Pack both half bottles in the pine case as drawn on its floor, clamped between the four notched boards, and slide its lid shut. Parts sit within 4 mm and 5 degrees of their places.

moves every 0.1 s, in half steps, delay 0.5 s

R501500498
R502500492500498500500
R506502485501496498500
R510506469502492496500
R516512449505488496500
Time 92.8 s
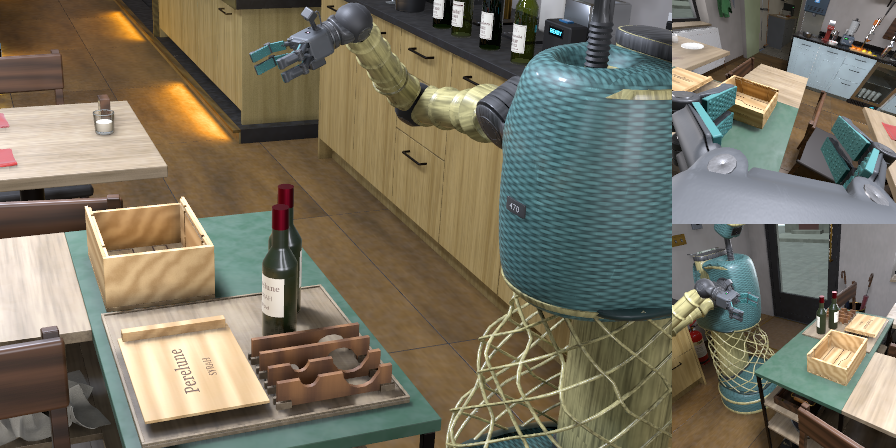C522 R466624759422534448447508584112e555674878

R523516431505482496500
R531518412506476494500
R540522395509470491500
R549524379510464490495
R557526372512460490500
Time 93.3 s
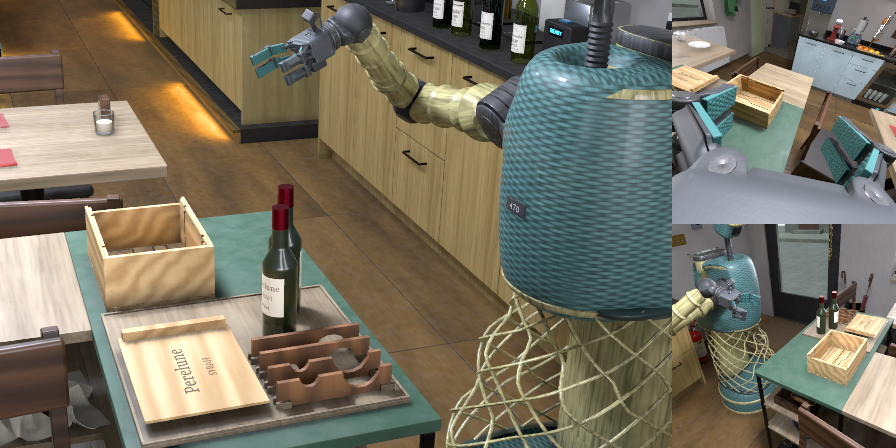C522 R467626755425536445444509582112e554672878

R564528371514458491500
R567528375514456491494
R567526379515456492500
R568526385515456492494
R571528388517454493500
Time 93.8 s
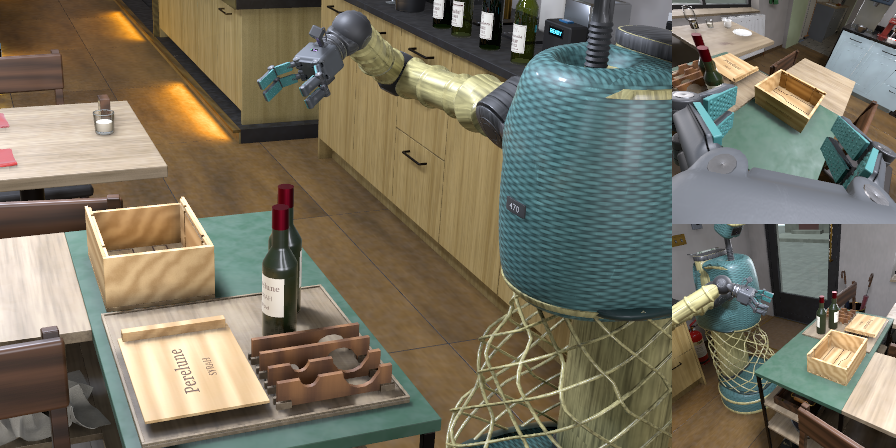C522 R478632727445546430424508565108e542653876

R571526393518450496500e420396399
R570526394520448497493e416410385
R569528396521446500500
R566526402521444502494
R562526409520442504500
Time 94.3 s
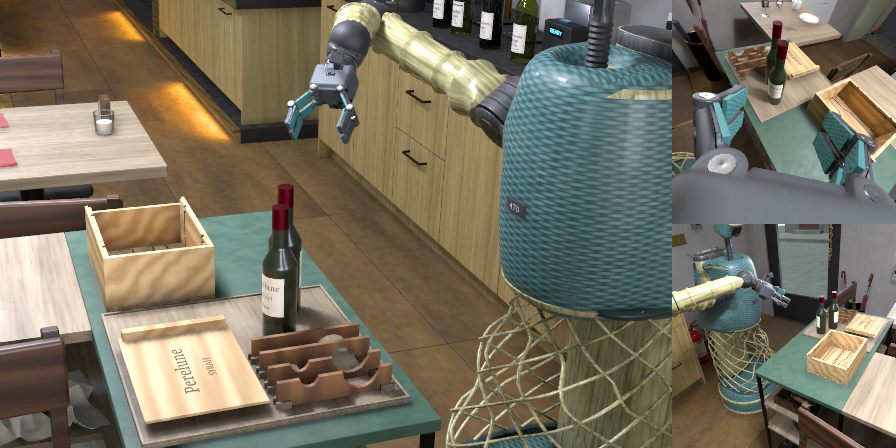C522 R496640695479560423405507531095e522618861

R552526415521442507495
R540526421520442509500
R529526425519444510494
R518528428518444512500
R508528430517444516494
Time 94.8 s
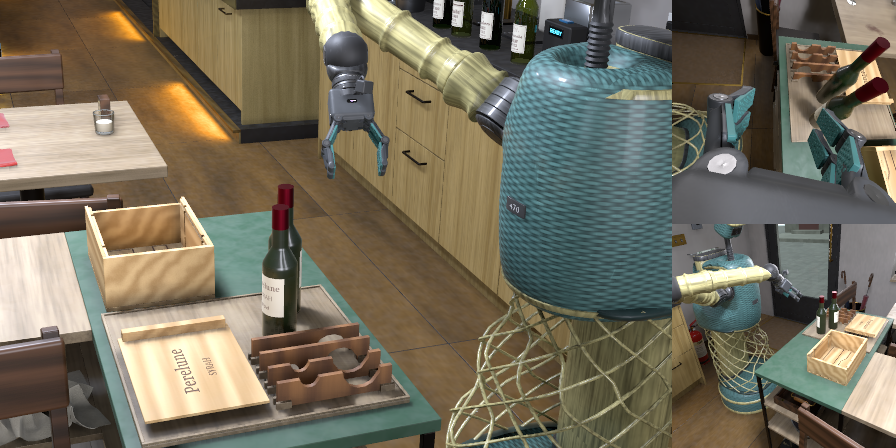C522 R515648667515575436402505483081e500593828

R497530428514444516500
R488532425513444518500
R478532422511446522497
R469534418508446523500
R461536411506444523500
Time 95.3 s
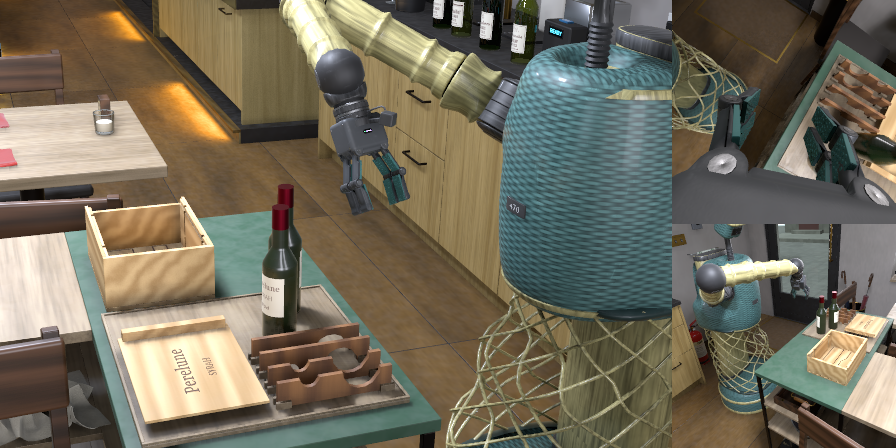C522 R523655647534588466424504435066e483589788

R455538406503446524500
R453538400501448523500
R454534403499452522500
R458532409498458521500
R461528416494464520500
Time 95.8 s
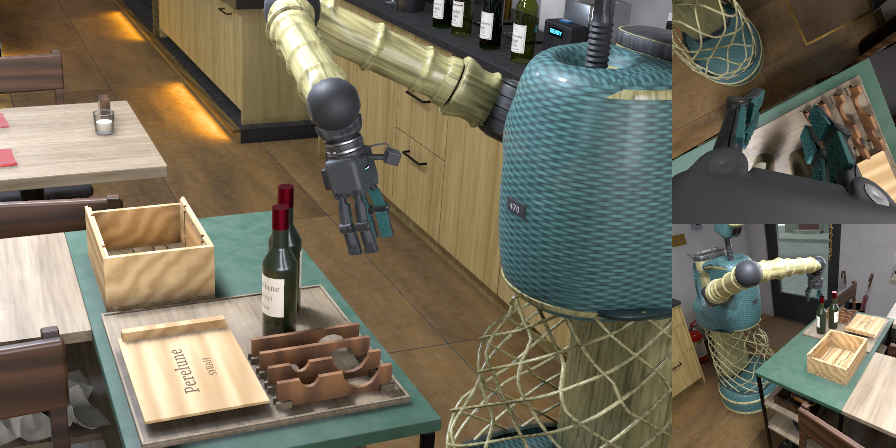C522 R517665623527596495473503404060e478593743

R466524423493468517500
R472522433495474513500
R476518447496478512500
R481512458495484509500
R487508473494490506500
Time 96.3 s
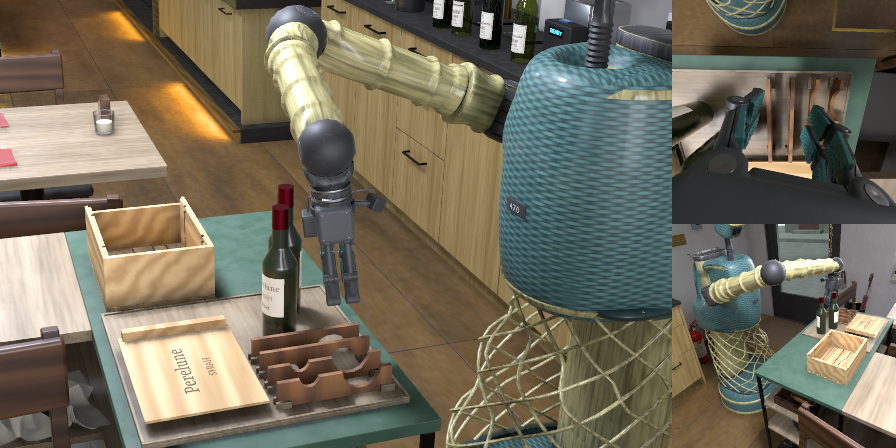C522 R505675597509600503516501401060e483600714

R492504485497494505500
R497500494498498504500
hold
hold
hold
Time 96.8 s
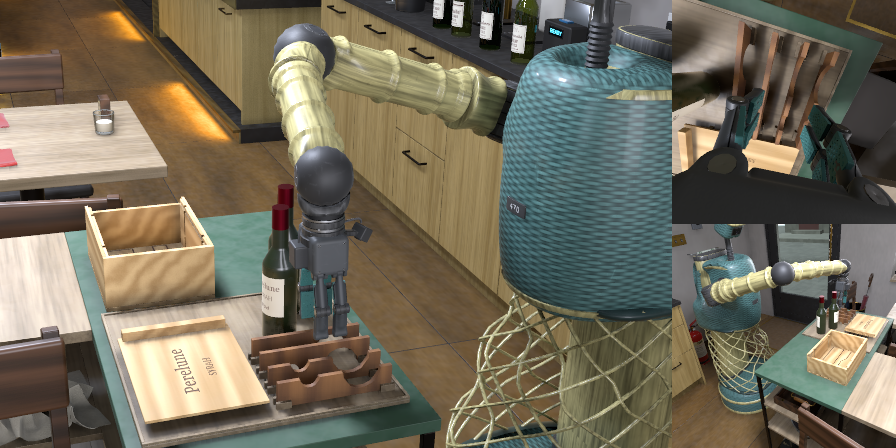C522 R500679584502600501534500406060e487604702

R500506500500500500495
R500514500500500500481
R499524497
R499534497500500500482e500508496
R499540497e498514495
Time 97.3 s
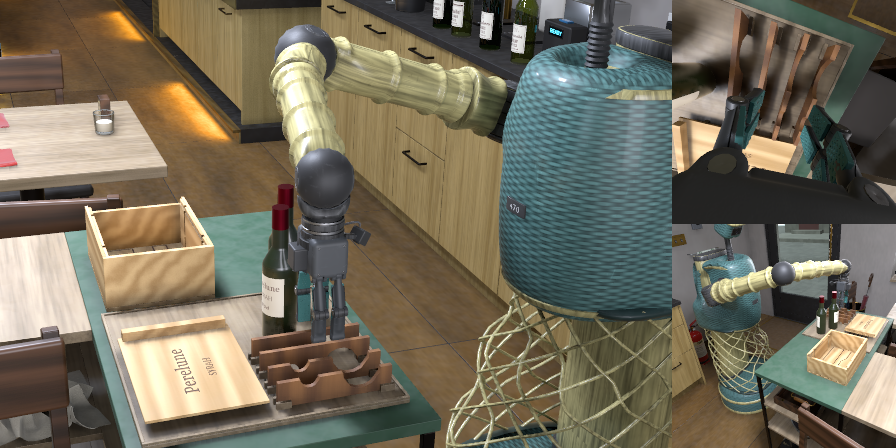C522 R500679582500600500536500407060e487604701

R499542497
R498544499
R498540499
R501530498
R501520498
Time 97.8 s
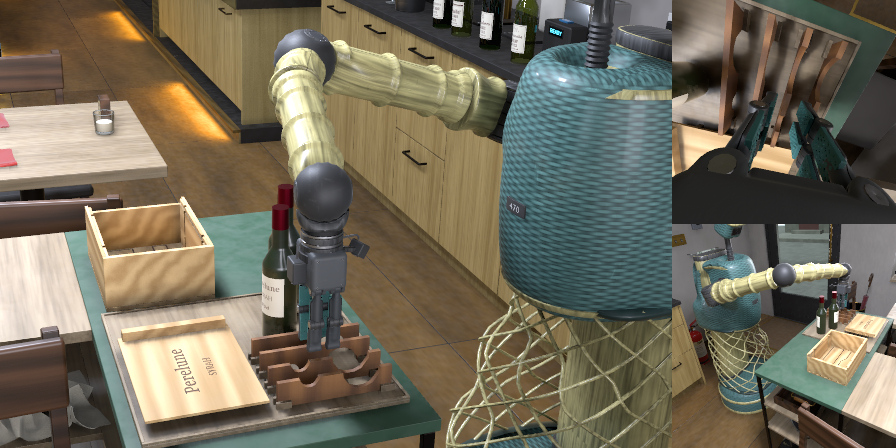C522 R500687582500600500536500407024e487607700

R500510500
hold
hold
R500498500499498502476
hold
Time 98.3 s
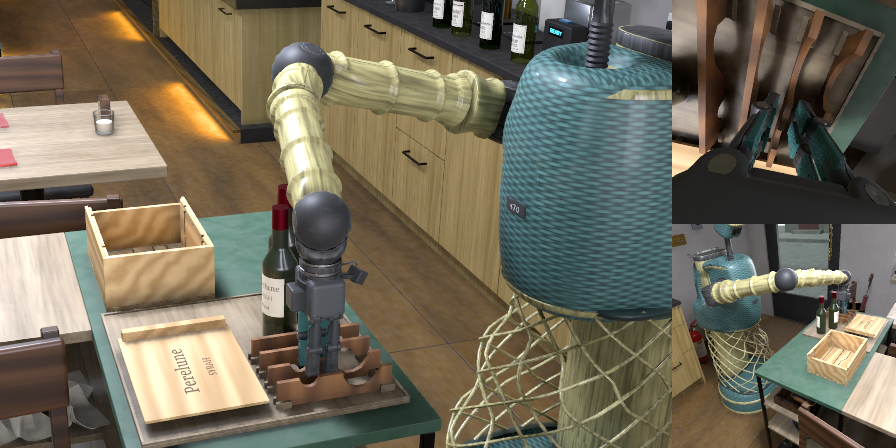C522 R499696581500600500536500407024e486612698

R500500500500500500500
hold
hold
hold
R500492500
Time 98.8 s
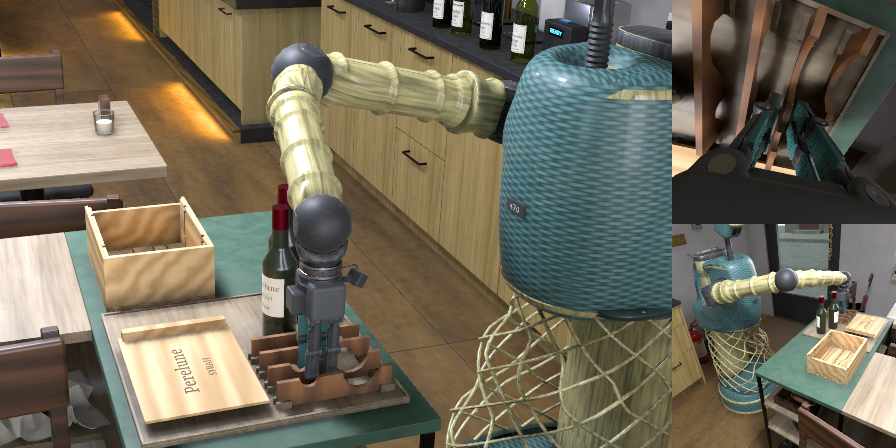C522 R499697581499600500537500407012e486612698

R500482500
R500466500
R500454500
R494446499
R488446498
R474450498
R462460498
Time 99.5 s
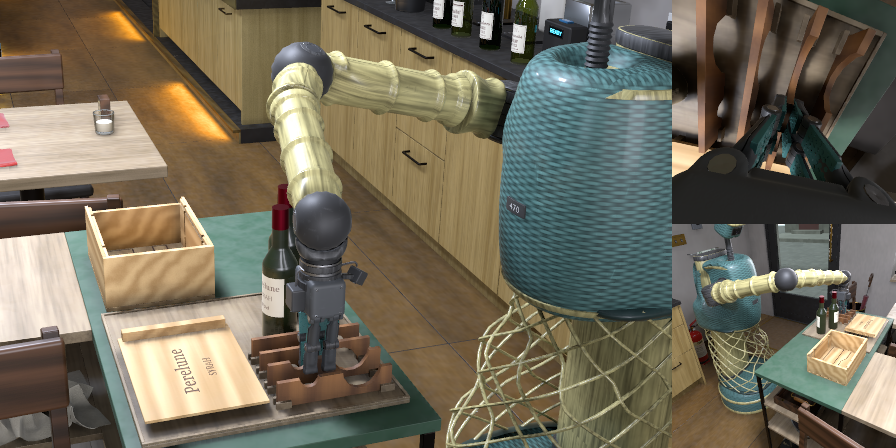C522 R499694581500600500537500407008e486610699

R450472500503500499500
R437482503
R424486507
R416486514502500501500
R404482523504500502500
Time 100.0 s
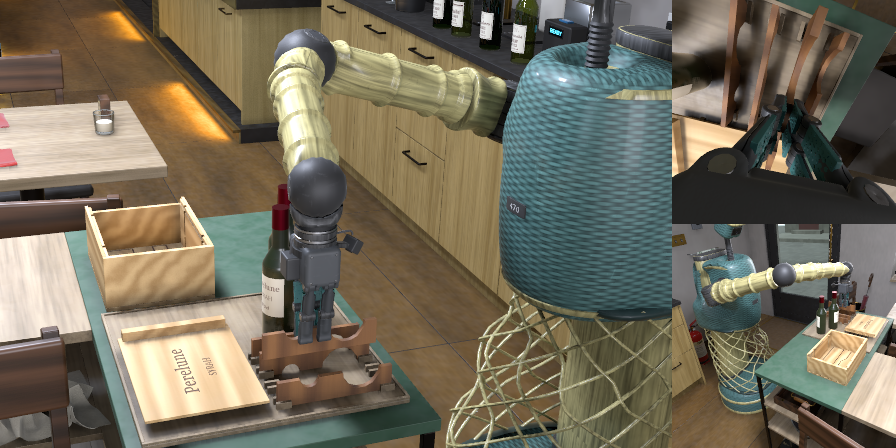C522 R496681581500600500537500407008e487606700

R394480532
R389478543504502502500
R387476555
R392474567504500502500
R401474579
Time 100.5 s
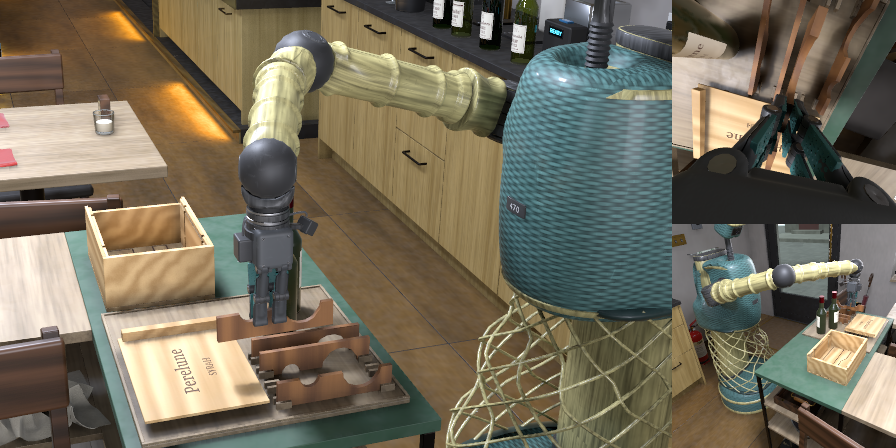C522 R477676582501600502537501407008e486607701

R410476592504500500500
R420476603504500500500e482480568
R432476611504500500500e482478581
R447476612504500500500
R458480609504500500500
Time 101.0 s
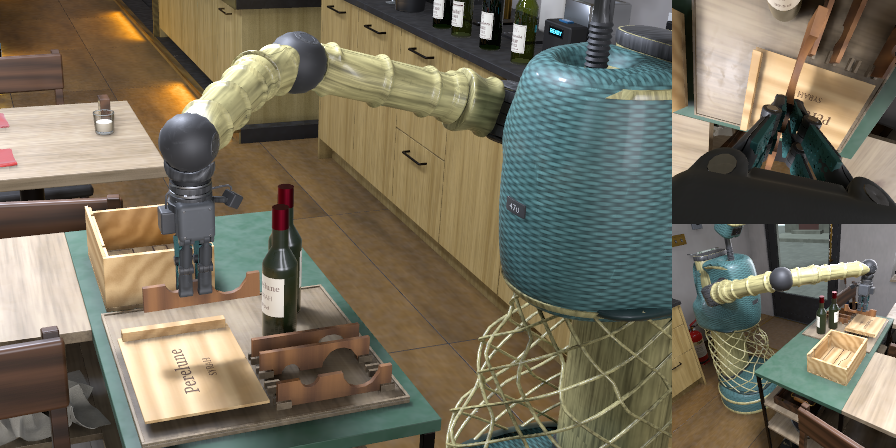C522 R447670595500600505536504407008e482608708

R466484602504500500500
R475492593
R484500582503500499500
R490504570503500499500
R495508556
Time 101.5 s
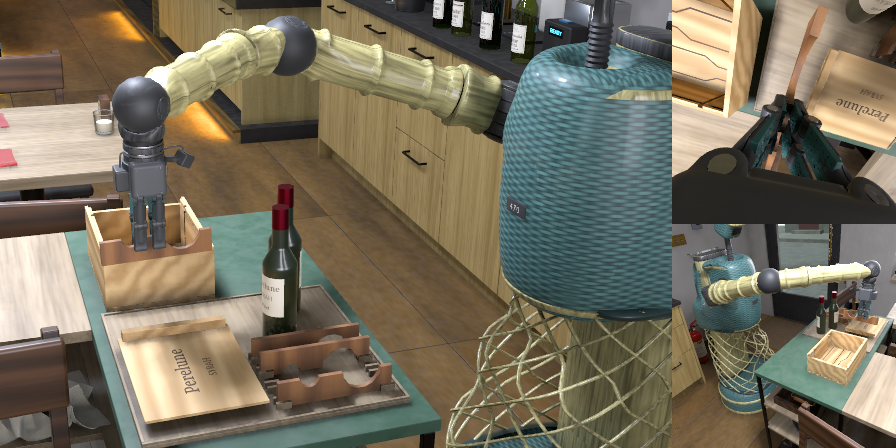C522 R426663623500600508536507407008e477605729

R500510543503500499500
R501512532
R501514519
R502516508
R502516501
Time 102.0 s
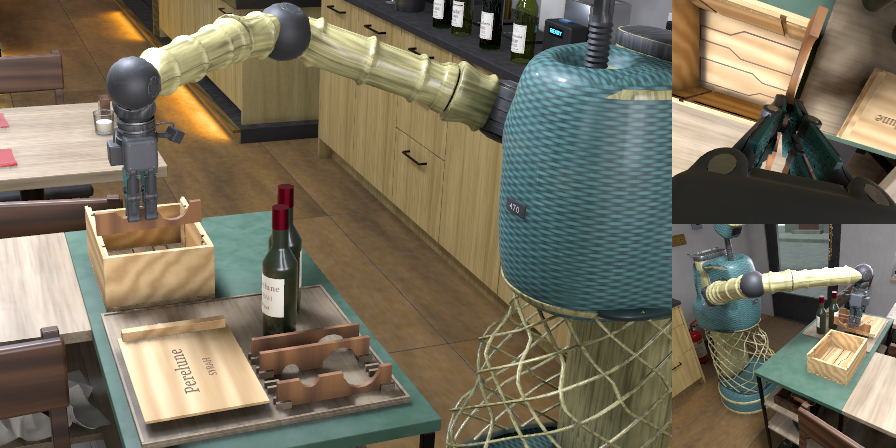C522 R419662648500600510536509407008e474602750

R500514500
R500510500
hold
hold
hold
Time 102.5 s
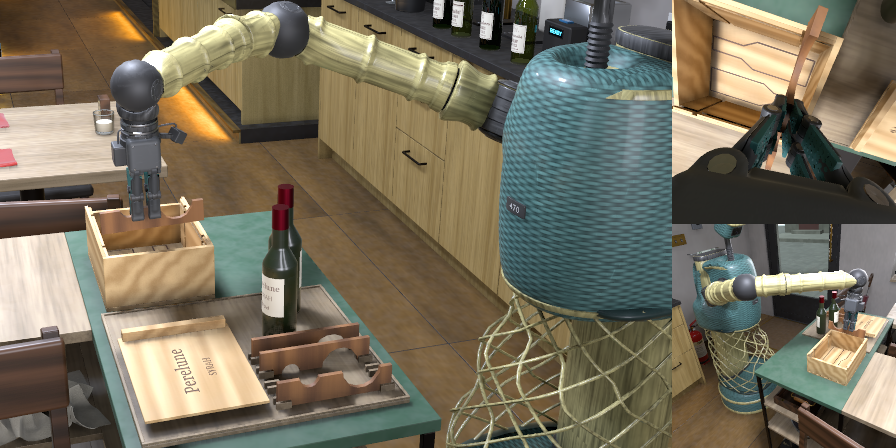C522 R419666656500599511536510407008e473604757

hold
hold
R501498498
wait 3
R503504499
R504510500
R504514500
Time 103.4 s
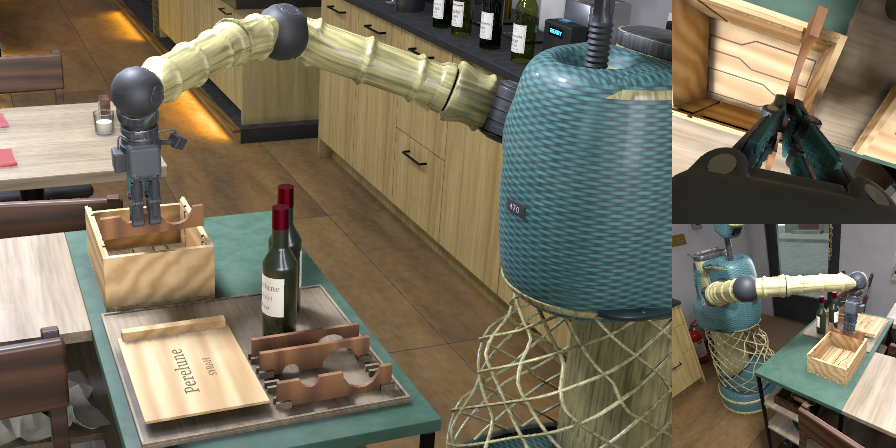C522 R419668656500599511536510407008e473604757

R503514499503500499500
R501510498
R501508498501500498500
R501506503500502500500
R500504504500504500500
R500504504501506498500
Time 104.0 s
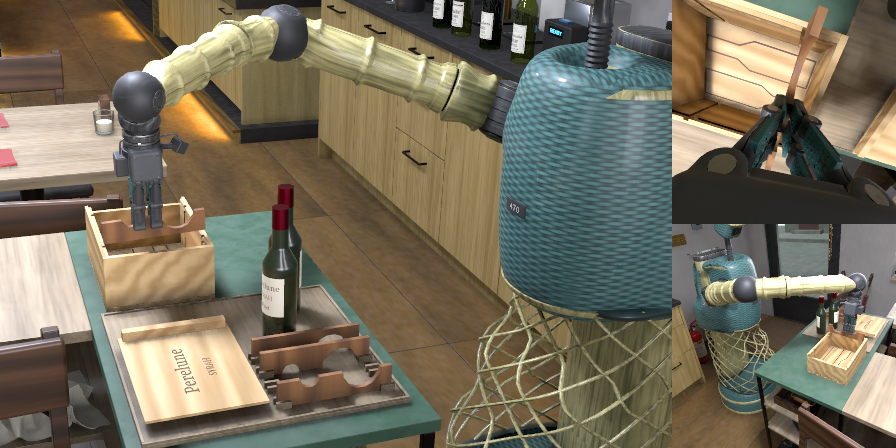C522 R420670656500599511536511407008e473605757

R499506502501506498500
R501502498500500500500
R502502496
R502504496500498500500
R499506497
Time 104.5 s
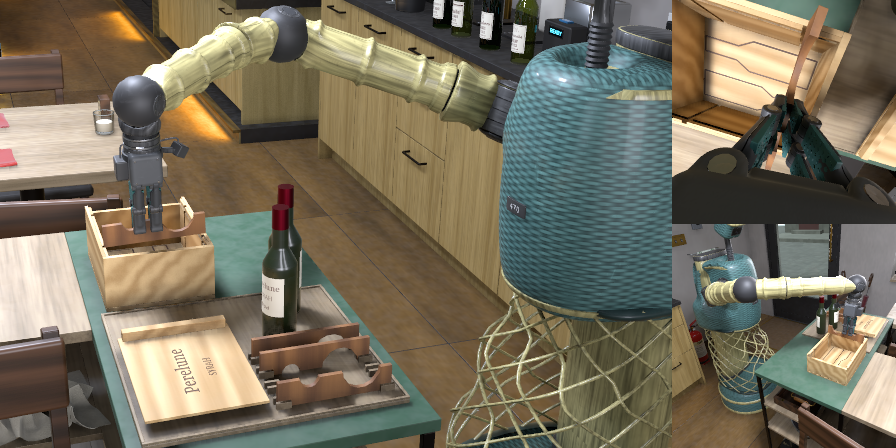C522 R420672656500599512534511407008e473606757

R498506499499500502500
R496504498498500504500
R497502501498496504500
R499502502498494504500
R498504504498492504500
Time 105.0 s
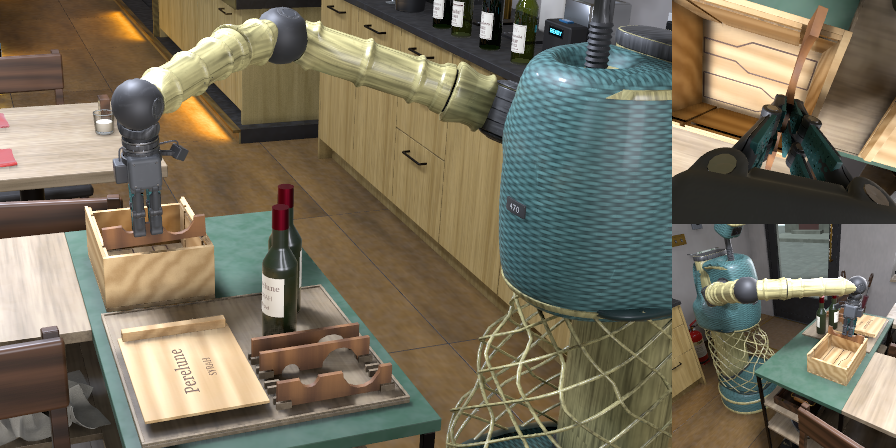C522 R420673656501599512534511407008e472607757

R498504504498492504500
R501504503496498503500
R502502501493502501500
R503504504489502499500
R504506505489502499500
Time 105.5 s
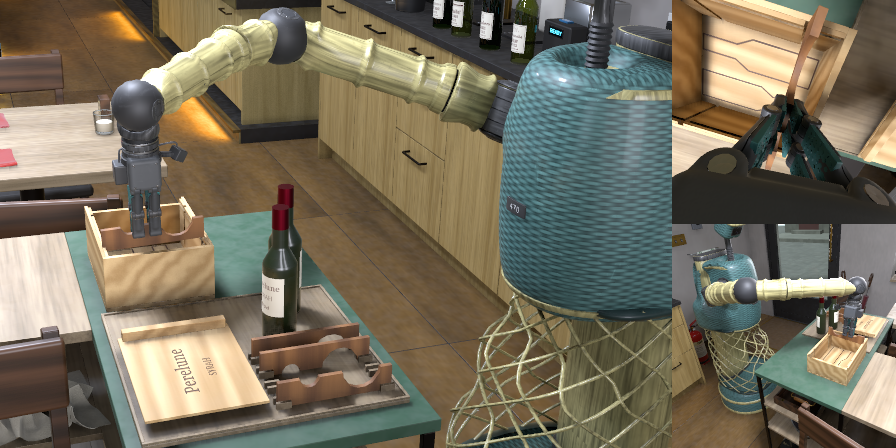C522 R419674656500599511536511407008e472607757

R503504504491500500500
hold
hold
hold
R501504498
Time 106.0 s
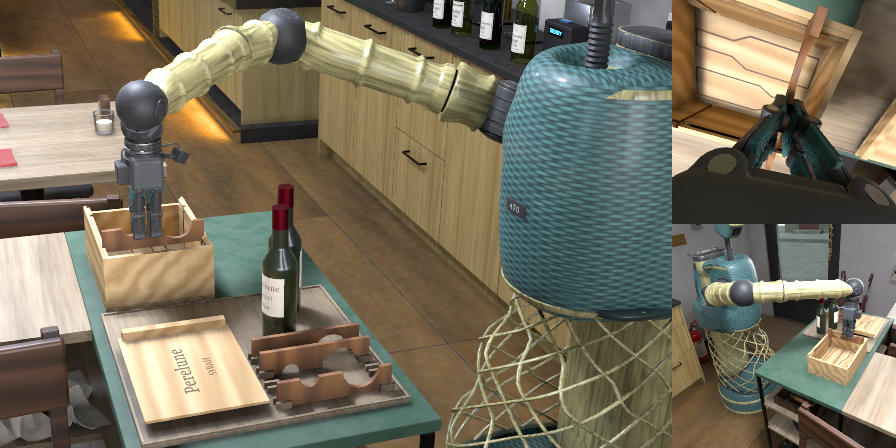C522 R419675657499600505536505407008e472608762

R501510498
R500520500
R500530500
R500542500
R502552501
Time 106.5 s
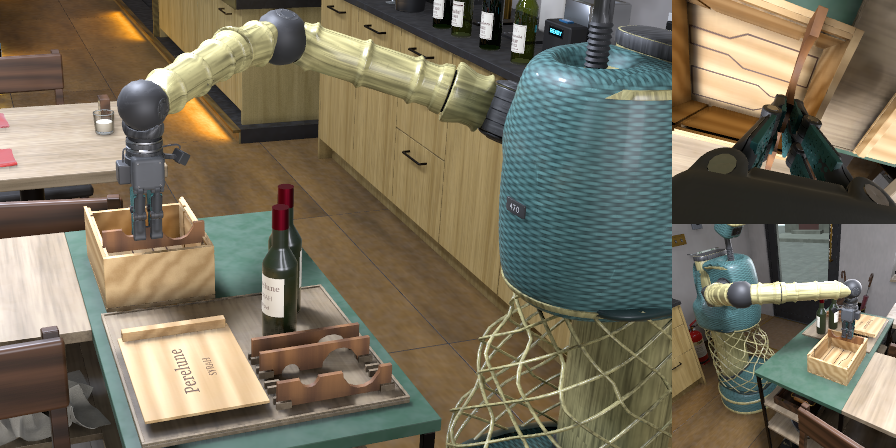C522 R419675657499600502537503407008e472609765

R502556501498502499500
R500552500
R499542502
R500532500
R500520500
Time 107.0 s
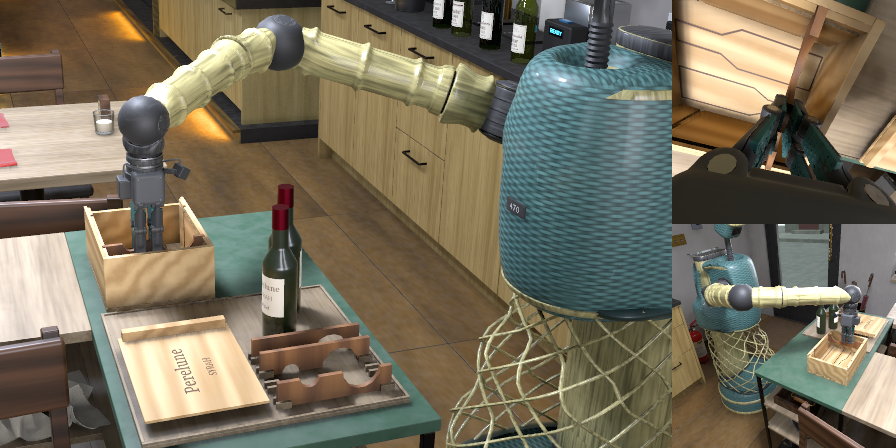C522 R419684657499600502537503407008e471612764

R502510501
R502504501
hold
hold
R500502500500500500514
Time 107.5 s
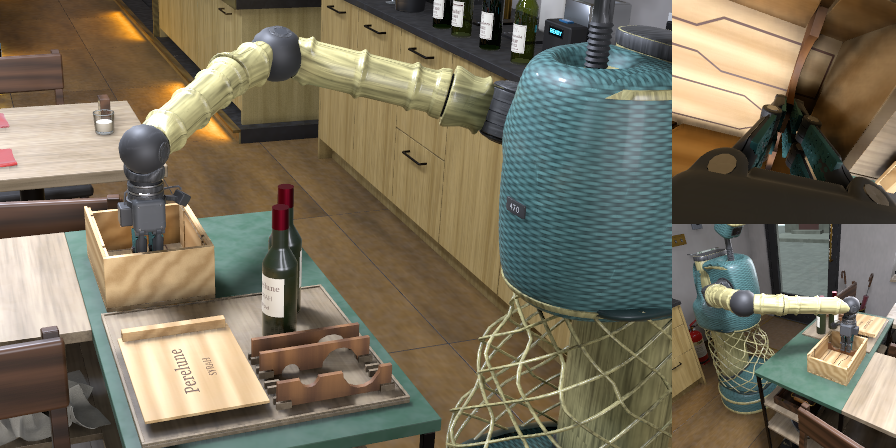C522 R419696657499600501536502407008e470618764

hold
hold
hold
R503492499
R502484501
R500468500
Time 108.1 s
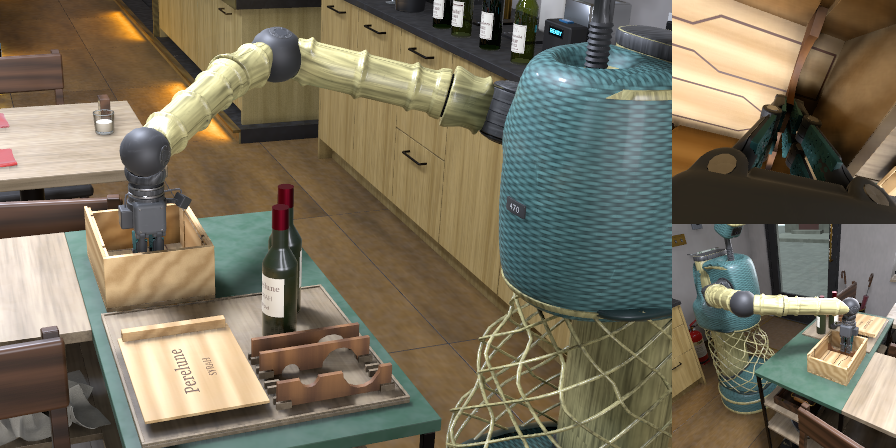C522 R419697657499600501536501407009e470618765

R501450498
R501438498
R501432498
R501436494
R504442484
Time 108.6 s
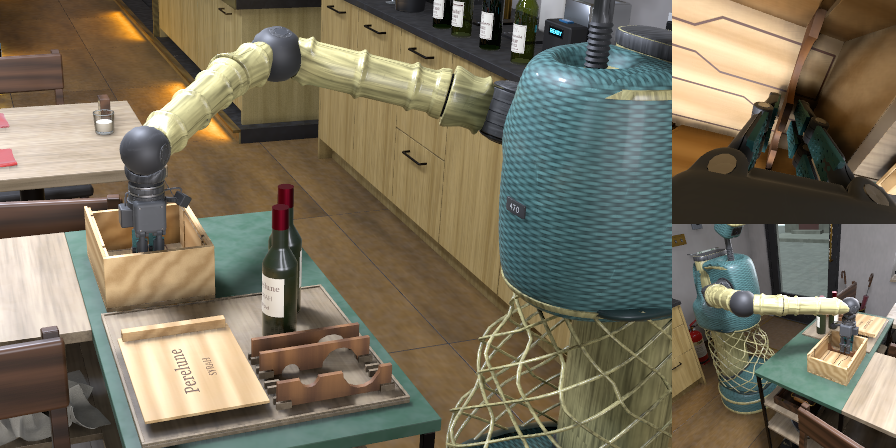C522 R419695658499600501536501407022e470617765

R508456472
R514472462
R517484450
R521488439
R531488426500500500506
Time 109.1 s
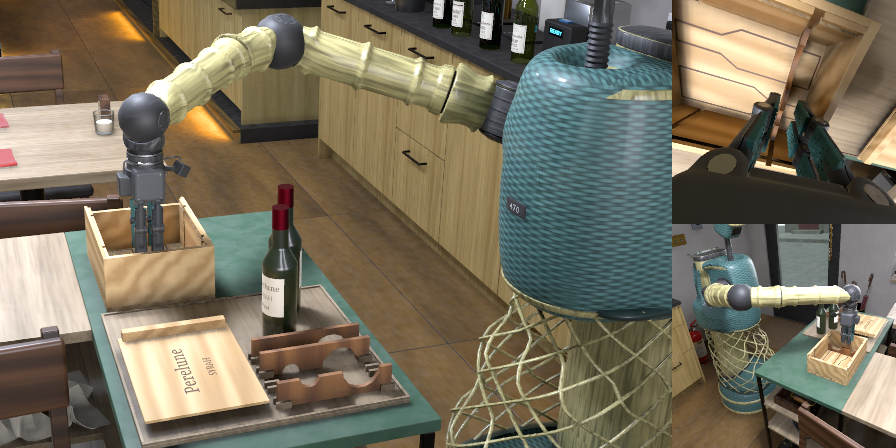C522 R420680657499600501536501407022e471610765

R537486413
R546484405498500499512
R555486398
R565488392500500500508
R570492390
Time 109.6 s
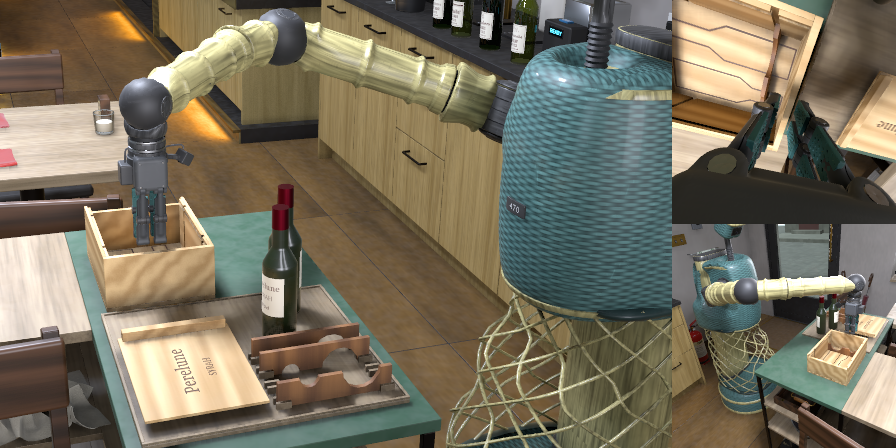C522 R424672644499600501536502407022e473606752

R580494393499500502507
R588498399497500501500
R594504405498500499507
R598510414
R604514420
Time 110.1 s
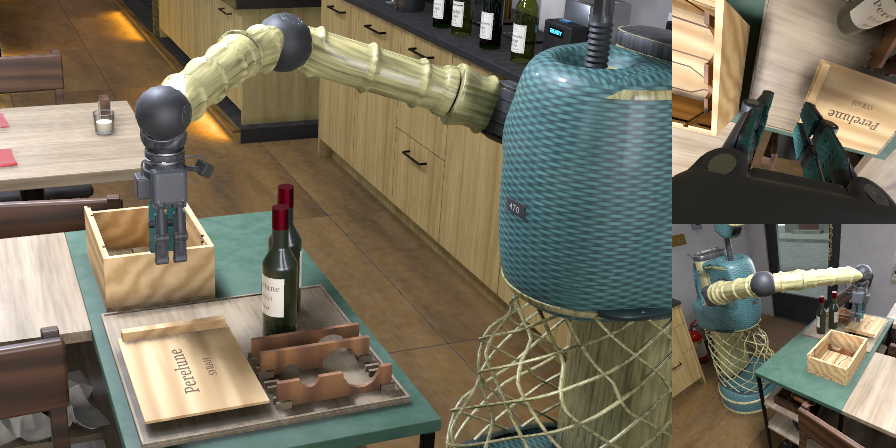C522 R437668619500600501536501407044e475605733

R604514428
R604516437
R597520445498498499500
R584518457498498499503
R575516465498500499503
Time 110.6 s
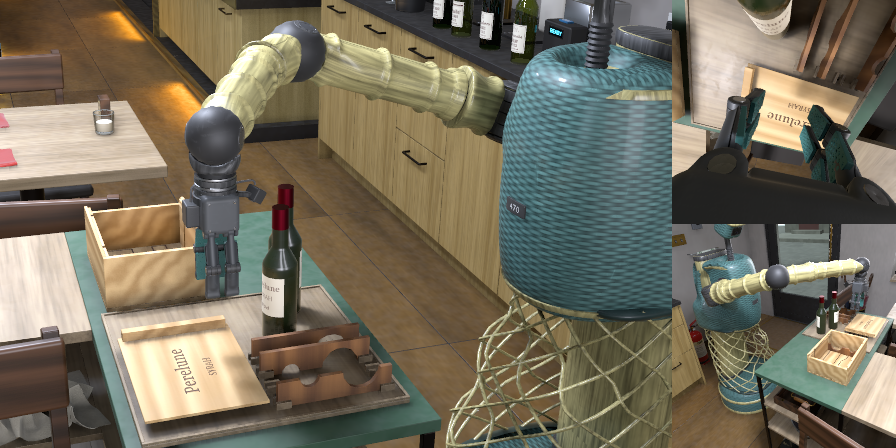C522 R465669590500600501536501407058e484604707

R565514471
R552514478
R542512484
R531508489
R522504493
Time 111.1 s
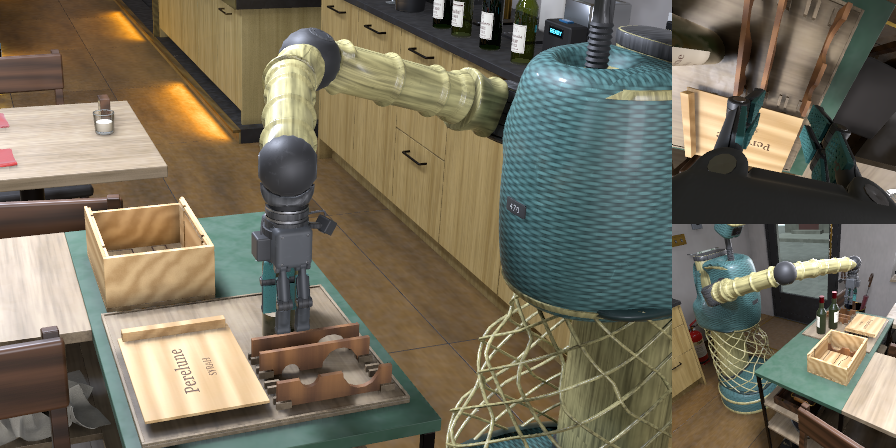C522 R491674575500600500537500407062e491605694

hold
R503500499
hold
hold
R500504500500500500494
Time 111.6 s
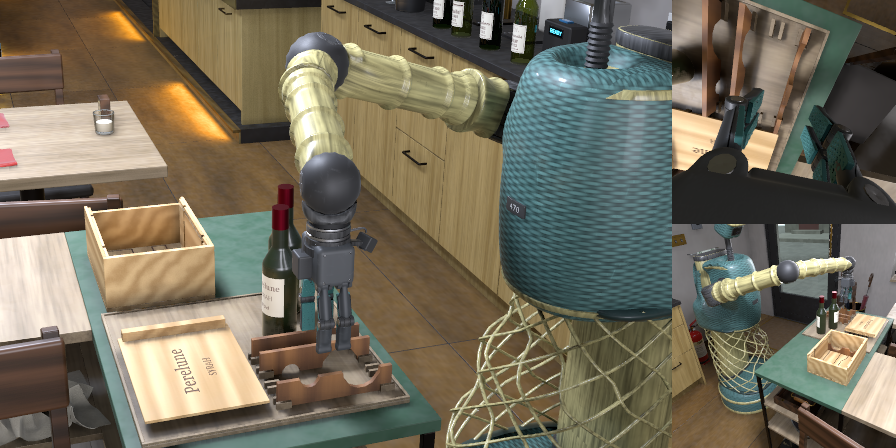C522 R502677571500600500536500407061e493605690

R500512500500500500481
R500524500
R499536502500500500482e497510496
R499544502
R500546500500500500494
R500548500
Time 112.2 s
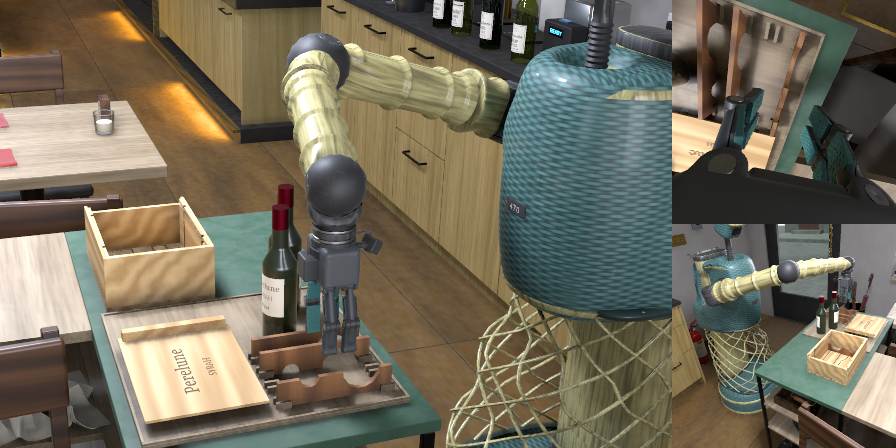C522 R504678570500600500536500407060e493605690

R499546502
R501536503
R501524503
R500512500
R500506500
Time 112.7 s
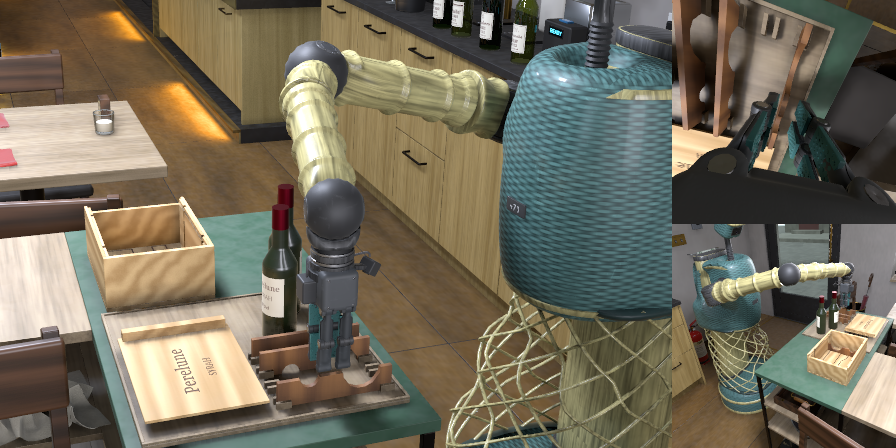C522 R504688570500600500536500407024e492610689

hold
R500500500500500500476
hold
hold
hold
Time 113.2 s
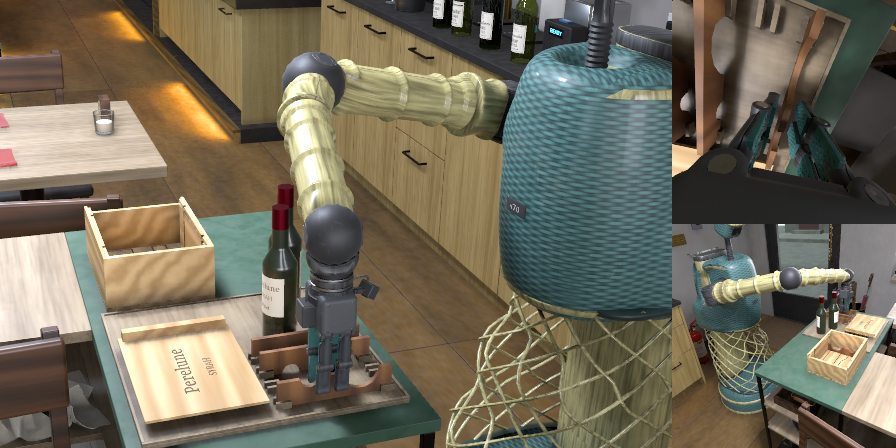C522 R503697571500600500536500407024e491614688

hold
hold
R500492500
R500482500
R500470500
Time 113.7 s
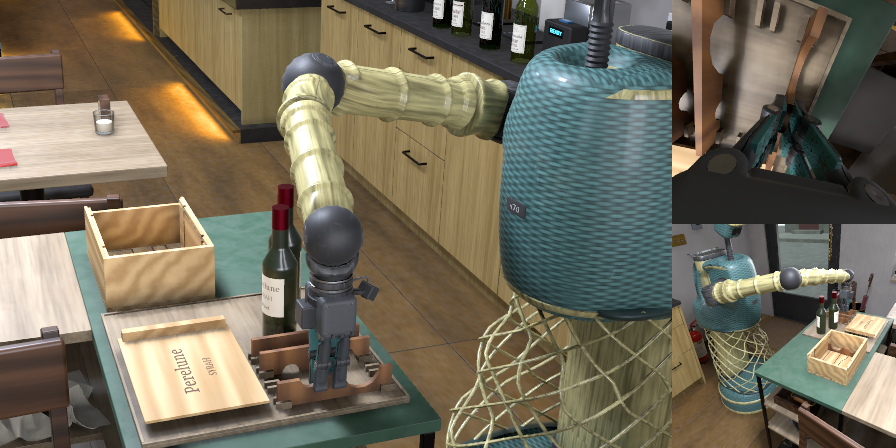C522 R503697571500600500536500407008e491614688

R499464502
R493460505500504500500
R485458510500510500500
R477460517500516500500
R466466525500522500500
R455474533503530499500
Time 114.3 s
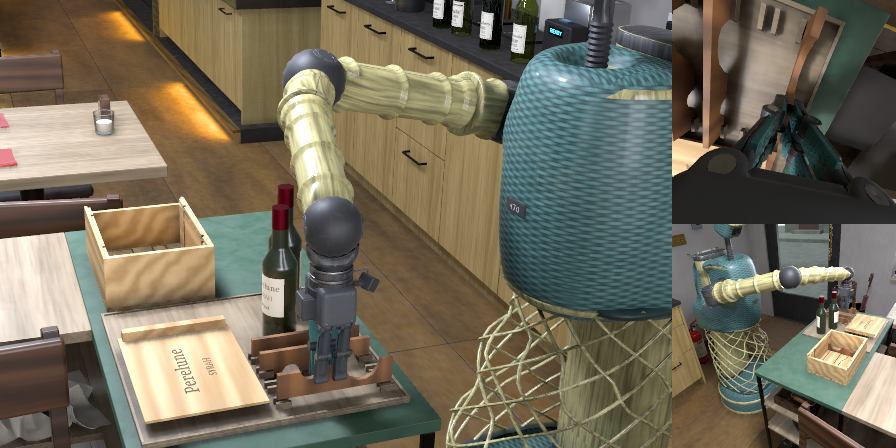C522 R503692571500600500536500407008e492612688

R446478542503538499500
R437478550501546498500
R430476560501552498500
R419472570501558498500e482468563
R414472576503564499500e484468568
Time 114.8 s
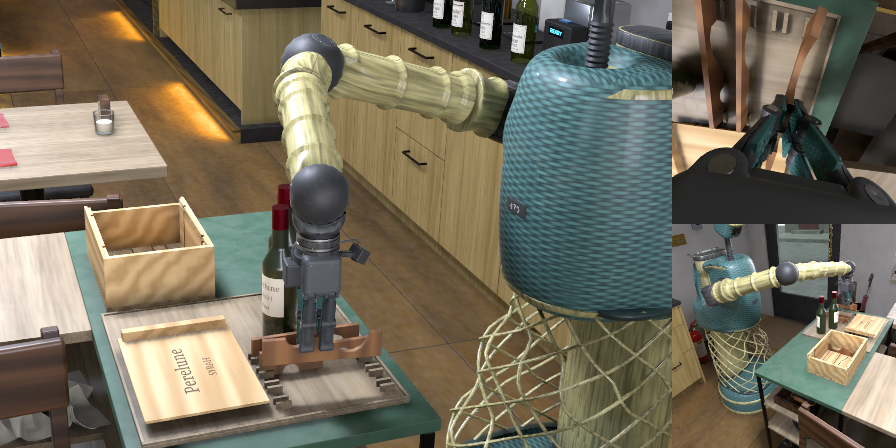C522 R497682575500600500522500402008e490606694

R413470583503568499500e481474574
R411474591502572496500e481476578
R414474593502572496500
R418476594501572498500
R421480596501572498500
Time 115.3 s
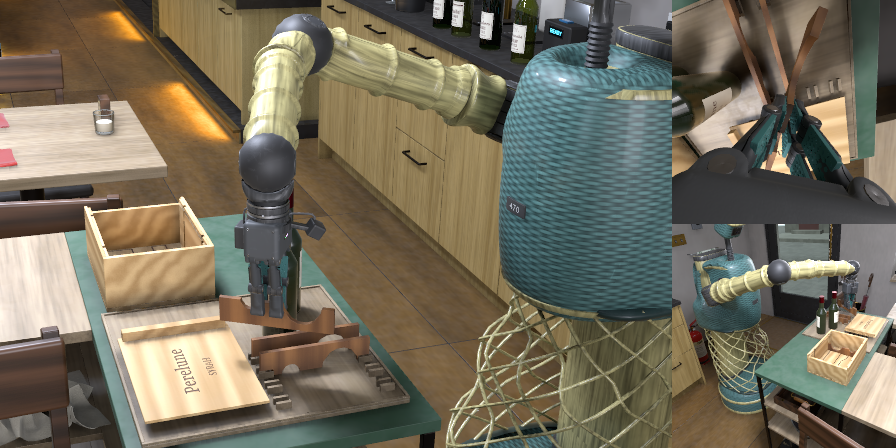C522 R477676591502600501474501404008e485600708

R422482599501572498500
R428484602501570498500
R431484604501572498500
R434488607499572497500
R437490609499572497500
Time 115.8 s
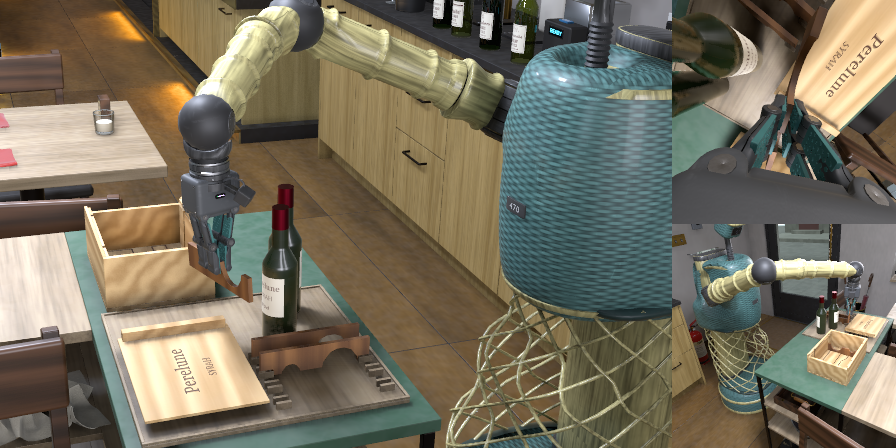C522 R453669616504600500418503443008e480594729

R441494611499572497500e510482583
R445494611499570497500
R448494610501570498500
R452496608500566500500
R457502597498560499500
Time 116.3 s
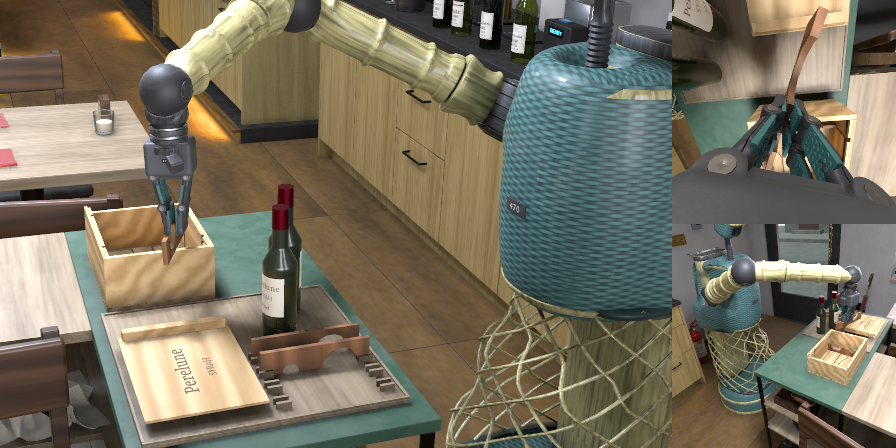C522 R433665645505600496401505508008e479589753

R463504587498552499500
R469506574500546500500
R476508566500540500500
R482508554500530500500
R486508543500524500500
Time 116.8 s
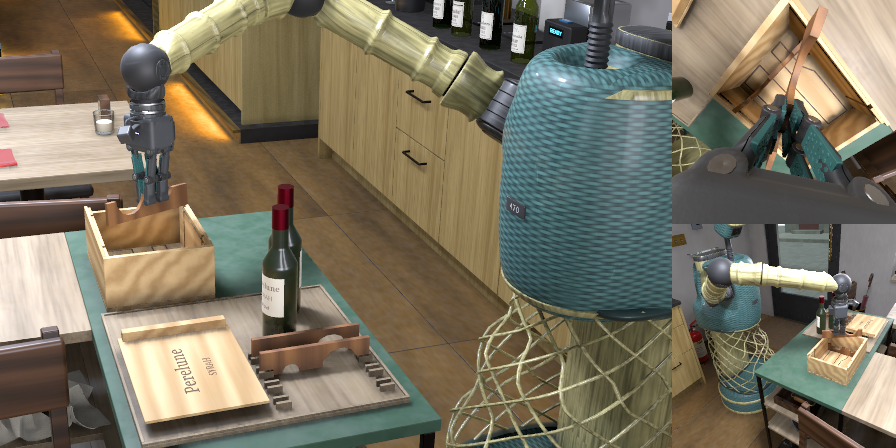C522 R419664675503600492427508567008e482585776

R491510529502518501500
R495508518502510501500
R498506508500504500500
R499506502500502500500
R500506500
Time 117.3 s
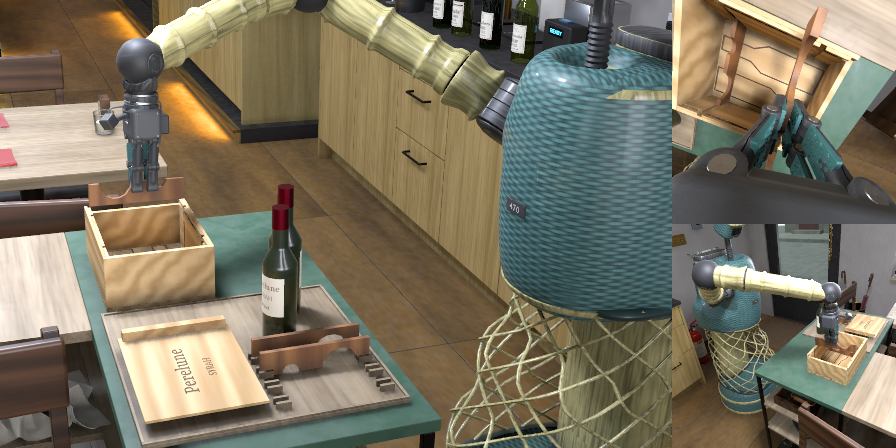C522 R411667693500600490457509590008e486585790

R501504498
hold
hold
R503502499
R504506500
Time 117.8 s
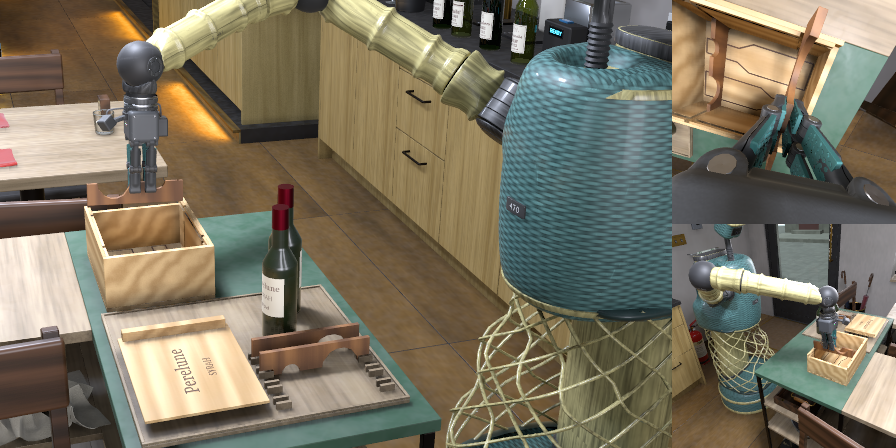C522 R410669697499600491464508593008e486586793

R504508500
R504508500500498500500
R504508502
R502506501
R503504499500502500500
R502506496499504502500
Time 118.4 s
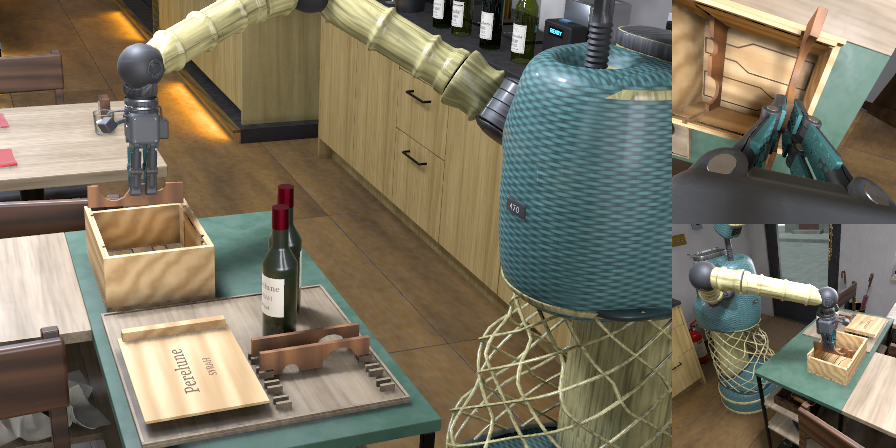C522 R410670697499600491464508593008e486586793

R503506495499506502500
R503506495499506502500
R501502498
R499500502500498500500
R501504503
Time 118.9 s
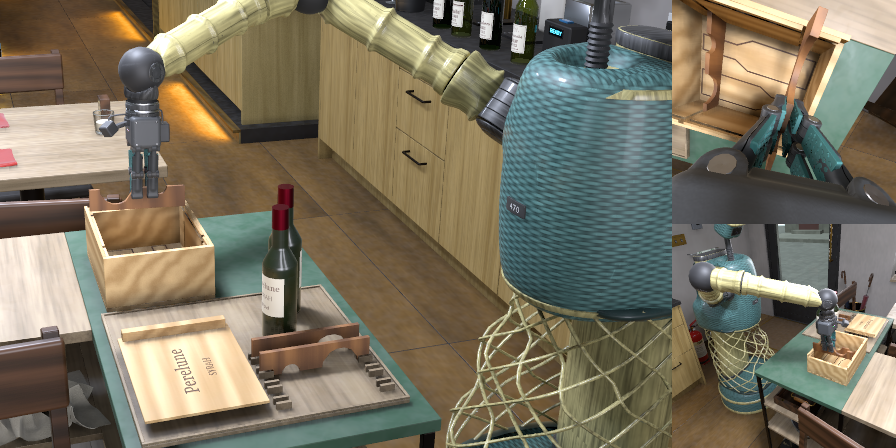C522 R411672697500600491464508593008e486587793

R502506501
R504506500
R504504500502498496500
R504504500503496495500
R504504497503494495500
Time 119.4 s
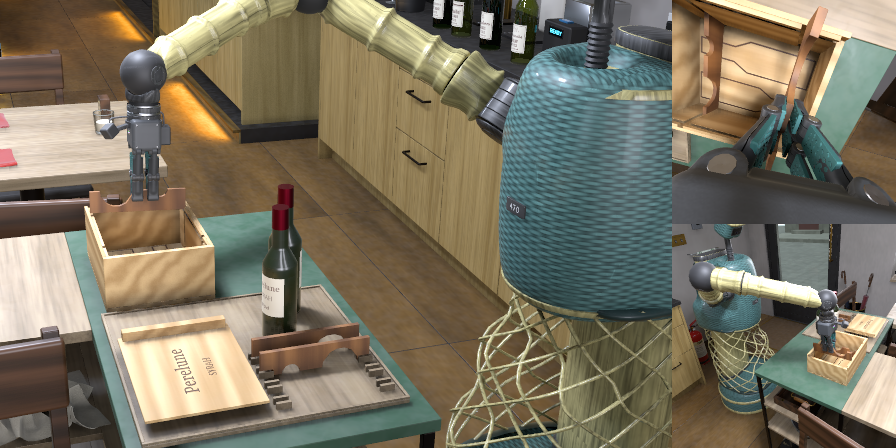C522 R411673697499600491465508593008e486587793

R505506496503492495500
R503506495503492495500
R500502496503498499500
R499500497506502501500
R499502497511502501500
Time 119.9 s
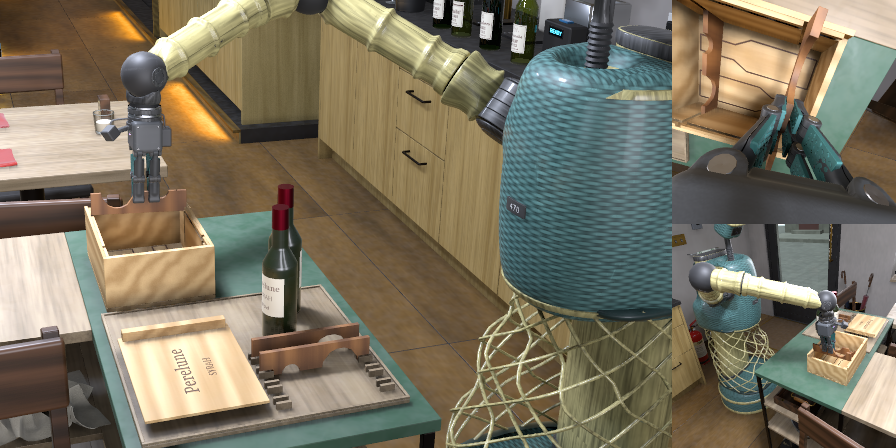C522 R411674697499600491465508593008e486587793

R498506495512502502500
hold
hold
R500498500500500500500
hold
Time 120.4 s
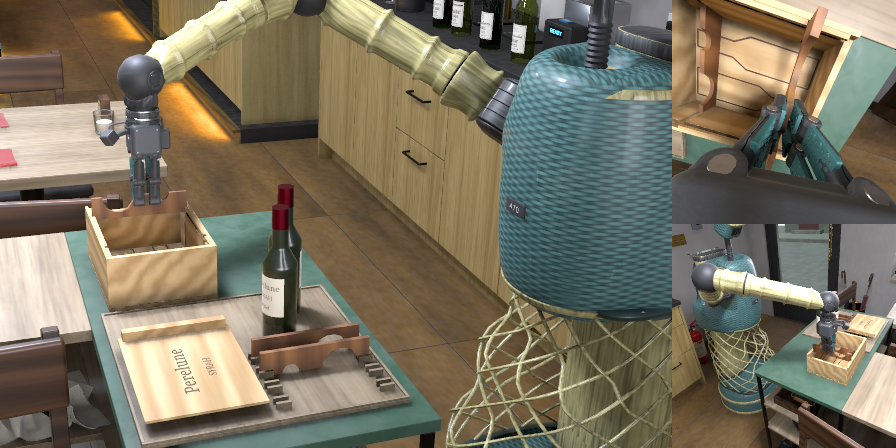C522 R412675697502600494462506592008e485587790

R501500498
R501504498
R501510498
R501522498
R501532498
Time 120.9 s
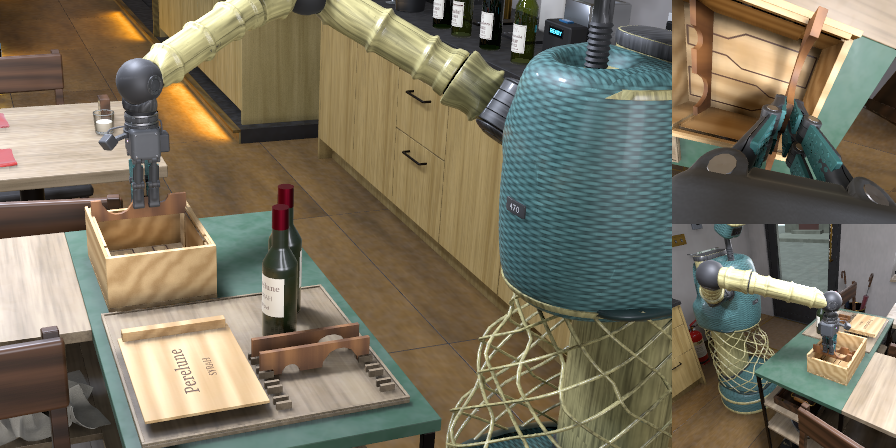C522 R411676696501600500463501593008e484586786

R501544498502502501500
R501550498
R501552498
R502552501
R502544501
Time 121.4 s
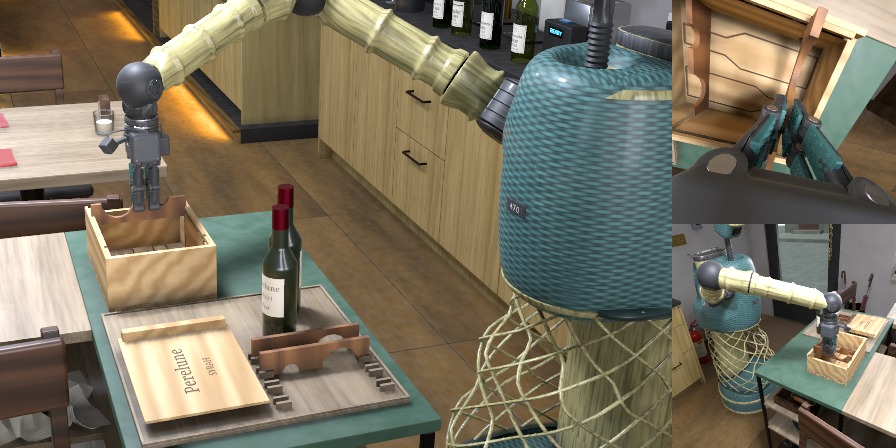C522 R411678696501600500463500593008e484587786

R501532498
R501520498502500501500
R501510498
hold
hold
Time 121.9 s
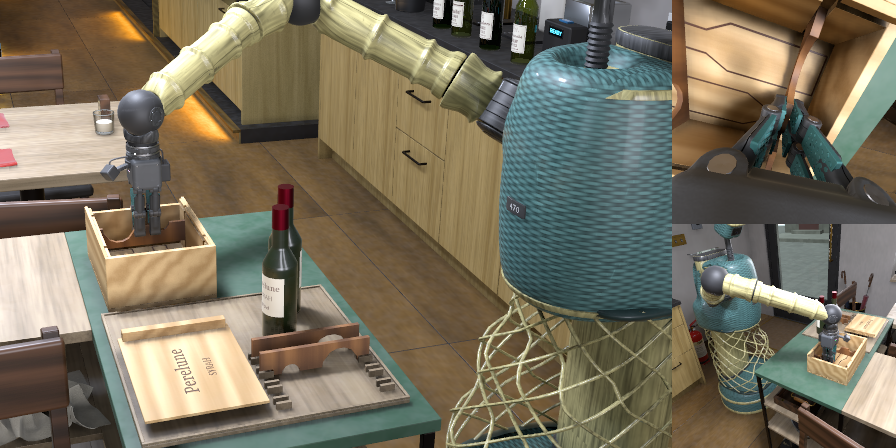C522 R411693696501600501463499593008e480593784

R500500500
hold
hold
hold
R501500498500500500514
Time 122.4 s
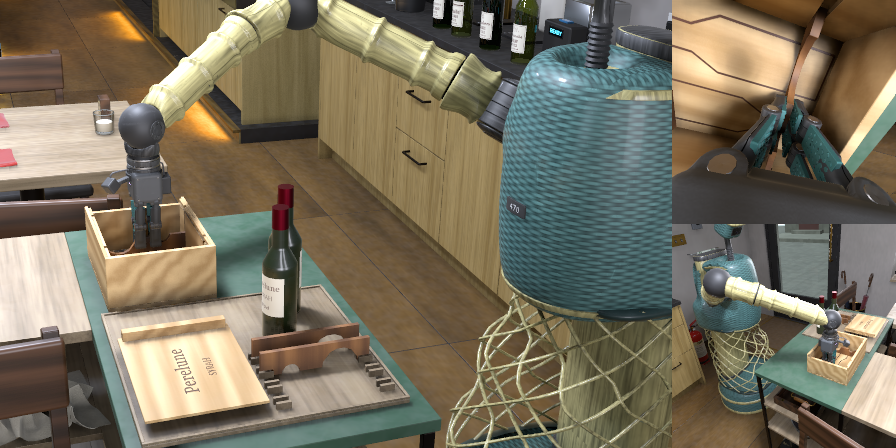C522 R411697696500600502463499593008e480594783

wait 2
R500498500
R500494500
R502488501
R503476499
R503456499
R501440498
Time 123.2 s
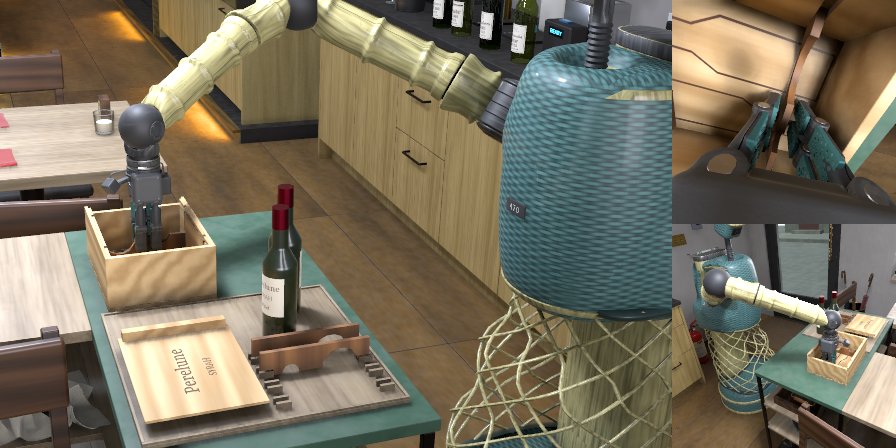C522 R411697696500600501463499593022e480594783

R501432498
R502434501
R502442505500496504500
R501452507497492510500
R502468513494490511500
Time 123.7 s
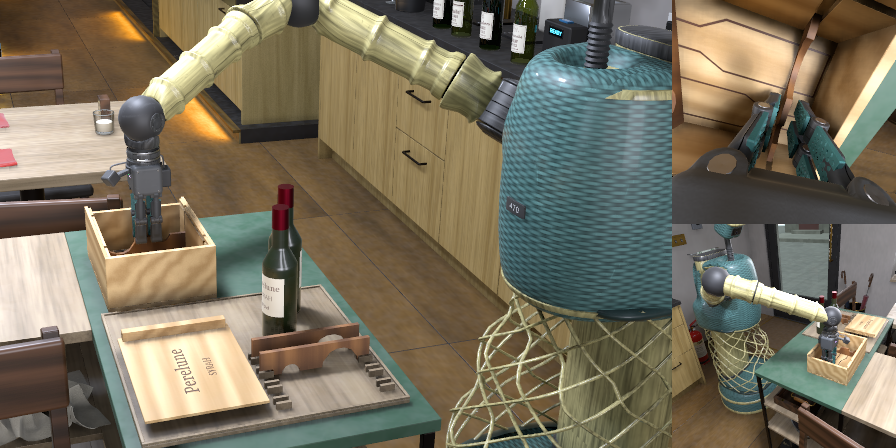C522 R412692696500600501463499593022e481592784

R502478517492486514503
R502486522491482520500
R505484521487478525513
R511486517482474529500
R518486512479470532513
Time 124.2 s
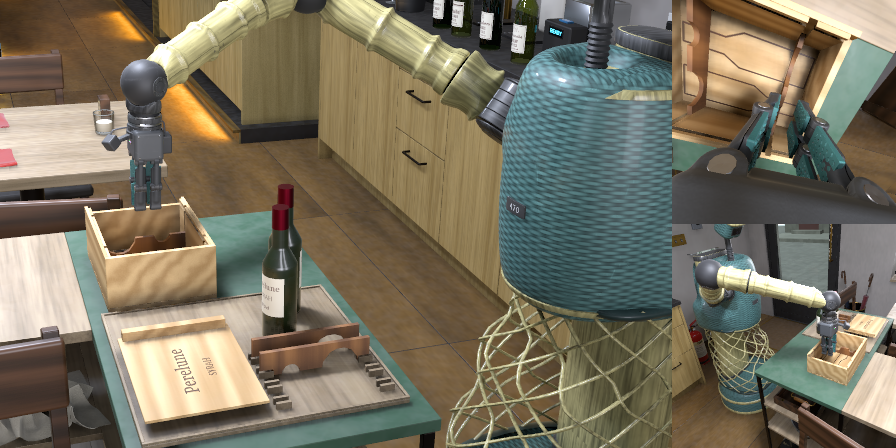C522 R412675697497600500460498592022e485585788

R529488504474466532500
R540490492469464533516
R554492479464462533500
R568496466461460531517
R580502452460460528500
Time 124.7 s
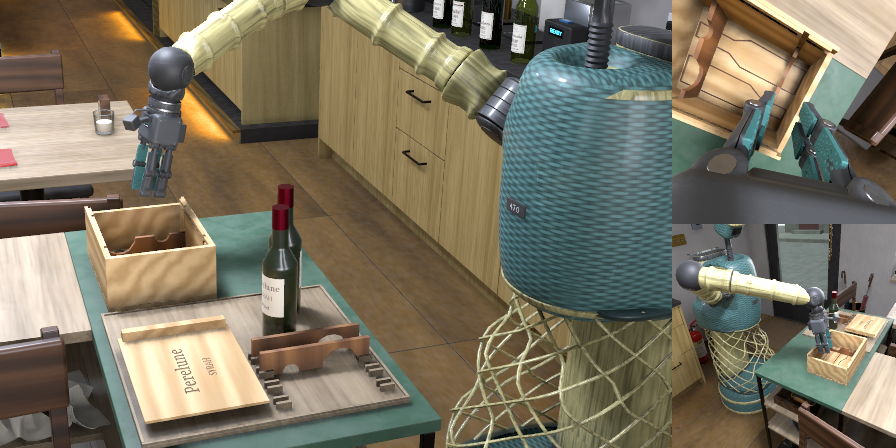C522 R413671702478597487444499583035e492584806

R594508443457460525514
R608512433455460521500
R608512433457462518500
R591512444465470511500
R573510457471478507500
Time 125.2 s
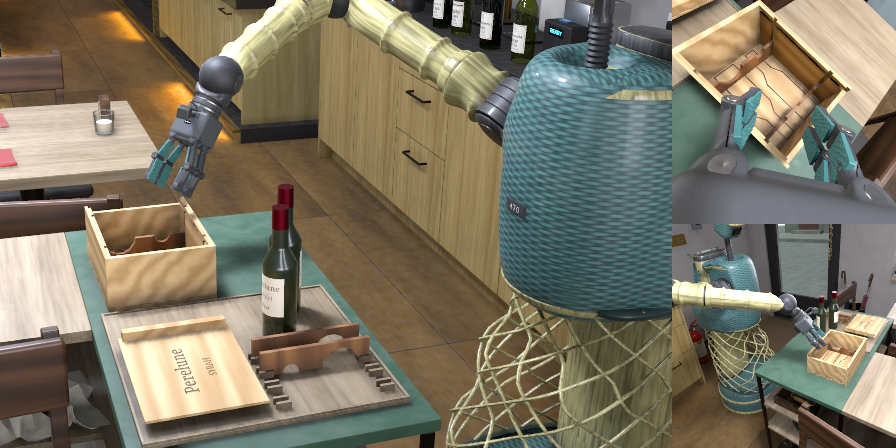C522 R425668698461577449419499559074e501597833

R568510462475480505500
R568512462476480503500
R568510462476480503500
R566510465476480503500e485548494
R564508469477482501500e483528484
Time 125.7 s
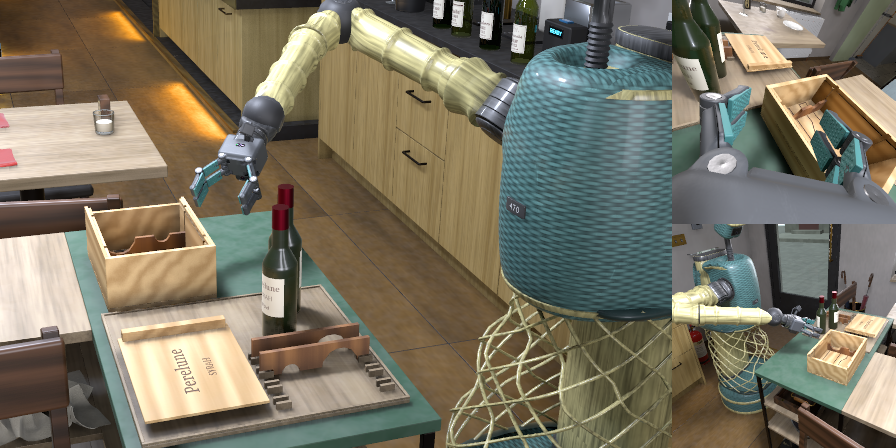C522 R452670683473544414404499529088e503614843

R560508468479484500500e480518478
R550506474484486500500e483512482
R537504481488490501500
R522502489493494501500
R512502495496496500500
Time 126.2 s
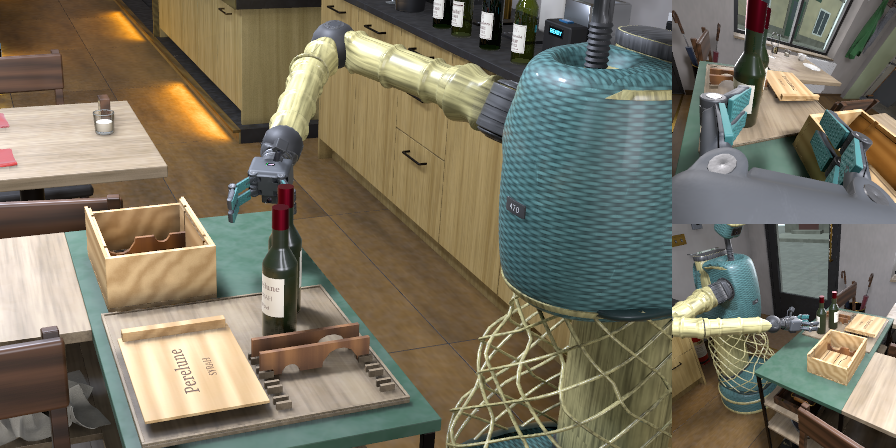C522 R470672673489523403401500511088e500629844

hold
R501500498
hold
hold
R501502494
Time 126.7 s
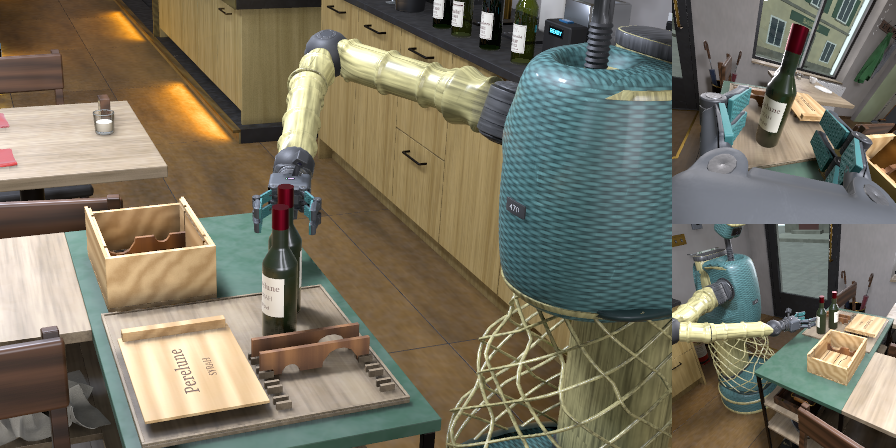C522 R482673668500509400400500500088e496633840

R502504488500500500496
R502508476
R501512464500500500492
R502518454
R501520446
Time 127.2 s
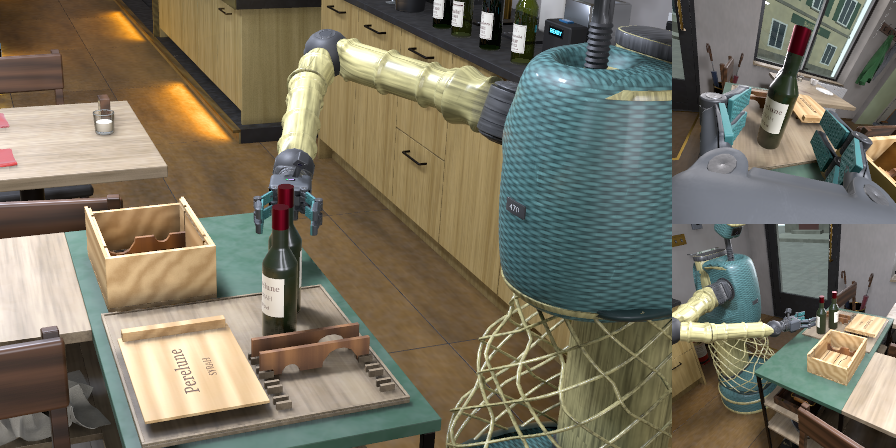C522 R482673667500509400400500500088e496634839

R502522442
R502522442
R501518451
R501514460500500500497
R502510471
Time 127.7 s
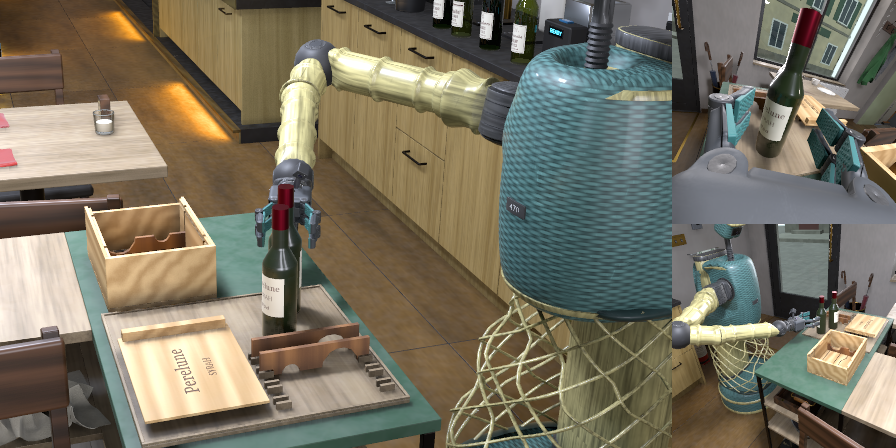C522 R483677657500509400400500500080e489640830

R500506484
hold
R501500498
hold
hold
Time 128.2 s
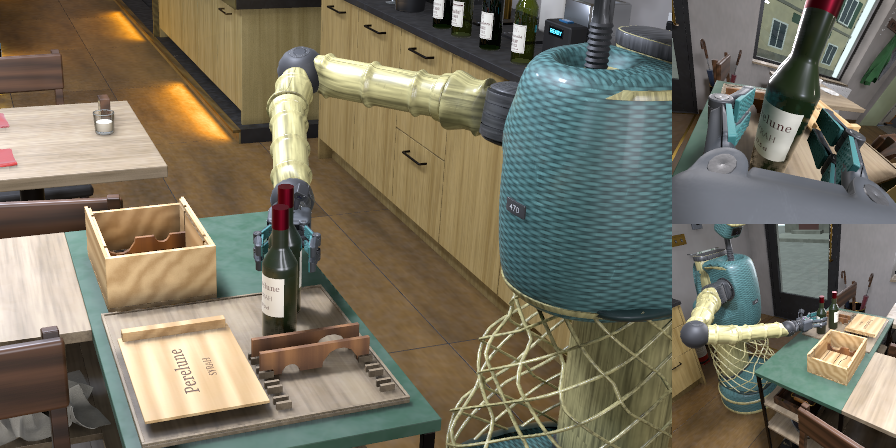C522 R483682645501508400400501499078e481640818

hold
R500498500502500501460
R500500500502500501460
R501500498500500500460
R501500498500500500460
R503500499500500500490
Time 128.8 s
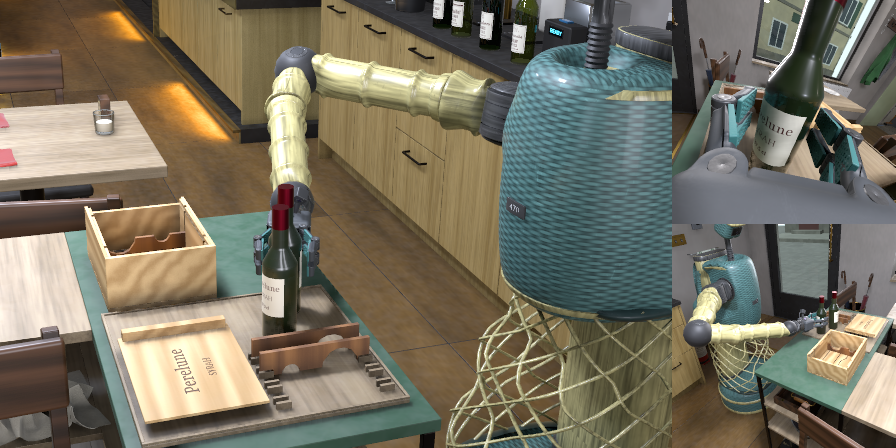C522 R483682643501508400400501499077e480639815

R503500499500500500490
R501500498500500500490
hold
hold
hold
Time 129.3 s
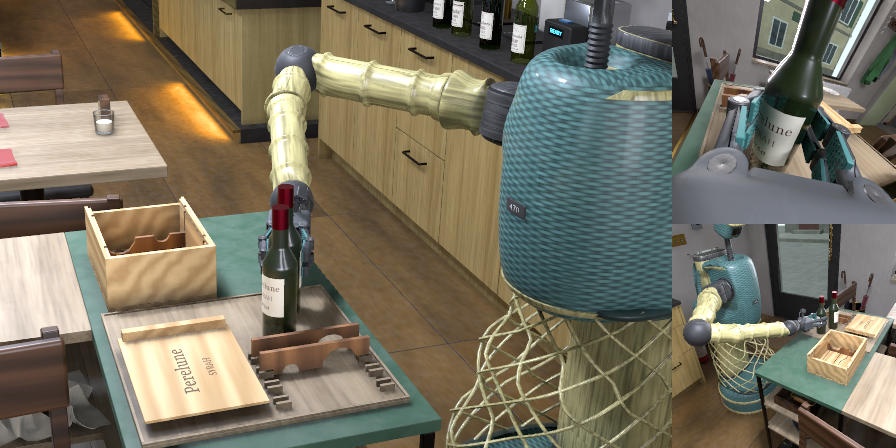C522 R483682644500509400400500500058e480638815

hold
R503492499
R503482499
R501464498
R500450500
R498438499e507472508
R496432498e508472506
R495432497
R490438497504500502500
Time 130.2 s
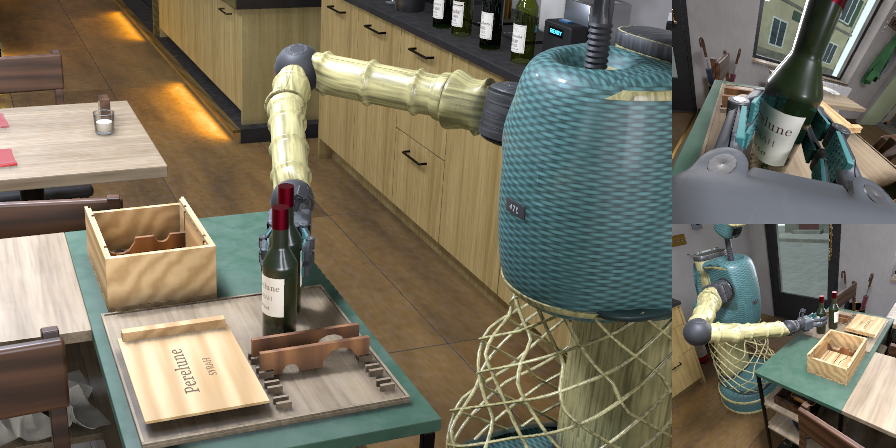C522 R483681644500509400400500500058e480637815

R484448496511500506500
R480460496518500509500
R469468499524500510500
R460470503533500511500
R447474510540500514500
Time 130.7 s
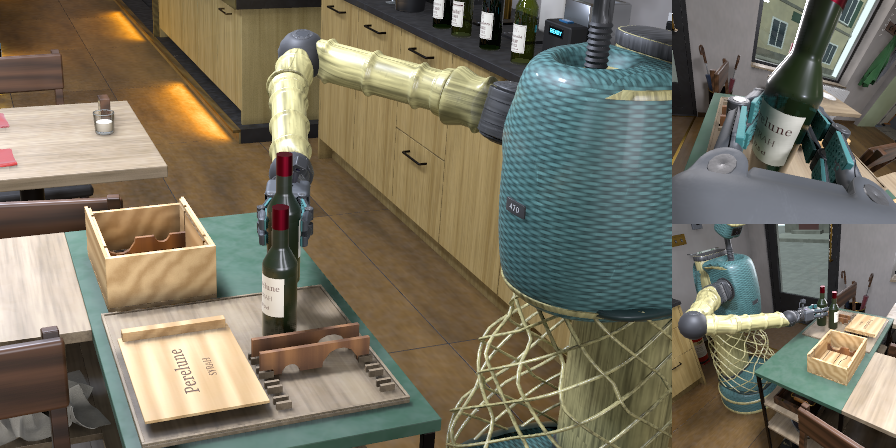C522 R482664643500510401400500500058e482625817

R434476517547500518500e524402472
R419484529553500519500e522410462
R403494541560500523500
R388506556566500526500
R380512568566500526500
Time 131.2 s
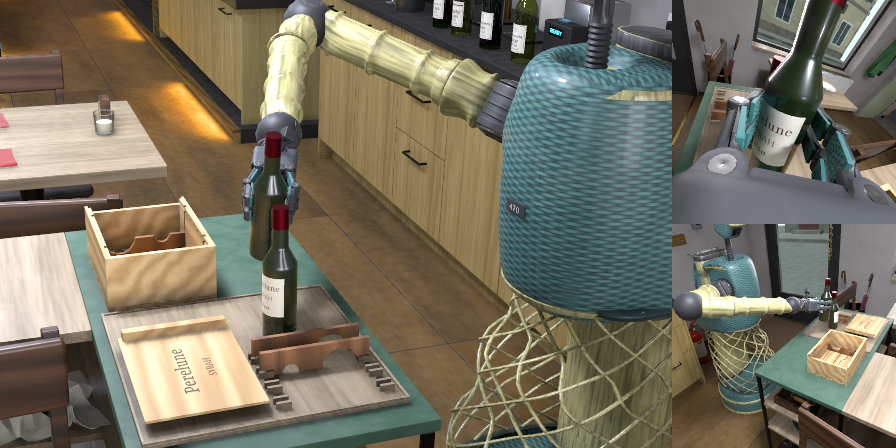C522 R475656643500530404400493498058e486607814

R380512572564500525500
R385512570558502522500e506444424
R394512563552502521500
R407514555546500520500
R419518550539500516500
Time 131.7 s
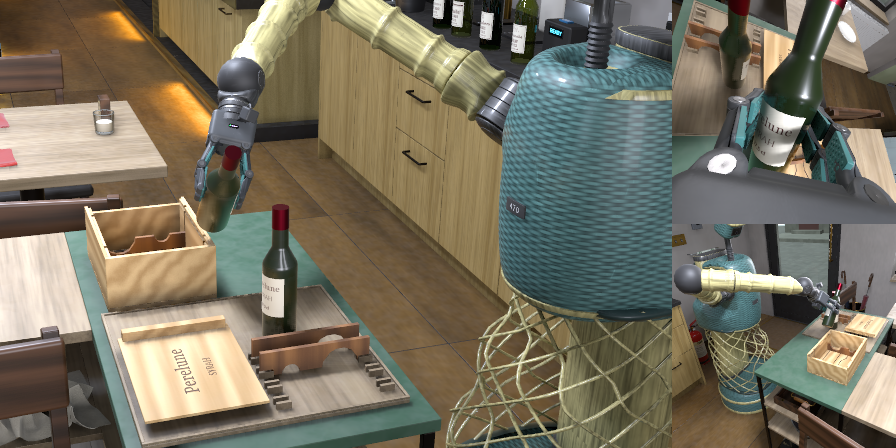C522 R451655653490573432404476488058e491585804

R434520539532500512500
R451524528524500510500
R466524521518500509500
R482522513511500506500
R494518506505500503500
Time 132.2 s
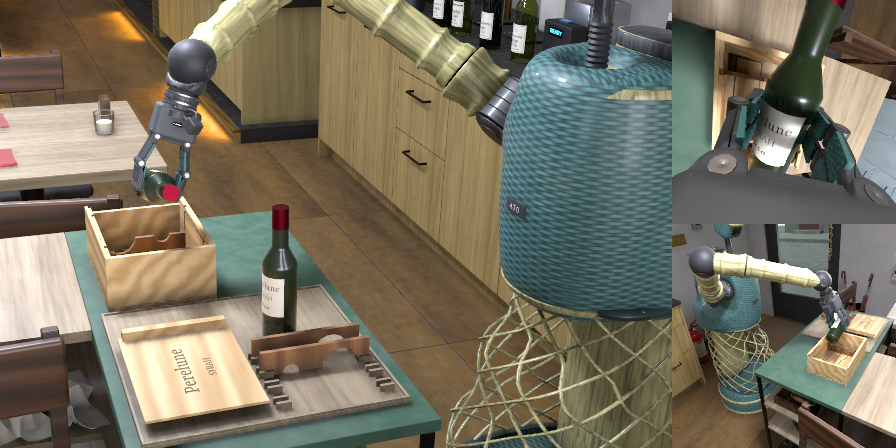C522 R418660672472594479410467471058e491573784

R499516502
R503512499
R504506497
R503498499
hold
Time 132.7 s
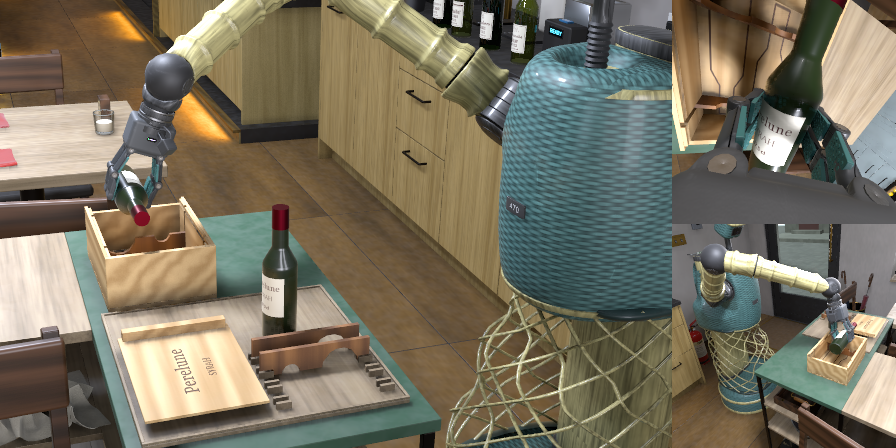C522 R407667678466594495412466466058e489574777

hold
R502496501502500501500
R500496500
R500498500502500501500
R499498502
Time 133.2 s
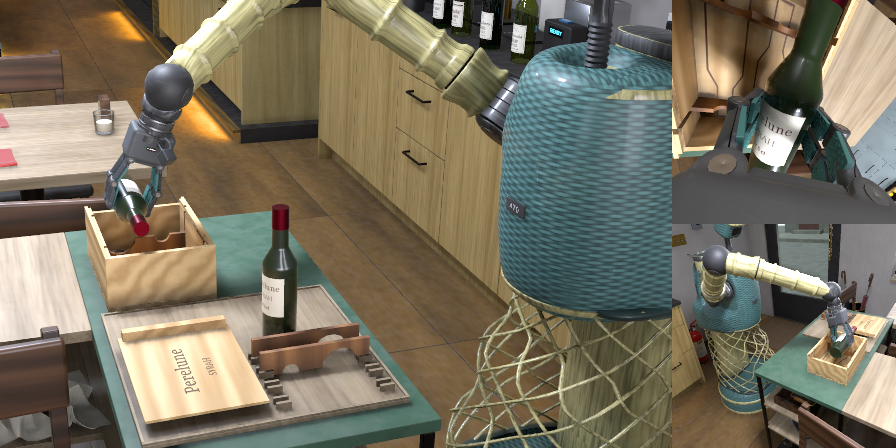C522 R407670678465594496413466465058e489574776

R499502502502500501500
R499506502
R500514500
R501522498
R501532498
R498540499
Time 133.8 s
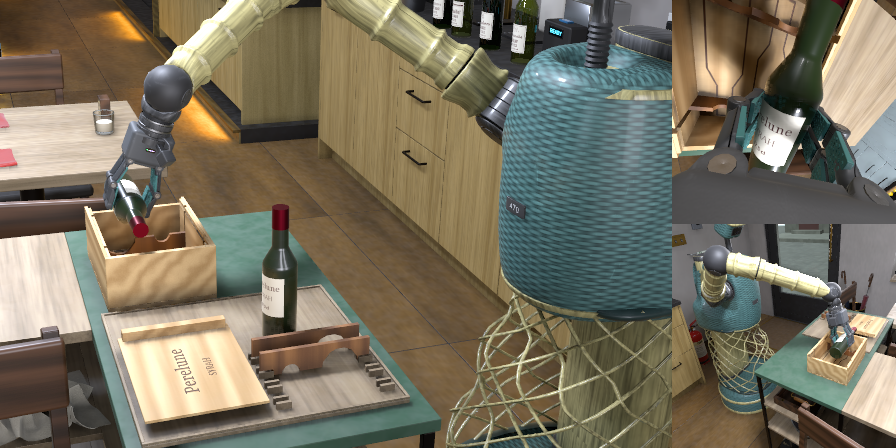C522 R407671679465594496413466465058e488575776

R498546499e488516484
R498546499e489516483
R499542497e490516485
R500536500e490516490
R500526500e491512491
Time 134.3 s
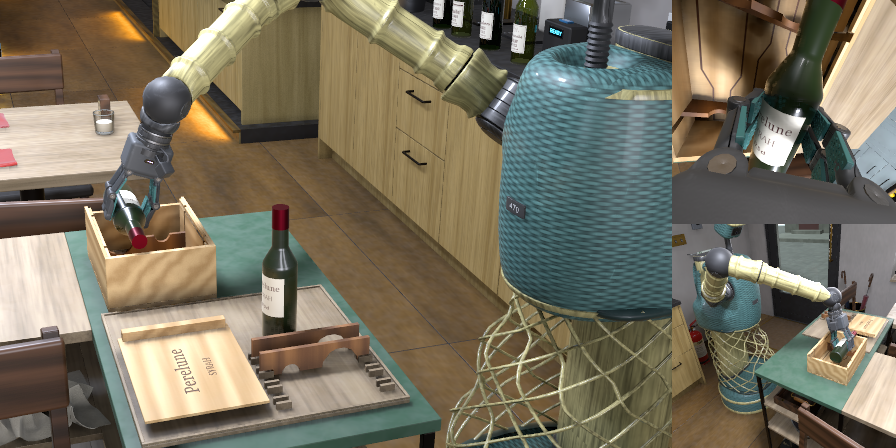C522 R406679679465594497413466465058e486578774

R502518501e495508493
R503510499e496506495
R501504498e497504496
Re499500497
R503496499
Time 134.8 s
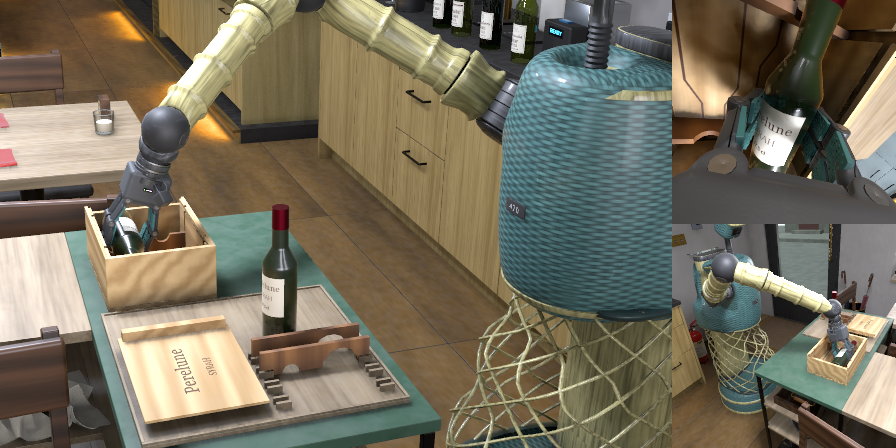C522 R405692679465594497413466465058e483583770

R503496499502500501500
hold
hold
R502500501502500501510
R502500501502500501506
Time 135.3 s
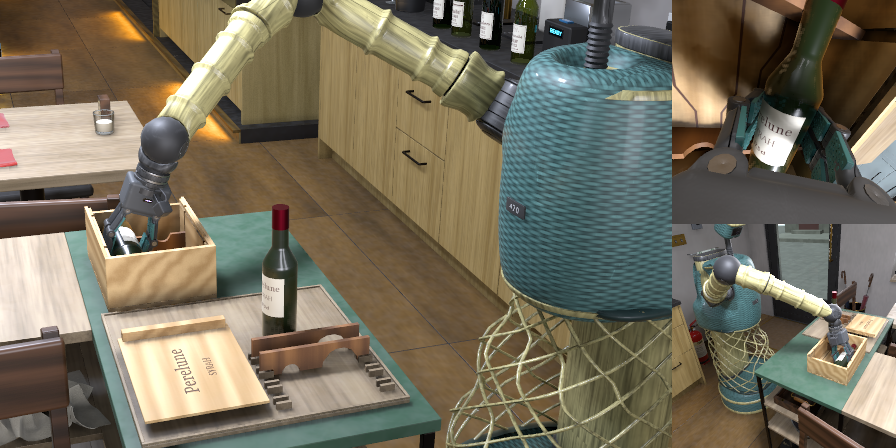C522 R404695678465594497413466465058e482584770

hold
hold
R503498499
R503490499
R505478498
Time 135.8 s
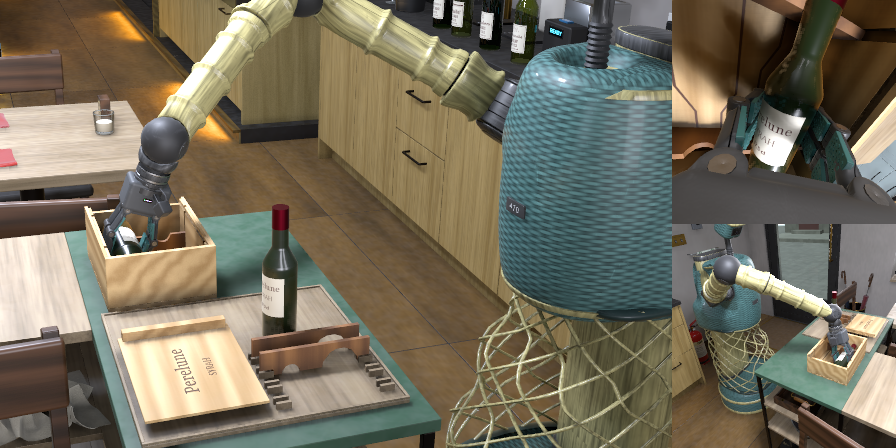C522 R405695678465594497413466465067e482584770

R512458499
R517440502
R521422502
R524412502499500497500
R531418496496500498500
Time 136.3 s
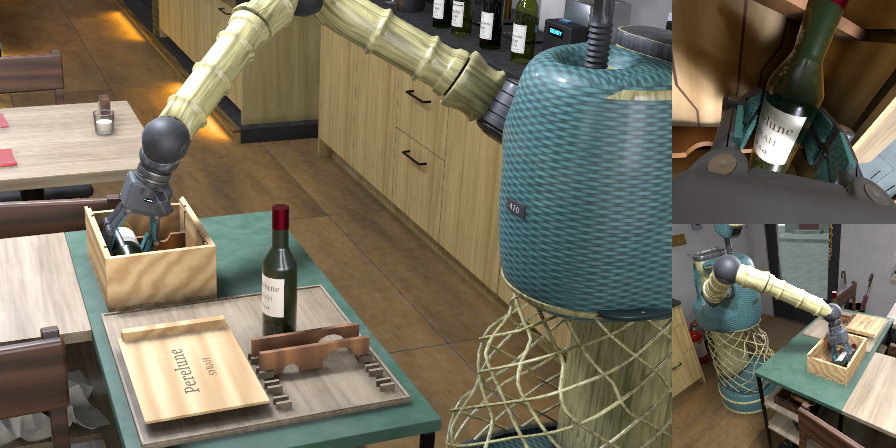C522 R405695678465594497413466465064e483583770

R539428491495502497500
R550452483489504494500e524474524
R560476477483506493500e517482527
R570496471478508490500
R579510463473508490505
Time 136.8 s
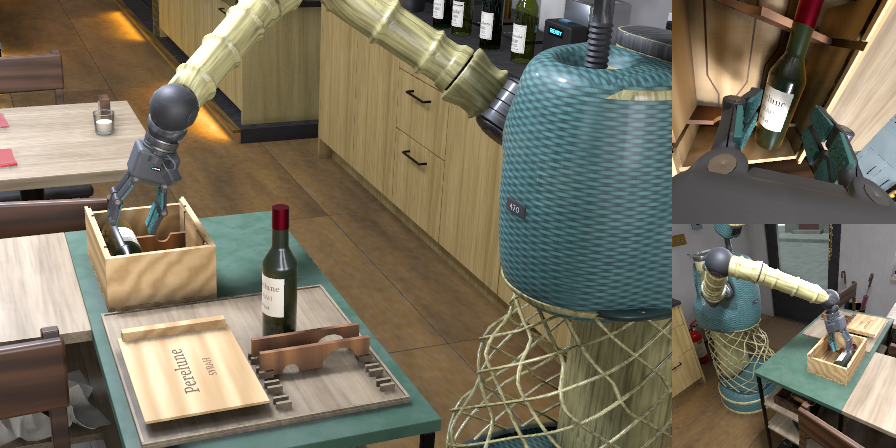C522 R410677679465594497413466465064e488576775

R590518455467508489500
R602518445461510488506
R609516440455514487500
R611514437450514487505e511496522
R591510449458510489500
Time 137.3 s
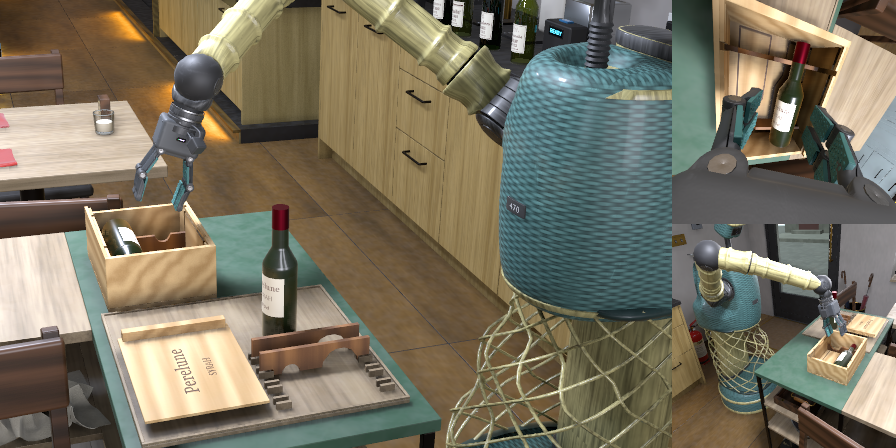C522 R424666674469594486410466473064e493570783

R566506461468508492500e514478494
R554506467472508494500e515474485
R553508469473506495506e494510506
R552506471473506495500e464568542
R547508475471506496500e445608561
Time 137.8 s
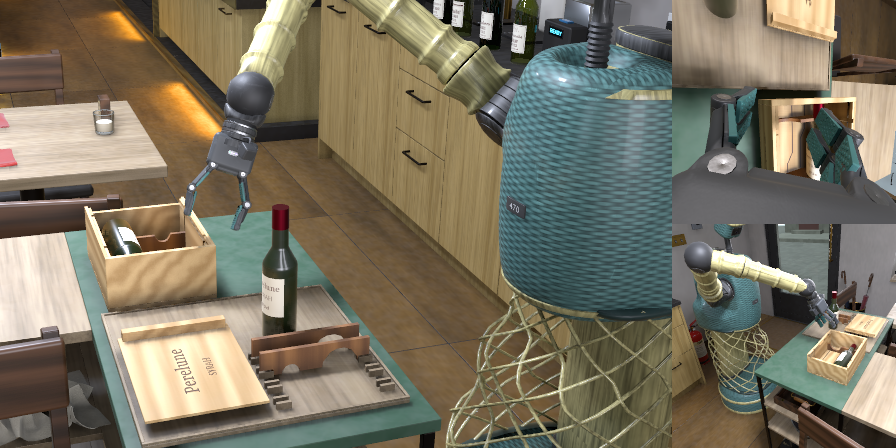C522 R452671660475586455405470496080e496569790

R543506475468508496500e445620557
R544504473470508497500e451618544
R544504473469508499500e456620536
R542504477464510499503e459626530
R537504481462510498500e465626520
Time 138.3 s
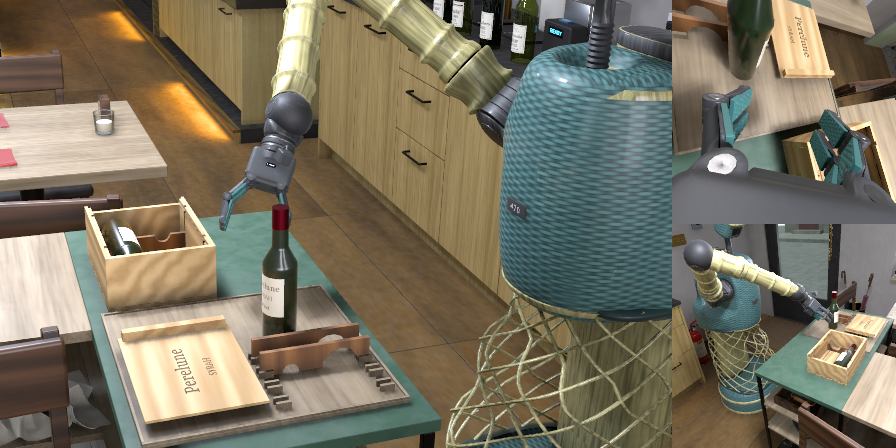C522 R468672650475572436403476511086e495571792

R539502482462510500500e468620517
R542502486459510501500e475612505
R536502492461510502500e480608503
R528502494465510502500
R519504499471508503500
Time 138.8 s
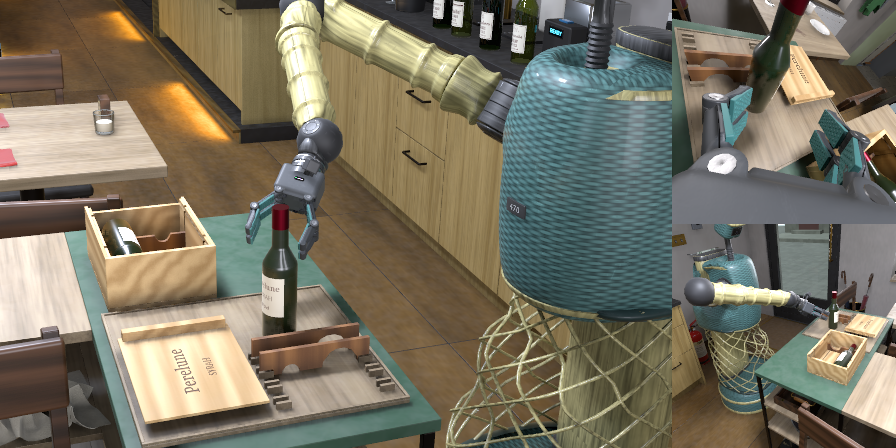C522 R480673644470552420405484525086e482602802

R515506501476506503500
R510504503483504502500
R504504502489504503500
R500504500495502502500
hold
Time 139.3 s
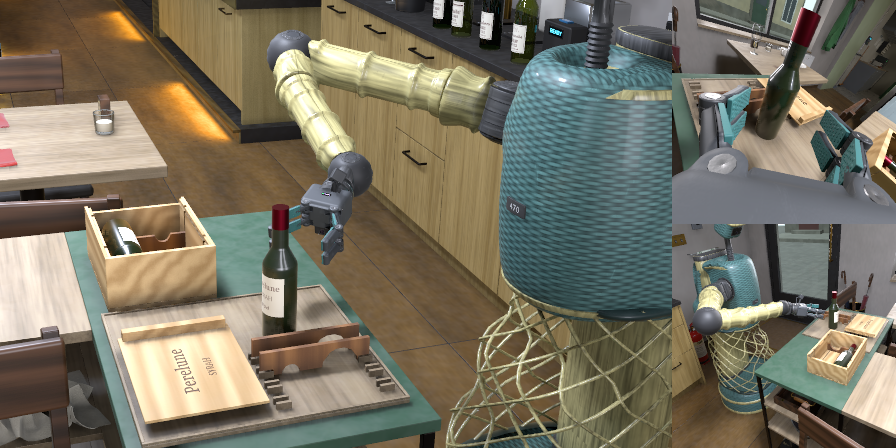C522 R490673641462522410408496538089e476630804

hold
R498502495
R496504486499500502496
R492508477
R487512468500500500492
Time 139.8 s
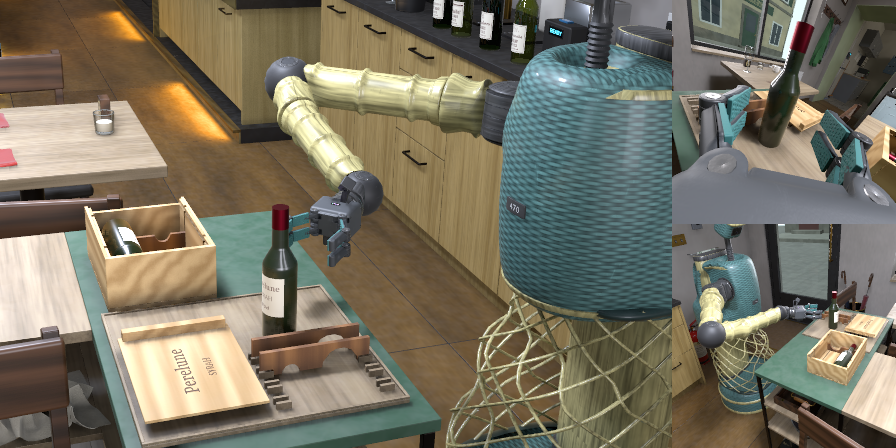C522 R492674641458509410409500542089e475643804

R484516458
R479518450
R476518447
R477518449
R481516456
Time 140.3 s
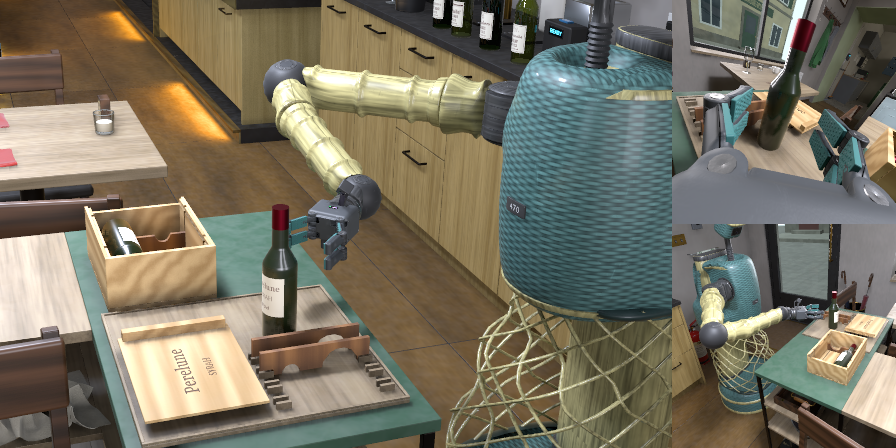C522 R491675639458508410409500542085e474644801

R485514465
R490508476
R493504487
R498502495
R501500498
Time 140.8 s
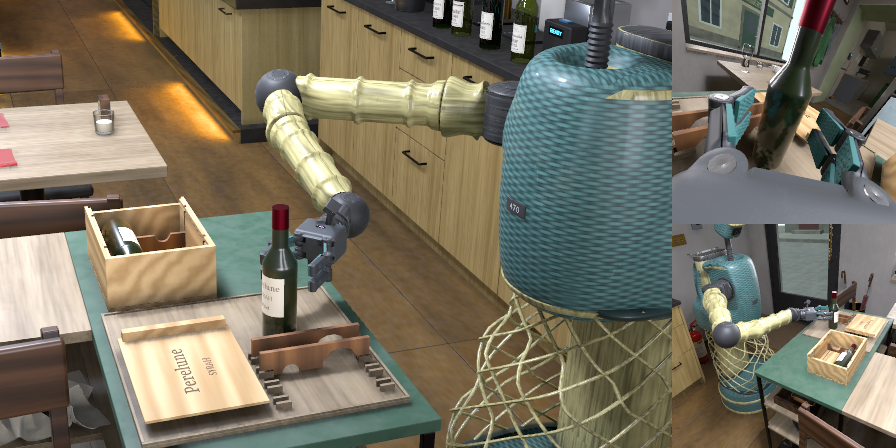C522 R485680624458509409409500542080e470648786

hold
R500498500499500502460
R500500500499500502460
R500500500500500500460
R501500498501500498460
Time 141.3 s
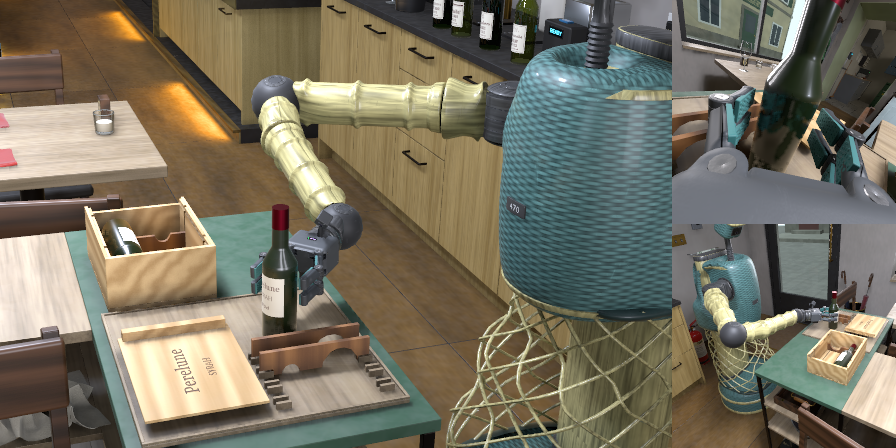C522 R482682620458509410409500542080e469649783

R501500498500502500490
R502500501500500500490
R500500500500500500490
hold
hold
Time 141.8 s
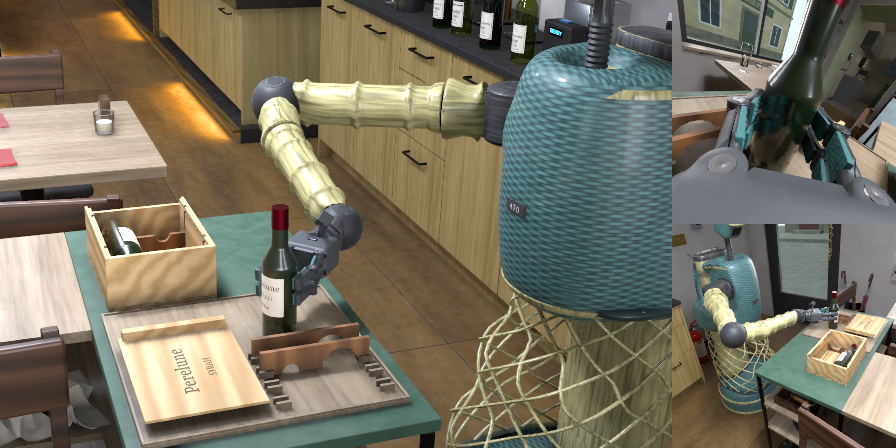C522 R482682619458508409409500542058e469649783

hold
hold
hold
hold
hold
hold
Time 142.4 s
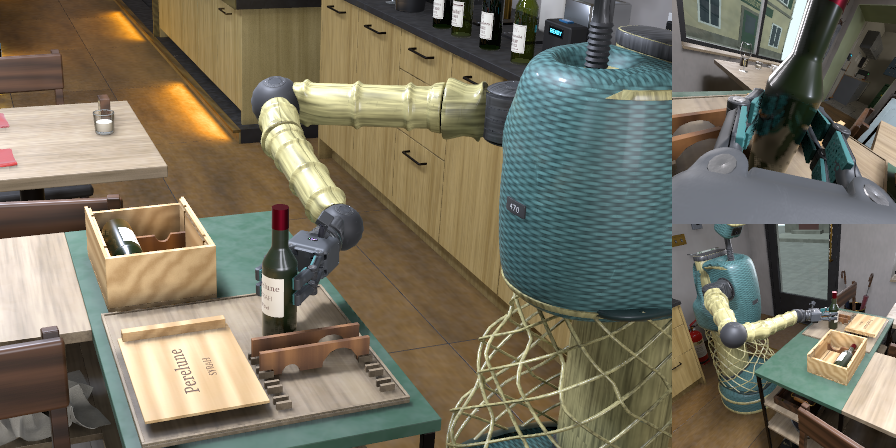C522 R483682619458508410409500542058e469649783

R500494500
R500484500
R503472499503498499500
R509464496503494499500
R516462491504486500500
R520464488506480501500
R527470487509474500500
R538478488513468500500
R545484492517460502500
R551488498519452503500
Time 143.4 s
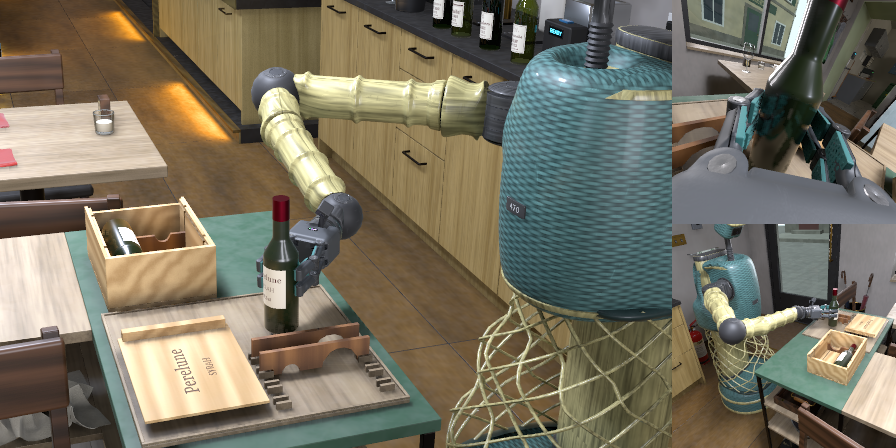C522 R484676618463511408407499537058e469642783

R558488510521446507500
R559488525524440510500
R557488542524434515500
R550486559525430518500e531402496
R537486574523428521500e529420502
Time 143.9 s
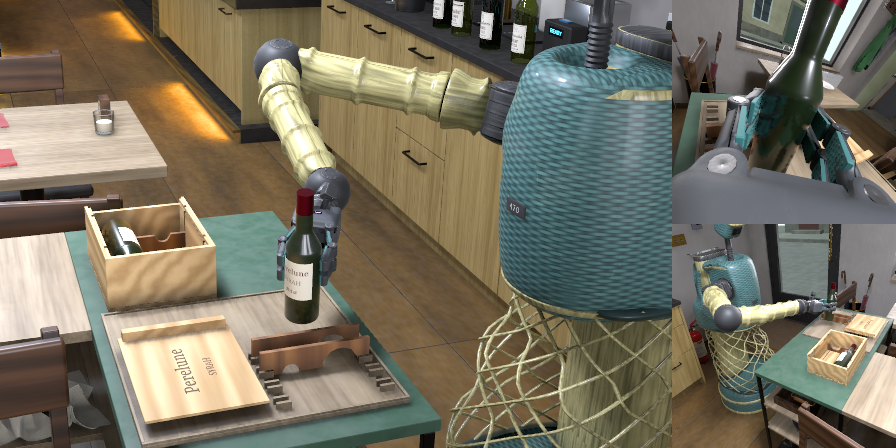C522 R493672616491522403400495509058e470628784

R523486585521428525500e524440502
R506486591517430527500e520458501
R487484597514428530500e516470504
R468484598509428530500e510480503
R451484596506428531500e506486501
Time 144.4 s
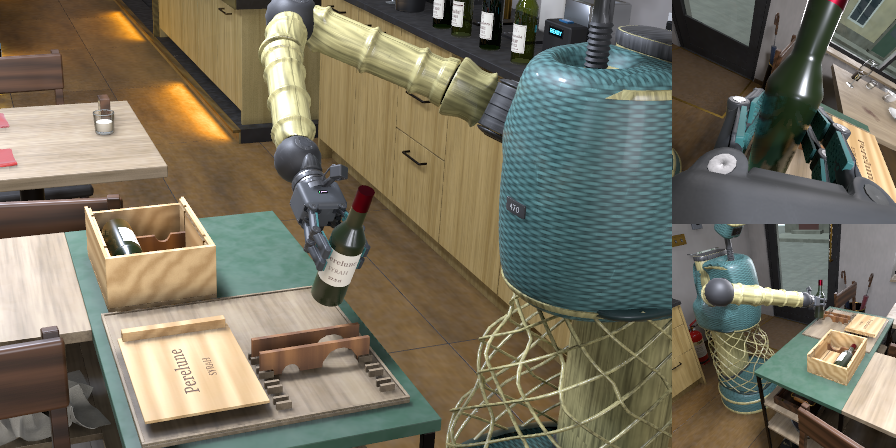C522 R508669627541545421415488449058e477602785

R434482594502428530500
R420482586497428530500
R405482576493428530500e499498493
R395482564491428529500e494506490
R386484552488428527500
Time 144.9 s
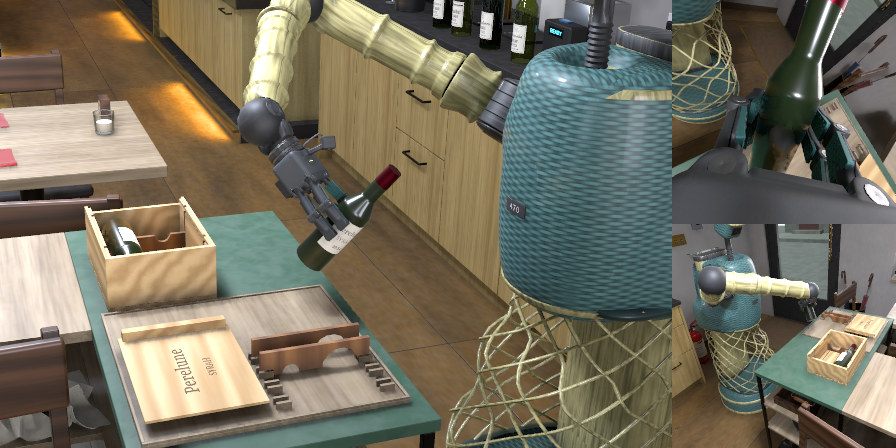C522 R505666653565567465470480407058e482591787

R381486541482428525500
R378490528479428523500
R380494517476428519500e485528485
R384498509474430515500e482536483
R391504501473432513500e483534482
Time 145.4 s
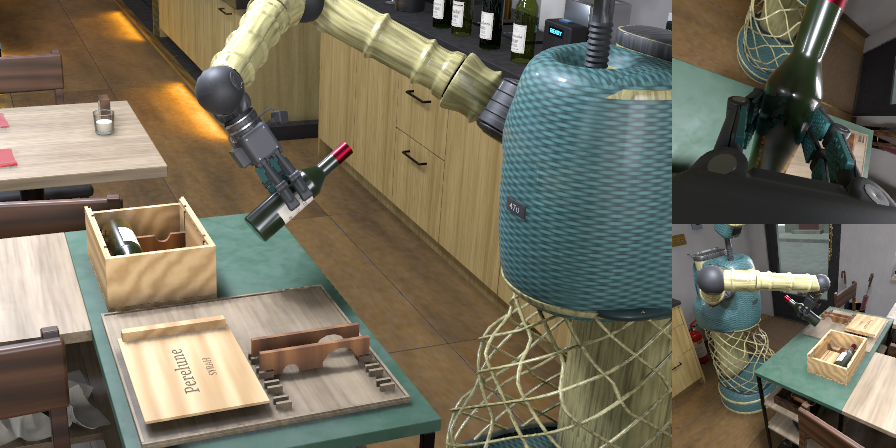C522 R480662674554584501541474413058e482590787

R405504495473436508500e484532480
R422506490477444506500e485530481
R435510490478450504500
R447514492481456501500
R459514492485464499500
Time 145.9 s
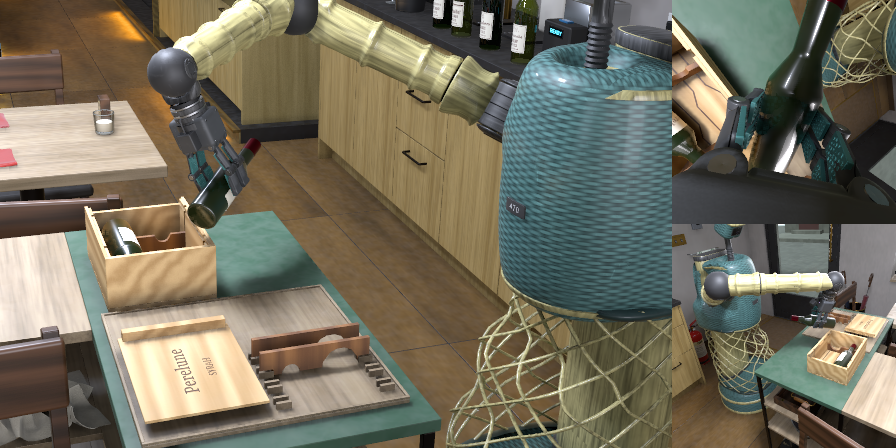C522 R448661679535593510589470466058e479596783

R470514493488470498500
R478514495489476499500
R486512497491484500500e493520496
R492508498496492500500e496518500
R497504501498496499500
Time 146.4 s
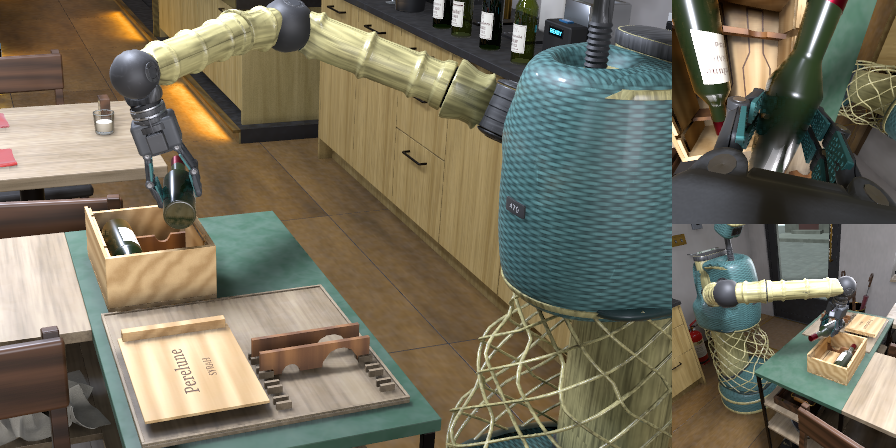C522 R429665677529595506594470518058e475604778

R500504500
R501502498
hold
hold
hold
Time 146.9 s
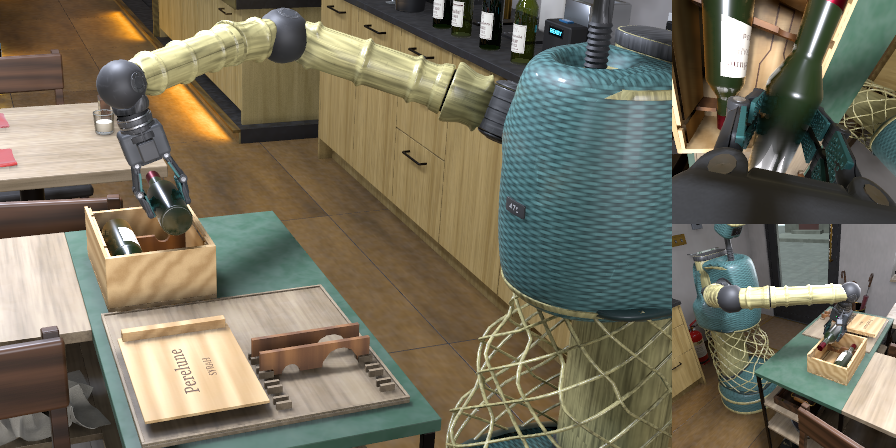C522 R424669676530595504589471535058e473610775

hold
hold
R503494499
R503492499
R503492499
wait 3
R501496498
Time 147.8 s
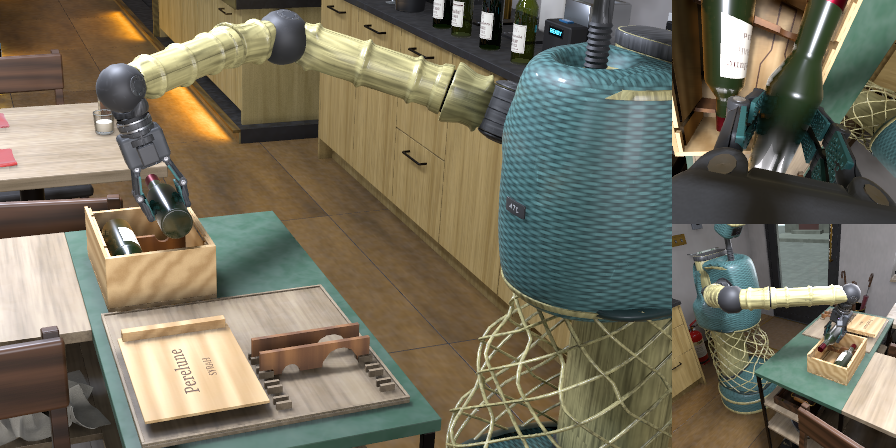C522 R425670676530595504589471536058e472611775

R502496496
R503498495498500499500
R503498495
R503502495
R503506495
R502514496
R503522499
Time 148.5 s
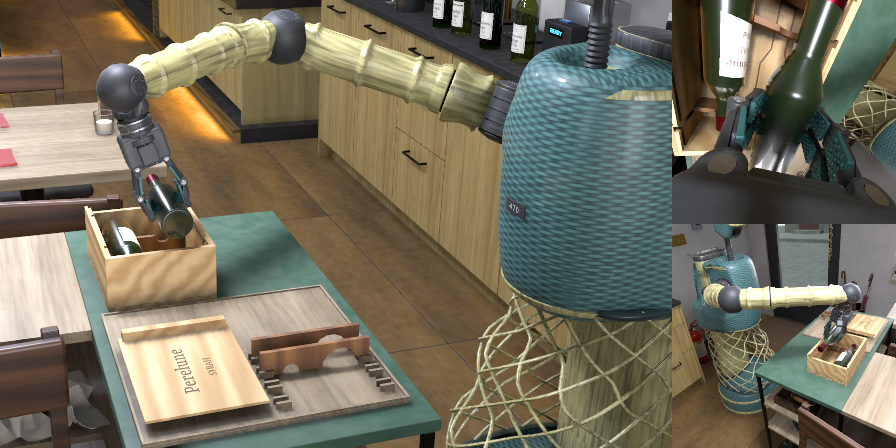C522 R425670676530595504589471536058e472611775

R504532502
R504542502
R506546501e494526506
R507546499e494528506
R506542501
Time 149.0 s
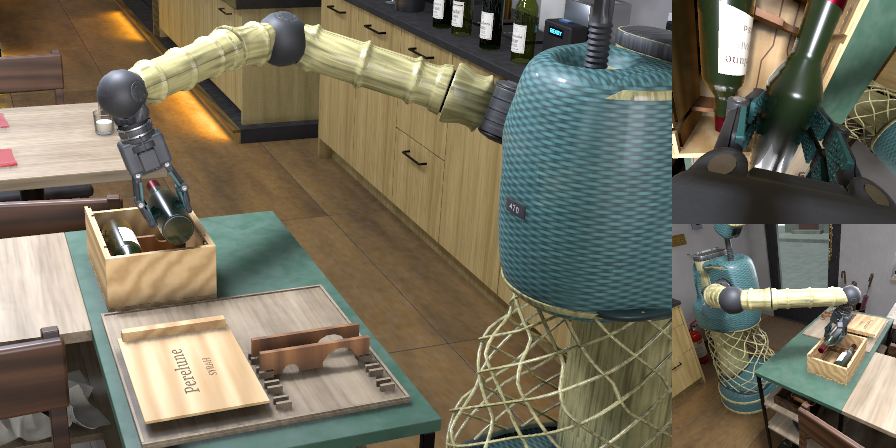C522 R425674674531595503588470536058e472612775

R504538500
R503526499
R504516500
R504510500
R503506499
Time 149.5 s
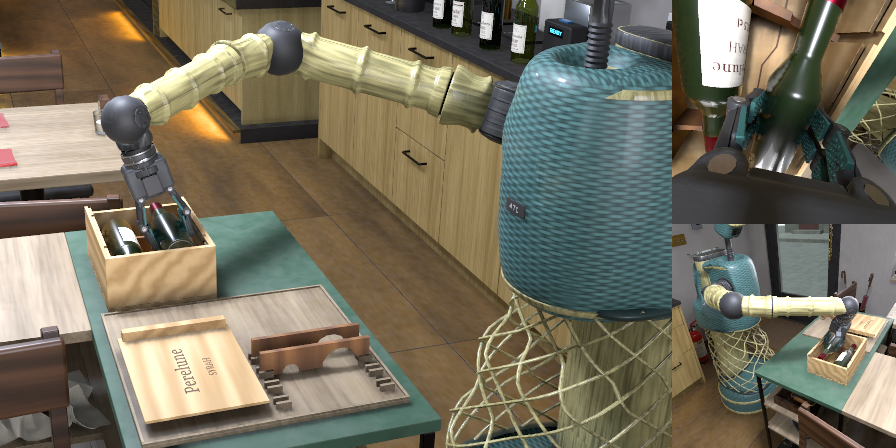C522 R426686675531595503589470536058e471617776

R500500500
R500498500
hold
hold
R500494500500500500500
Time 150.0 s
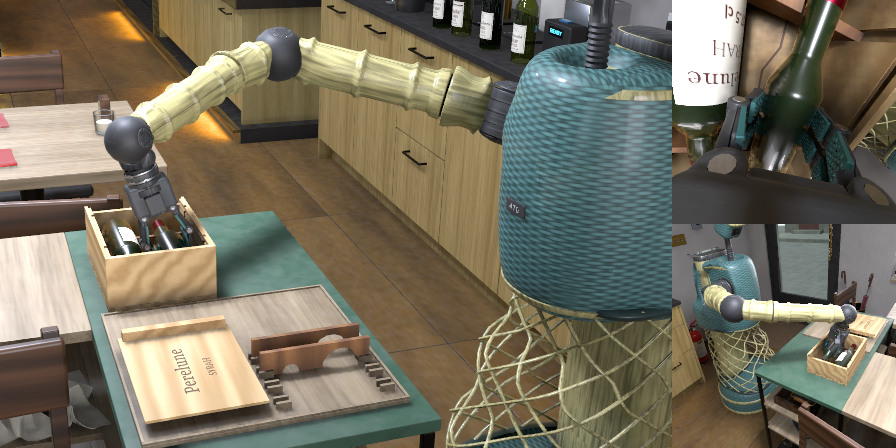C522 R427694675531595503589471536058e470620776

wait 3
R501500498500500500510
R501500498500500500506
hold
hold
R500496500
R498488499
R494476499
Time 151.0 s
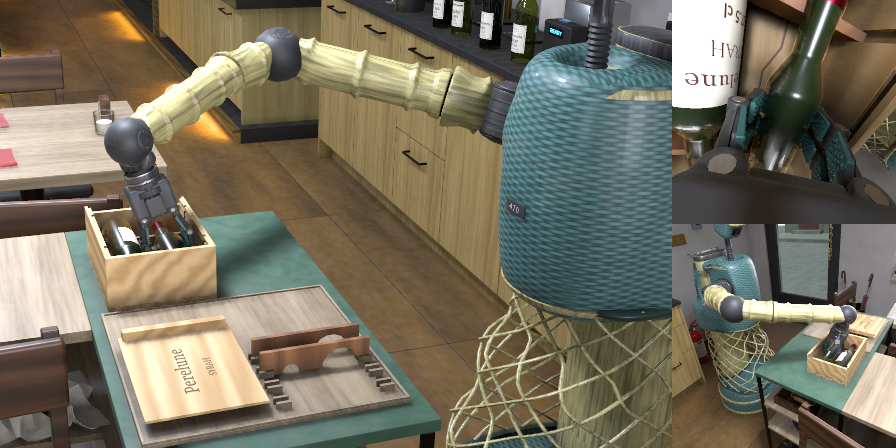C522 R427695675530595503588471536067e470620776

R489458499
R483444498
R481436497e503482490
R484438496
R492444494500496500500
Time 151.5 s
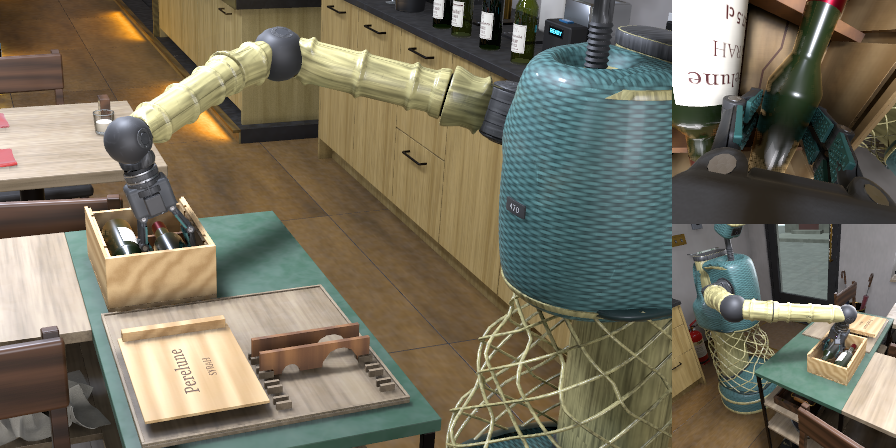C522 R427693675531595503588470536064e470619775

R502456488501490503500
R515470481500486504500
R528482474500482504500
R535488469500478504500e501492485
R541490461500472504500e501492480
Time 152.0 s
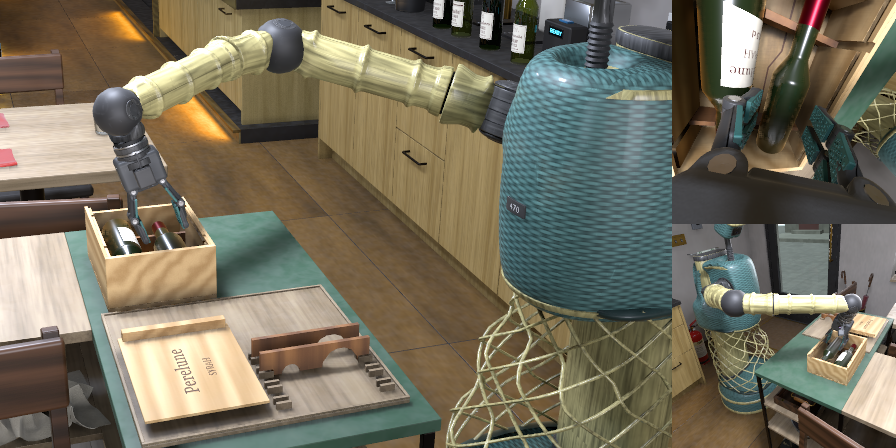C522 R422678674531595503588471537064e471613772

R550490454497466505500e500490475
R557488444496462507500e502486471
R564490435496460507500e502486462
R567494425496456507497e501488451
R573496414494452506500e502490445
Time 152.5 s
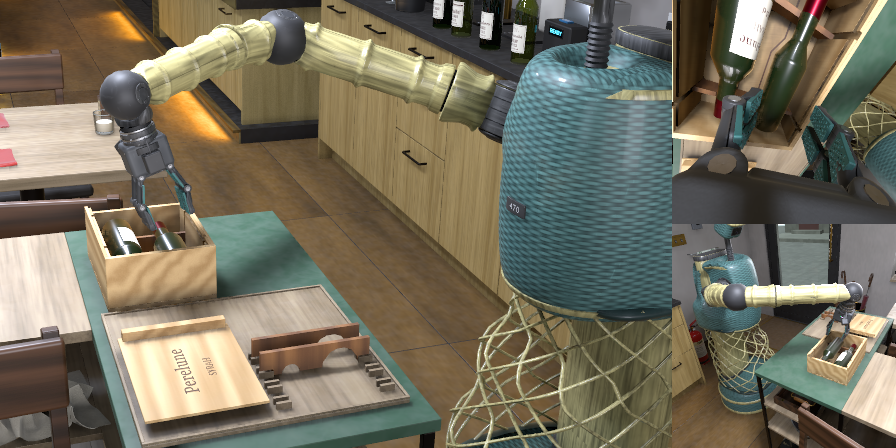C522 R427672669527596507583474549064e472610769

R575498411494452508500e502494440
R577502407492452507500e504496437
R579508404491450504500e505500430
R580512402491450504500e506504429
R580514400491452504500e508506425
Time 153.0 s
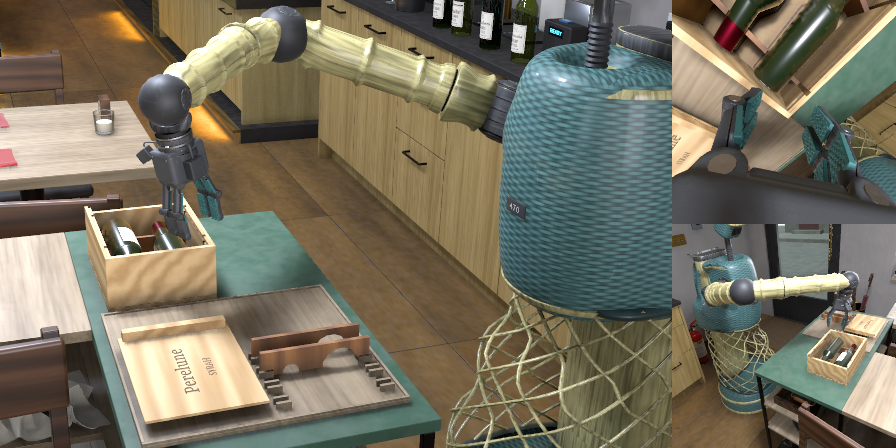C522 R443669652517598512560480577063e472606760

R580514402491456504500e510510426
R576514409492458502500e512512427
R571516418493462501500e512512434
R561514428491468500500e512512443
R554512438493472501500e512512452
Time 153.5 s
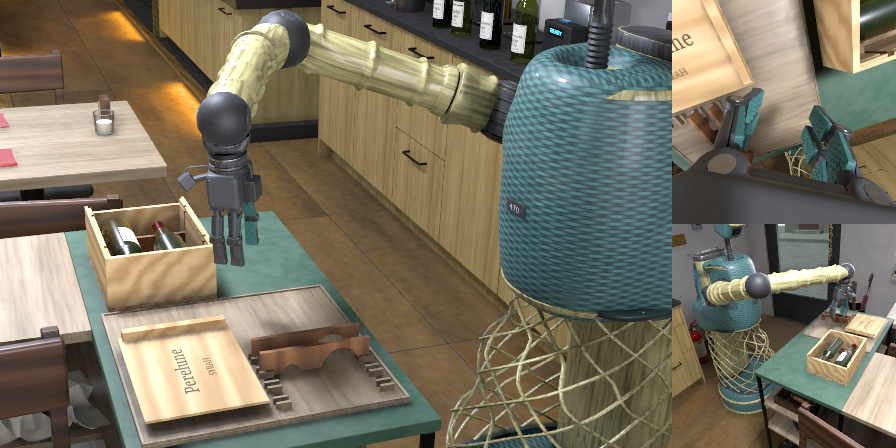C522 R465671627505599510519489598061e474605741

R545510449493476501500e510510460
R539510457494482499500e508510468
R528508469496486500500e506510476
R518506480497490501500e504508484
R511502488
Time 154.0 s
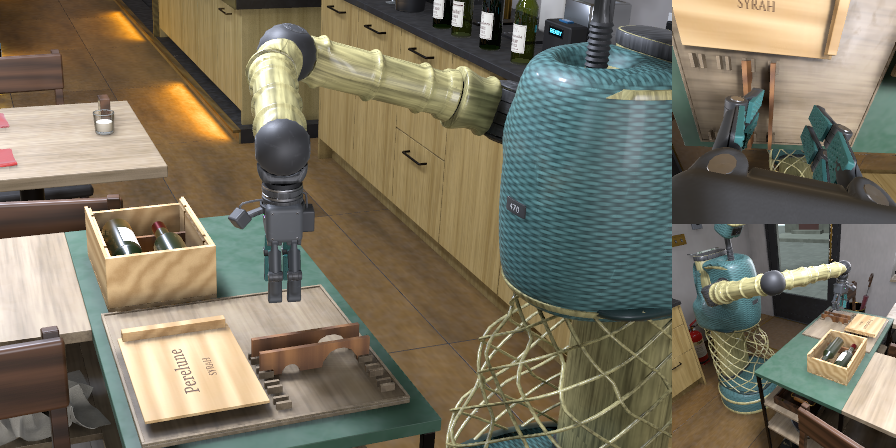C522 R485675603501600504480496598061e478608721

hold
hold
hold
hold
hold
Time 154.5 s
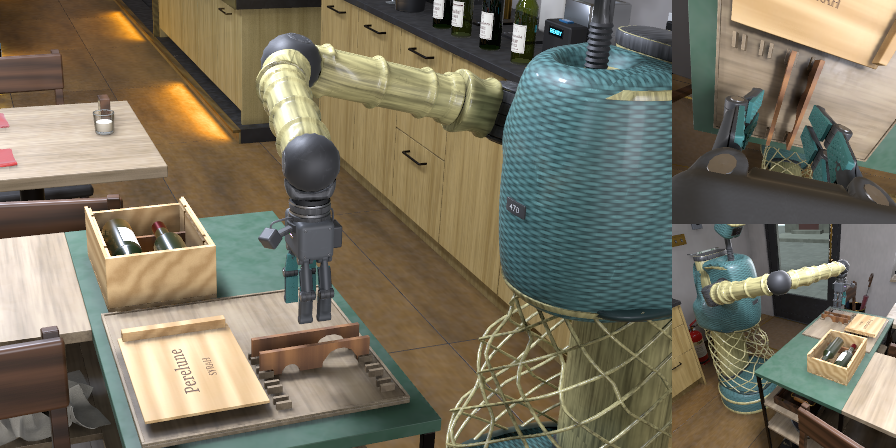C522 R495677593500600500464500593061e480611712

R500502500
hold
hold
hold
R500504500500498500494
R502512501500498500481
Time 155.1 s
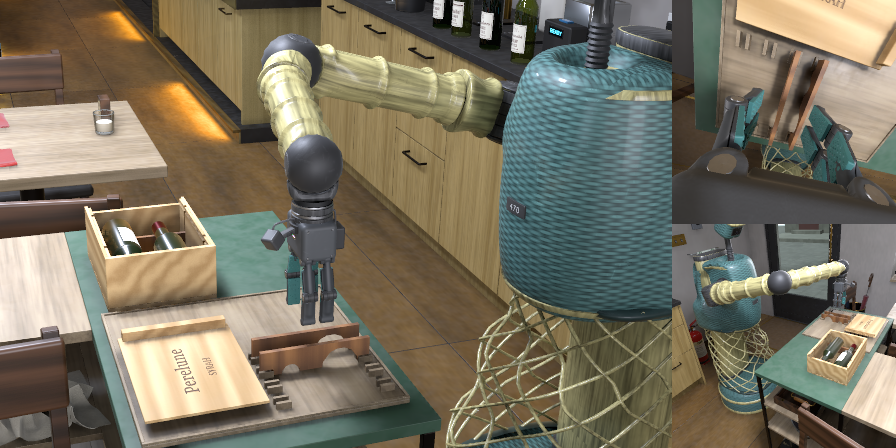C522 R495677592500600500464500593061e480611711

R502524501
R502534501500500500483
R503544499e495524497
R503546499e494530494
R503548499e496526495
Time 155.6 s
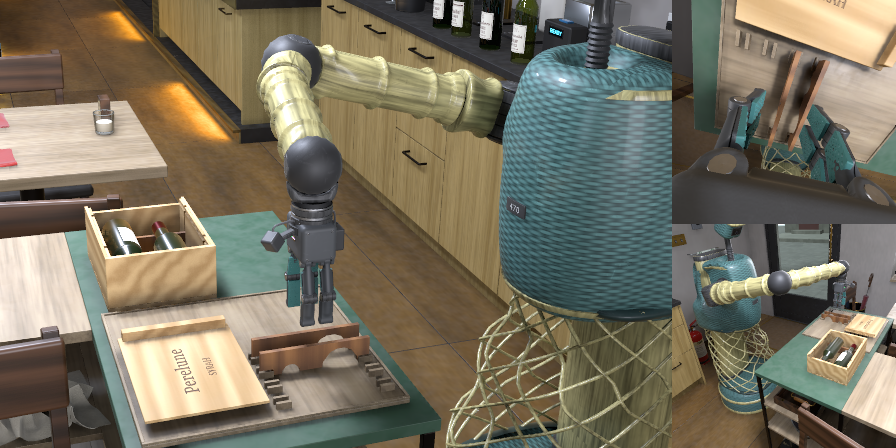C522 R495679592500600500463500593042e480611711

R502544501e497522494
R504536502e496518498
R502526501e497514496
R502514501
hold
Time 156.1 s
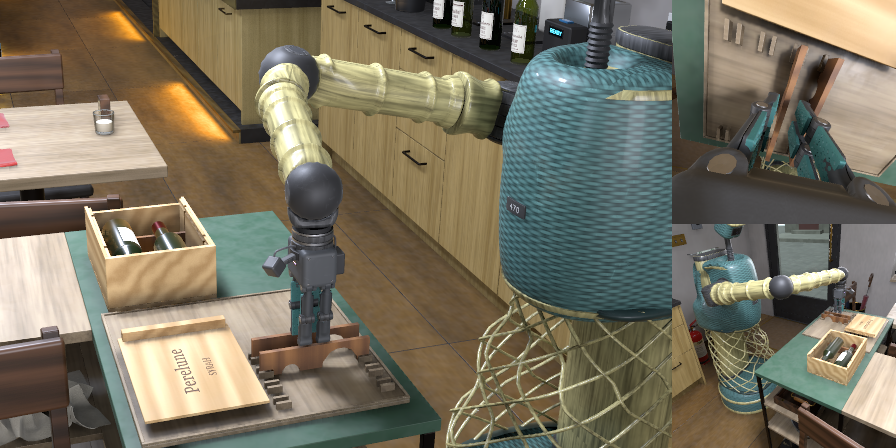C522 R496689592500600500463500593025e479616711

hold
R500500500500500500475
hold
hold
hold
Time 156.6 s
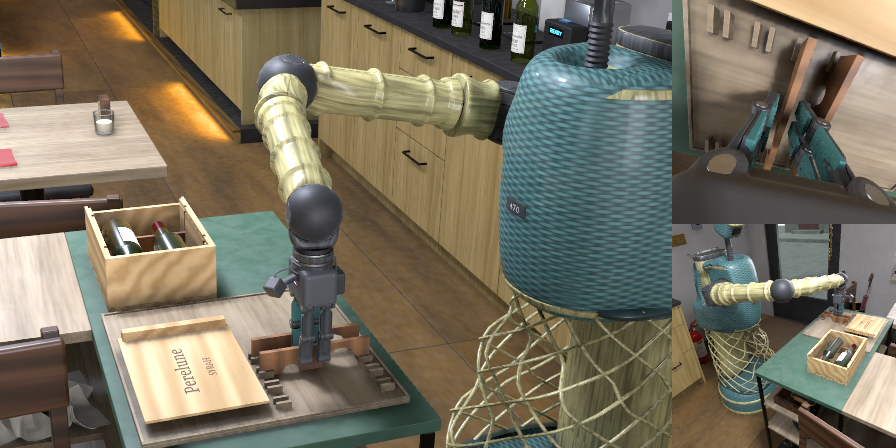C522 R496697592500600500463500593025e478620710

hold
hold
R501490498
R501482498
R500472500
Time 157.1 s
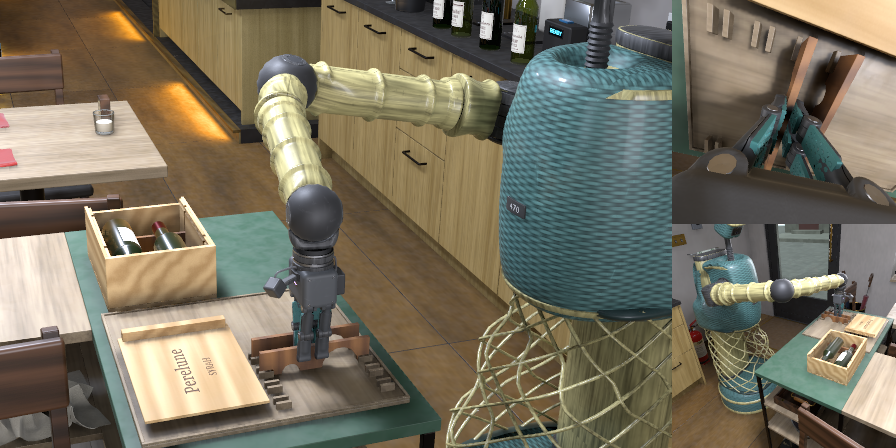C522 R496697592500600500463500593008e478620710

R499464502
R494456506500506500500e502478510
R492452511500514500500e499482515
R482454520500522500500
R474458527500528500500
R465464536500538500500
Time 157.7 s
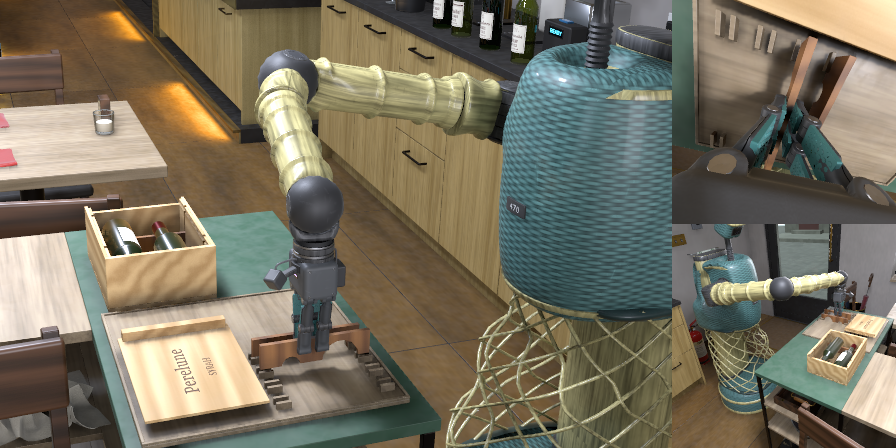C522 R496692592500600500463500593008e479618710

R457468543500548500500e492476550
R448468554497556501500e489478560
R438468565499564502500e490474570
R428466575499574502500e493470573
R419466584499580502500e494470583
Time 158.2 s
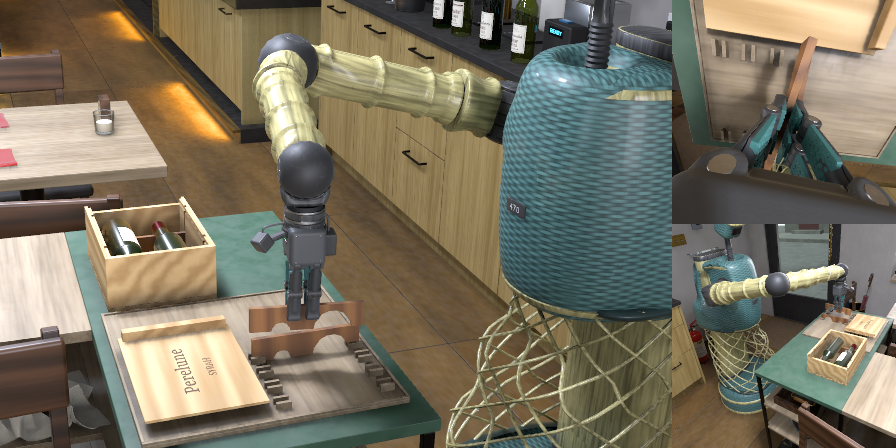C522 R491680597500600499482500598008e478611716

R414468593499586502500e497470587
R412474598499588502500e500472584
R409480603501590503500e503476583
R409484608503592504500e505480580
R411490607503590504500e507484576
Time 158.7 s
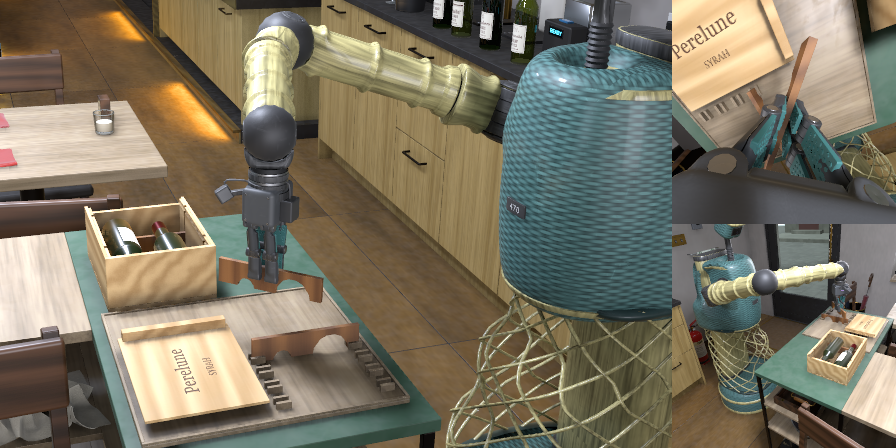C522 R472671617498600498550503587008e475602738

R412494610503590504500e509486573
R416498611504590502500e509490568
R416496611504590502500e509492564
R424498604504586502500e509494555
R435498592504578502500e509496543
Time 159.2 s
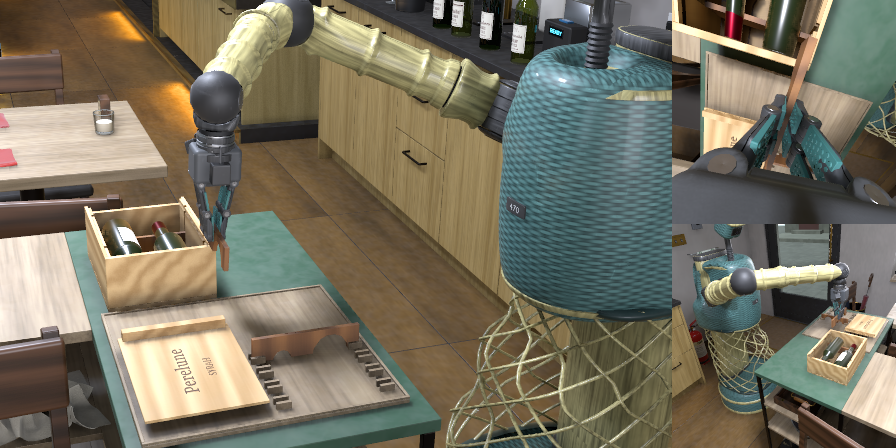C522 R449666642495600501596504527008e476597757

R443500581504568502500e506500535
R451504571504560502500e505502530
R461506561504550502500e504502522
R466506550504542502500e504502518
R476506537502534501500
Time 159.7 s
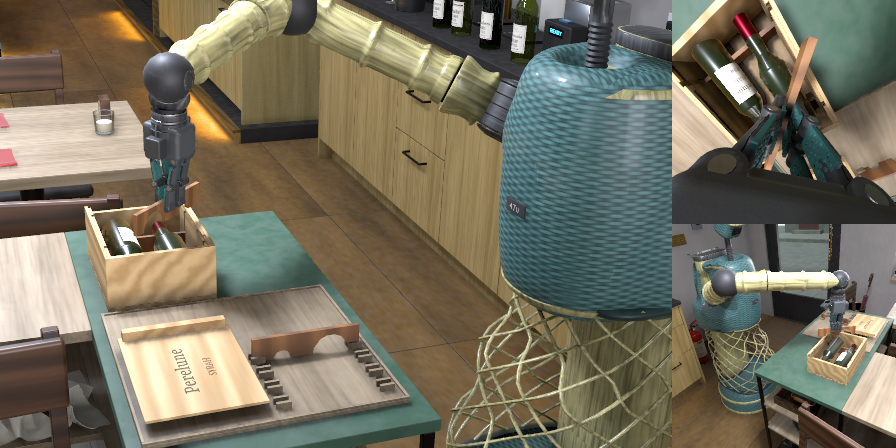C522 R426665672497600506584506446008e478595776

R481504526502526501500
R489504517502516501500
R494506511500508500500
R498508504500504500500
R500506500
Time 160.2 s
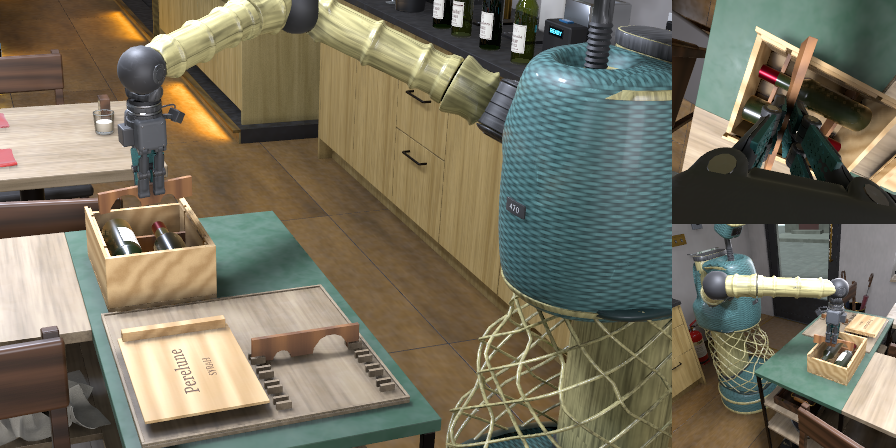C522 R414667689500600509548508412008e479596784

R501504498
hold
hold
hold
R500502500
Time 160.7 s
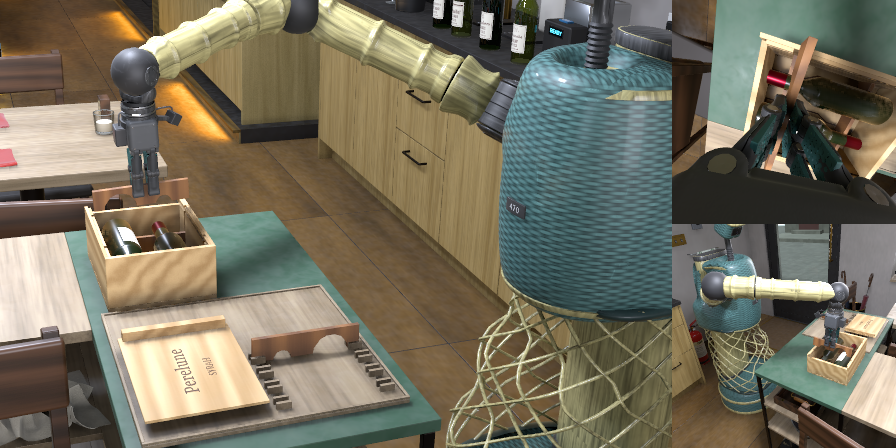C522 R412669693502600510537508408008e479596786

R497504501
R495506502
R497506501501500498500
R498506499
R500506500501500498500
R500504500501502498500
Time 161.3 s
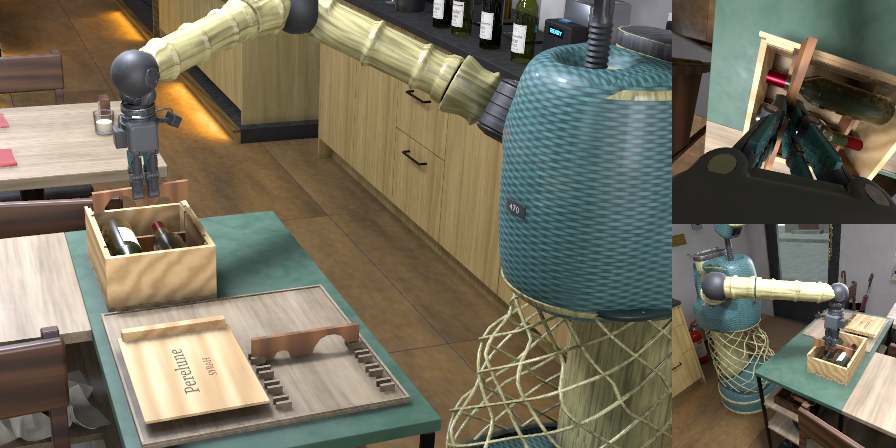C522 R411670693501600510537508408008e479597786

R501504503500504500500
R501506503500506500500
hold
R500504500
R501502498500498500500
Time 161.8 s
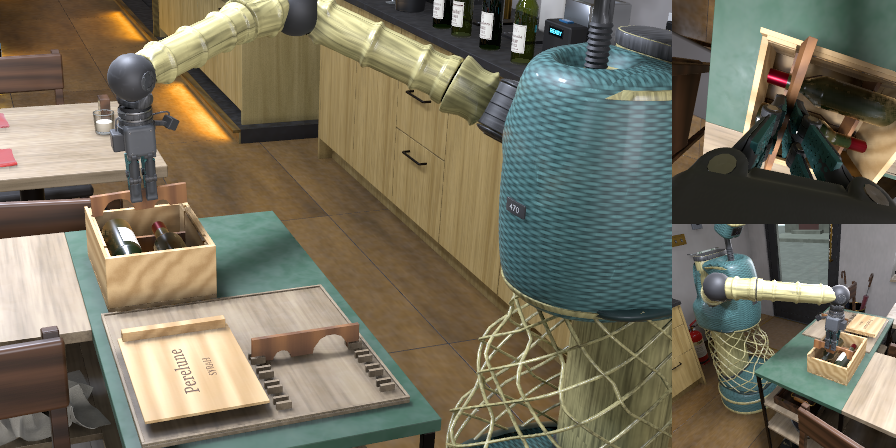C522 R411671693502599510537508408008e479597785

R501504498
R499506497e496510500
R497506496
R496504498498498504500
R498500499498496504500
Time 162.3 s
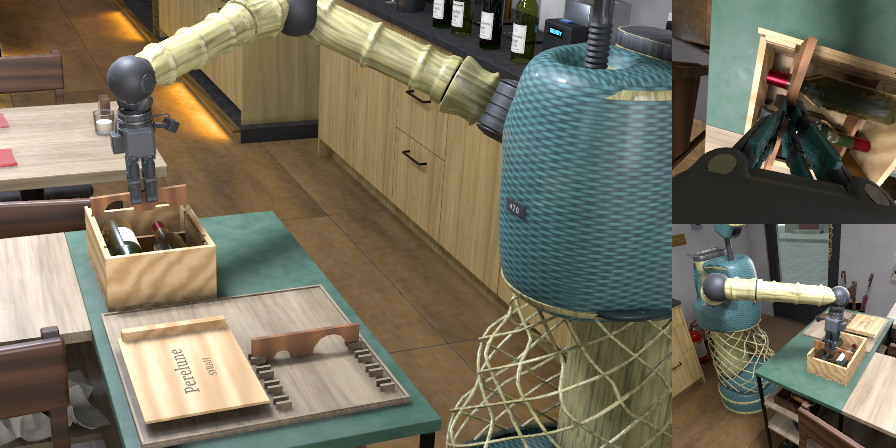C522 R410672694503599510535508407008e479597785

R496502503500494504500
R496502503500492504500
R496502503498492504500
R501502503495498502500
R502502501493502501500
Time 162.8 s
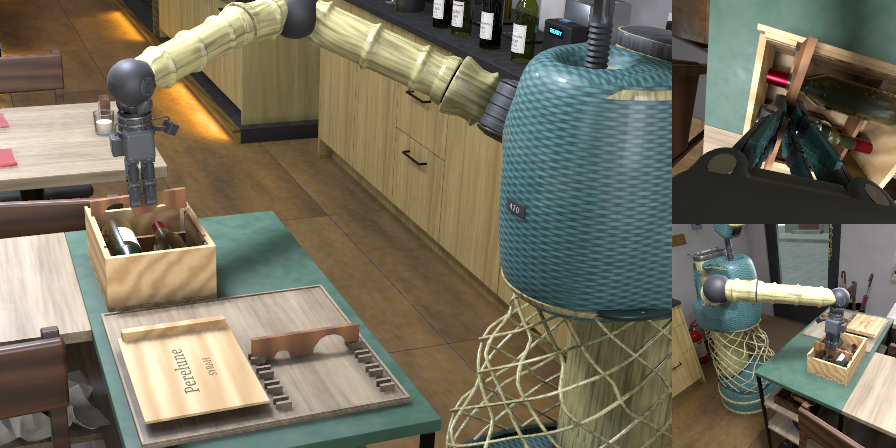C522 R410674694502600510535508407008e478599785

R504504502491502500500
R504506502489500499500
R503504504491500500500
hold
hold
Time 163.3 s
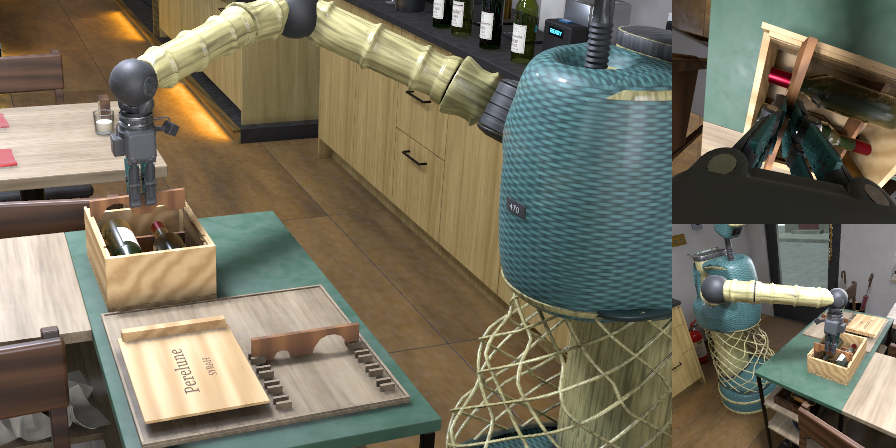C522 R410674694500600507538506408008e479599788

hold
R503504499
R503512499
R503522499
R502528501498500499500e494518503
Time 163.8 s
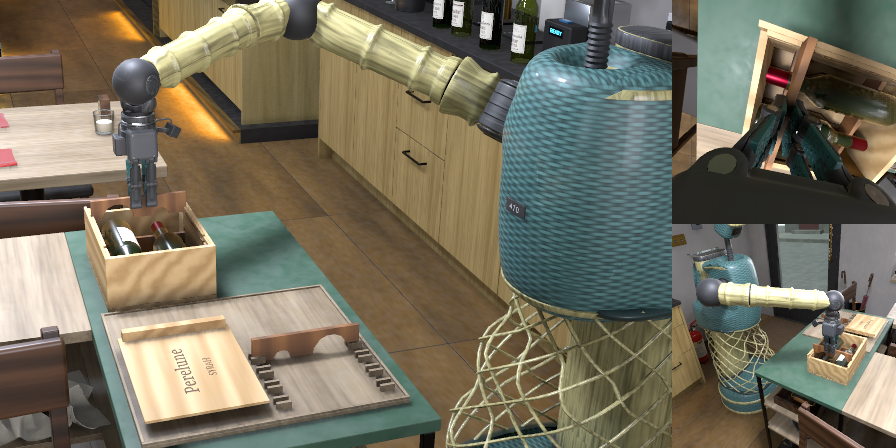C522 R410675695501600501538500407008e479601792

R502530501e494520506
R502532501e495516504
R503528499
R503522499
R502514501498500499500
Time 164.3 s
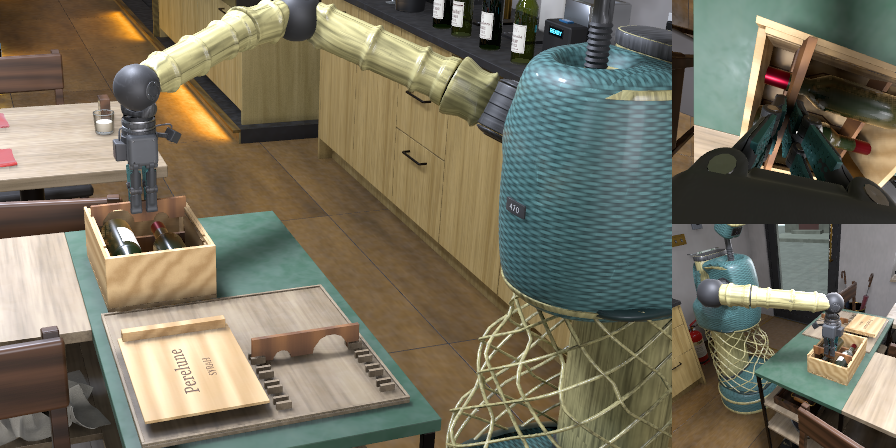C522 R410679695500600501538500407008e479602792

hold
hold
hold
R503500499503500499514
hold
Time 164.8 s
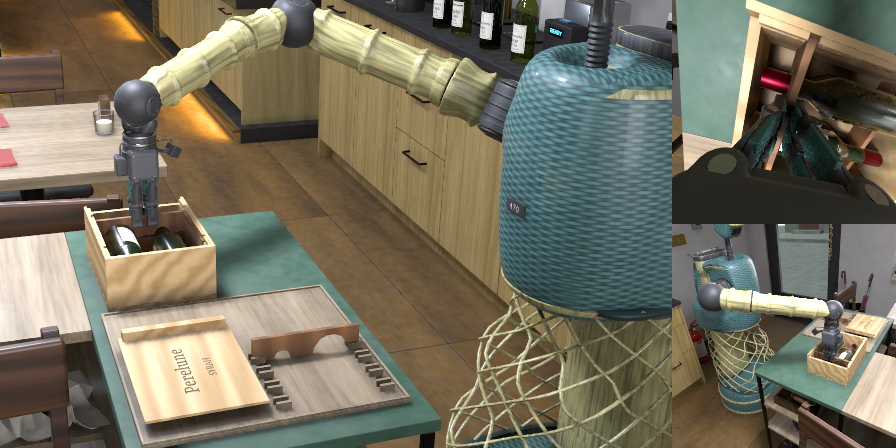C522 R410686695501600499538499408008e478606793

R500500500500500500500
hold
R500494500
R501484498
R501474498
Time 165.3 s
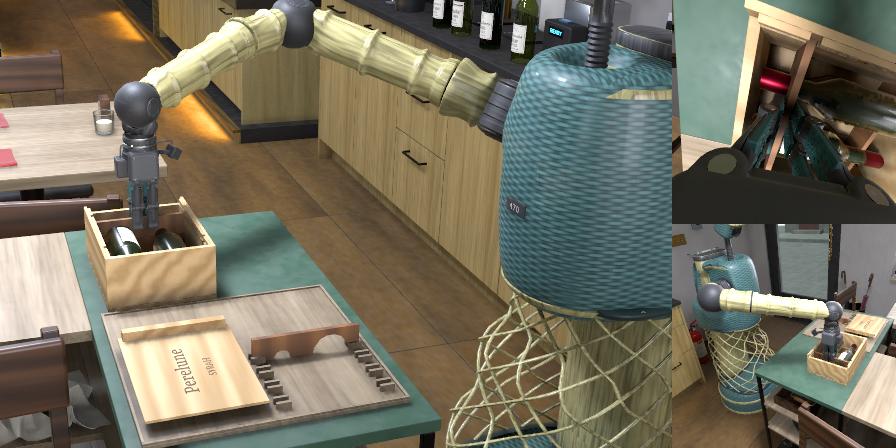C522 R410687695501600500538499407021e477606793

R503466499
R503462499e505490503
R506460497501498498500e505490503
R516466495501492498500e505488503
R530472491502486496500e505488503
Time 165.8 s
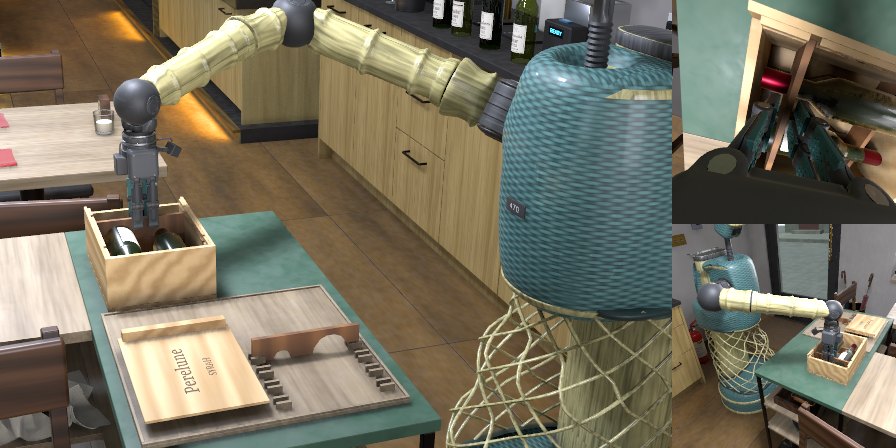C522 R410685695501600499538499407022e478605793

R547480489503478495500e505490503
R558486485504472493500e505490503
R574490485506464489500e504492502
R585490484508456489500e503492499
R593492486510448490506e503488495
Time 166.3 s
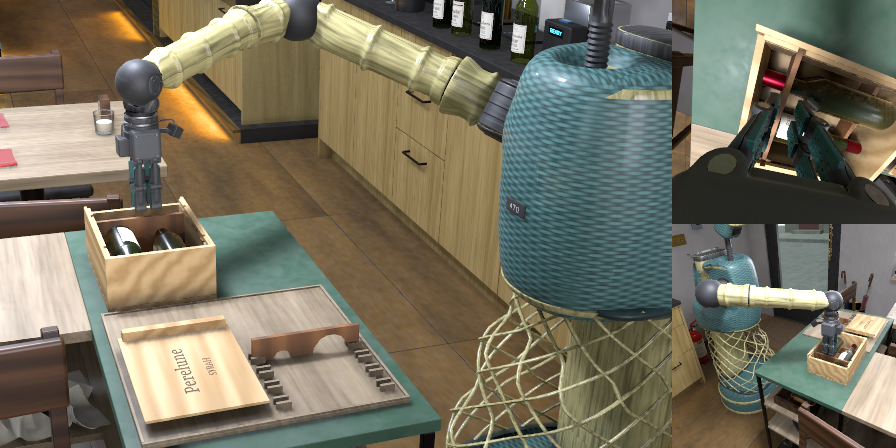C522 R413675695502600500542499409022e479602793

R600490487513442489500e503486490
R607488487516436488512e501482480
R606490488519430490500e501480473
R597492488523424492506e498478465
R587494485523422494500e498476456
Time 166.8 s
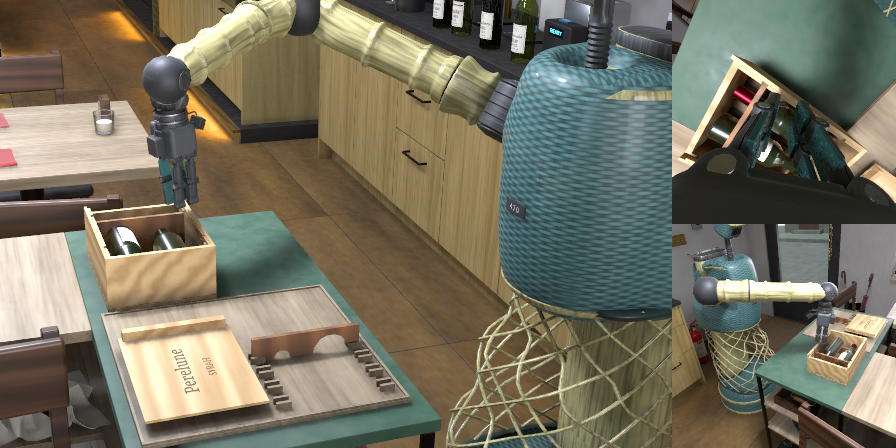C522 R434672691509599508573499432022e481598794

R575496479522422496506e499474447
R563498470522424501500e500474441
R551498459522424505505e505462428
R543502448521424507500e518440415
R538504434519424510506e518444410
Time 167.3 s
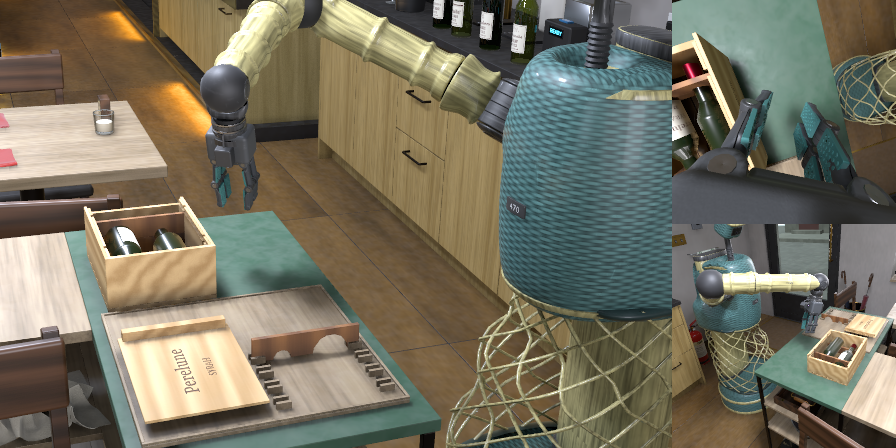C522 R459669689504596529599500486040e481594789

R535504417518424514500e512466409
R535506401514424516500e511478404
R538508386511424517500e514482401
R544508374508426520500e516484398
R551508366505430521500e518490398
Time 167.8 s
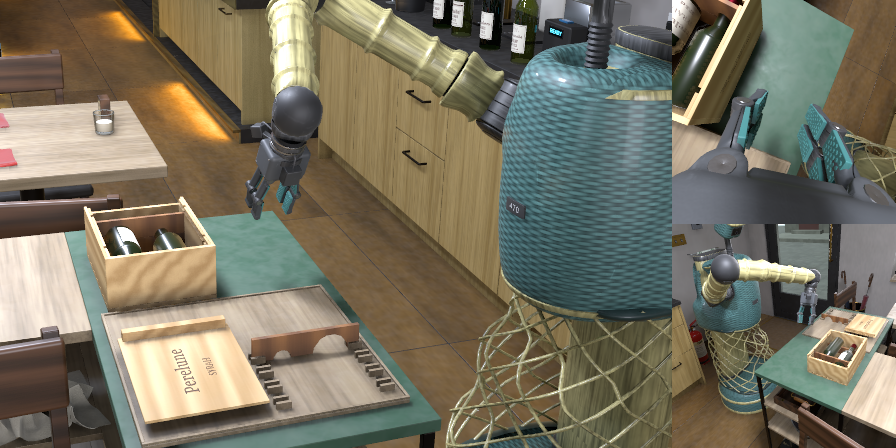C522 R474669678473587541583500556056e483583772

R554508368501434519500e520494407
R556508378499442515500e521496418
R557506390497450514500e521498427
R554504404496456512500e516504440
R548506419495464509500e515504451
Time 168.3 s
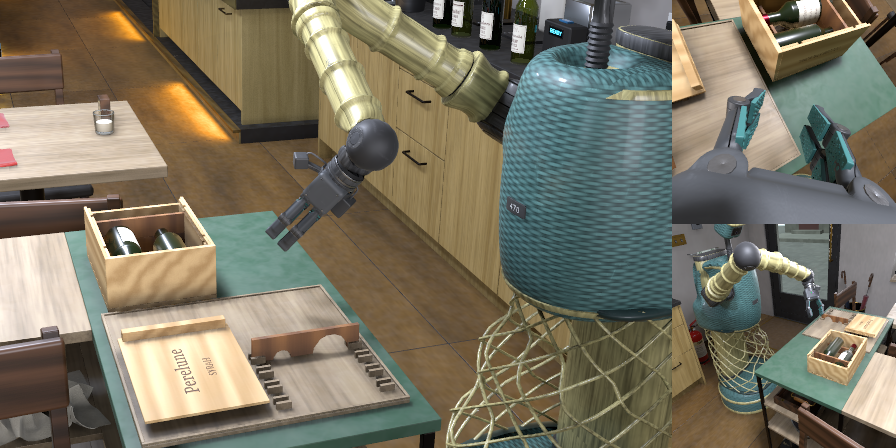C522 R487672645434574514519499598059e488575738

R539504435494472506500e512504461
R530502452495480504500e508504472
R519500469496486503500e504502484
R510500485497492501500e501502494
R505500496
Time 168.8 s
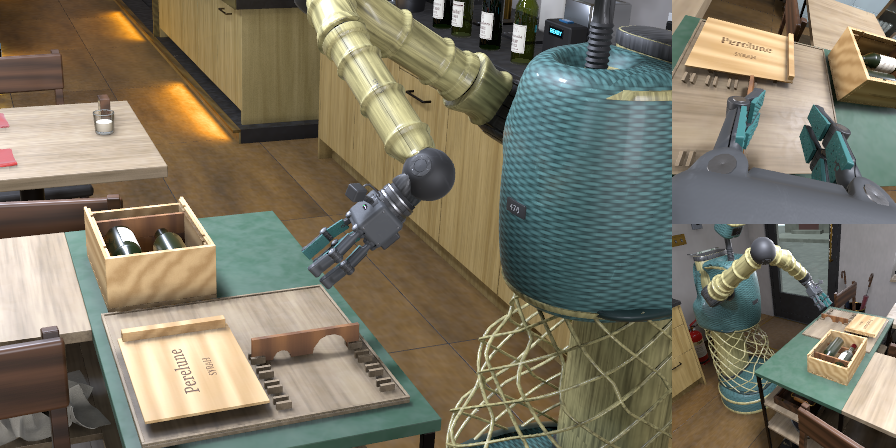C522 R501673618426566484477499597059e493575721

hold
hold
R496504498
R492510498500500500489
R487520495
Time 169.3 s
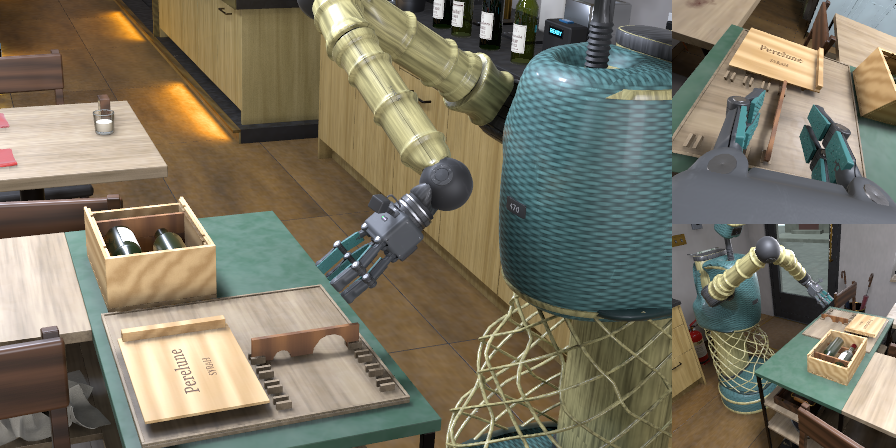C522 R507674609427563472464500593059e496575714

R480528491500500500473e490522493
R473540488e485532490
R468548488500500500492e483534489
R465550488e484536487
R465552488e484536487
R468546488e488532489
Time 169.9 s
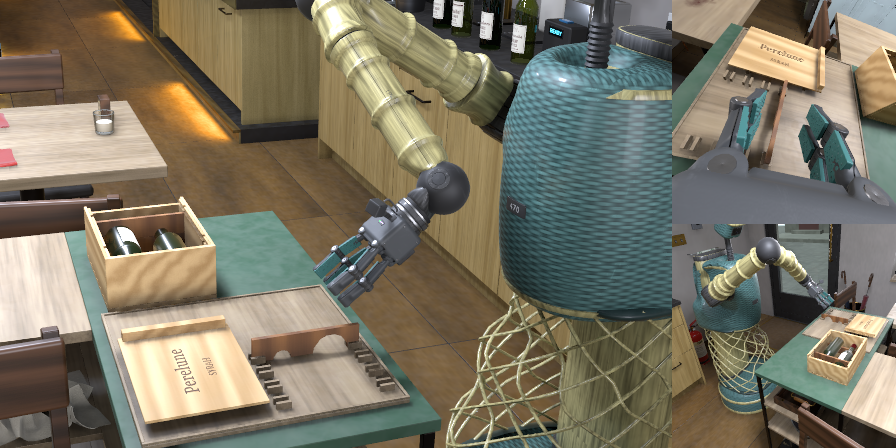C522 R505676608427563472464500593048e495577713

R476538490e489528492
R483526493
R488516496
R495508497
hold
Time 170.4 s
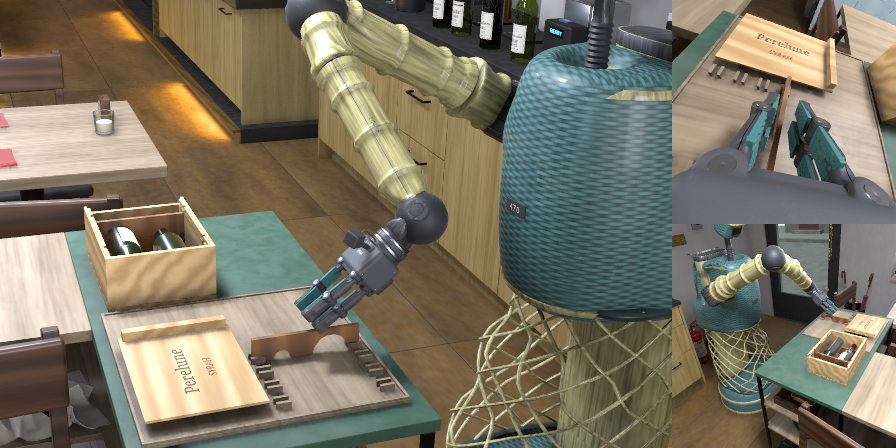C522 R495691604427563472464500593024e490588709

hold
R500498500500500500476
hold
hold
hold
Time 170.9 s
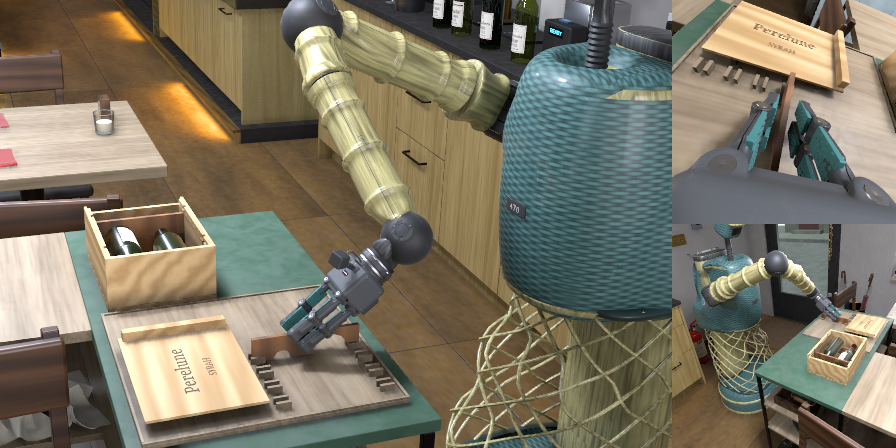C522 R492696603427563472464500593024e489591708

hold
hold
R502492501
R502482501
R500470500e502486513
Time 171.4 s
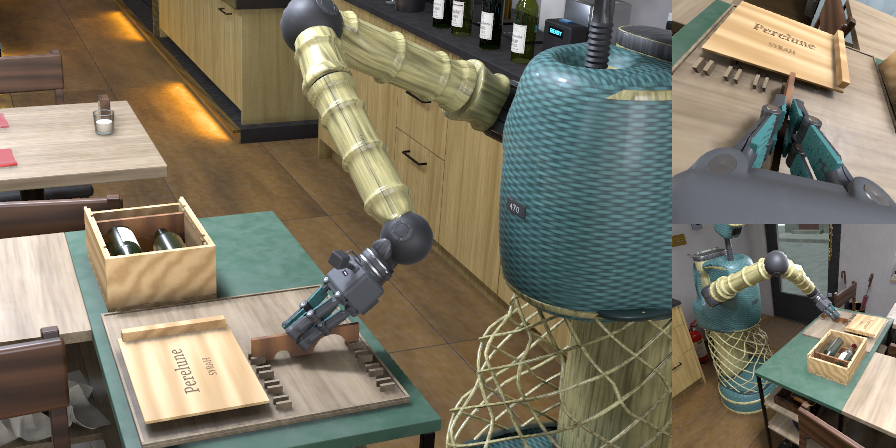C522 R492696603428563472464500593008e489591708

R499464502e502482517
R493460505e502476522
R485458510e500474530
R477460517e497478539
R470464527497500501500e494478549
R459470535e490482558
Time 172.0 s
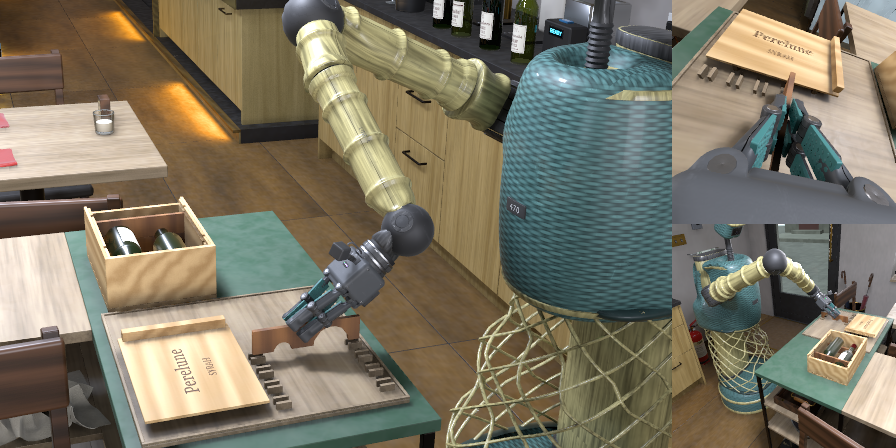C522 R492691603428563472464500593008e490589709

R449474541e484492564
R435476549498500499500
R427474556496500500500
R420470566e484494598
R411470573497500501500e483502609
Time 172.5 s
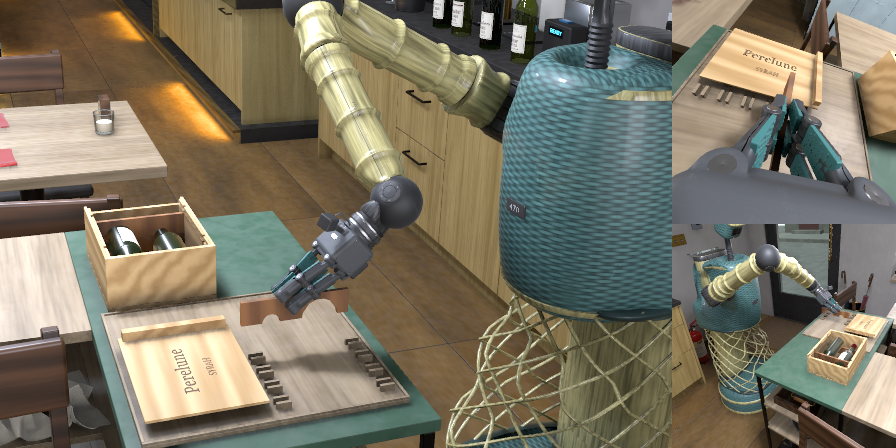C522 R485680609427562471463501593008e489582722

R402470577496500500500e489504614
R400470581496500500500e494504617
R403472580495500502500e497508607
R408478575e500512598
R414484568497502501500e501516582
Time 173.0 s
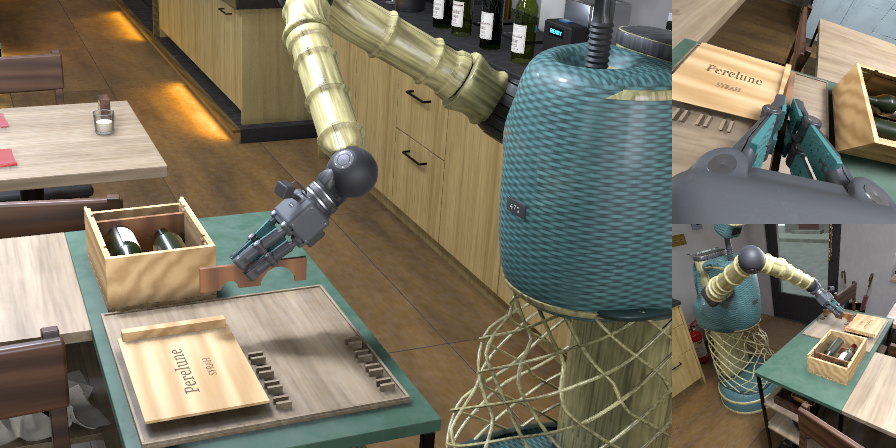C522 R466674623427562469463503593008e485580741

R422486561497502501500e503516572
R433492553497500501500e502514560
R443498547497500501500e501516548
R452500538e502516539
R464504529
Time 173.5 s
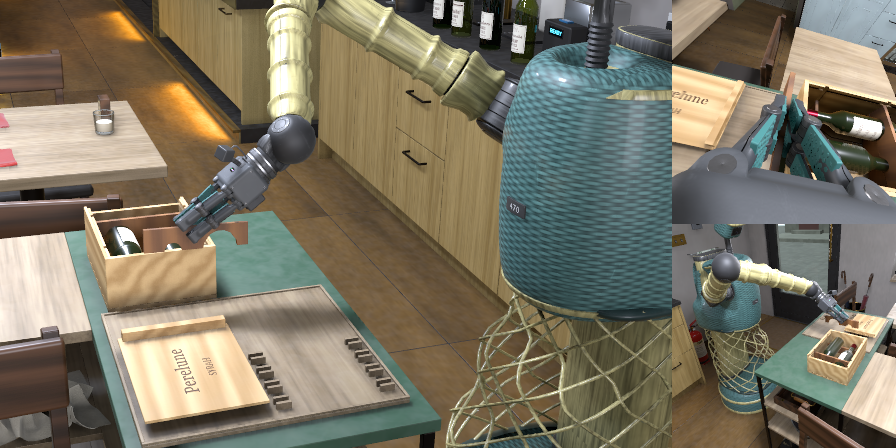C522 R439667644427560467463507593008e483582771

R475506521
R484506512497500501500
R493506505
R498506504500500500500
R500506500
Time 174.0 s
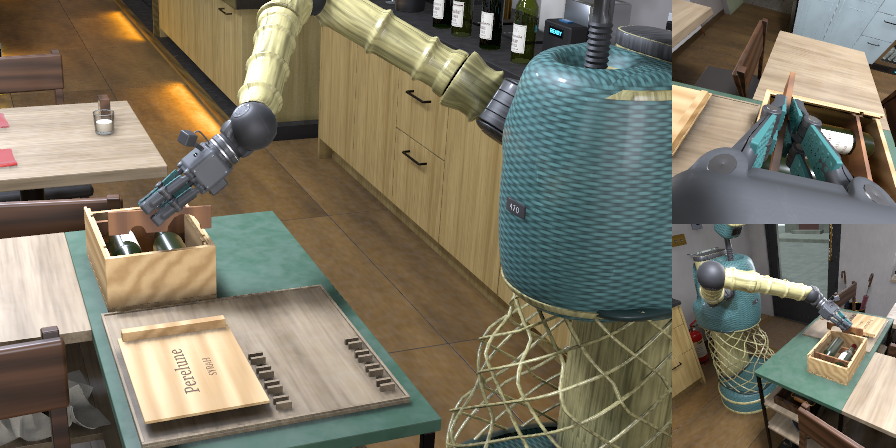C522 R422666657427559466464509593008e484587787

hold
R501502498
hold
hold
hold
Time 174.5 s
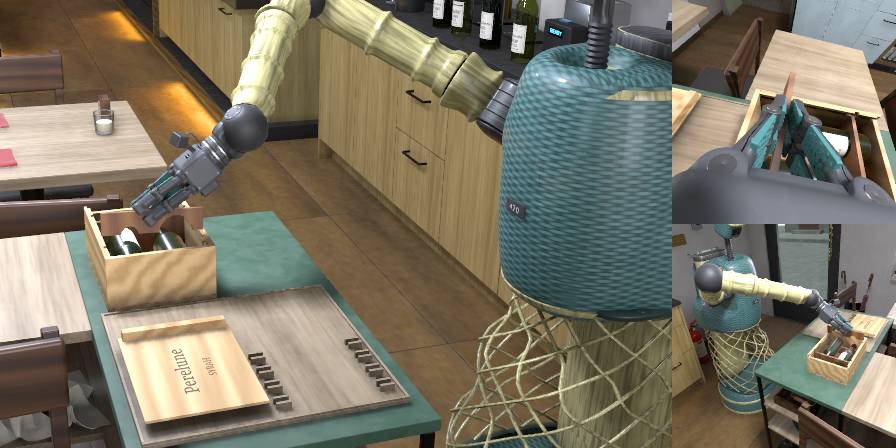C522 R420668659427559465464510593008e484589789

R502504501
R504510502502498501500
R503510499501498503500
R501508498
R501506498499502502500
R501504498500504500500
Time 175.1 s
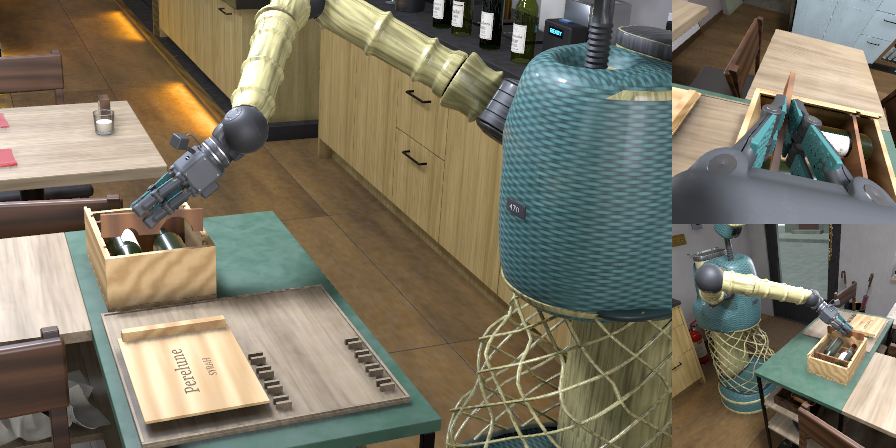C522 R420668659427559465464510593008e483589789

R502504496500506500500
R502504496499506502500
R501504498499502502500
R499502502500498500500
R501504503
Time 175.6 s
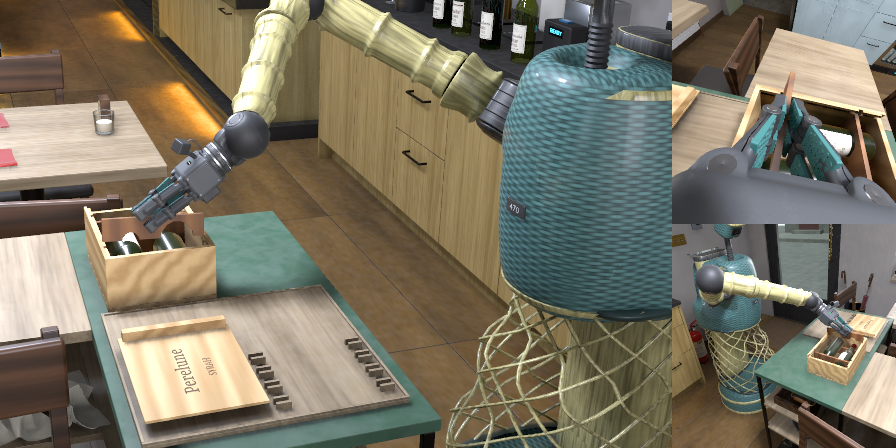C522 R420670659426558465463509593008e483590788

R504506502
R504506500501498498500e497508505
R504504500502498496500
R505504498502496496500
R505504496502494496500
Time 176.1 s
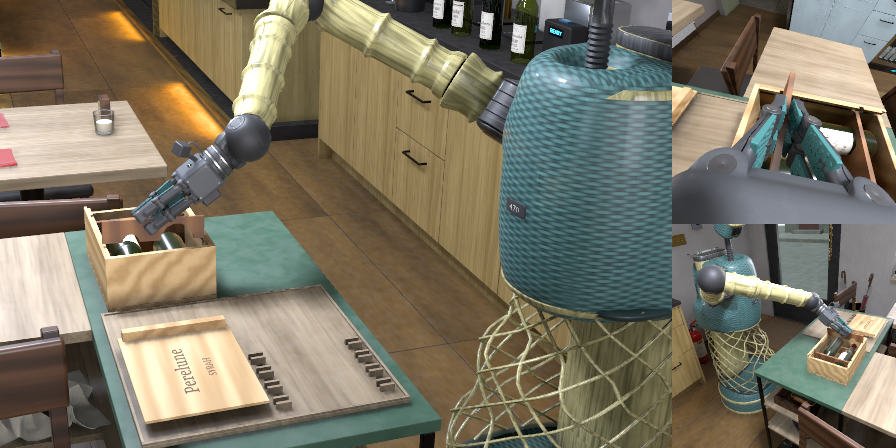C522 R420671659426558467465509593008e482590787

R506504494502492496500
R506504494502492496500
R502506496504498497500
R498502499505504498500
R499502497509504500500
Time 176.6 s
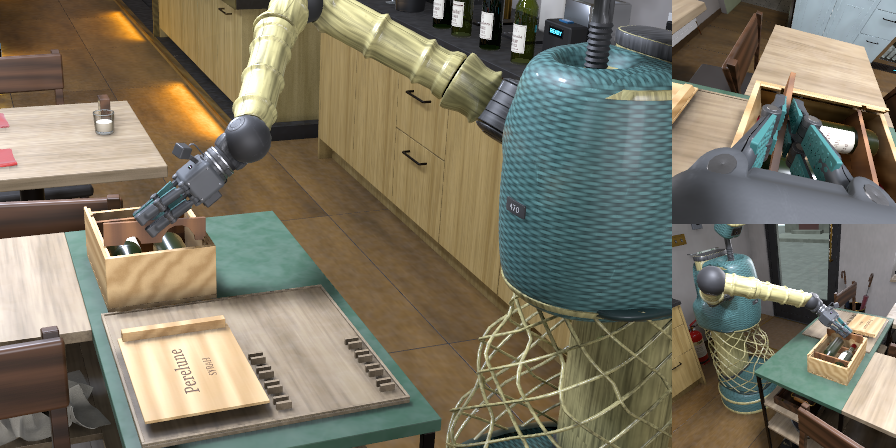C522 R421672659427559466464509593008e482591788

R500506496512502502500
R500506496509502500500
hold
hold
R500504500
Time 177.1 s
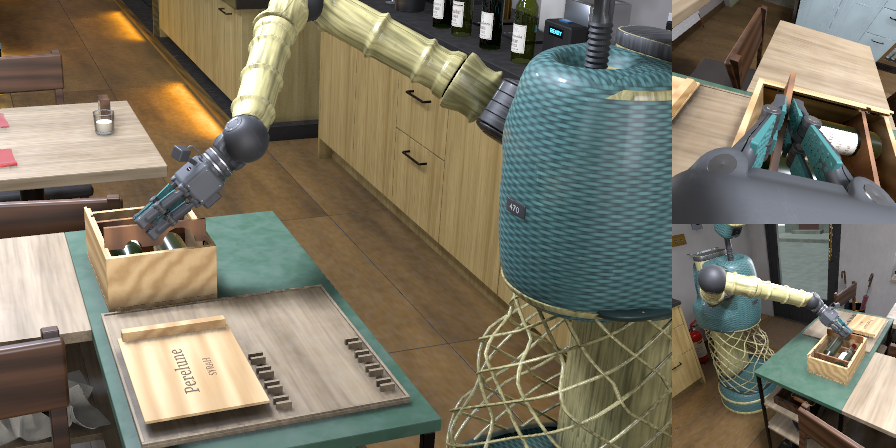C522 R421673658428561466462506592008e482590786

R500510500
R500520500502500501500
R501528498e490516493
R501532498e489520492
R499530497502500501500e490518493
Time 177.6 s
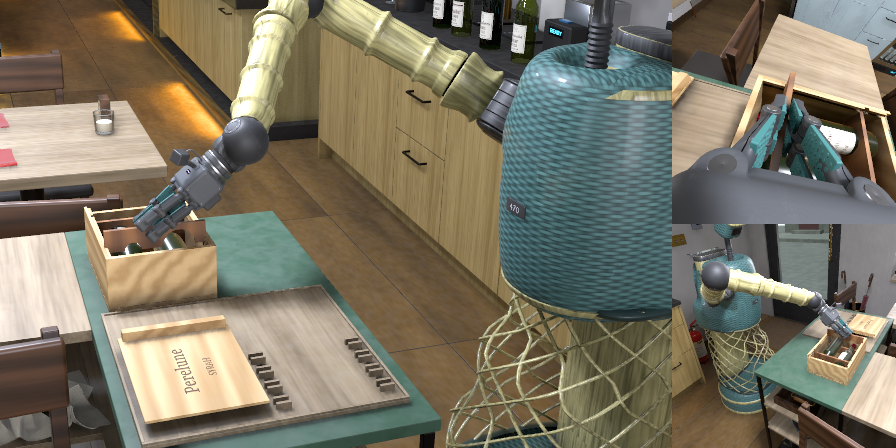C522 R421674657428562470462502593008e482588782

R500528500
R500524500
R500512500
R501504498
hold
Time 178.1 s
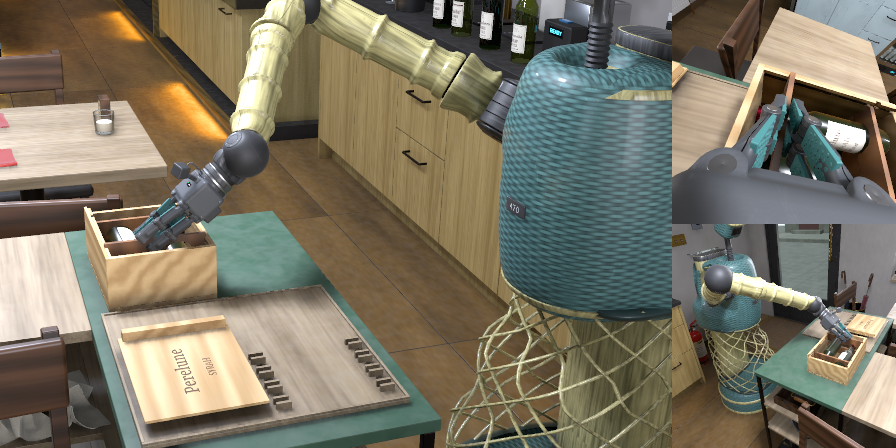C522 R421681657428562470462501593008e481591781

hold
hold
R498500499500500500514
hold
R500500500
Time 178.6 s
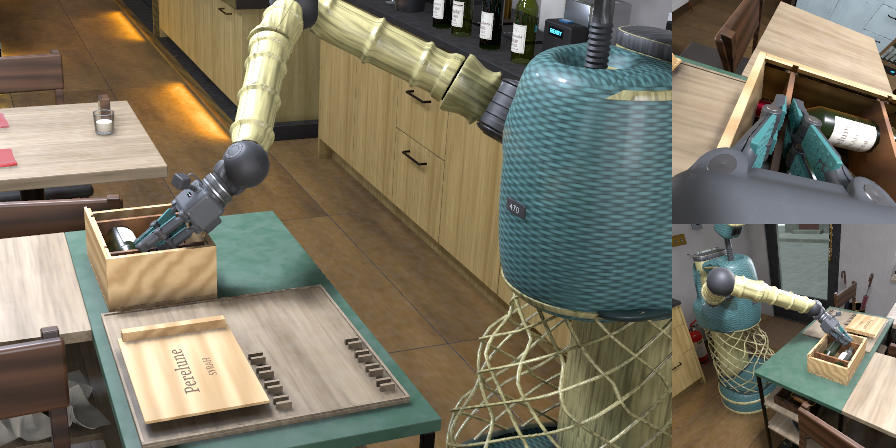C522 R421685657428563470462500593008e479593780

hold
R500494500
R501484498
R503474499
R502466501
R501462498e509482505
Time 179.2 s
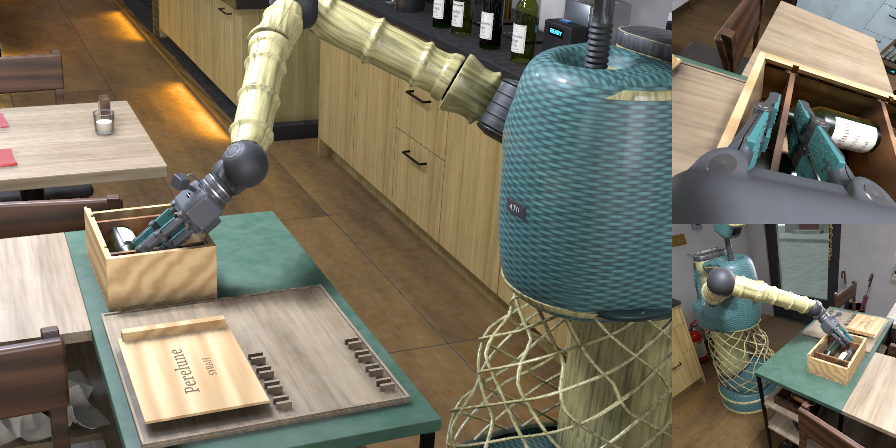C522 R421685657428563470462500593022e479593780

R503460495e509484505
R506460489e510480498
R514466482e508480489
R522472471501500503505e504482475
R529480459e501486464
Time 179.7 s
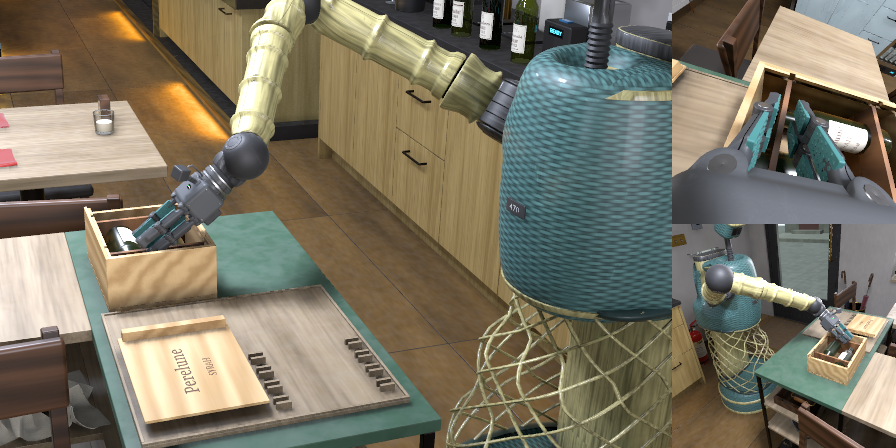C522 R421680657428562470462500593022e481590780

R536486449499502502511e499488454
R543490441498502504500e500488445
R550494432498500504513e499488434
R554498424498500504500e498490427
R557500424498500504512e500494423
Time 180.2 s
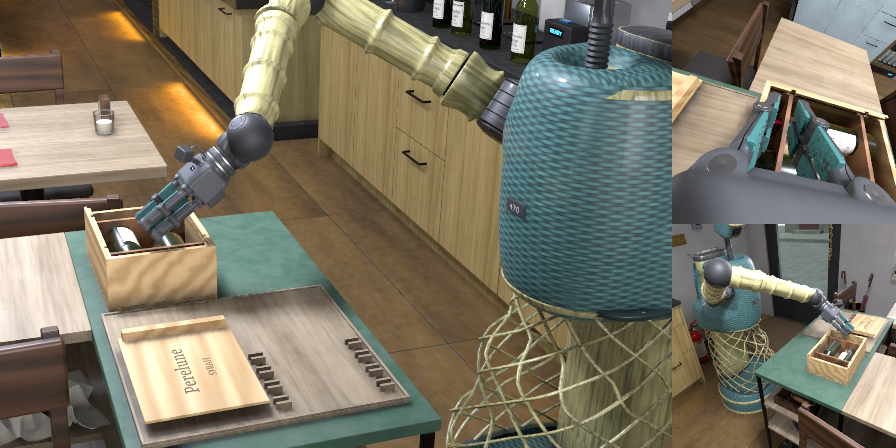C522 R424670652427562471462499593027e483584776

R556504425498500504500e503496422
R550506432498500504500e504500425
R545510438498500504500e504502429
R539514448e502506440
R532514458499500502500e501508451
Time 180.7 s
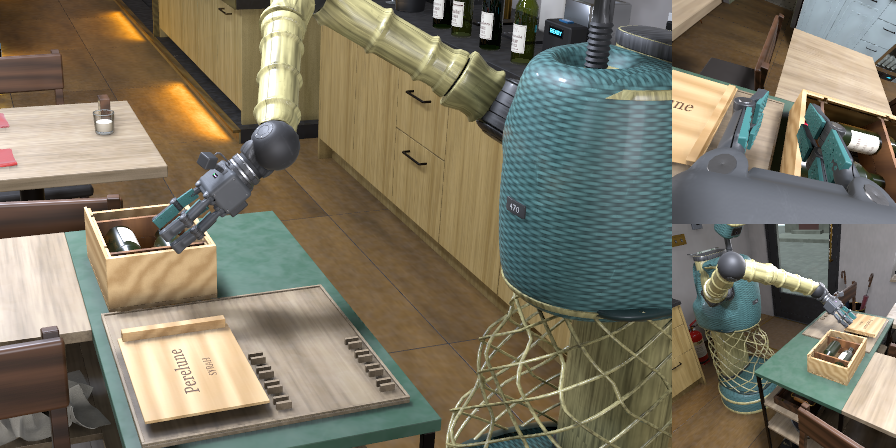C522 R436669637426560470463500593050e483582762

R523514469e500510462
R516512479499500502500
R509508487
R506504494
hold
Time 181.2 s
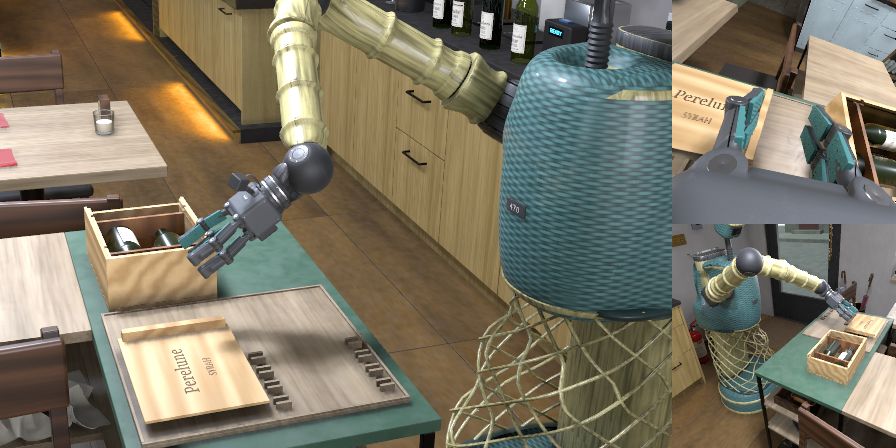C522 R449671619424557470463500593061e484582743

hold
R496504500500500500497
R493510496
R488520493
R481528492500500500478e490524490
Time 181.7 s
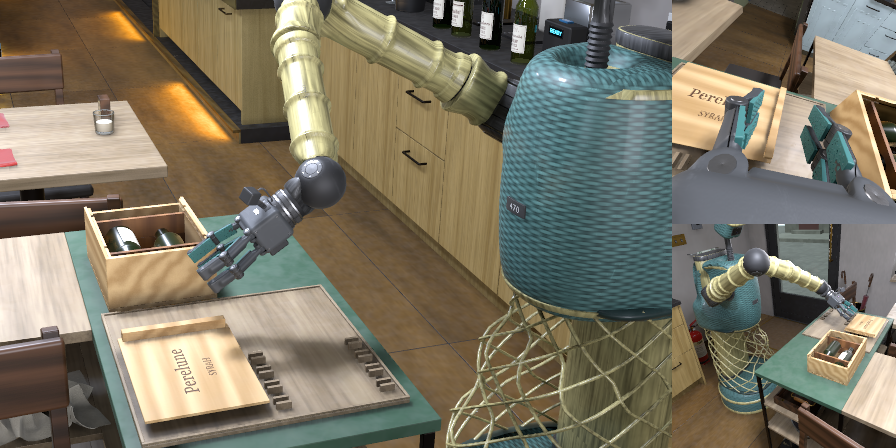C522 R453674613423556470464500593061e484583736

R473538490e486532488
R470546488500500500474e486536484
R466550487e487538482
R468548488e488536484
R473542490e491532484
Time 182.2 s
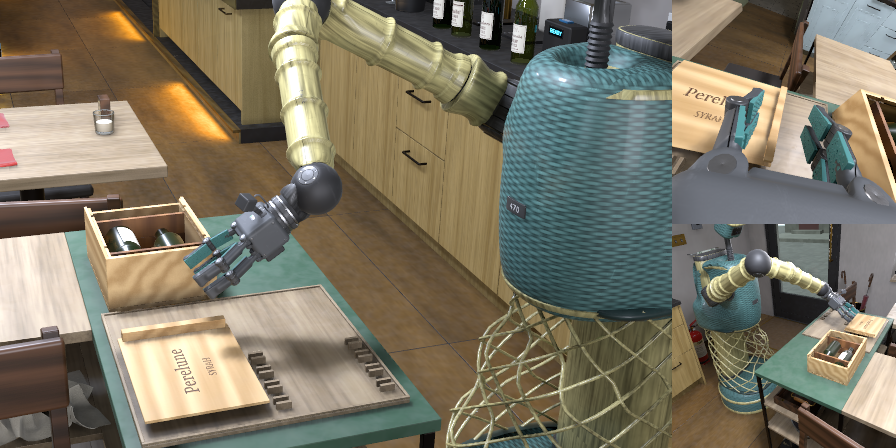C522 R451677613423556470464500593061e484585735

R480532491e491528486
R486522492
R490512497
R496506500
hold
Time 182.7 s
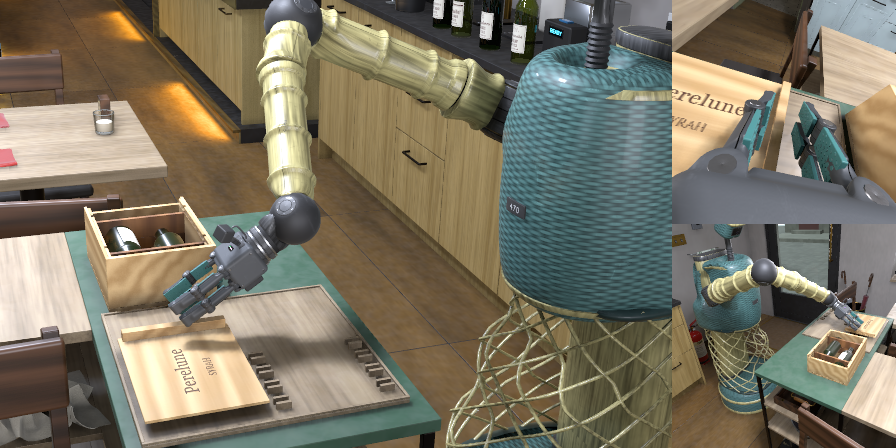C522 R442691609423557470464500593035e480596729

hold
R500502500502500501465
hold
hold
R500504500500500500500
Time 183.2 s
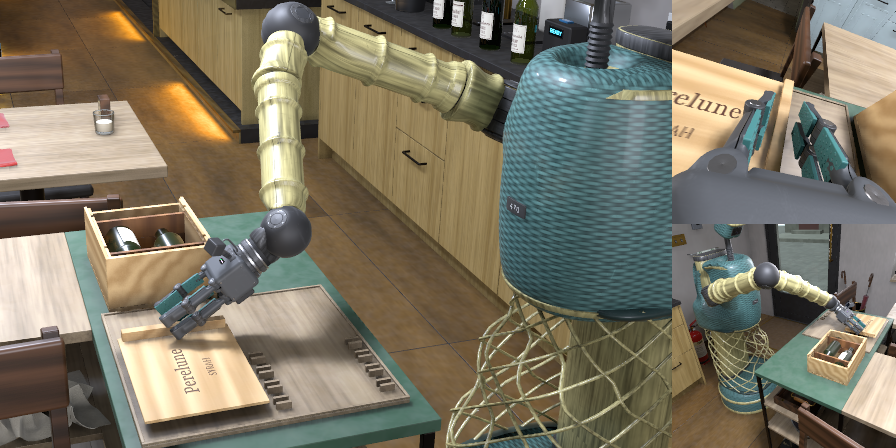C522 R439694608423556470464500593035e479599728

hold
hold
hold
hold
R500494500
R500484500
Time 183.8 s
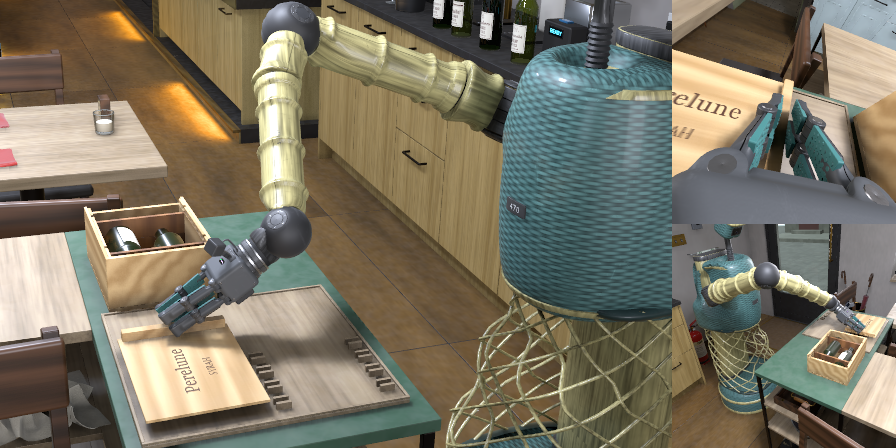C522 R439694608423556470464500593015e479599728

R502468501
R502456501e506478514
R498448508e506476523
R494446515e506470531
R490448524e504470539
R486454535498498499500
R481464549
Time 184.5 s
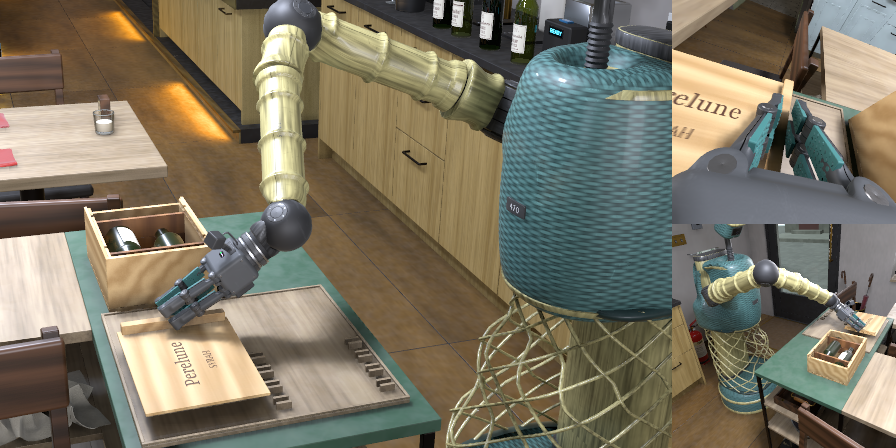C522 R439689608423556470463499593015e480596729

R477470560e501482566
R472472569500498500500e499488579
R467470580e502488590
R461468595498498499500e505488600
R458466604e510488614
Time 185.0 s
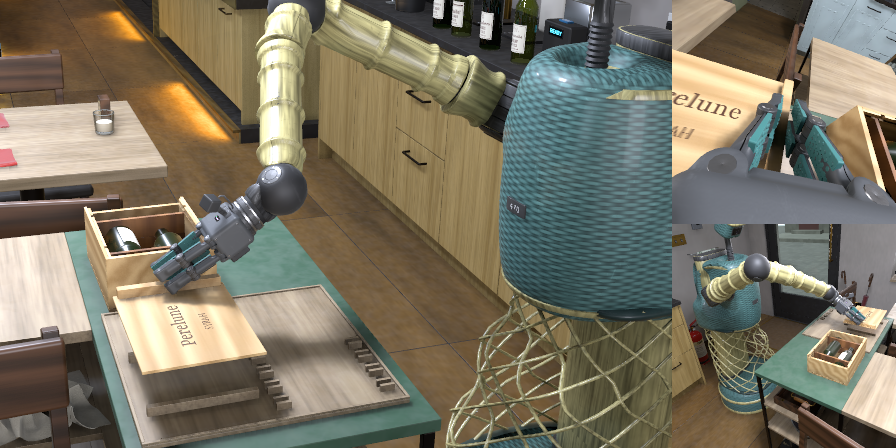C522 R437676615423556469462500593015e481588738

R457468611500498500500e514494618
R451472617500498500500e519500621
R451476617498498499500e523506619
R453478618498498499500e526510616
R454482616500496500500e531514612
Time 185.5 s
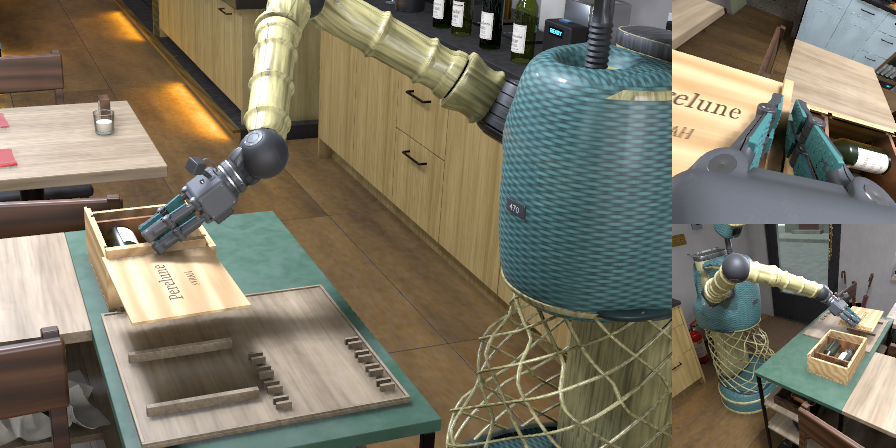C522 R427668637424556467461500592015e482584761

R453484618e534518606
R451486621500498500500e538522604
R452488620498498499500e539524598
R452492620498498499500e540526591
R452494620500498500500e541528585
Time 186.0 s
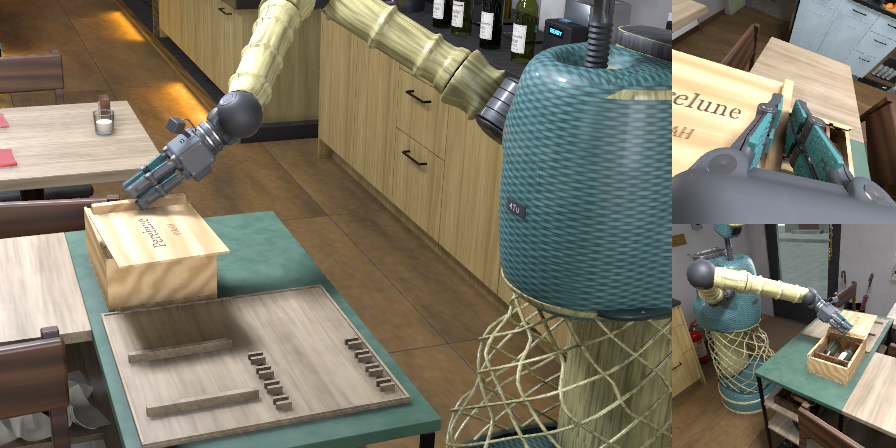C522 R414661669425556465458501591015e487584794

R452498620e540530578
R452500620500500500500e539530571
R452506620500498500500e539528564
R451510621e536526556
R453512618e531530548
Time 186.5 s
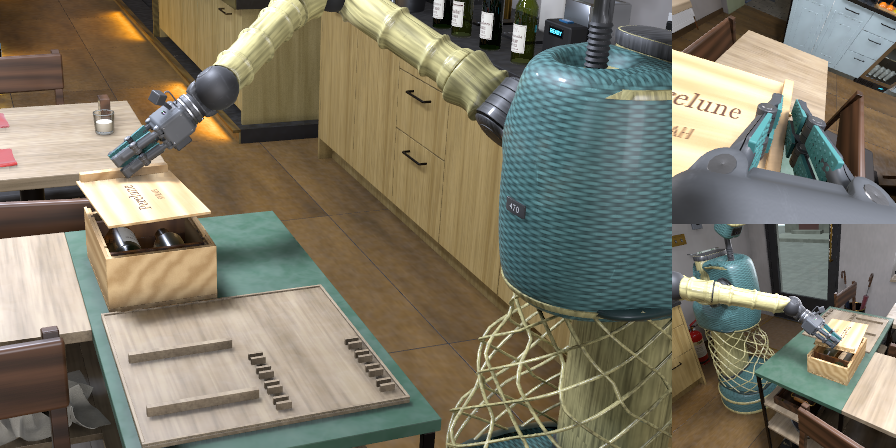C522 R399658705426556462454501589015e500592827

R456518612501500498500e527532544
R461524599e521528534
R466528586500500500500e515526526
R470528573e509530521
R476528562
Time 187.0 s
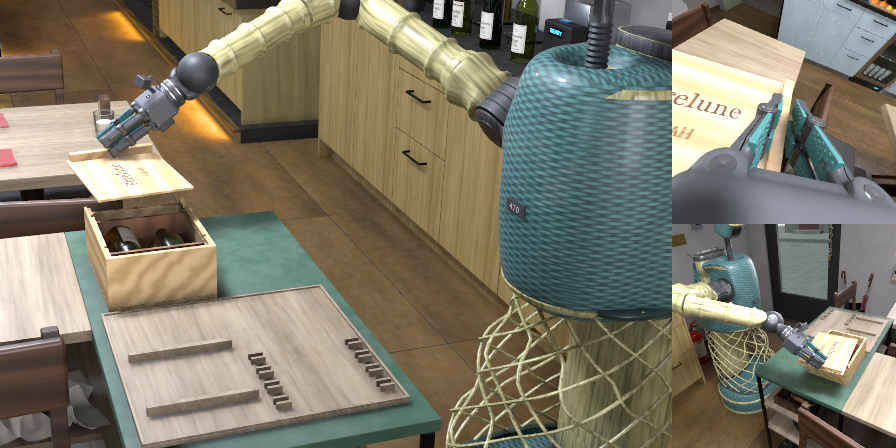C522 R385660739427556461453500588015e510600844

R483528550
R486526538
R491524525
R495520513
R499514502
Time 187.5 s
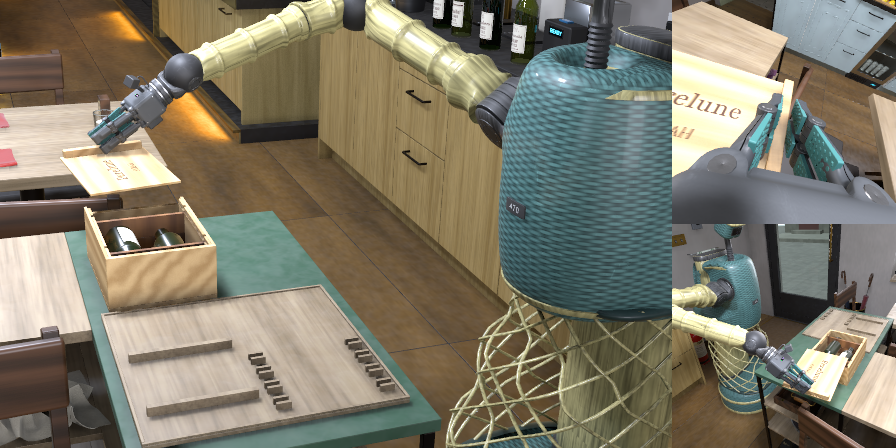C522 R375668762427556461453500588015e514608851

R504510493
R505506491
hold
R505498496498498499500
R504498497
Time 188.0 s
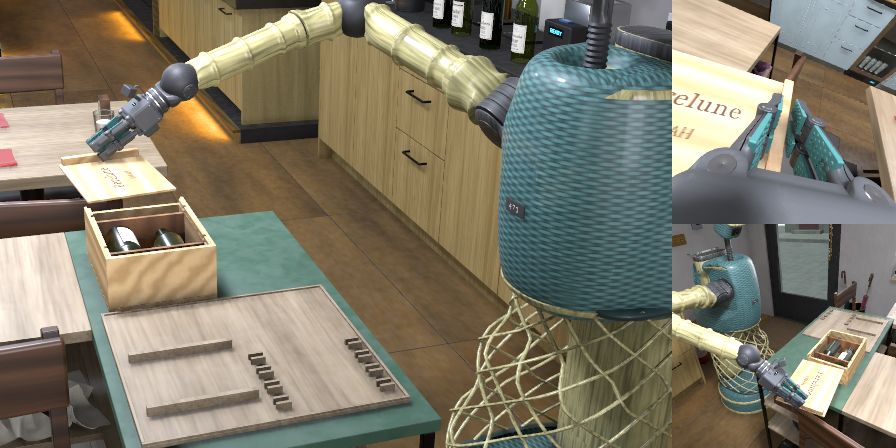C522 R372675768427556461453500588015e514611852

hold
hold
R502498492
R506498485497500501500
R509496480
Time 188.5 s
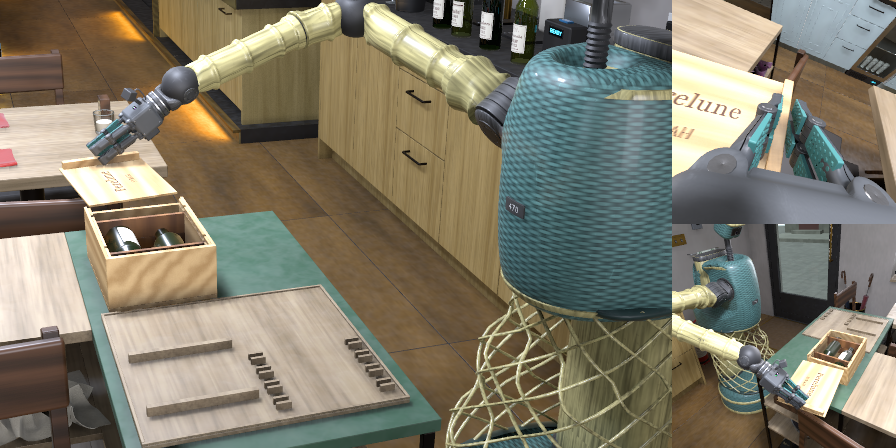C522 R373676767428556460452501588015e513610852

R509494480
R508496481
R508498484e497506501
R508500489502502501500
R506500492502506501500
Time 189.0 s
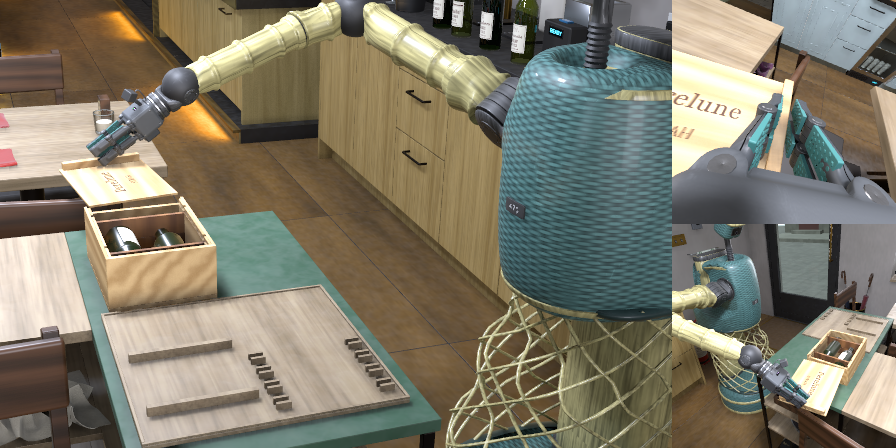C522 R373676765427556460452501588015e513610851

R506502494502506501500
R506502494502506501500
R510500494
R511498492502504501500
R515498490502504501500
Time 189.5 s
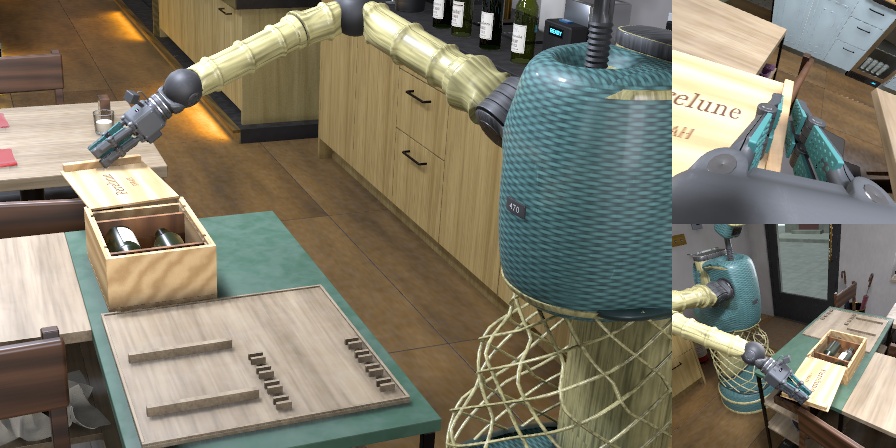C522 R375676762427556461453500588015e512610851

R517498489501506503500
R516500491501506503500
R516500491502506501500
R513500493
R511500497501504503500
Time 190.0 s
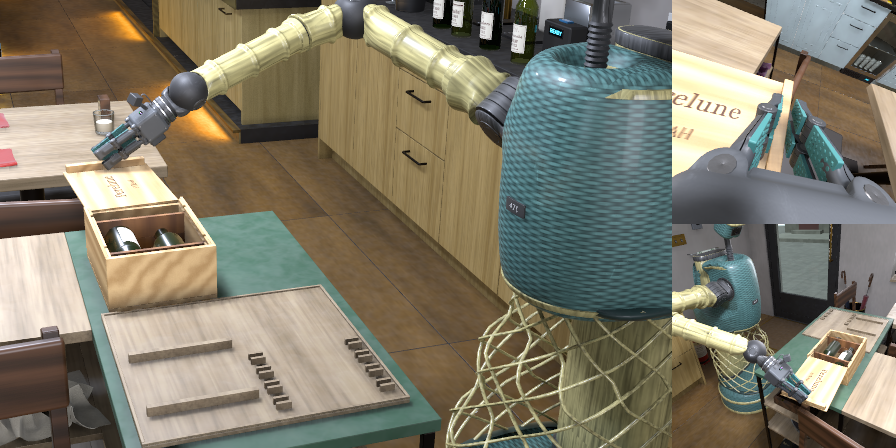C522 R377676761425555465457499590015e513612852

hold
hold
hold
R501498498
hold
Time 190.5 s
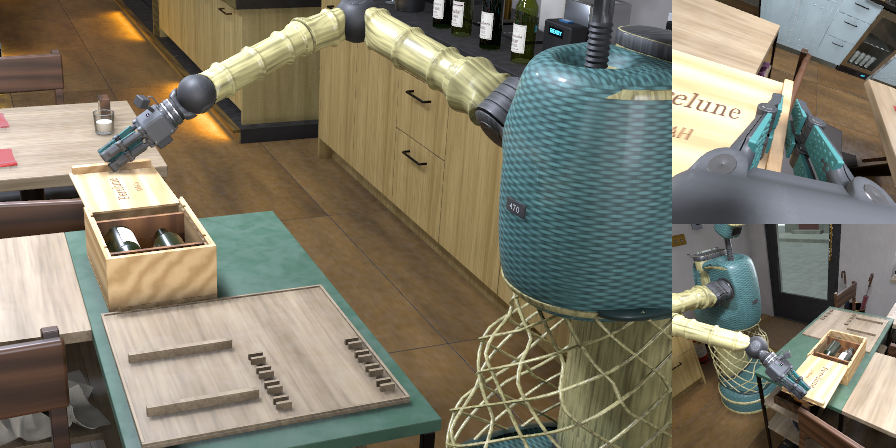C522 R381676758423555468462499592015e513614853

R503498495
R503498490
R508498481
R511498474
R514498465
R518498458
R522498446
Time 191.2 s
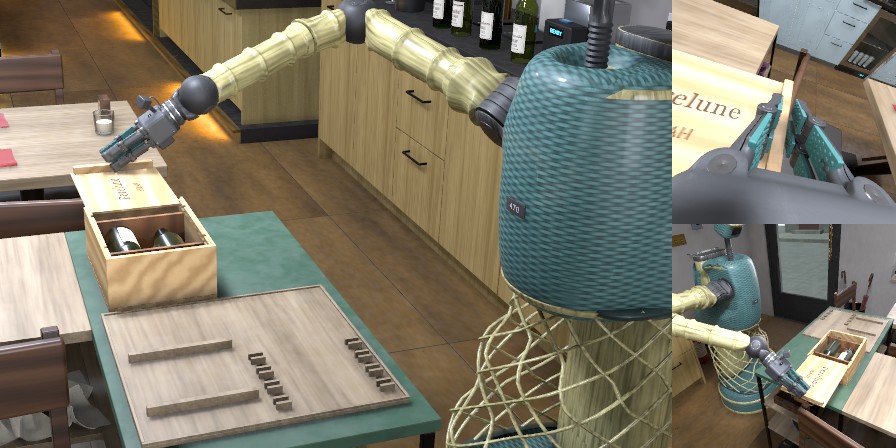C522 R382676758422555469462500593015e513615854

R524498438e478494477
R529498429e476492473
R531498421e472486467
R534498414e469482461
R535498412e467480455
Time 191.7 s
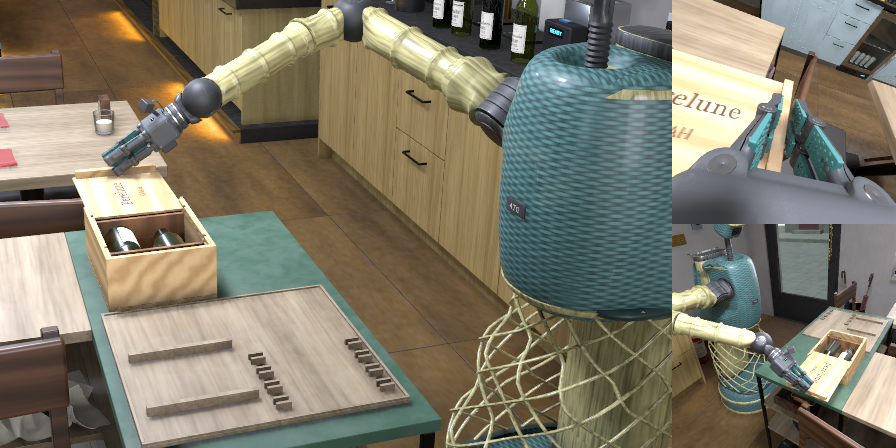C522 R385676750422555469463500593015e511613851

R533498418502502501500e466480453
R532498424
R526498434
R522498442
R518498453
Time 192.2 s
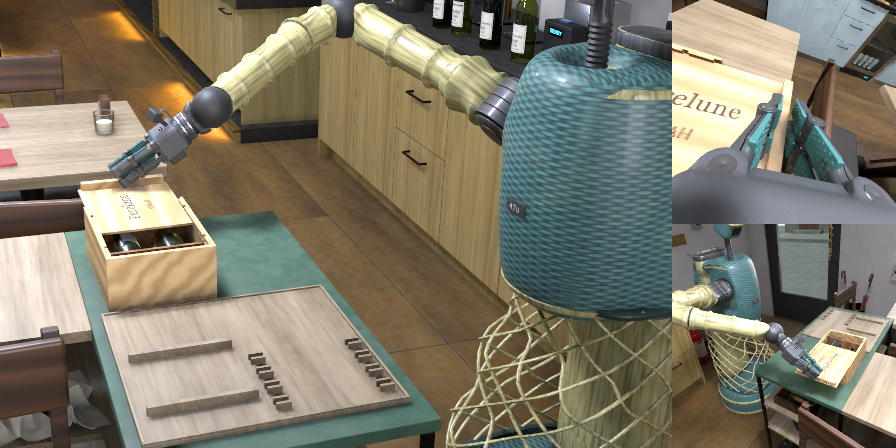C522 R393676730422555469463499593015e504609843

R516498461
R513498471e489498483
R510498478
R504500488
R503498495
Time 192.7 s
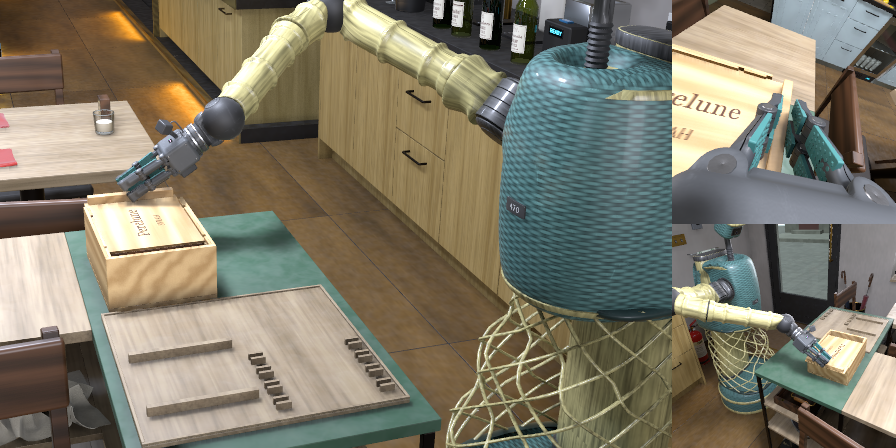C522 R402676710422555470463498593015e496603829

R502498496
hold
hold
R502500496498500499519
hold
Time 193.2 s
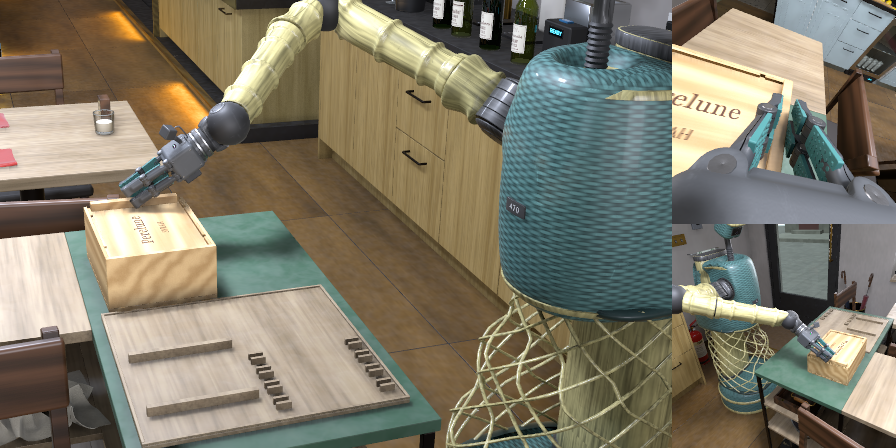C522 R404676704422555470463498593015e494602825

hold
hold
R502496501
R505492503
R512482504
R520472506
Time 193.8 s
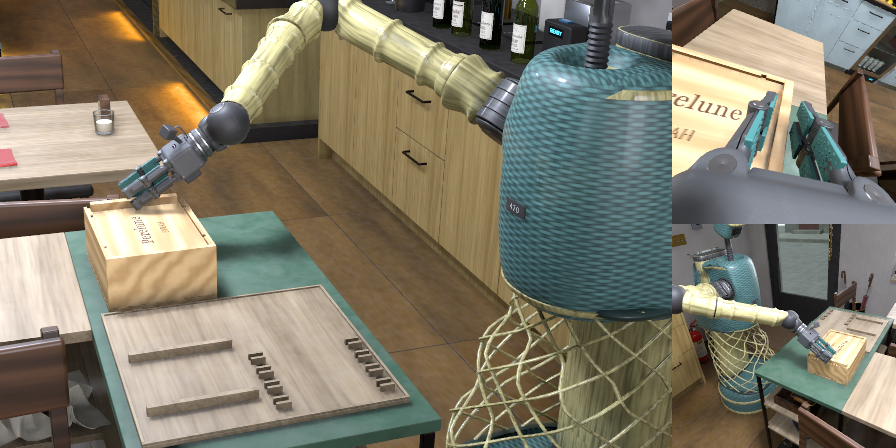C522 R404676704422555470463499593035e494602825

R526460507502500501504
R531448510
R539438512500500500513e530486532
R542432515e533488536
R542432515500500500506e534486534
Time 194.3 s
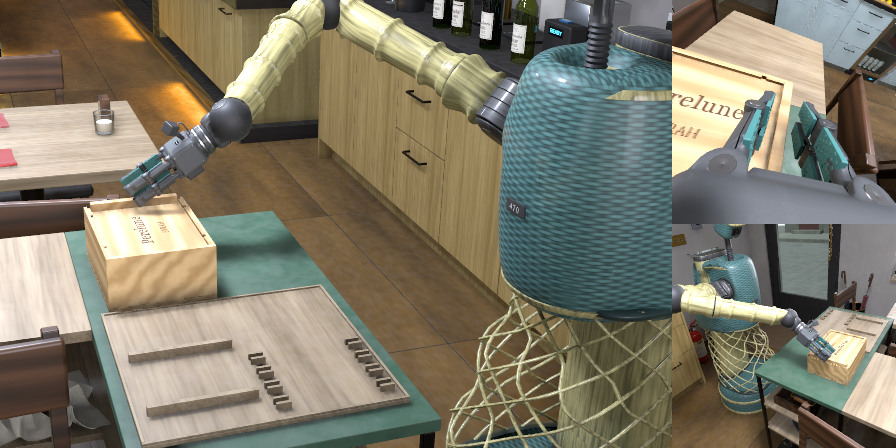C522 R407672705422555470463499593035e496601827

R539436512e531486528
R536444510500500500504
R529456509
R520468506
R511480501
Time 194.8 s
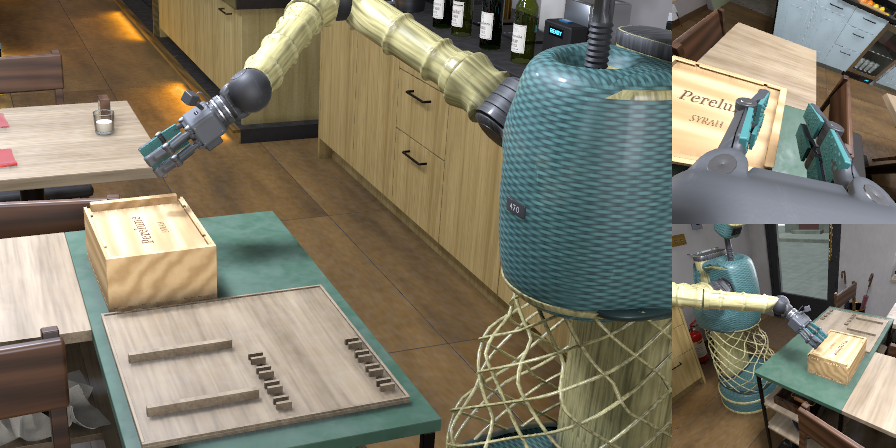C522 R416658709422554470463499593051e502597834

R506488501
hold
R500498500500502500503
R501500498500502500503
R501500498
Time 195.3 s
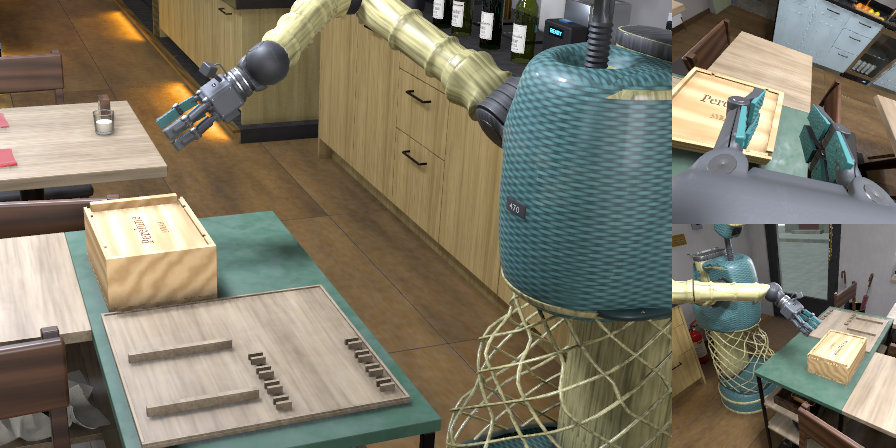C522 R424645711422554470463499593058e510594840

hold
hold
hold
hold
hold
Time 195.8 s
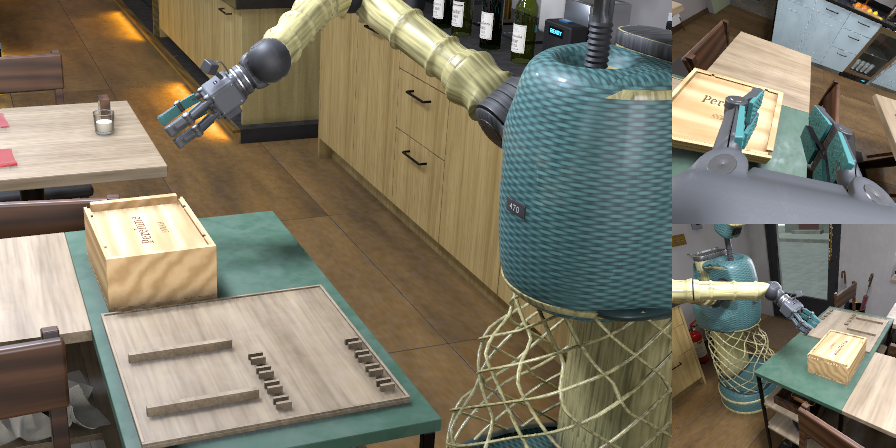C522 R424645711422555470464499593061e510594840

hold
hold
hold
hold
hold
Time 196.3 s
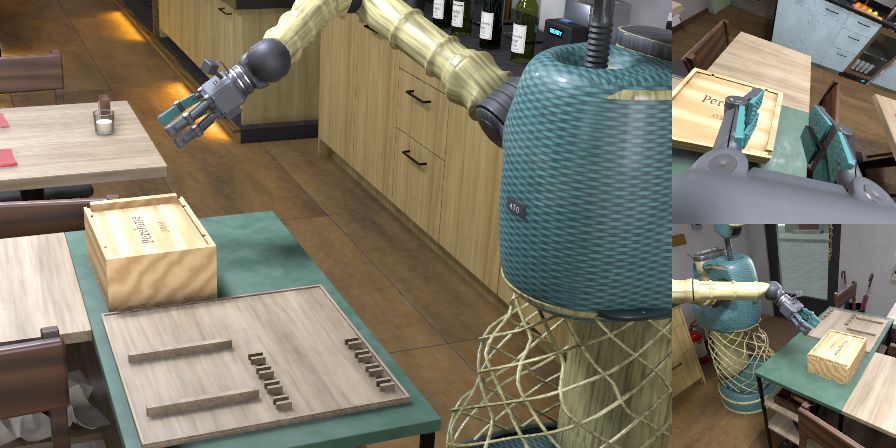C522 R424645711422554470464499593061e510594840

hold
hold
hold
hold
hold
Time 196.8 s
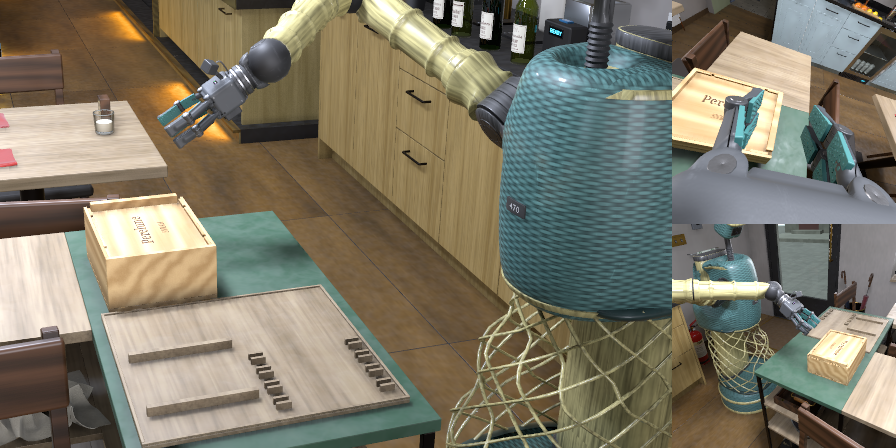C522 R424645711422554470464499593061e510594840

done
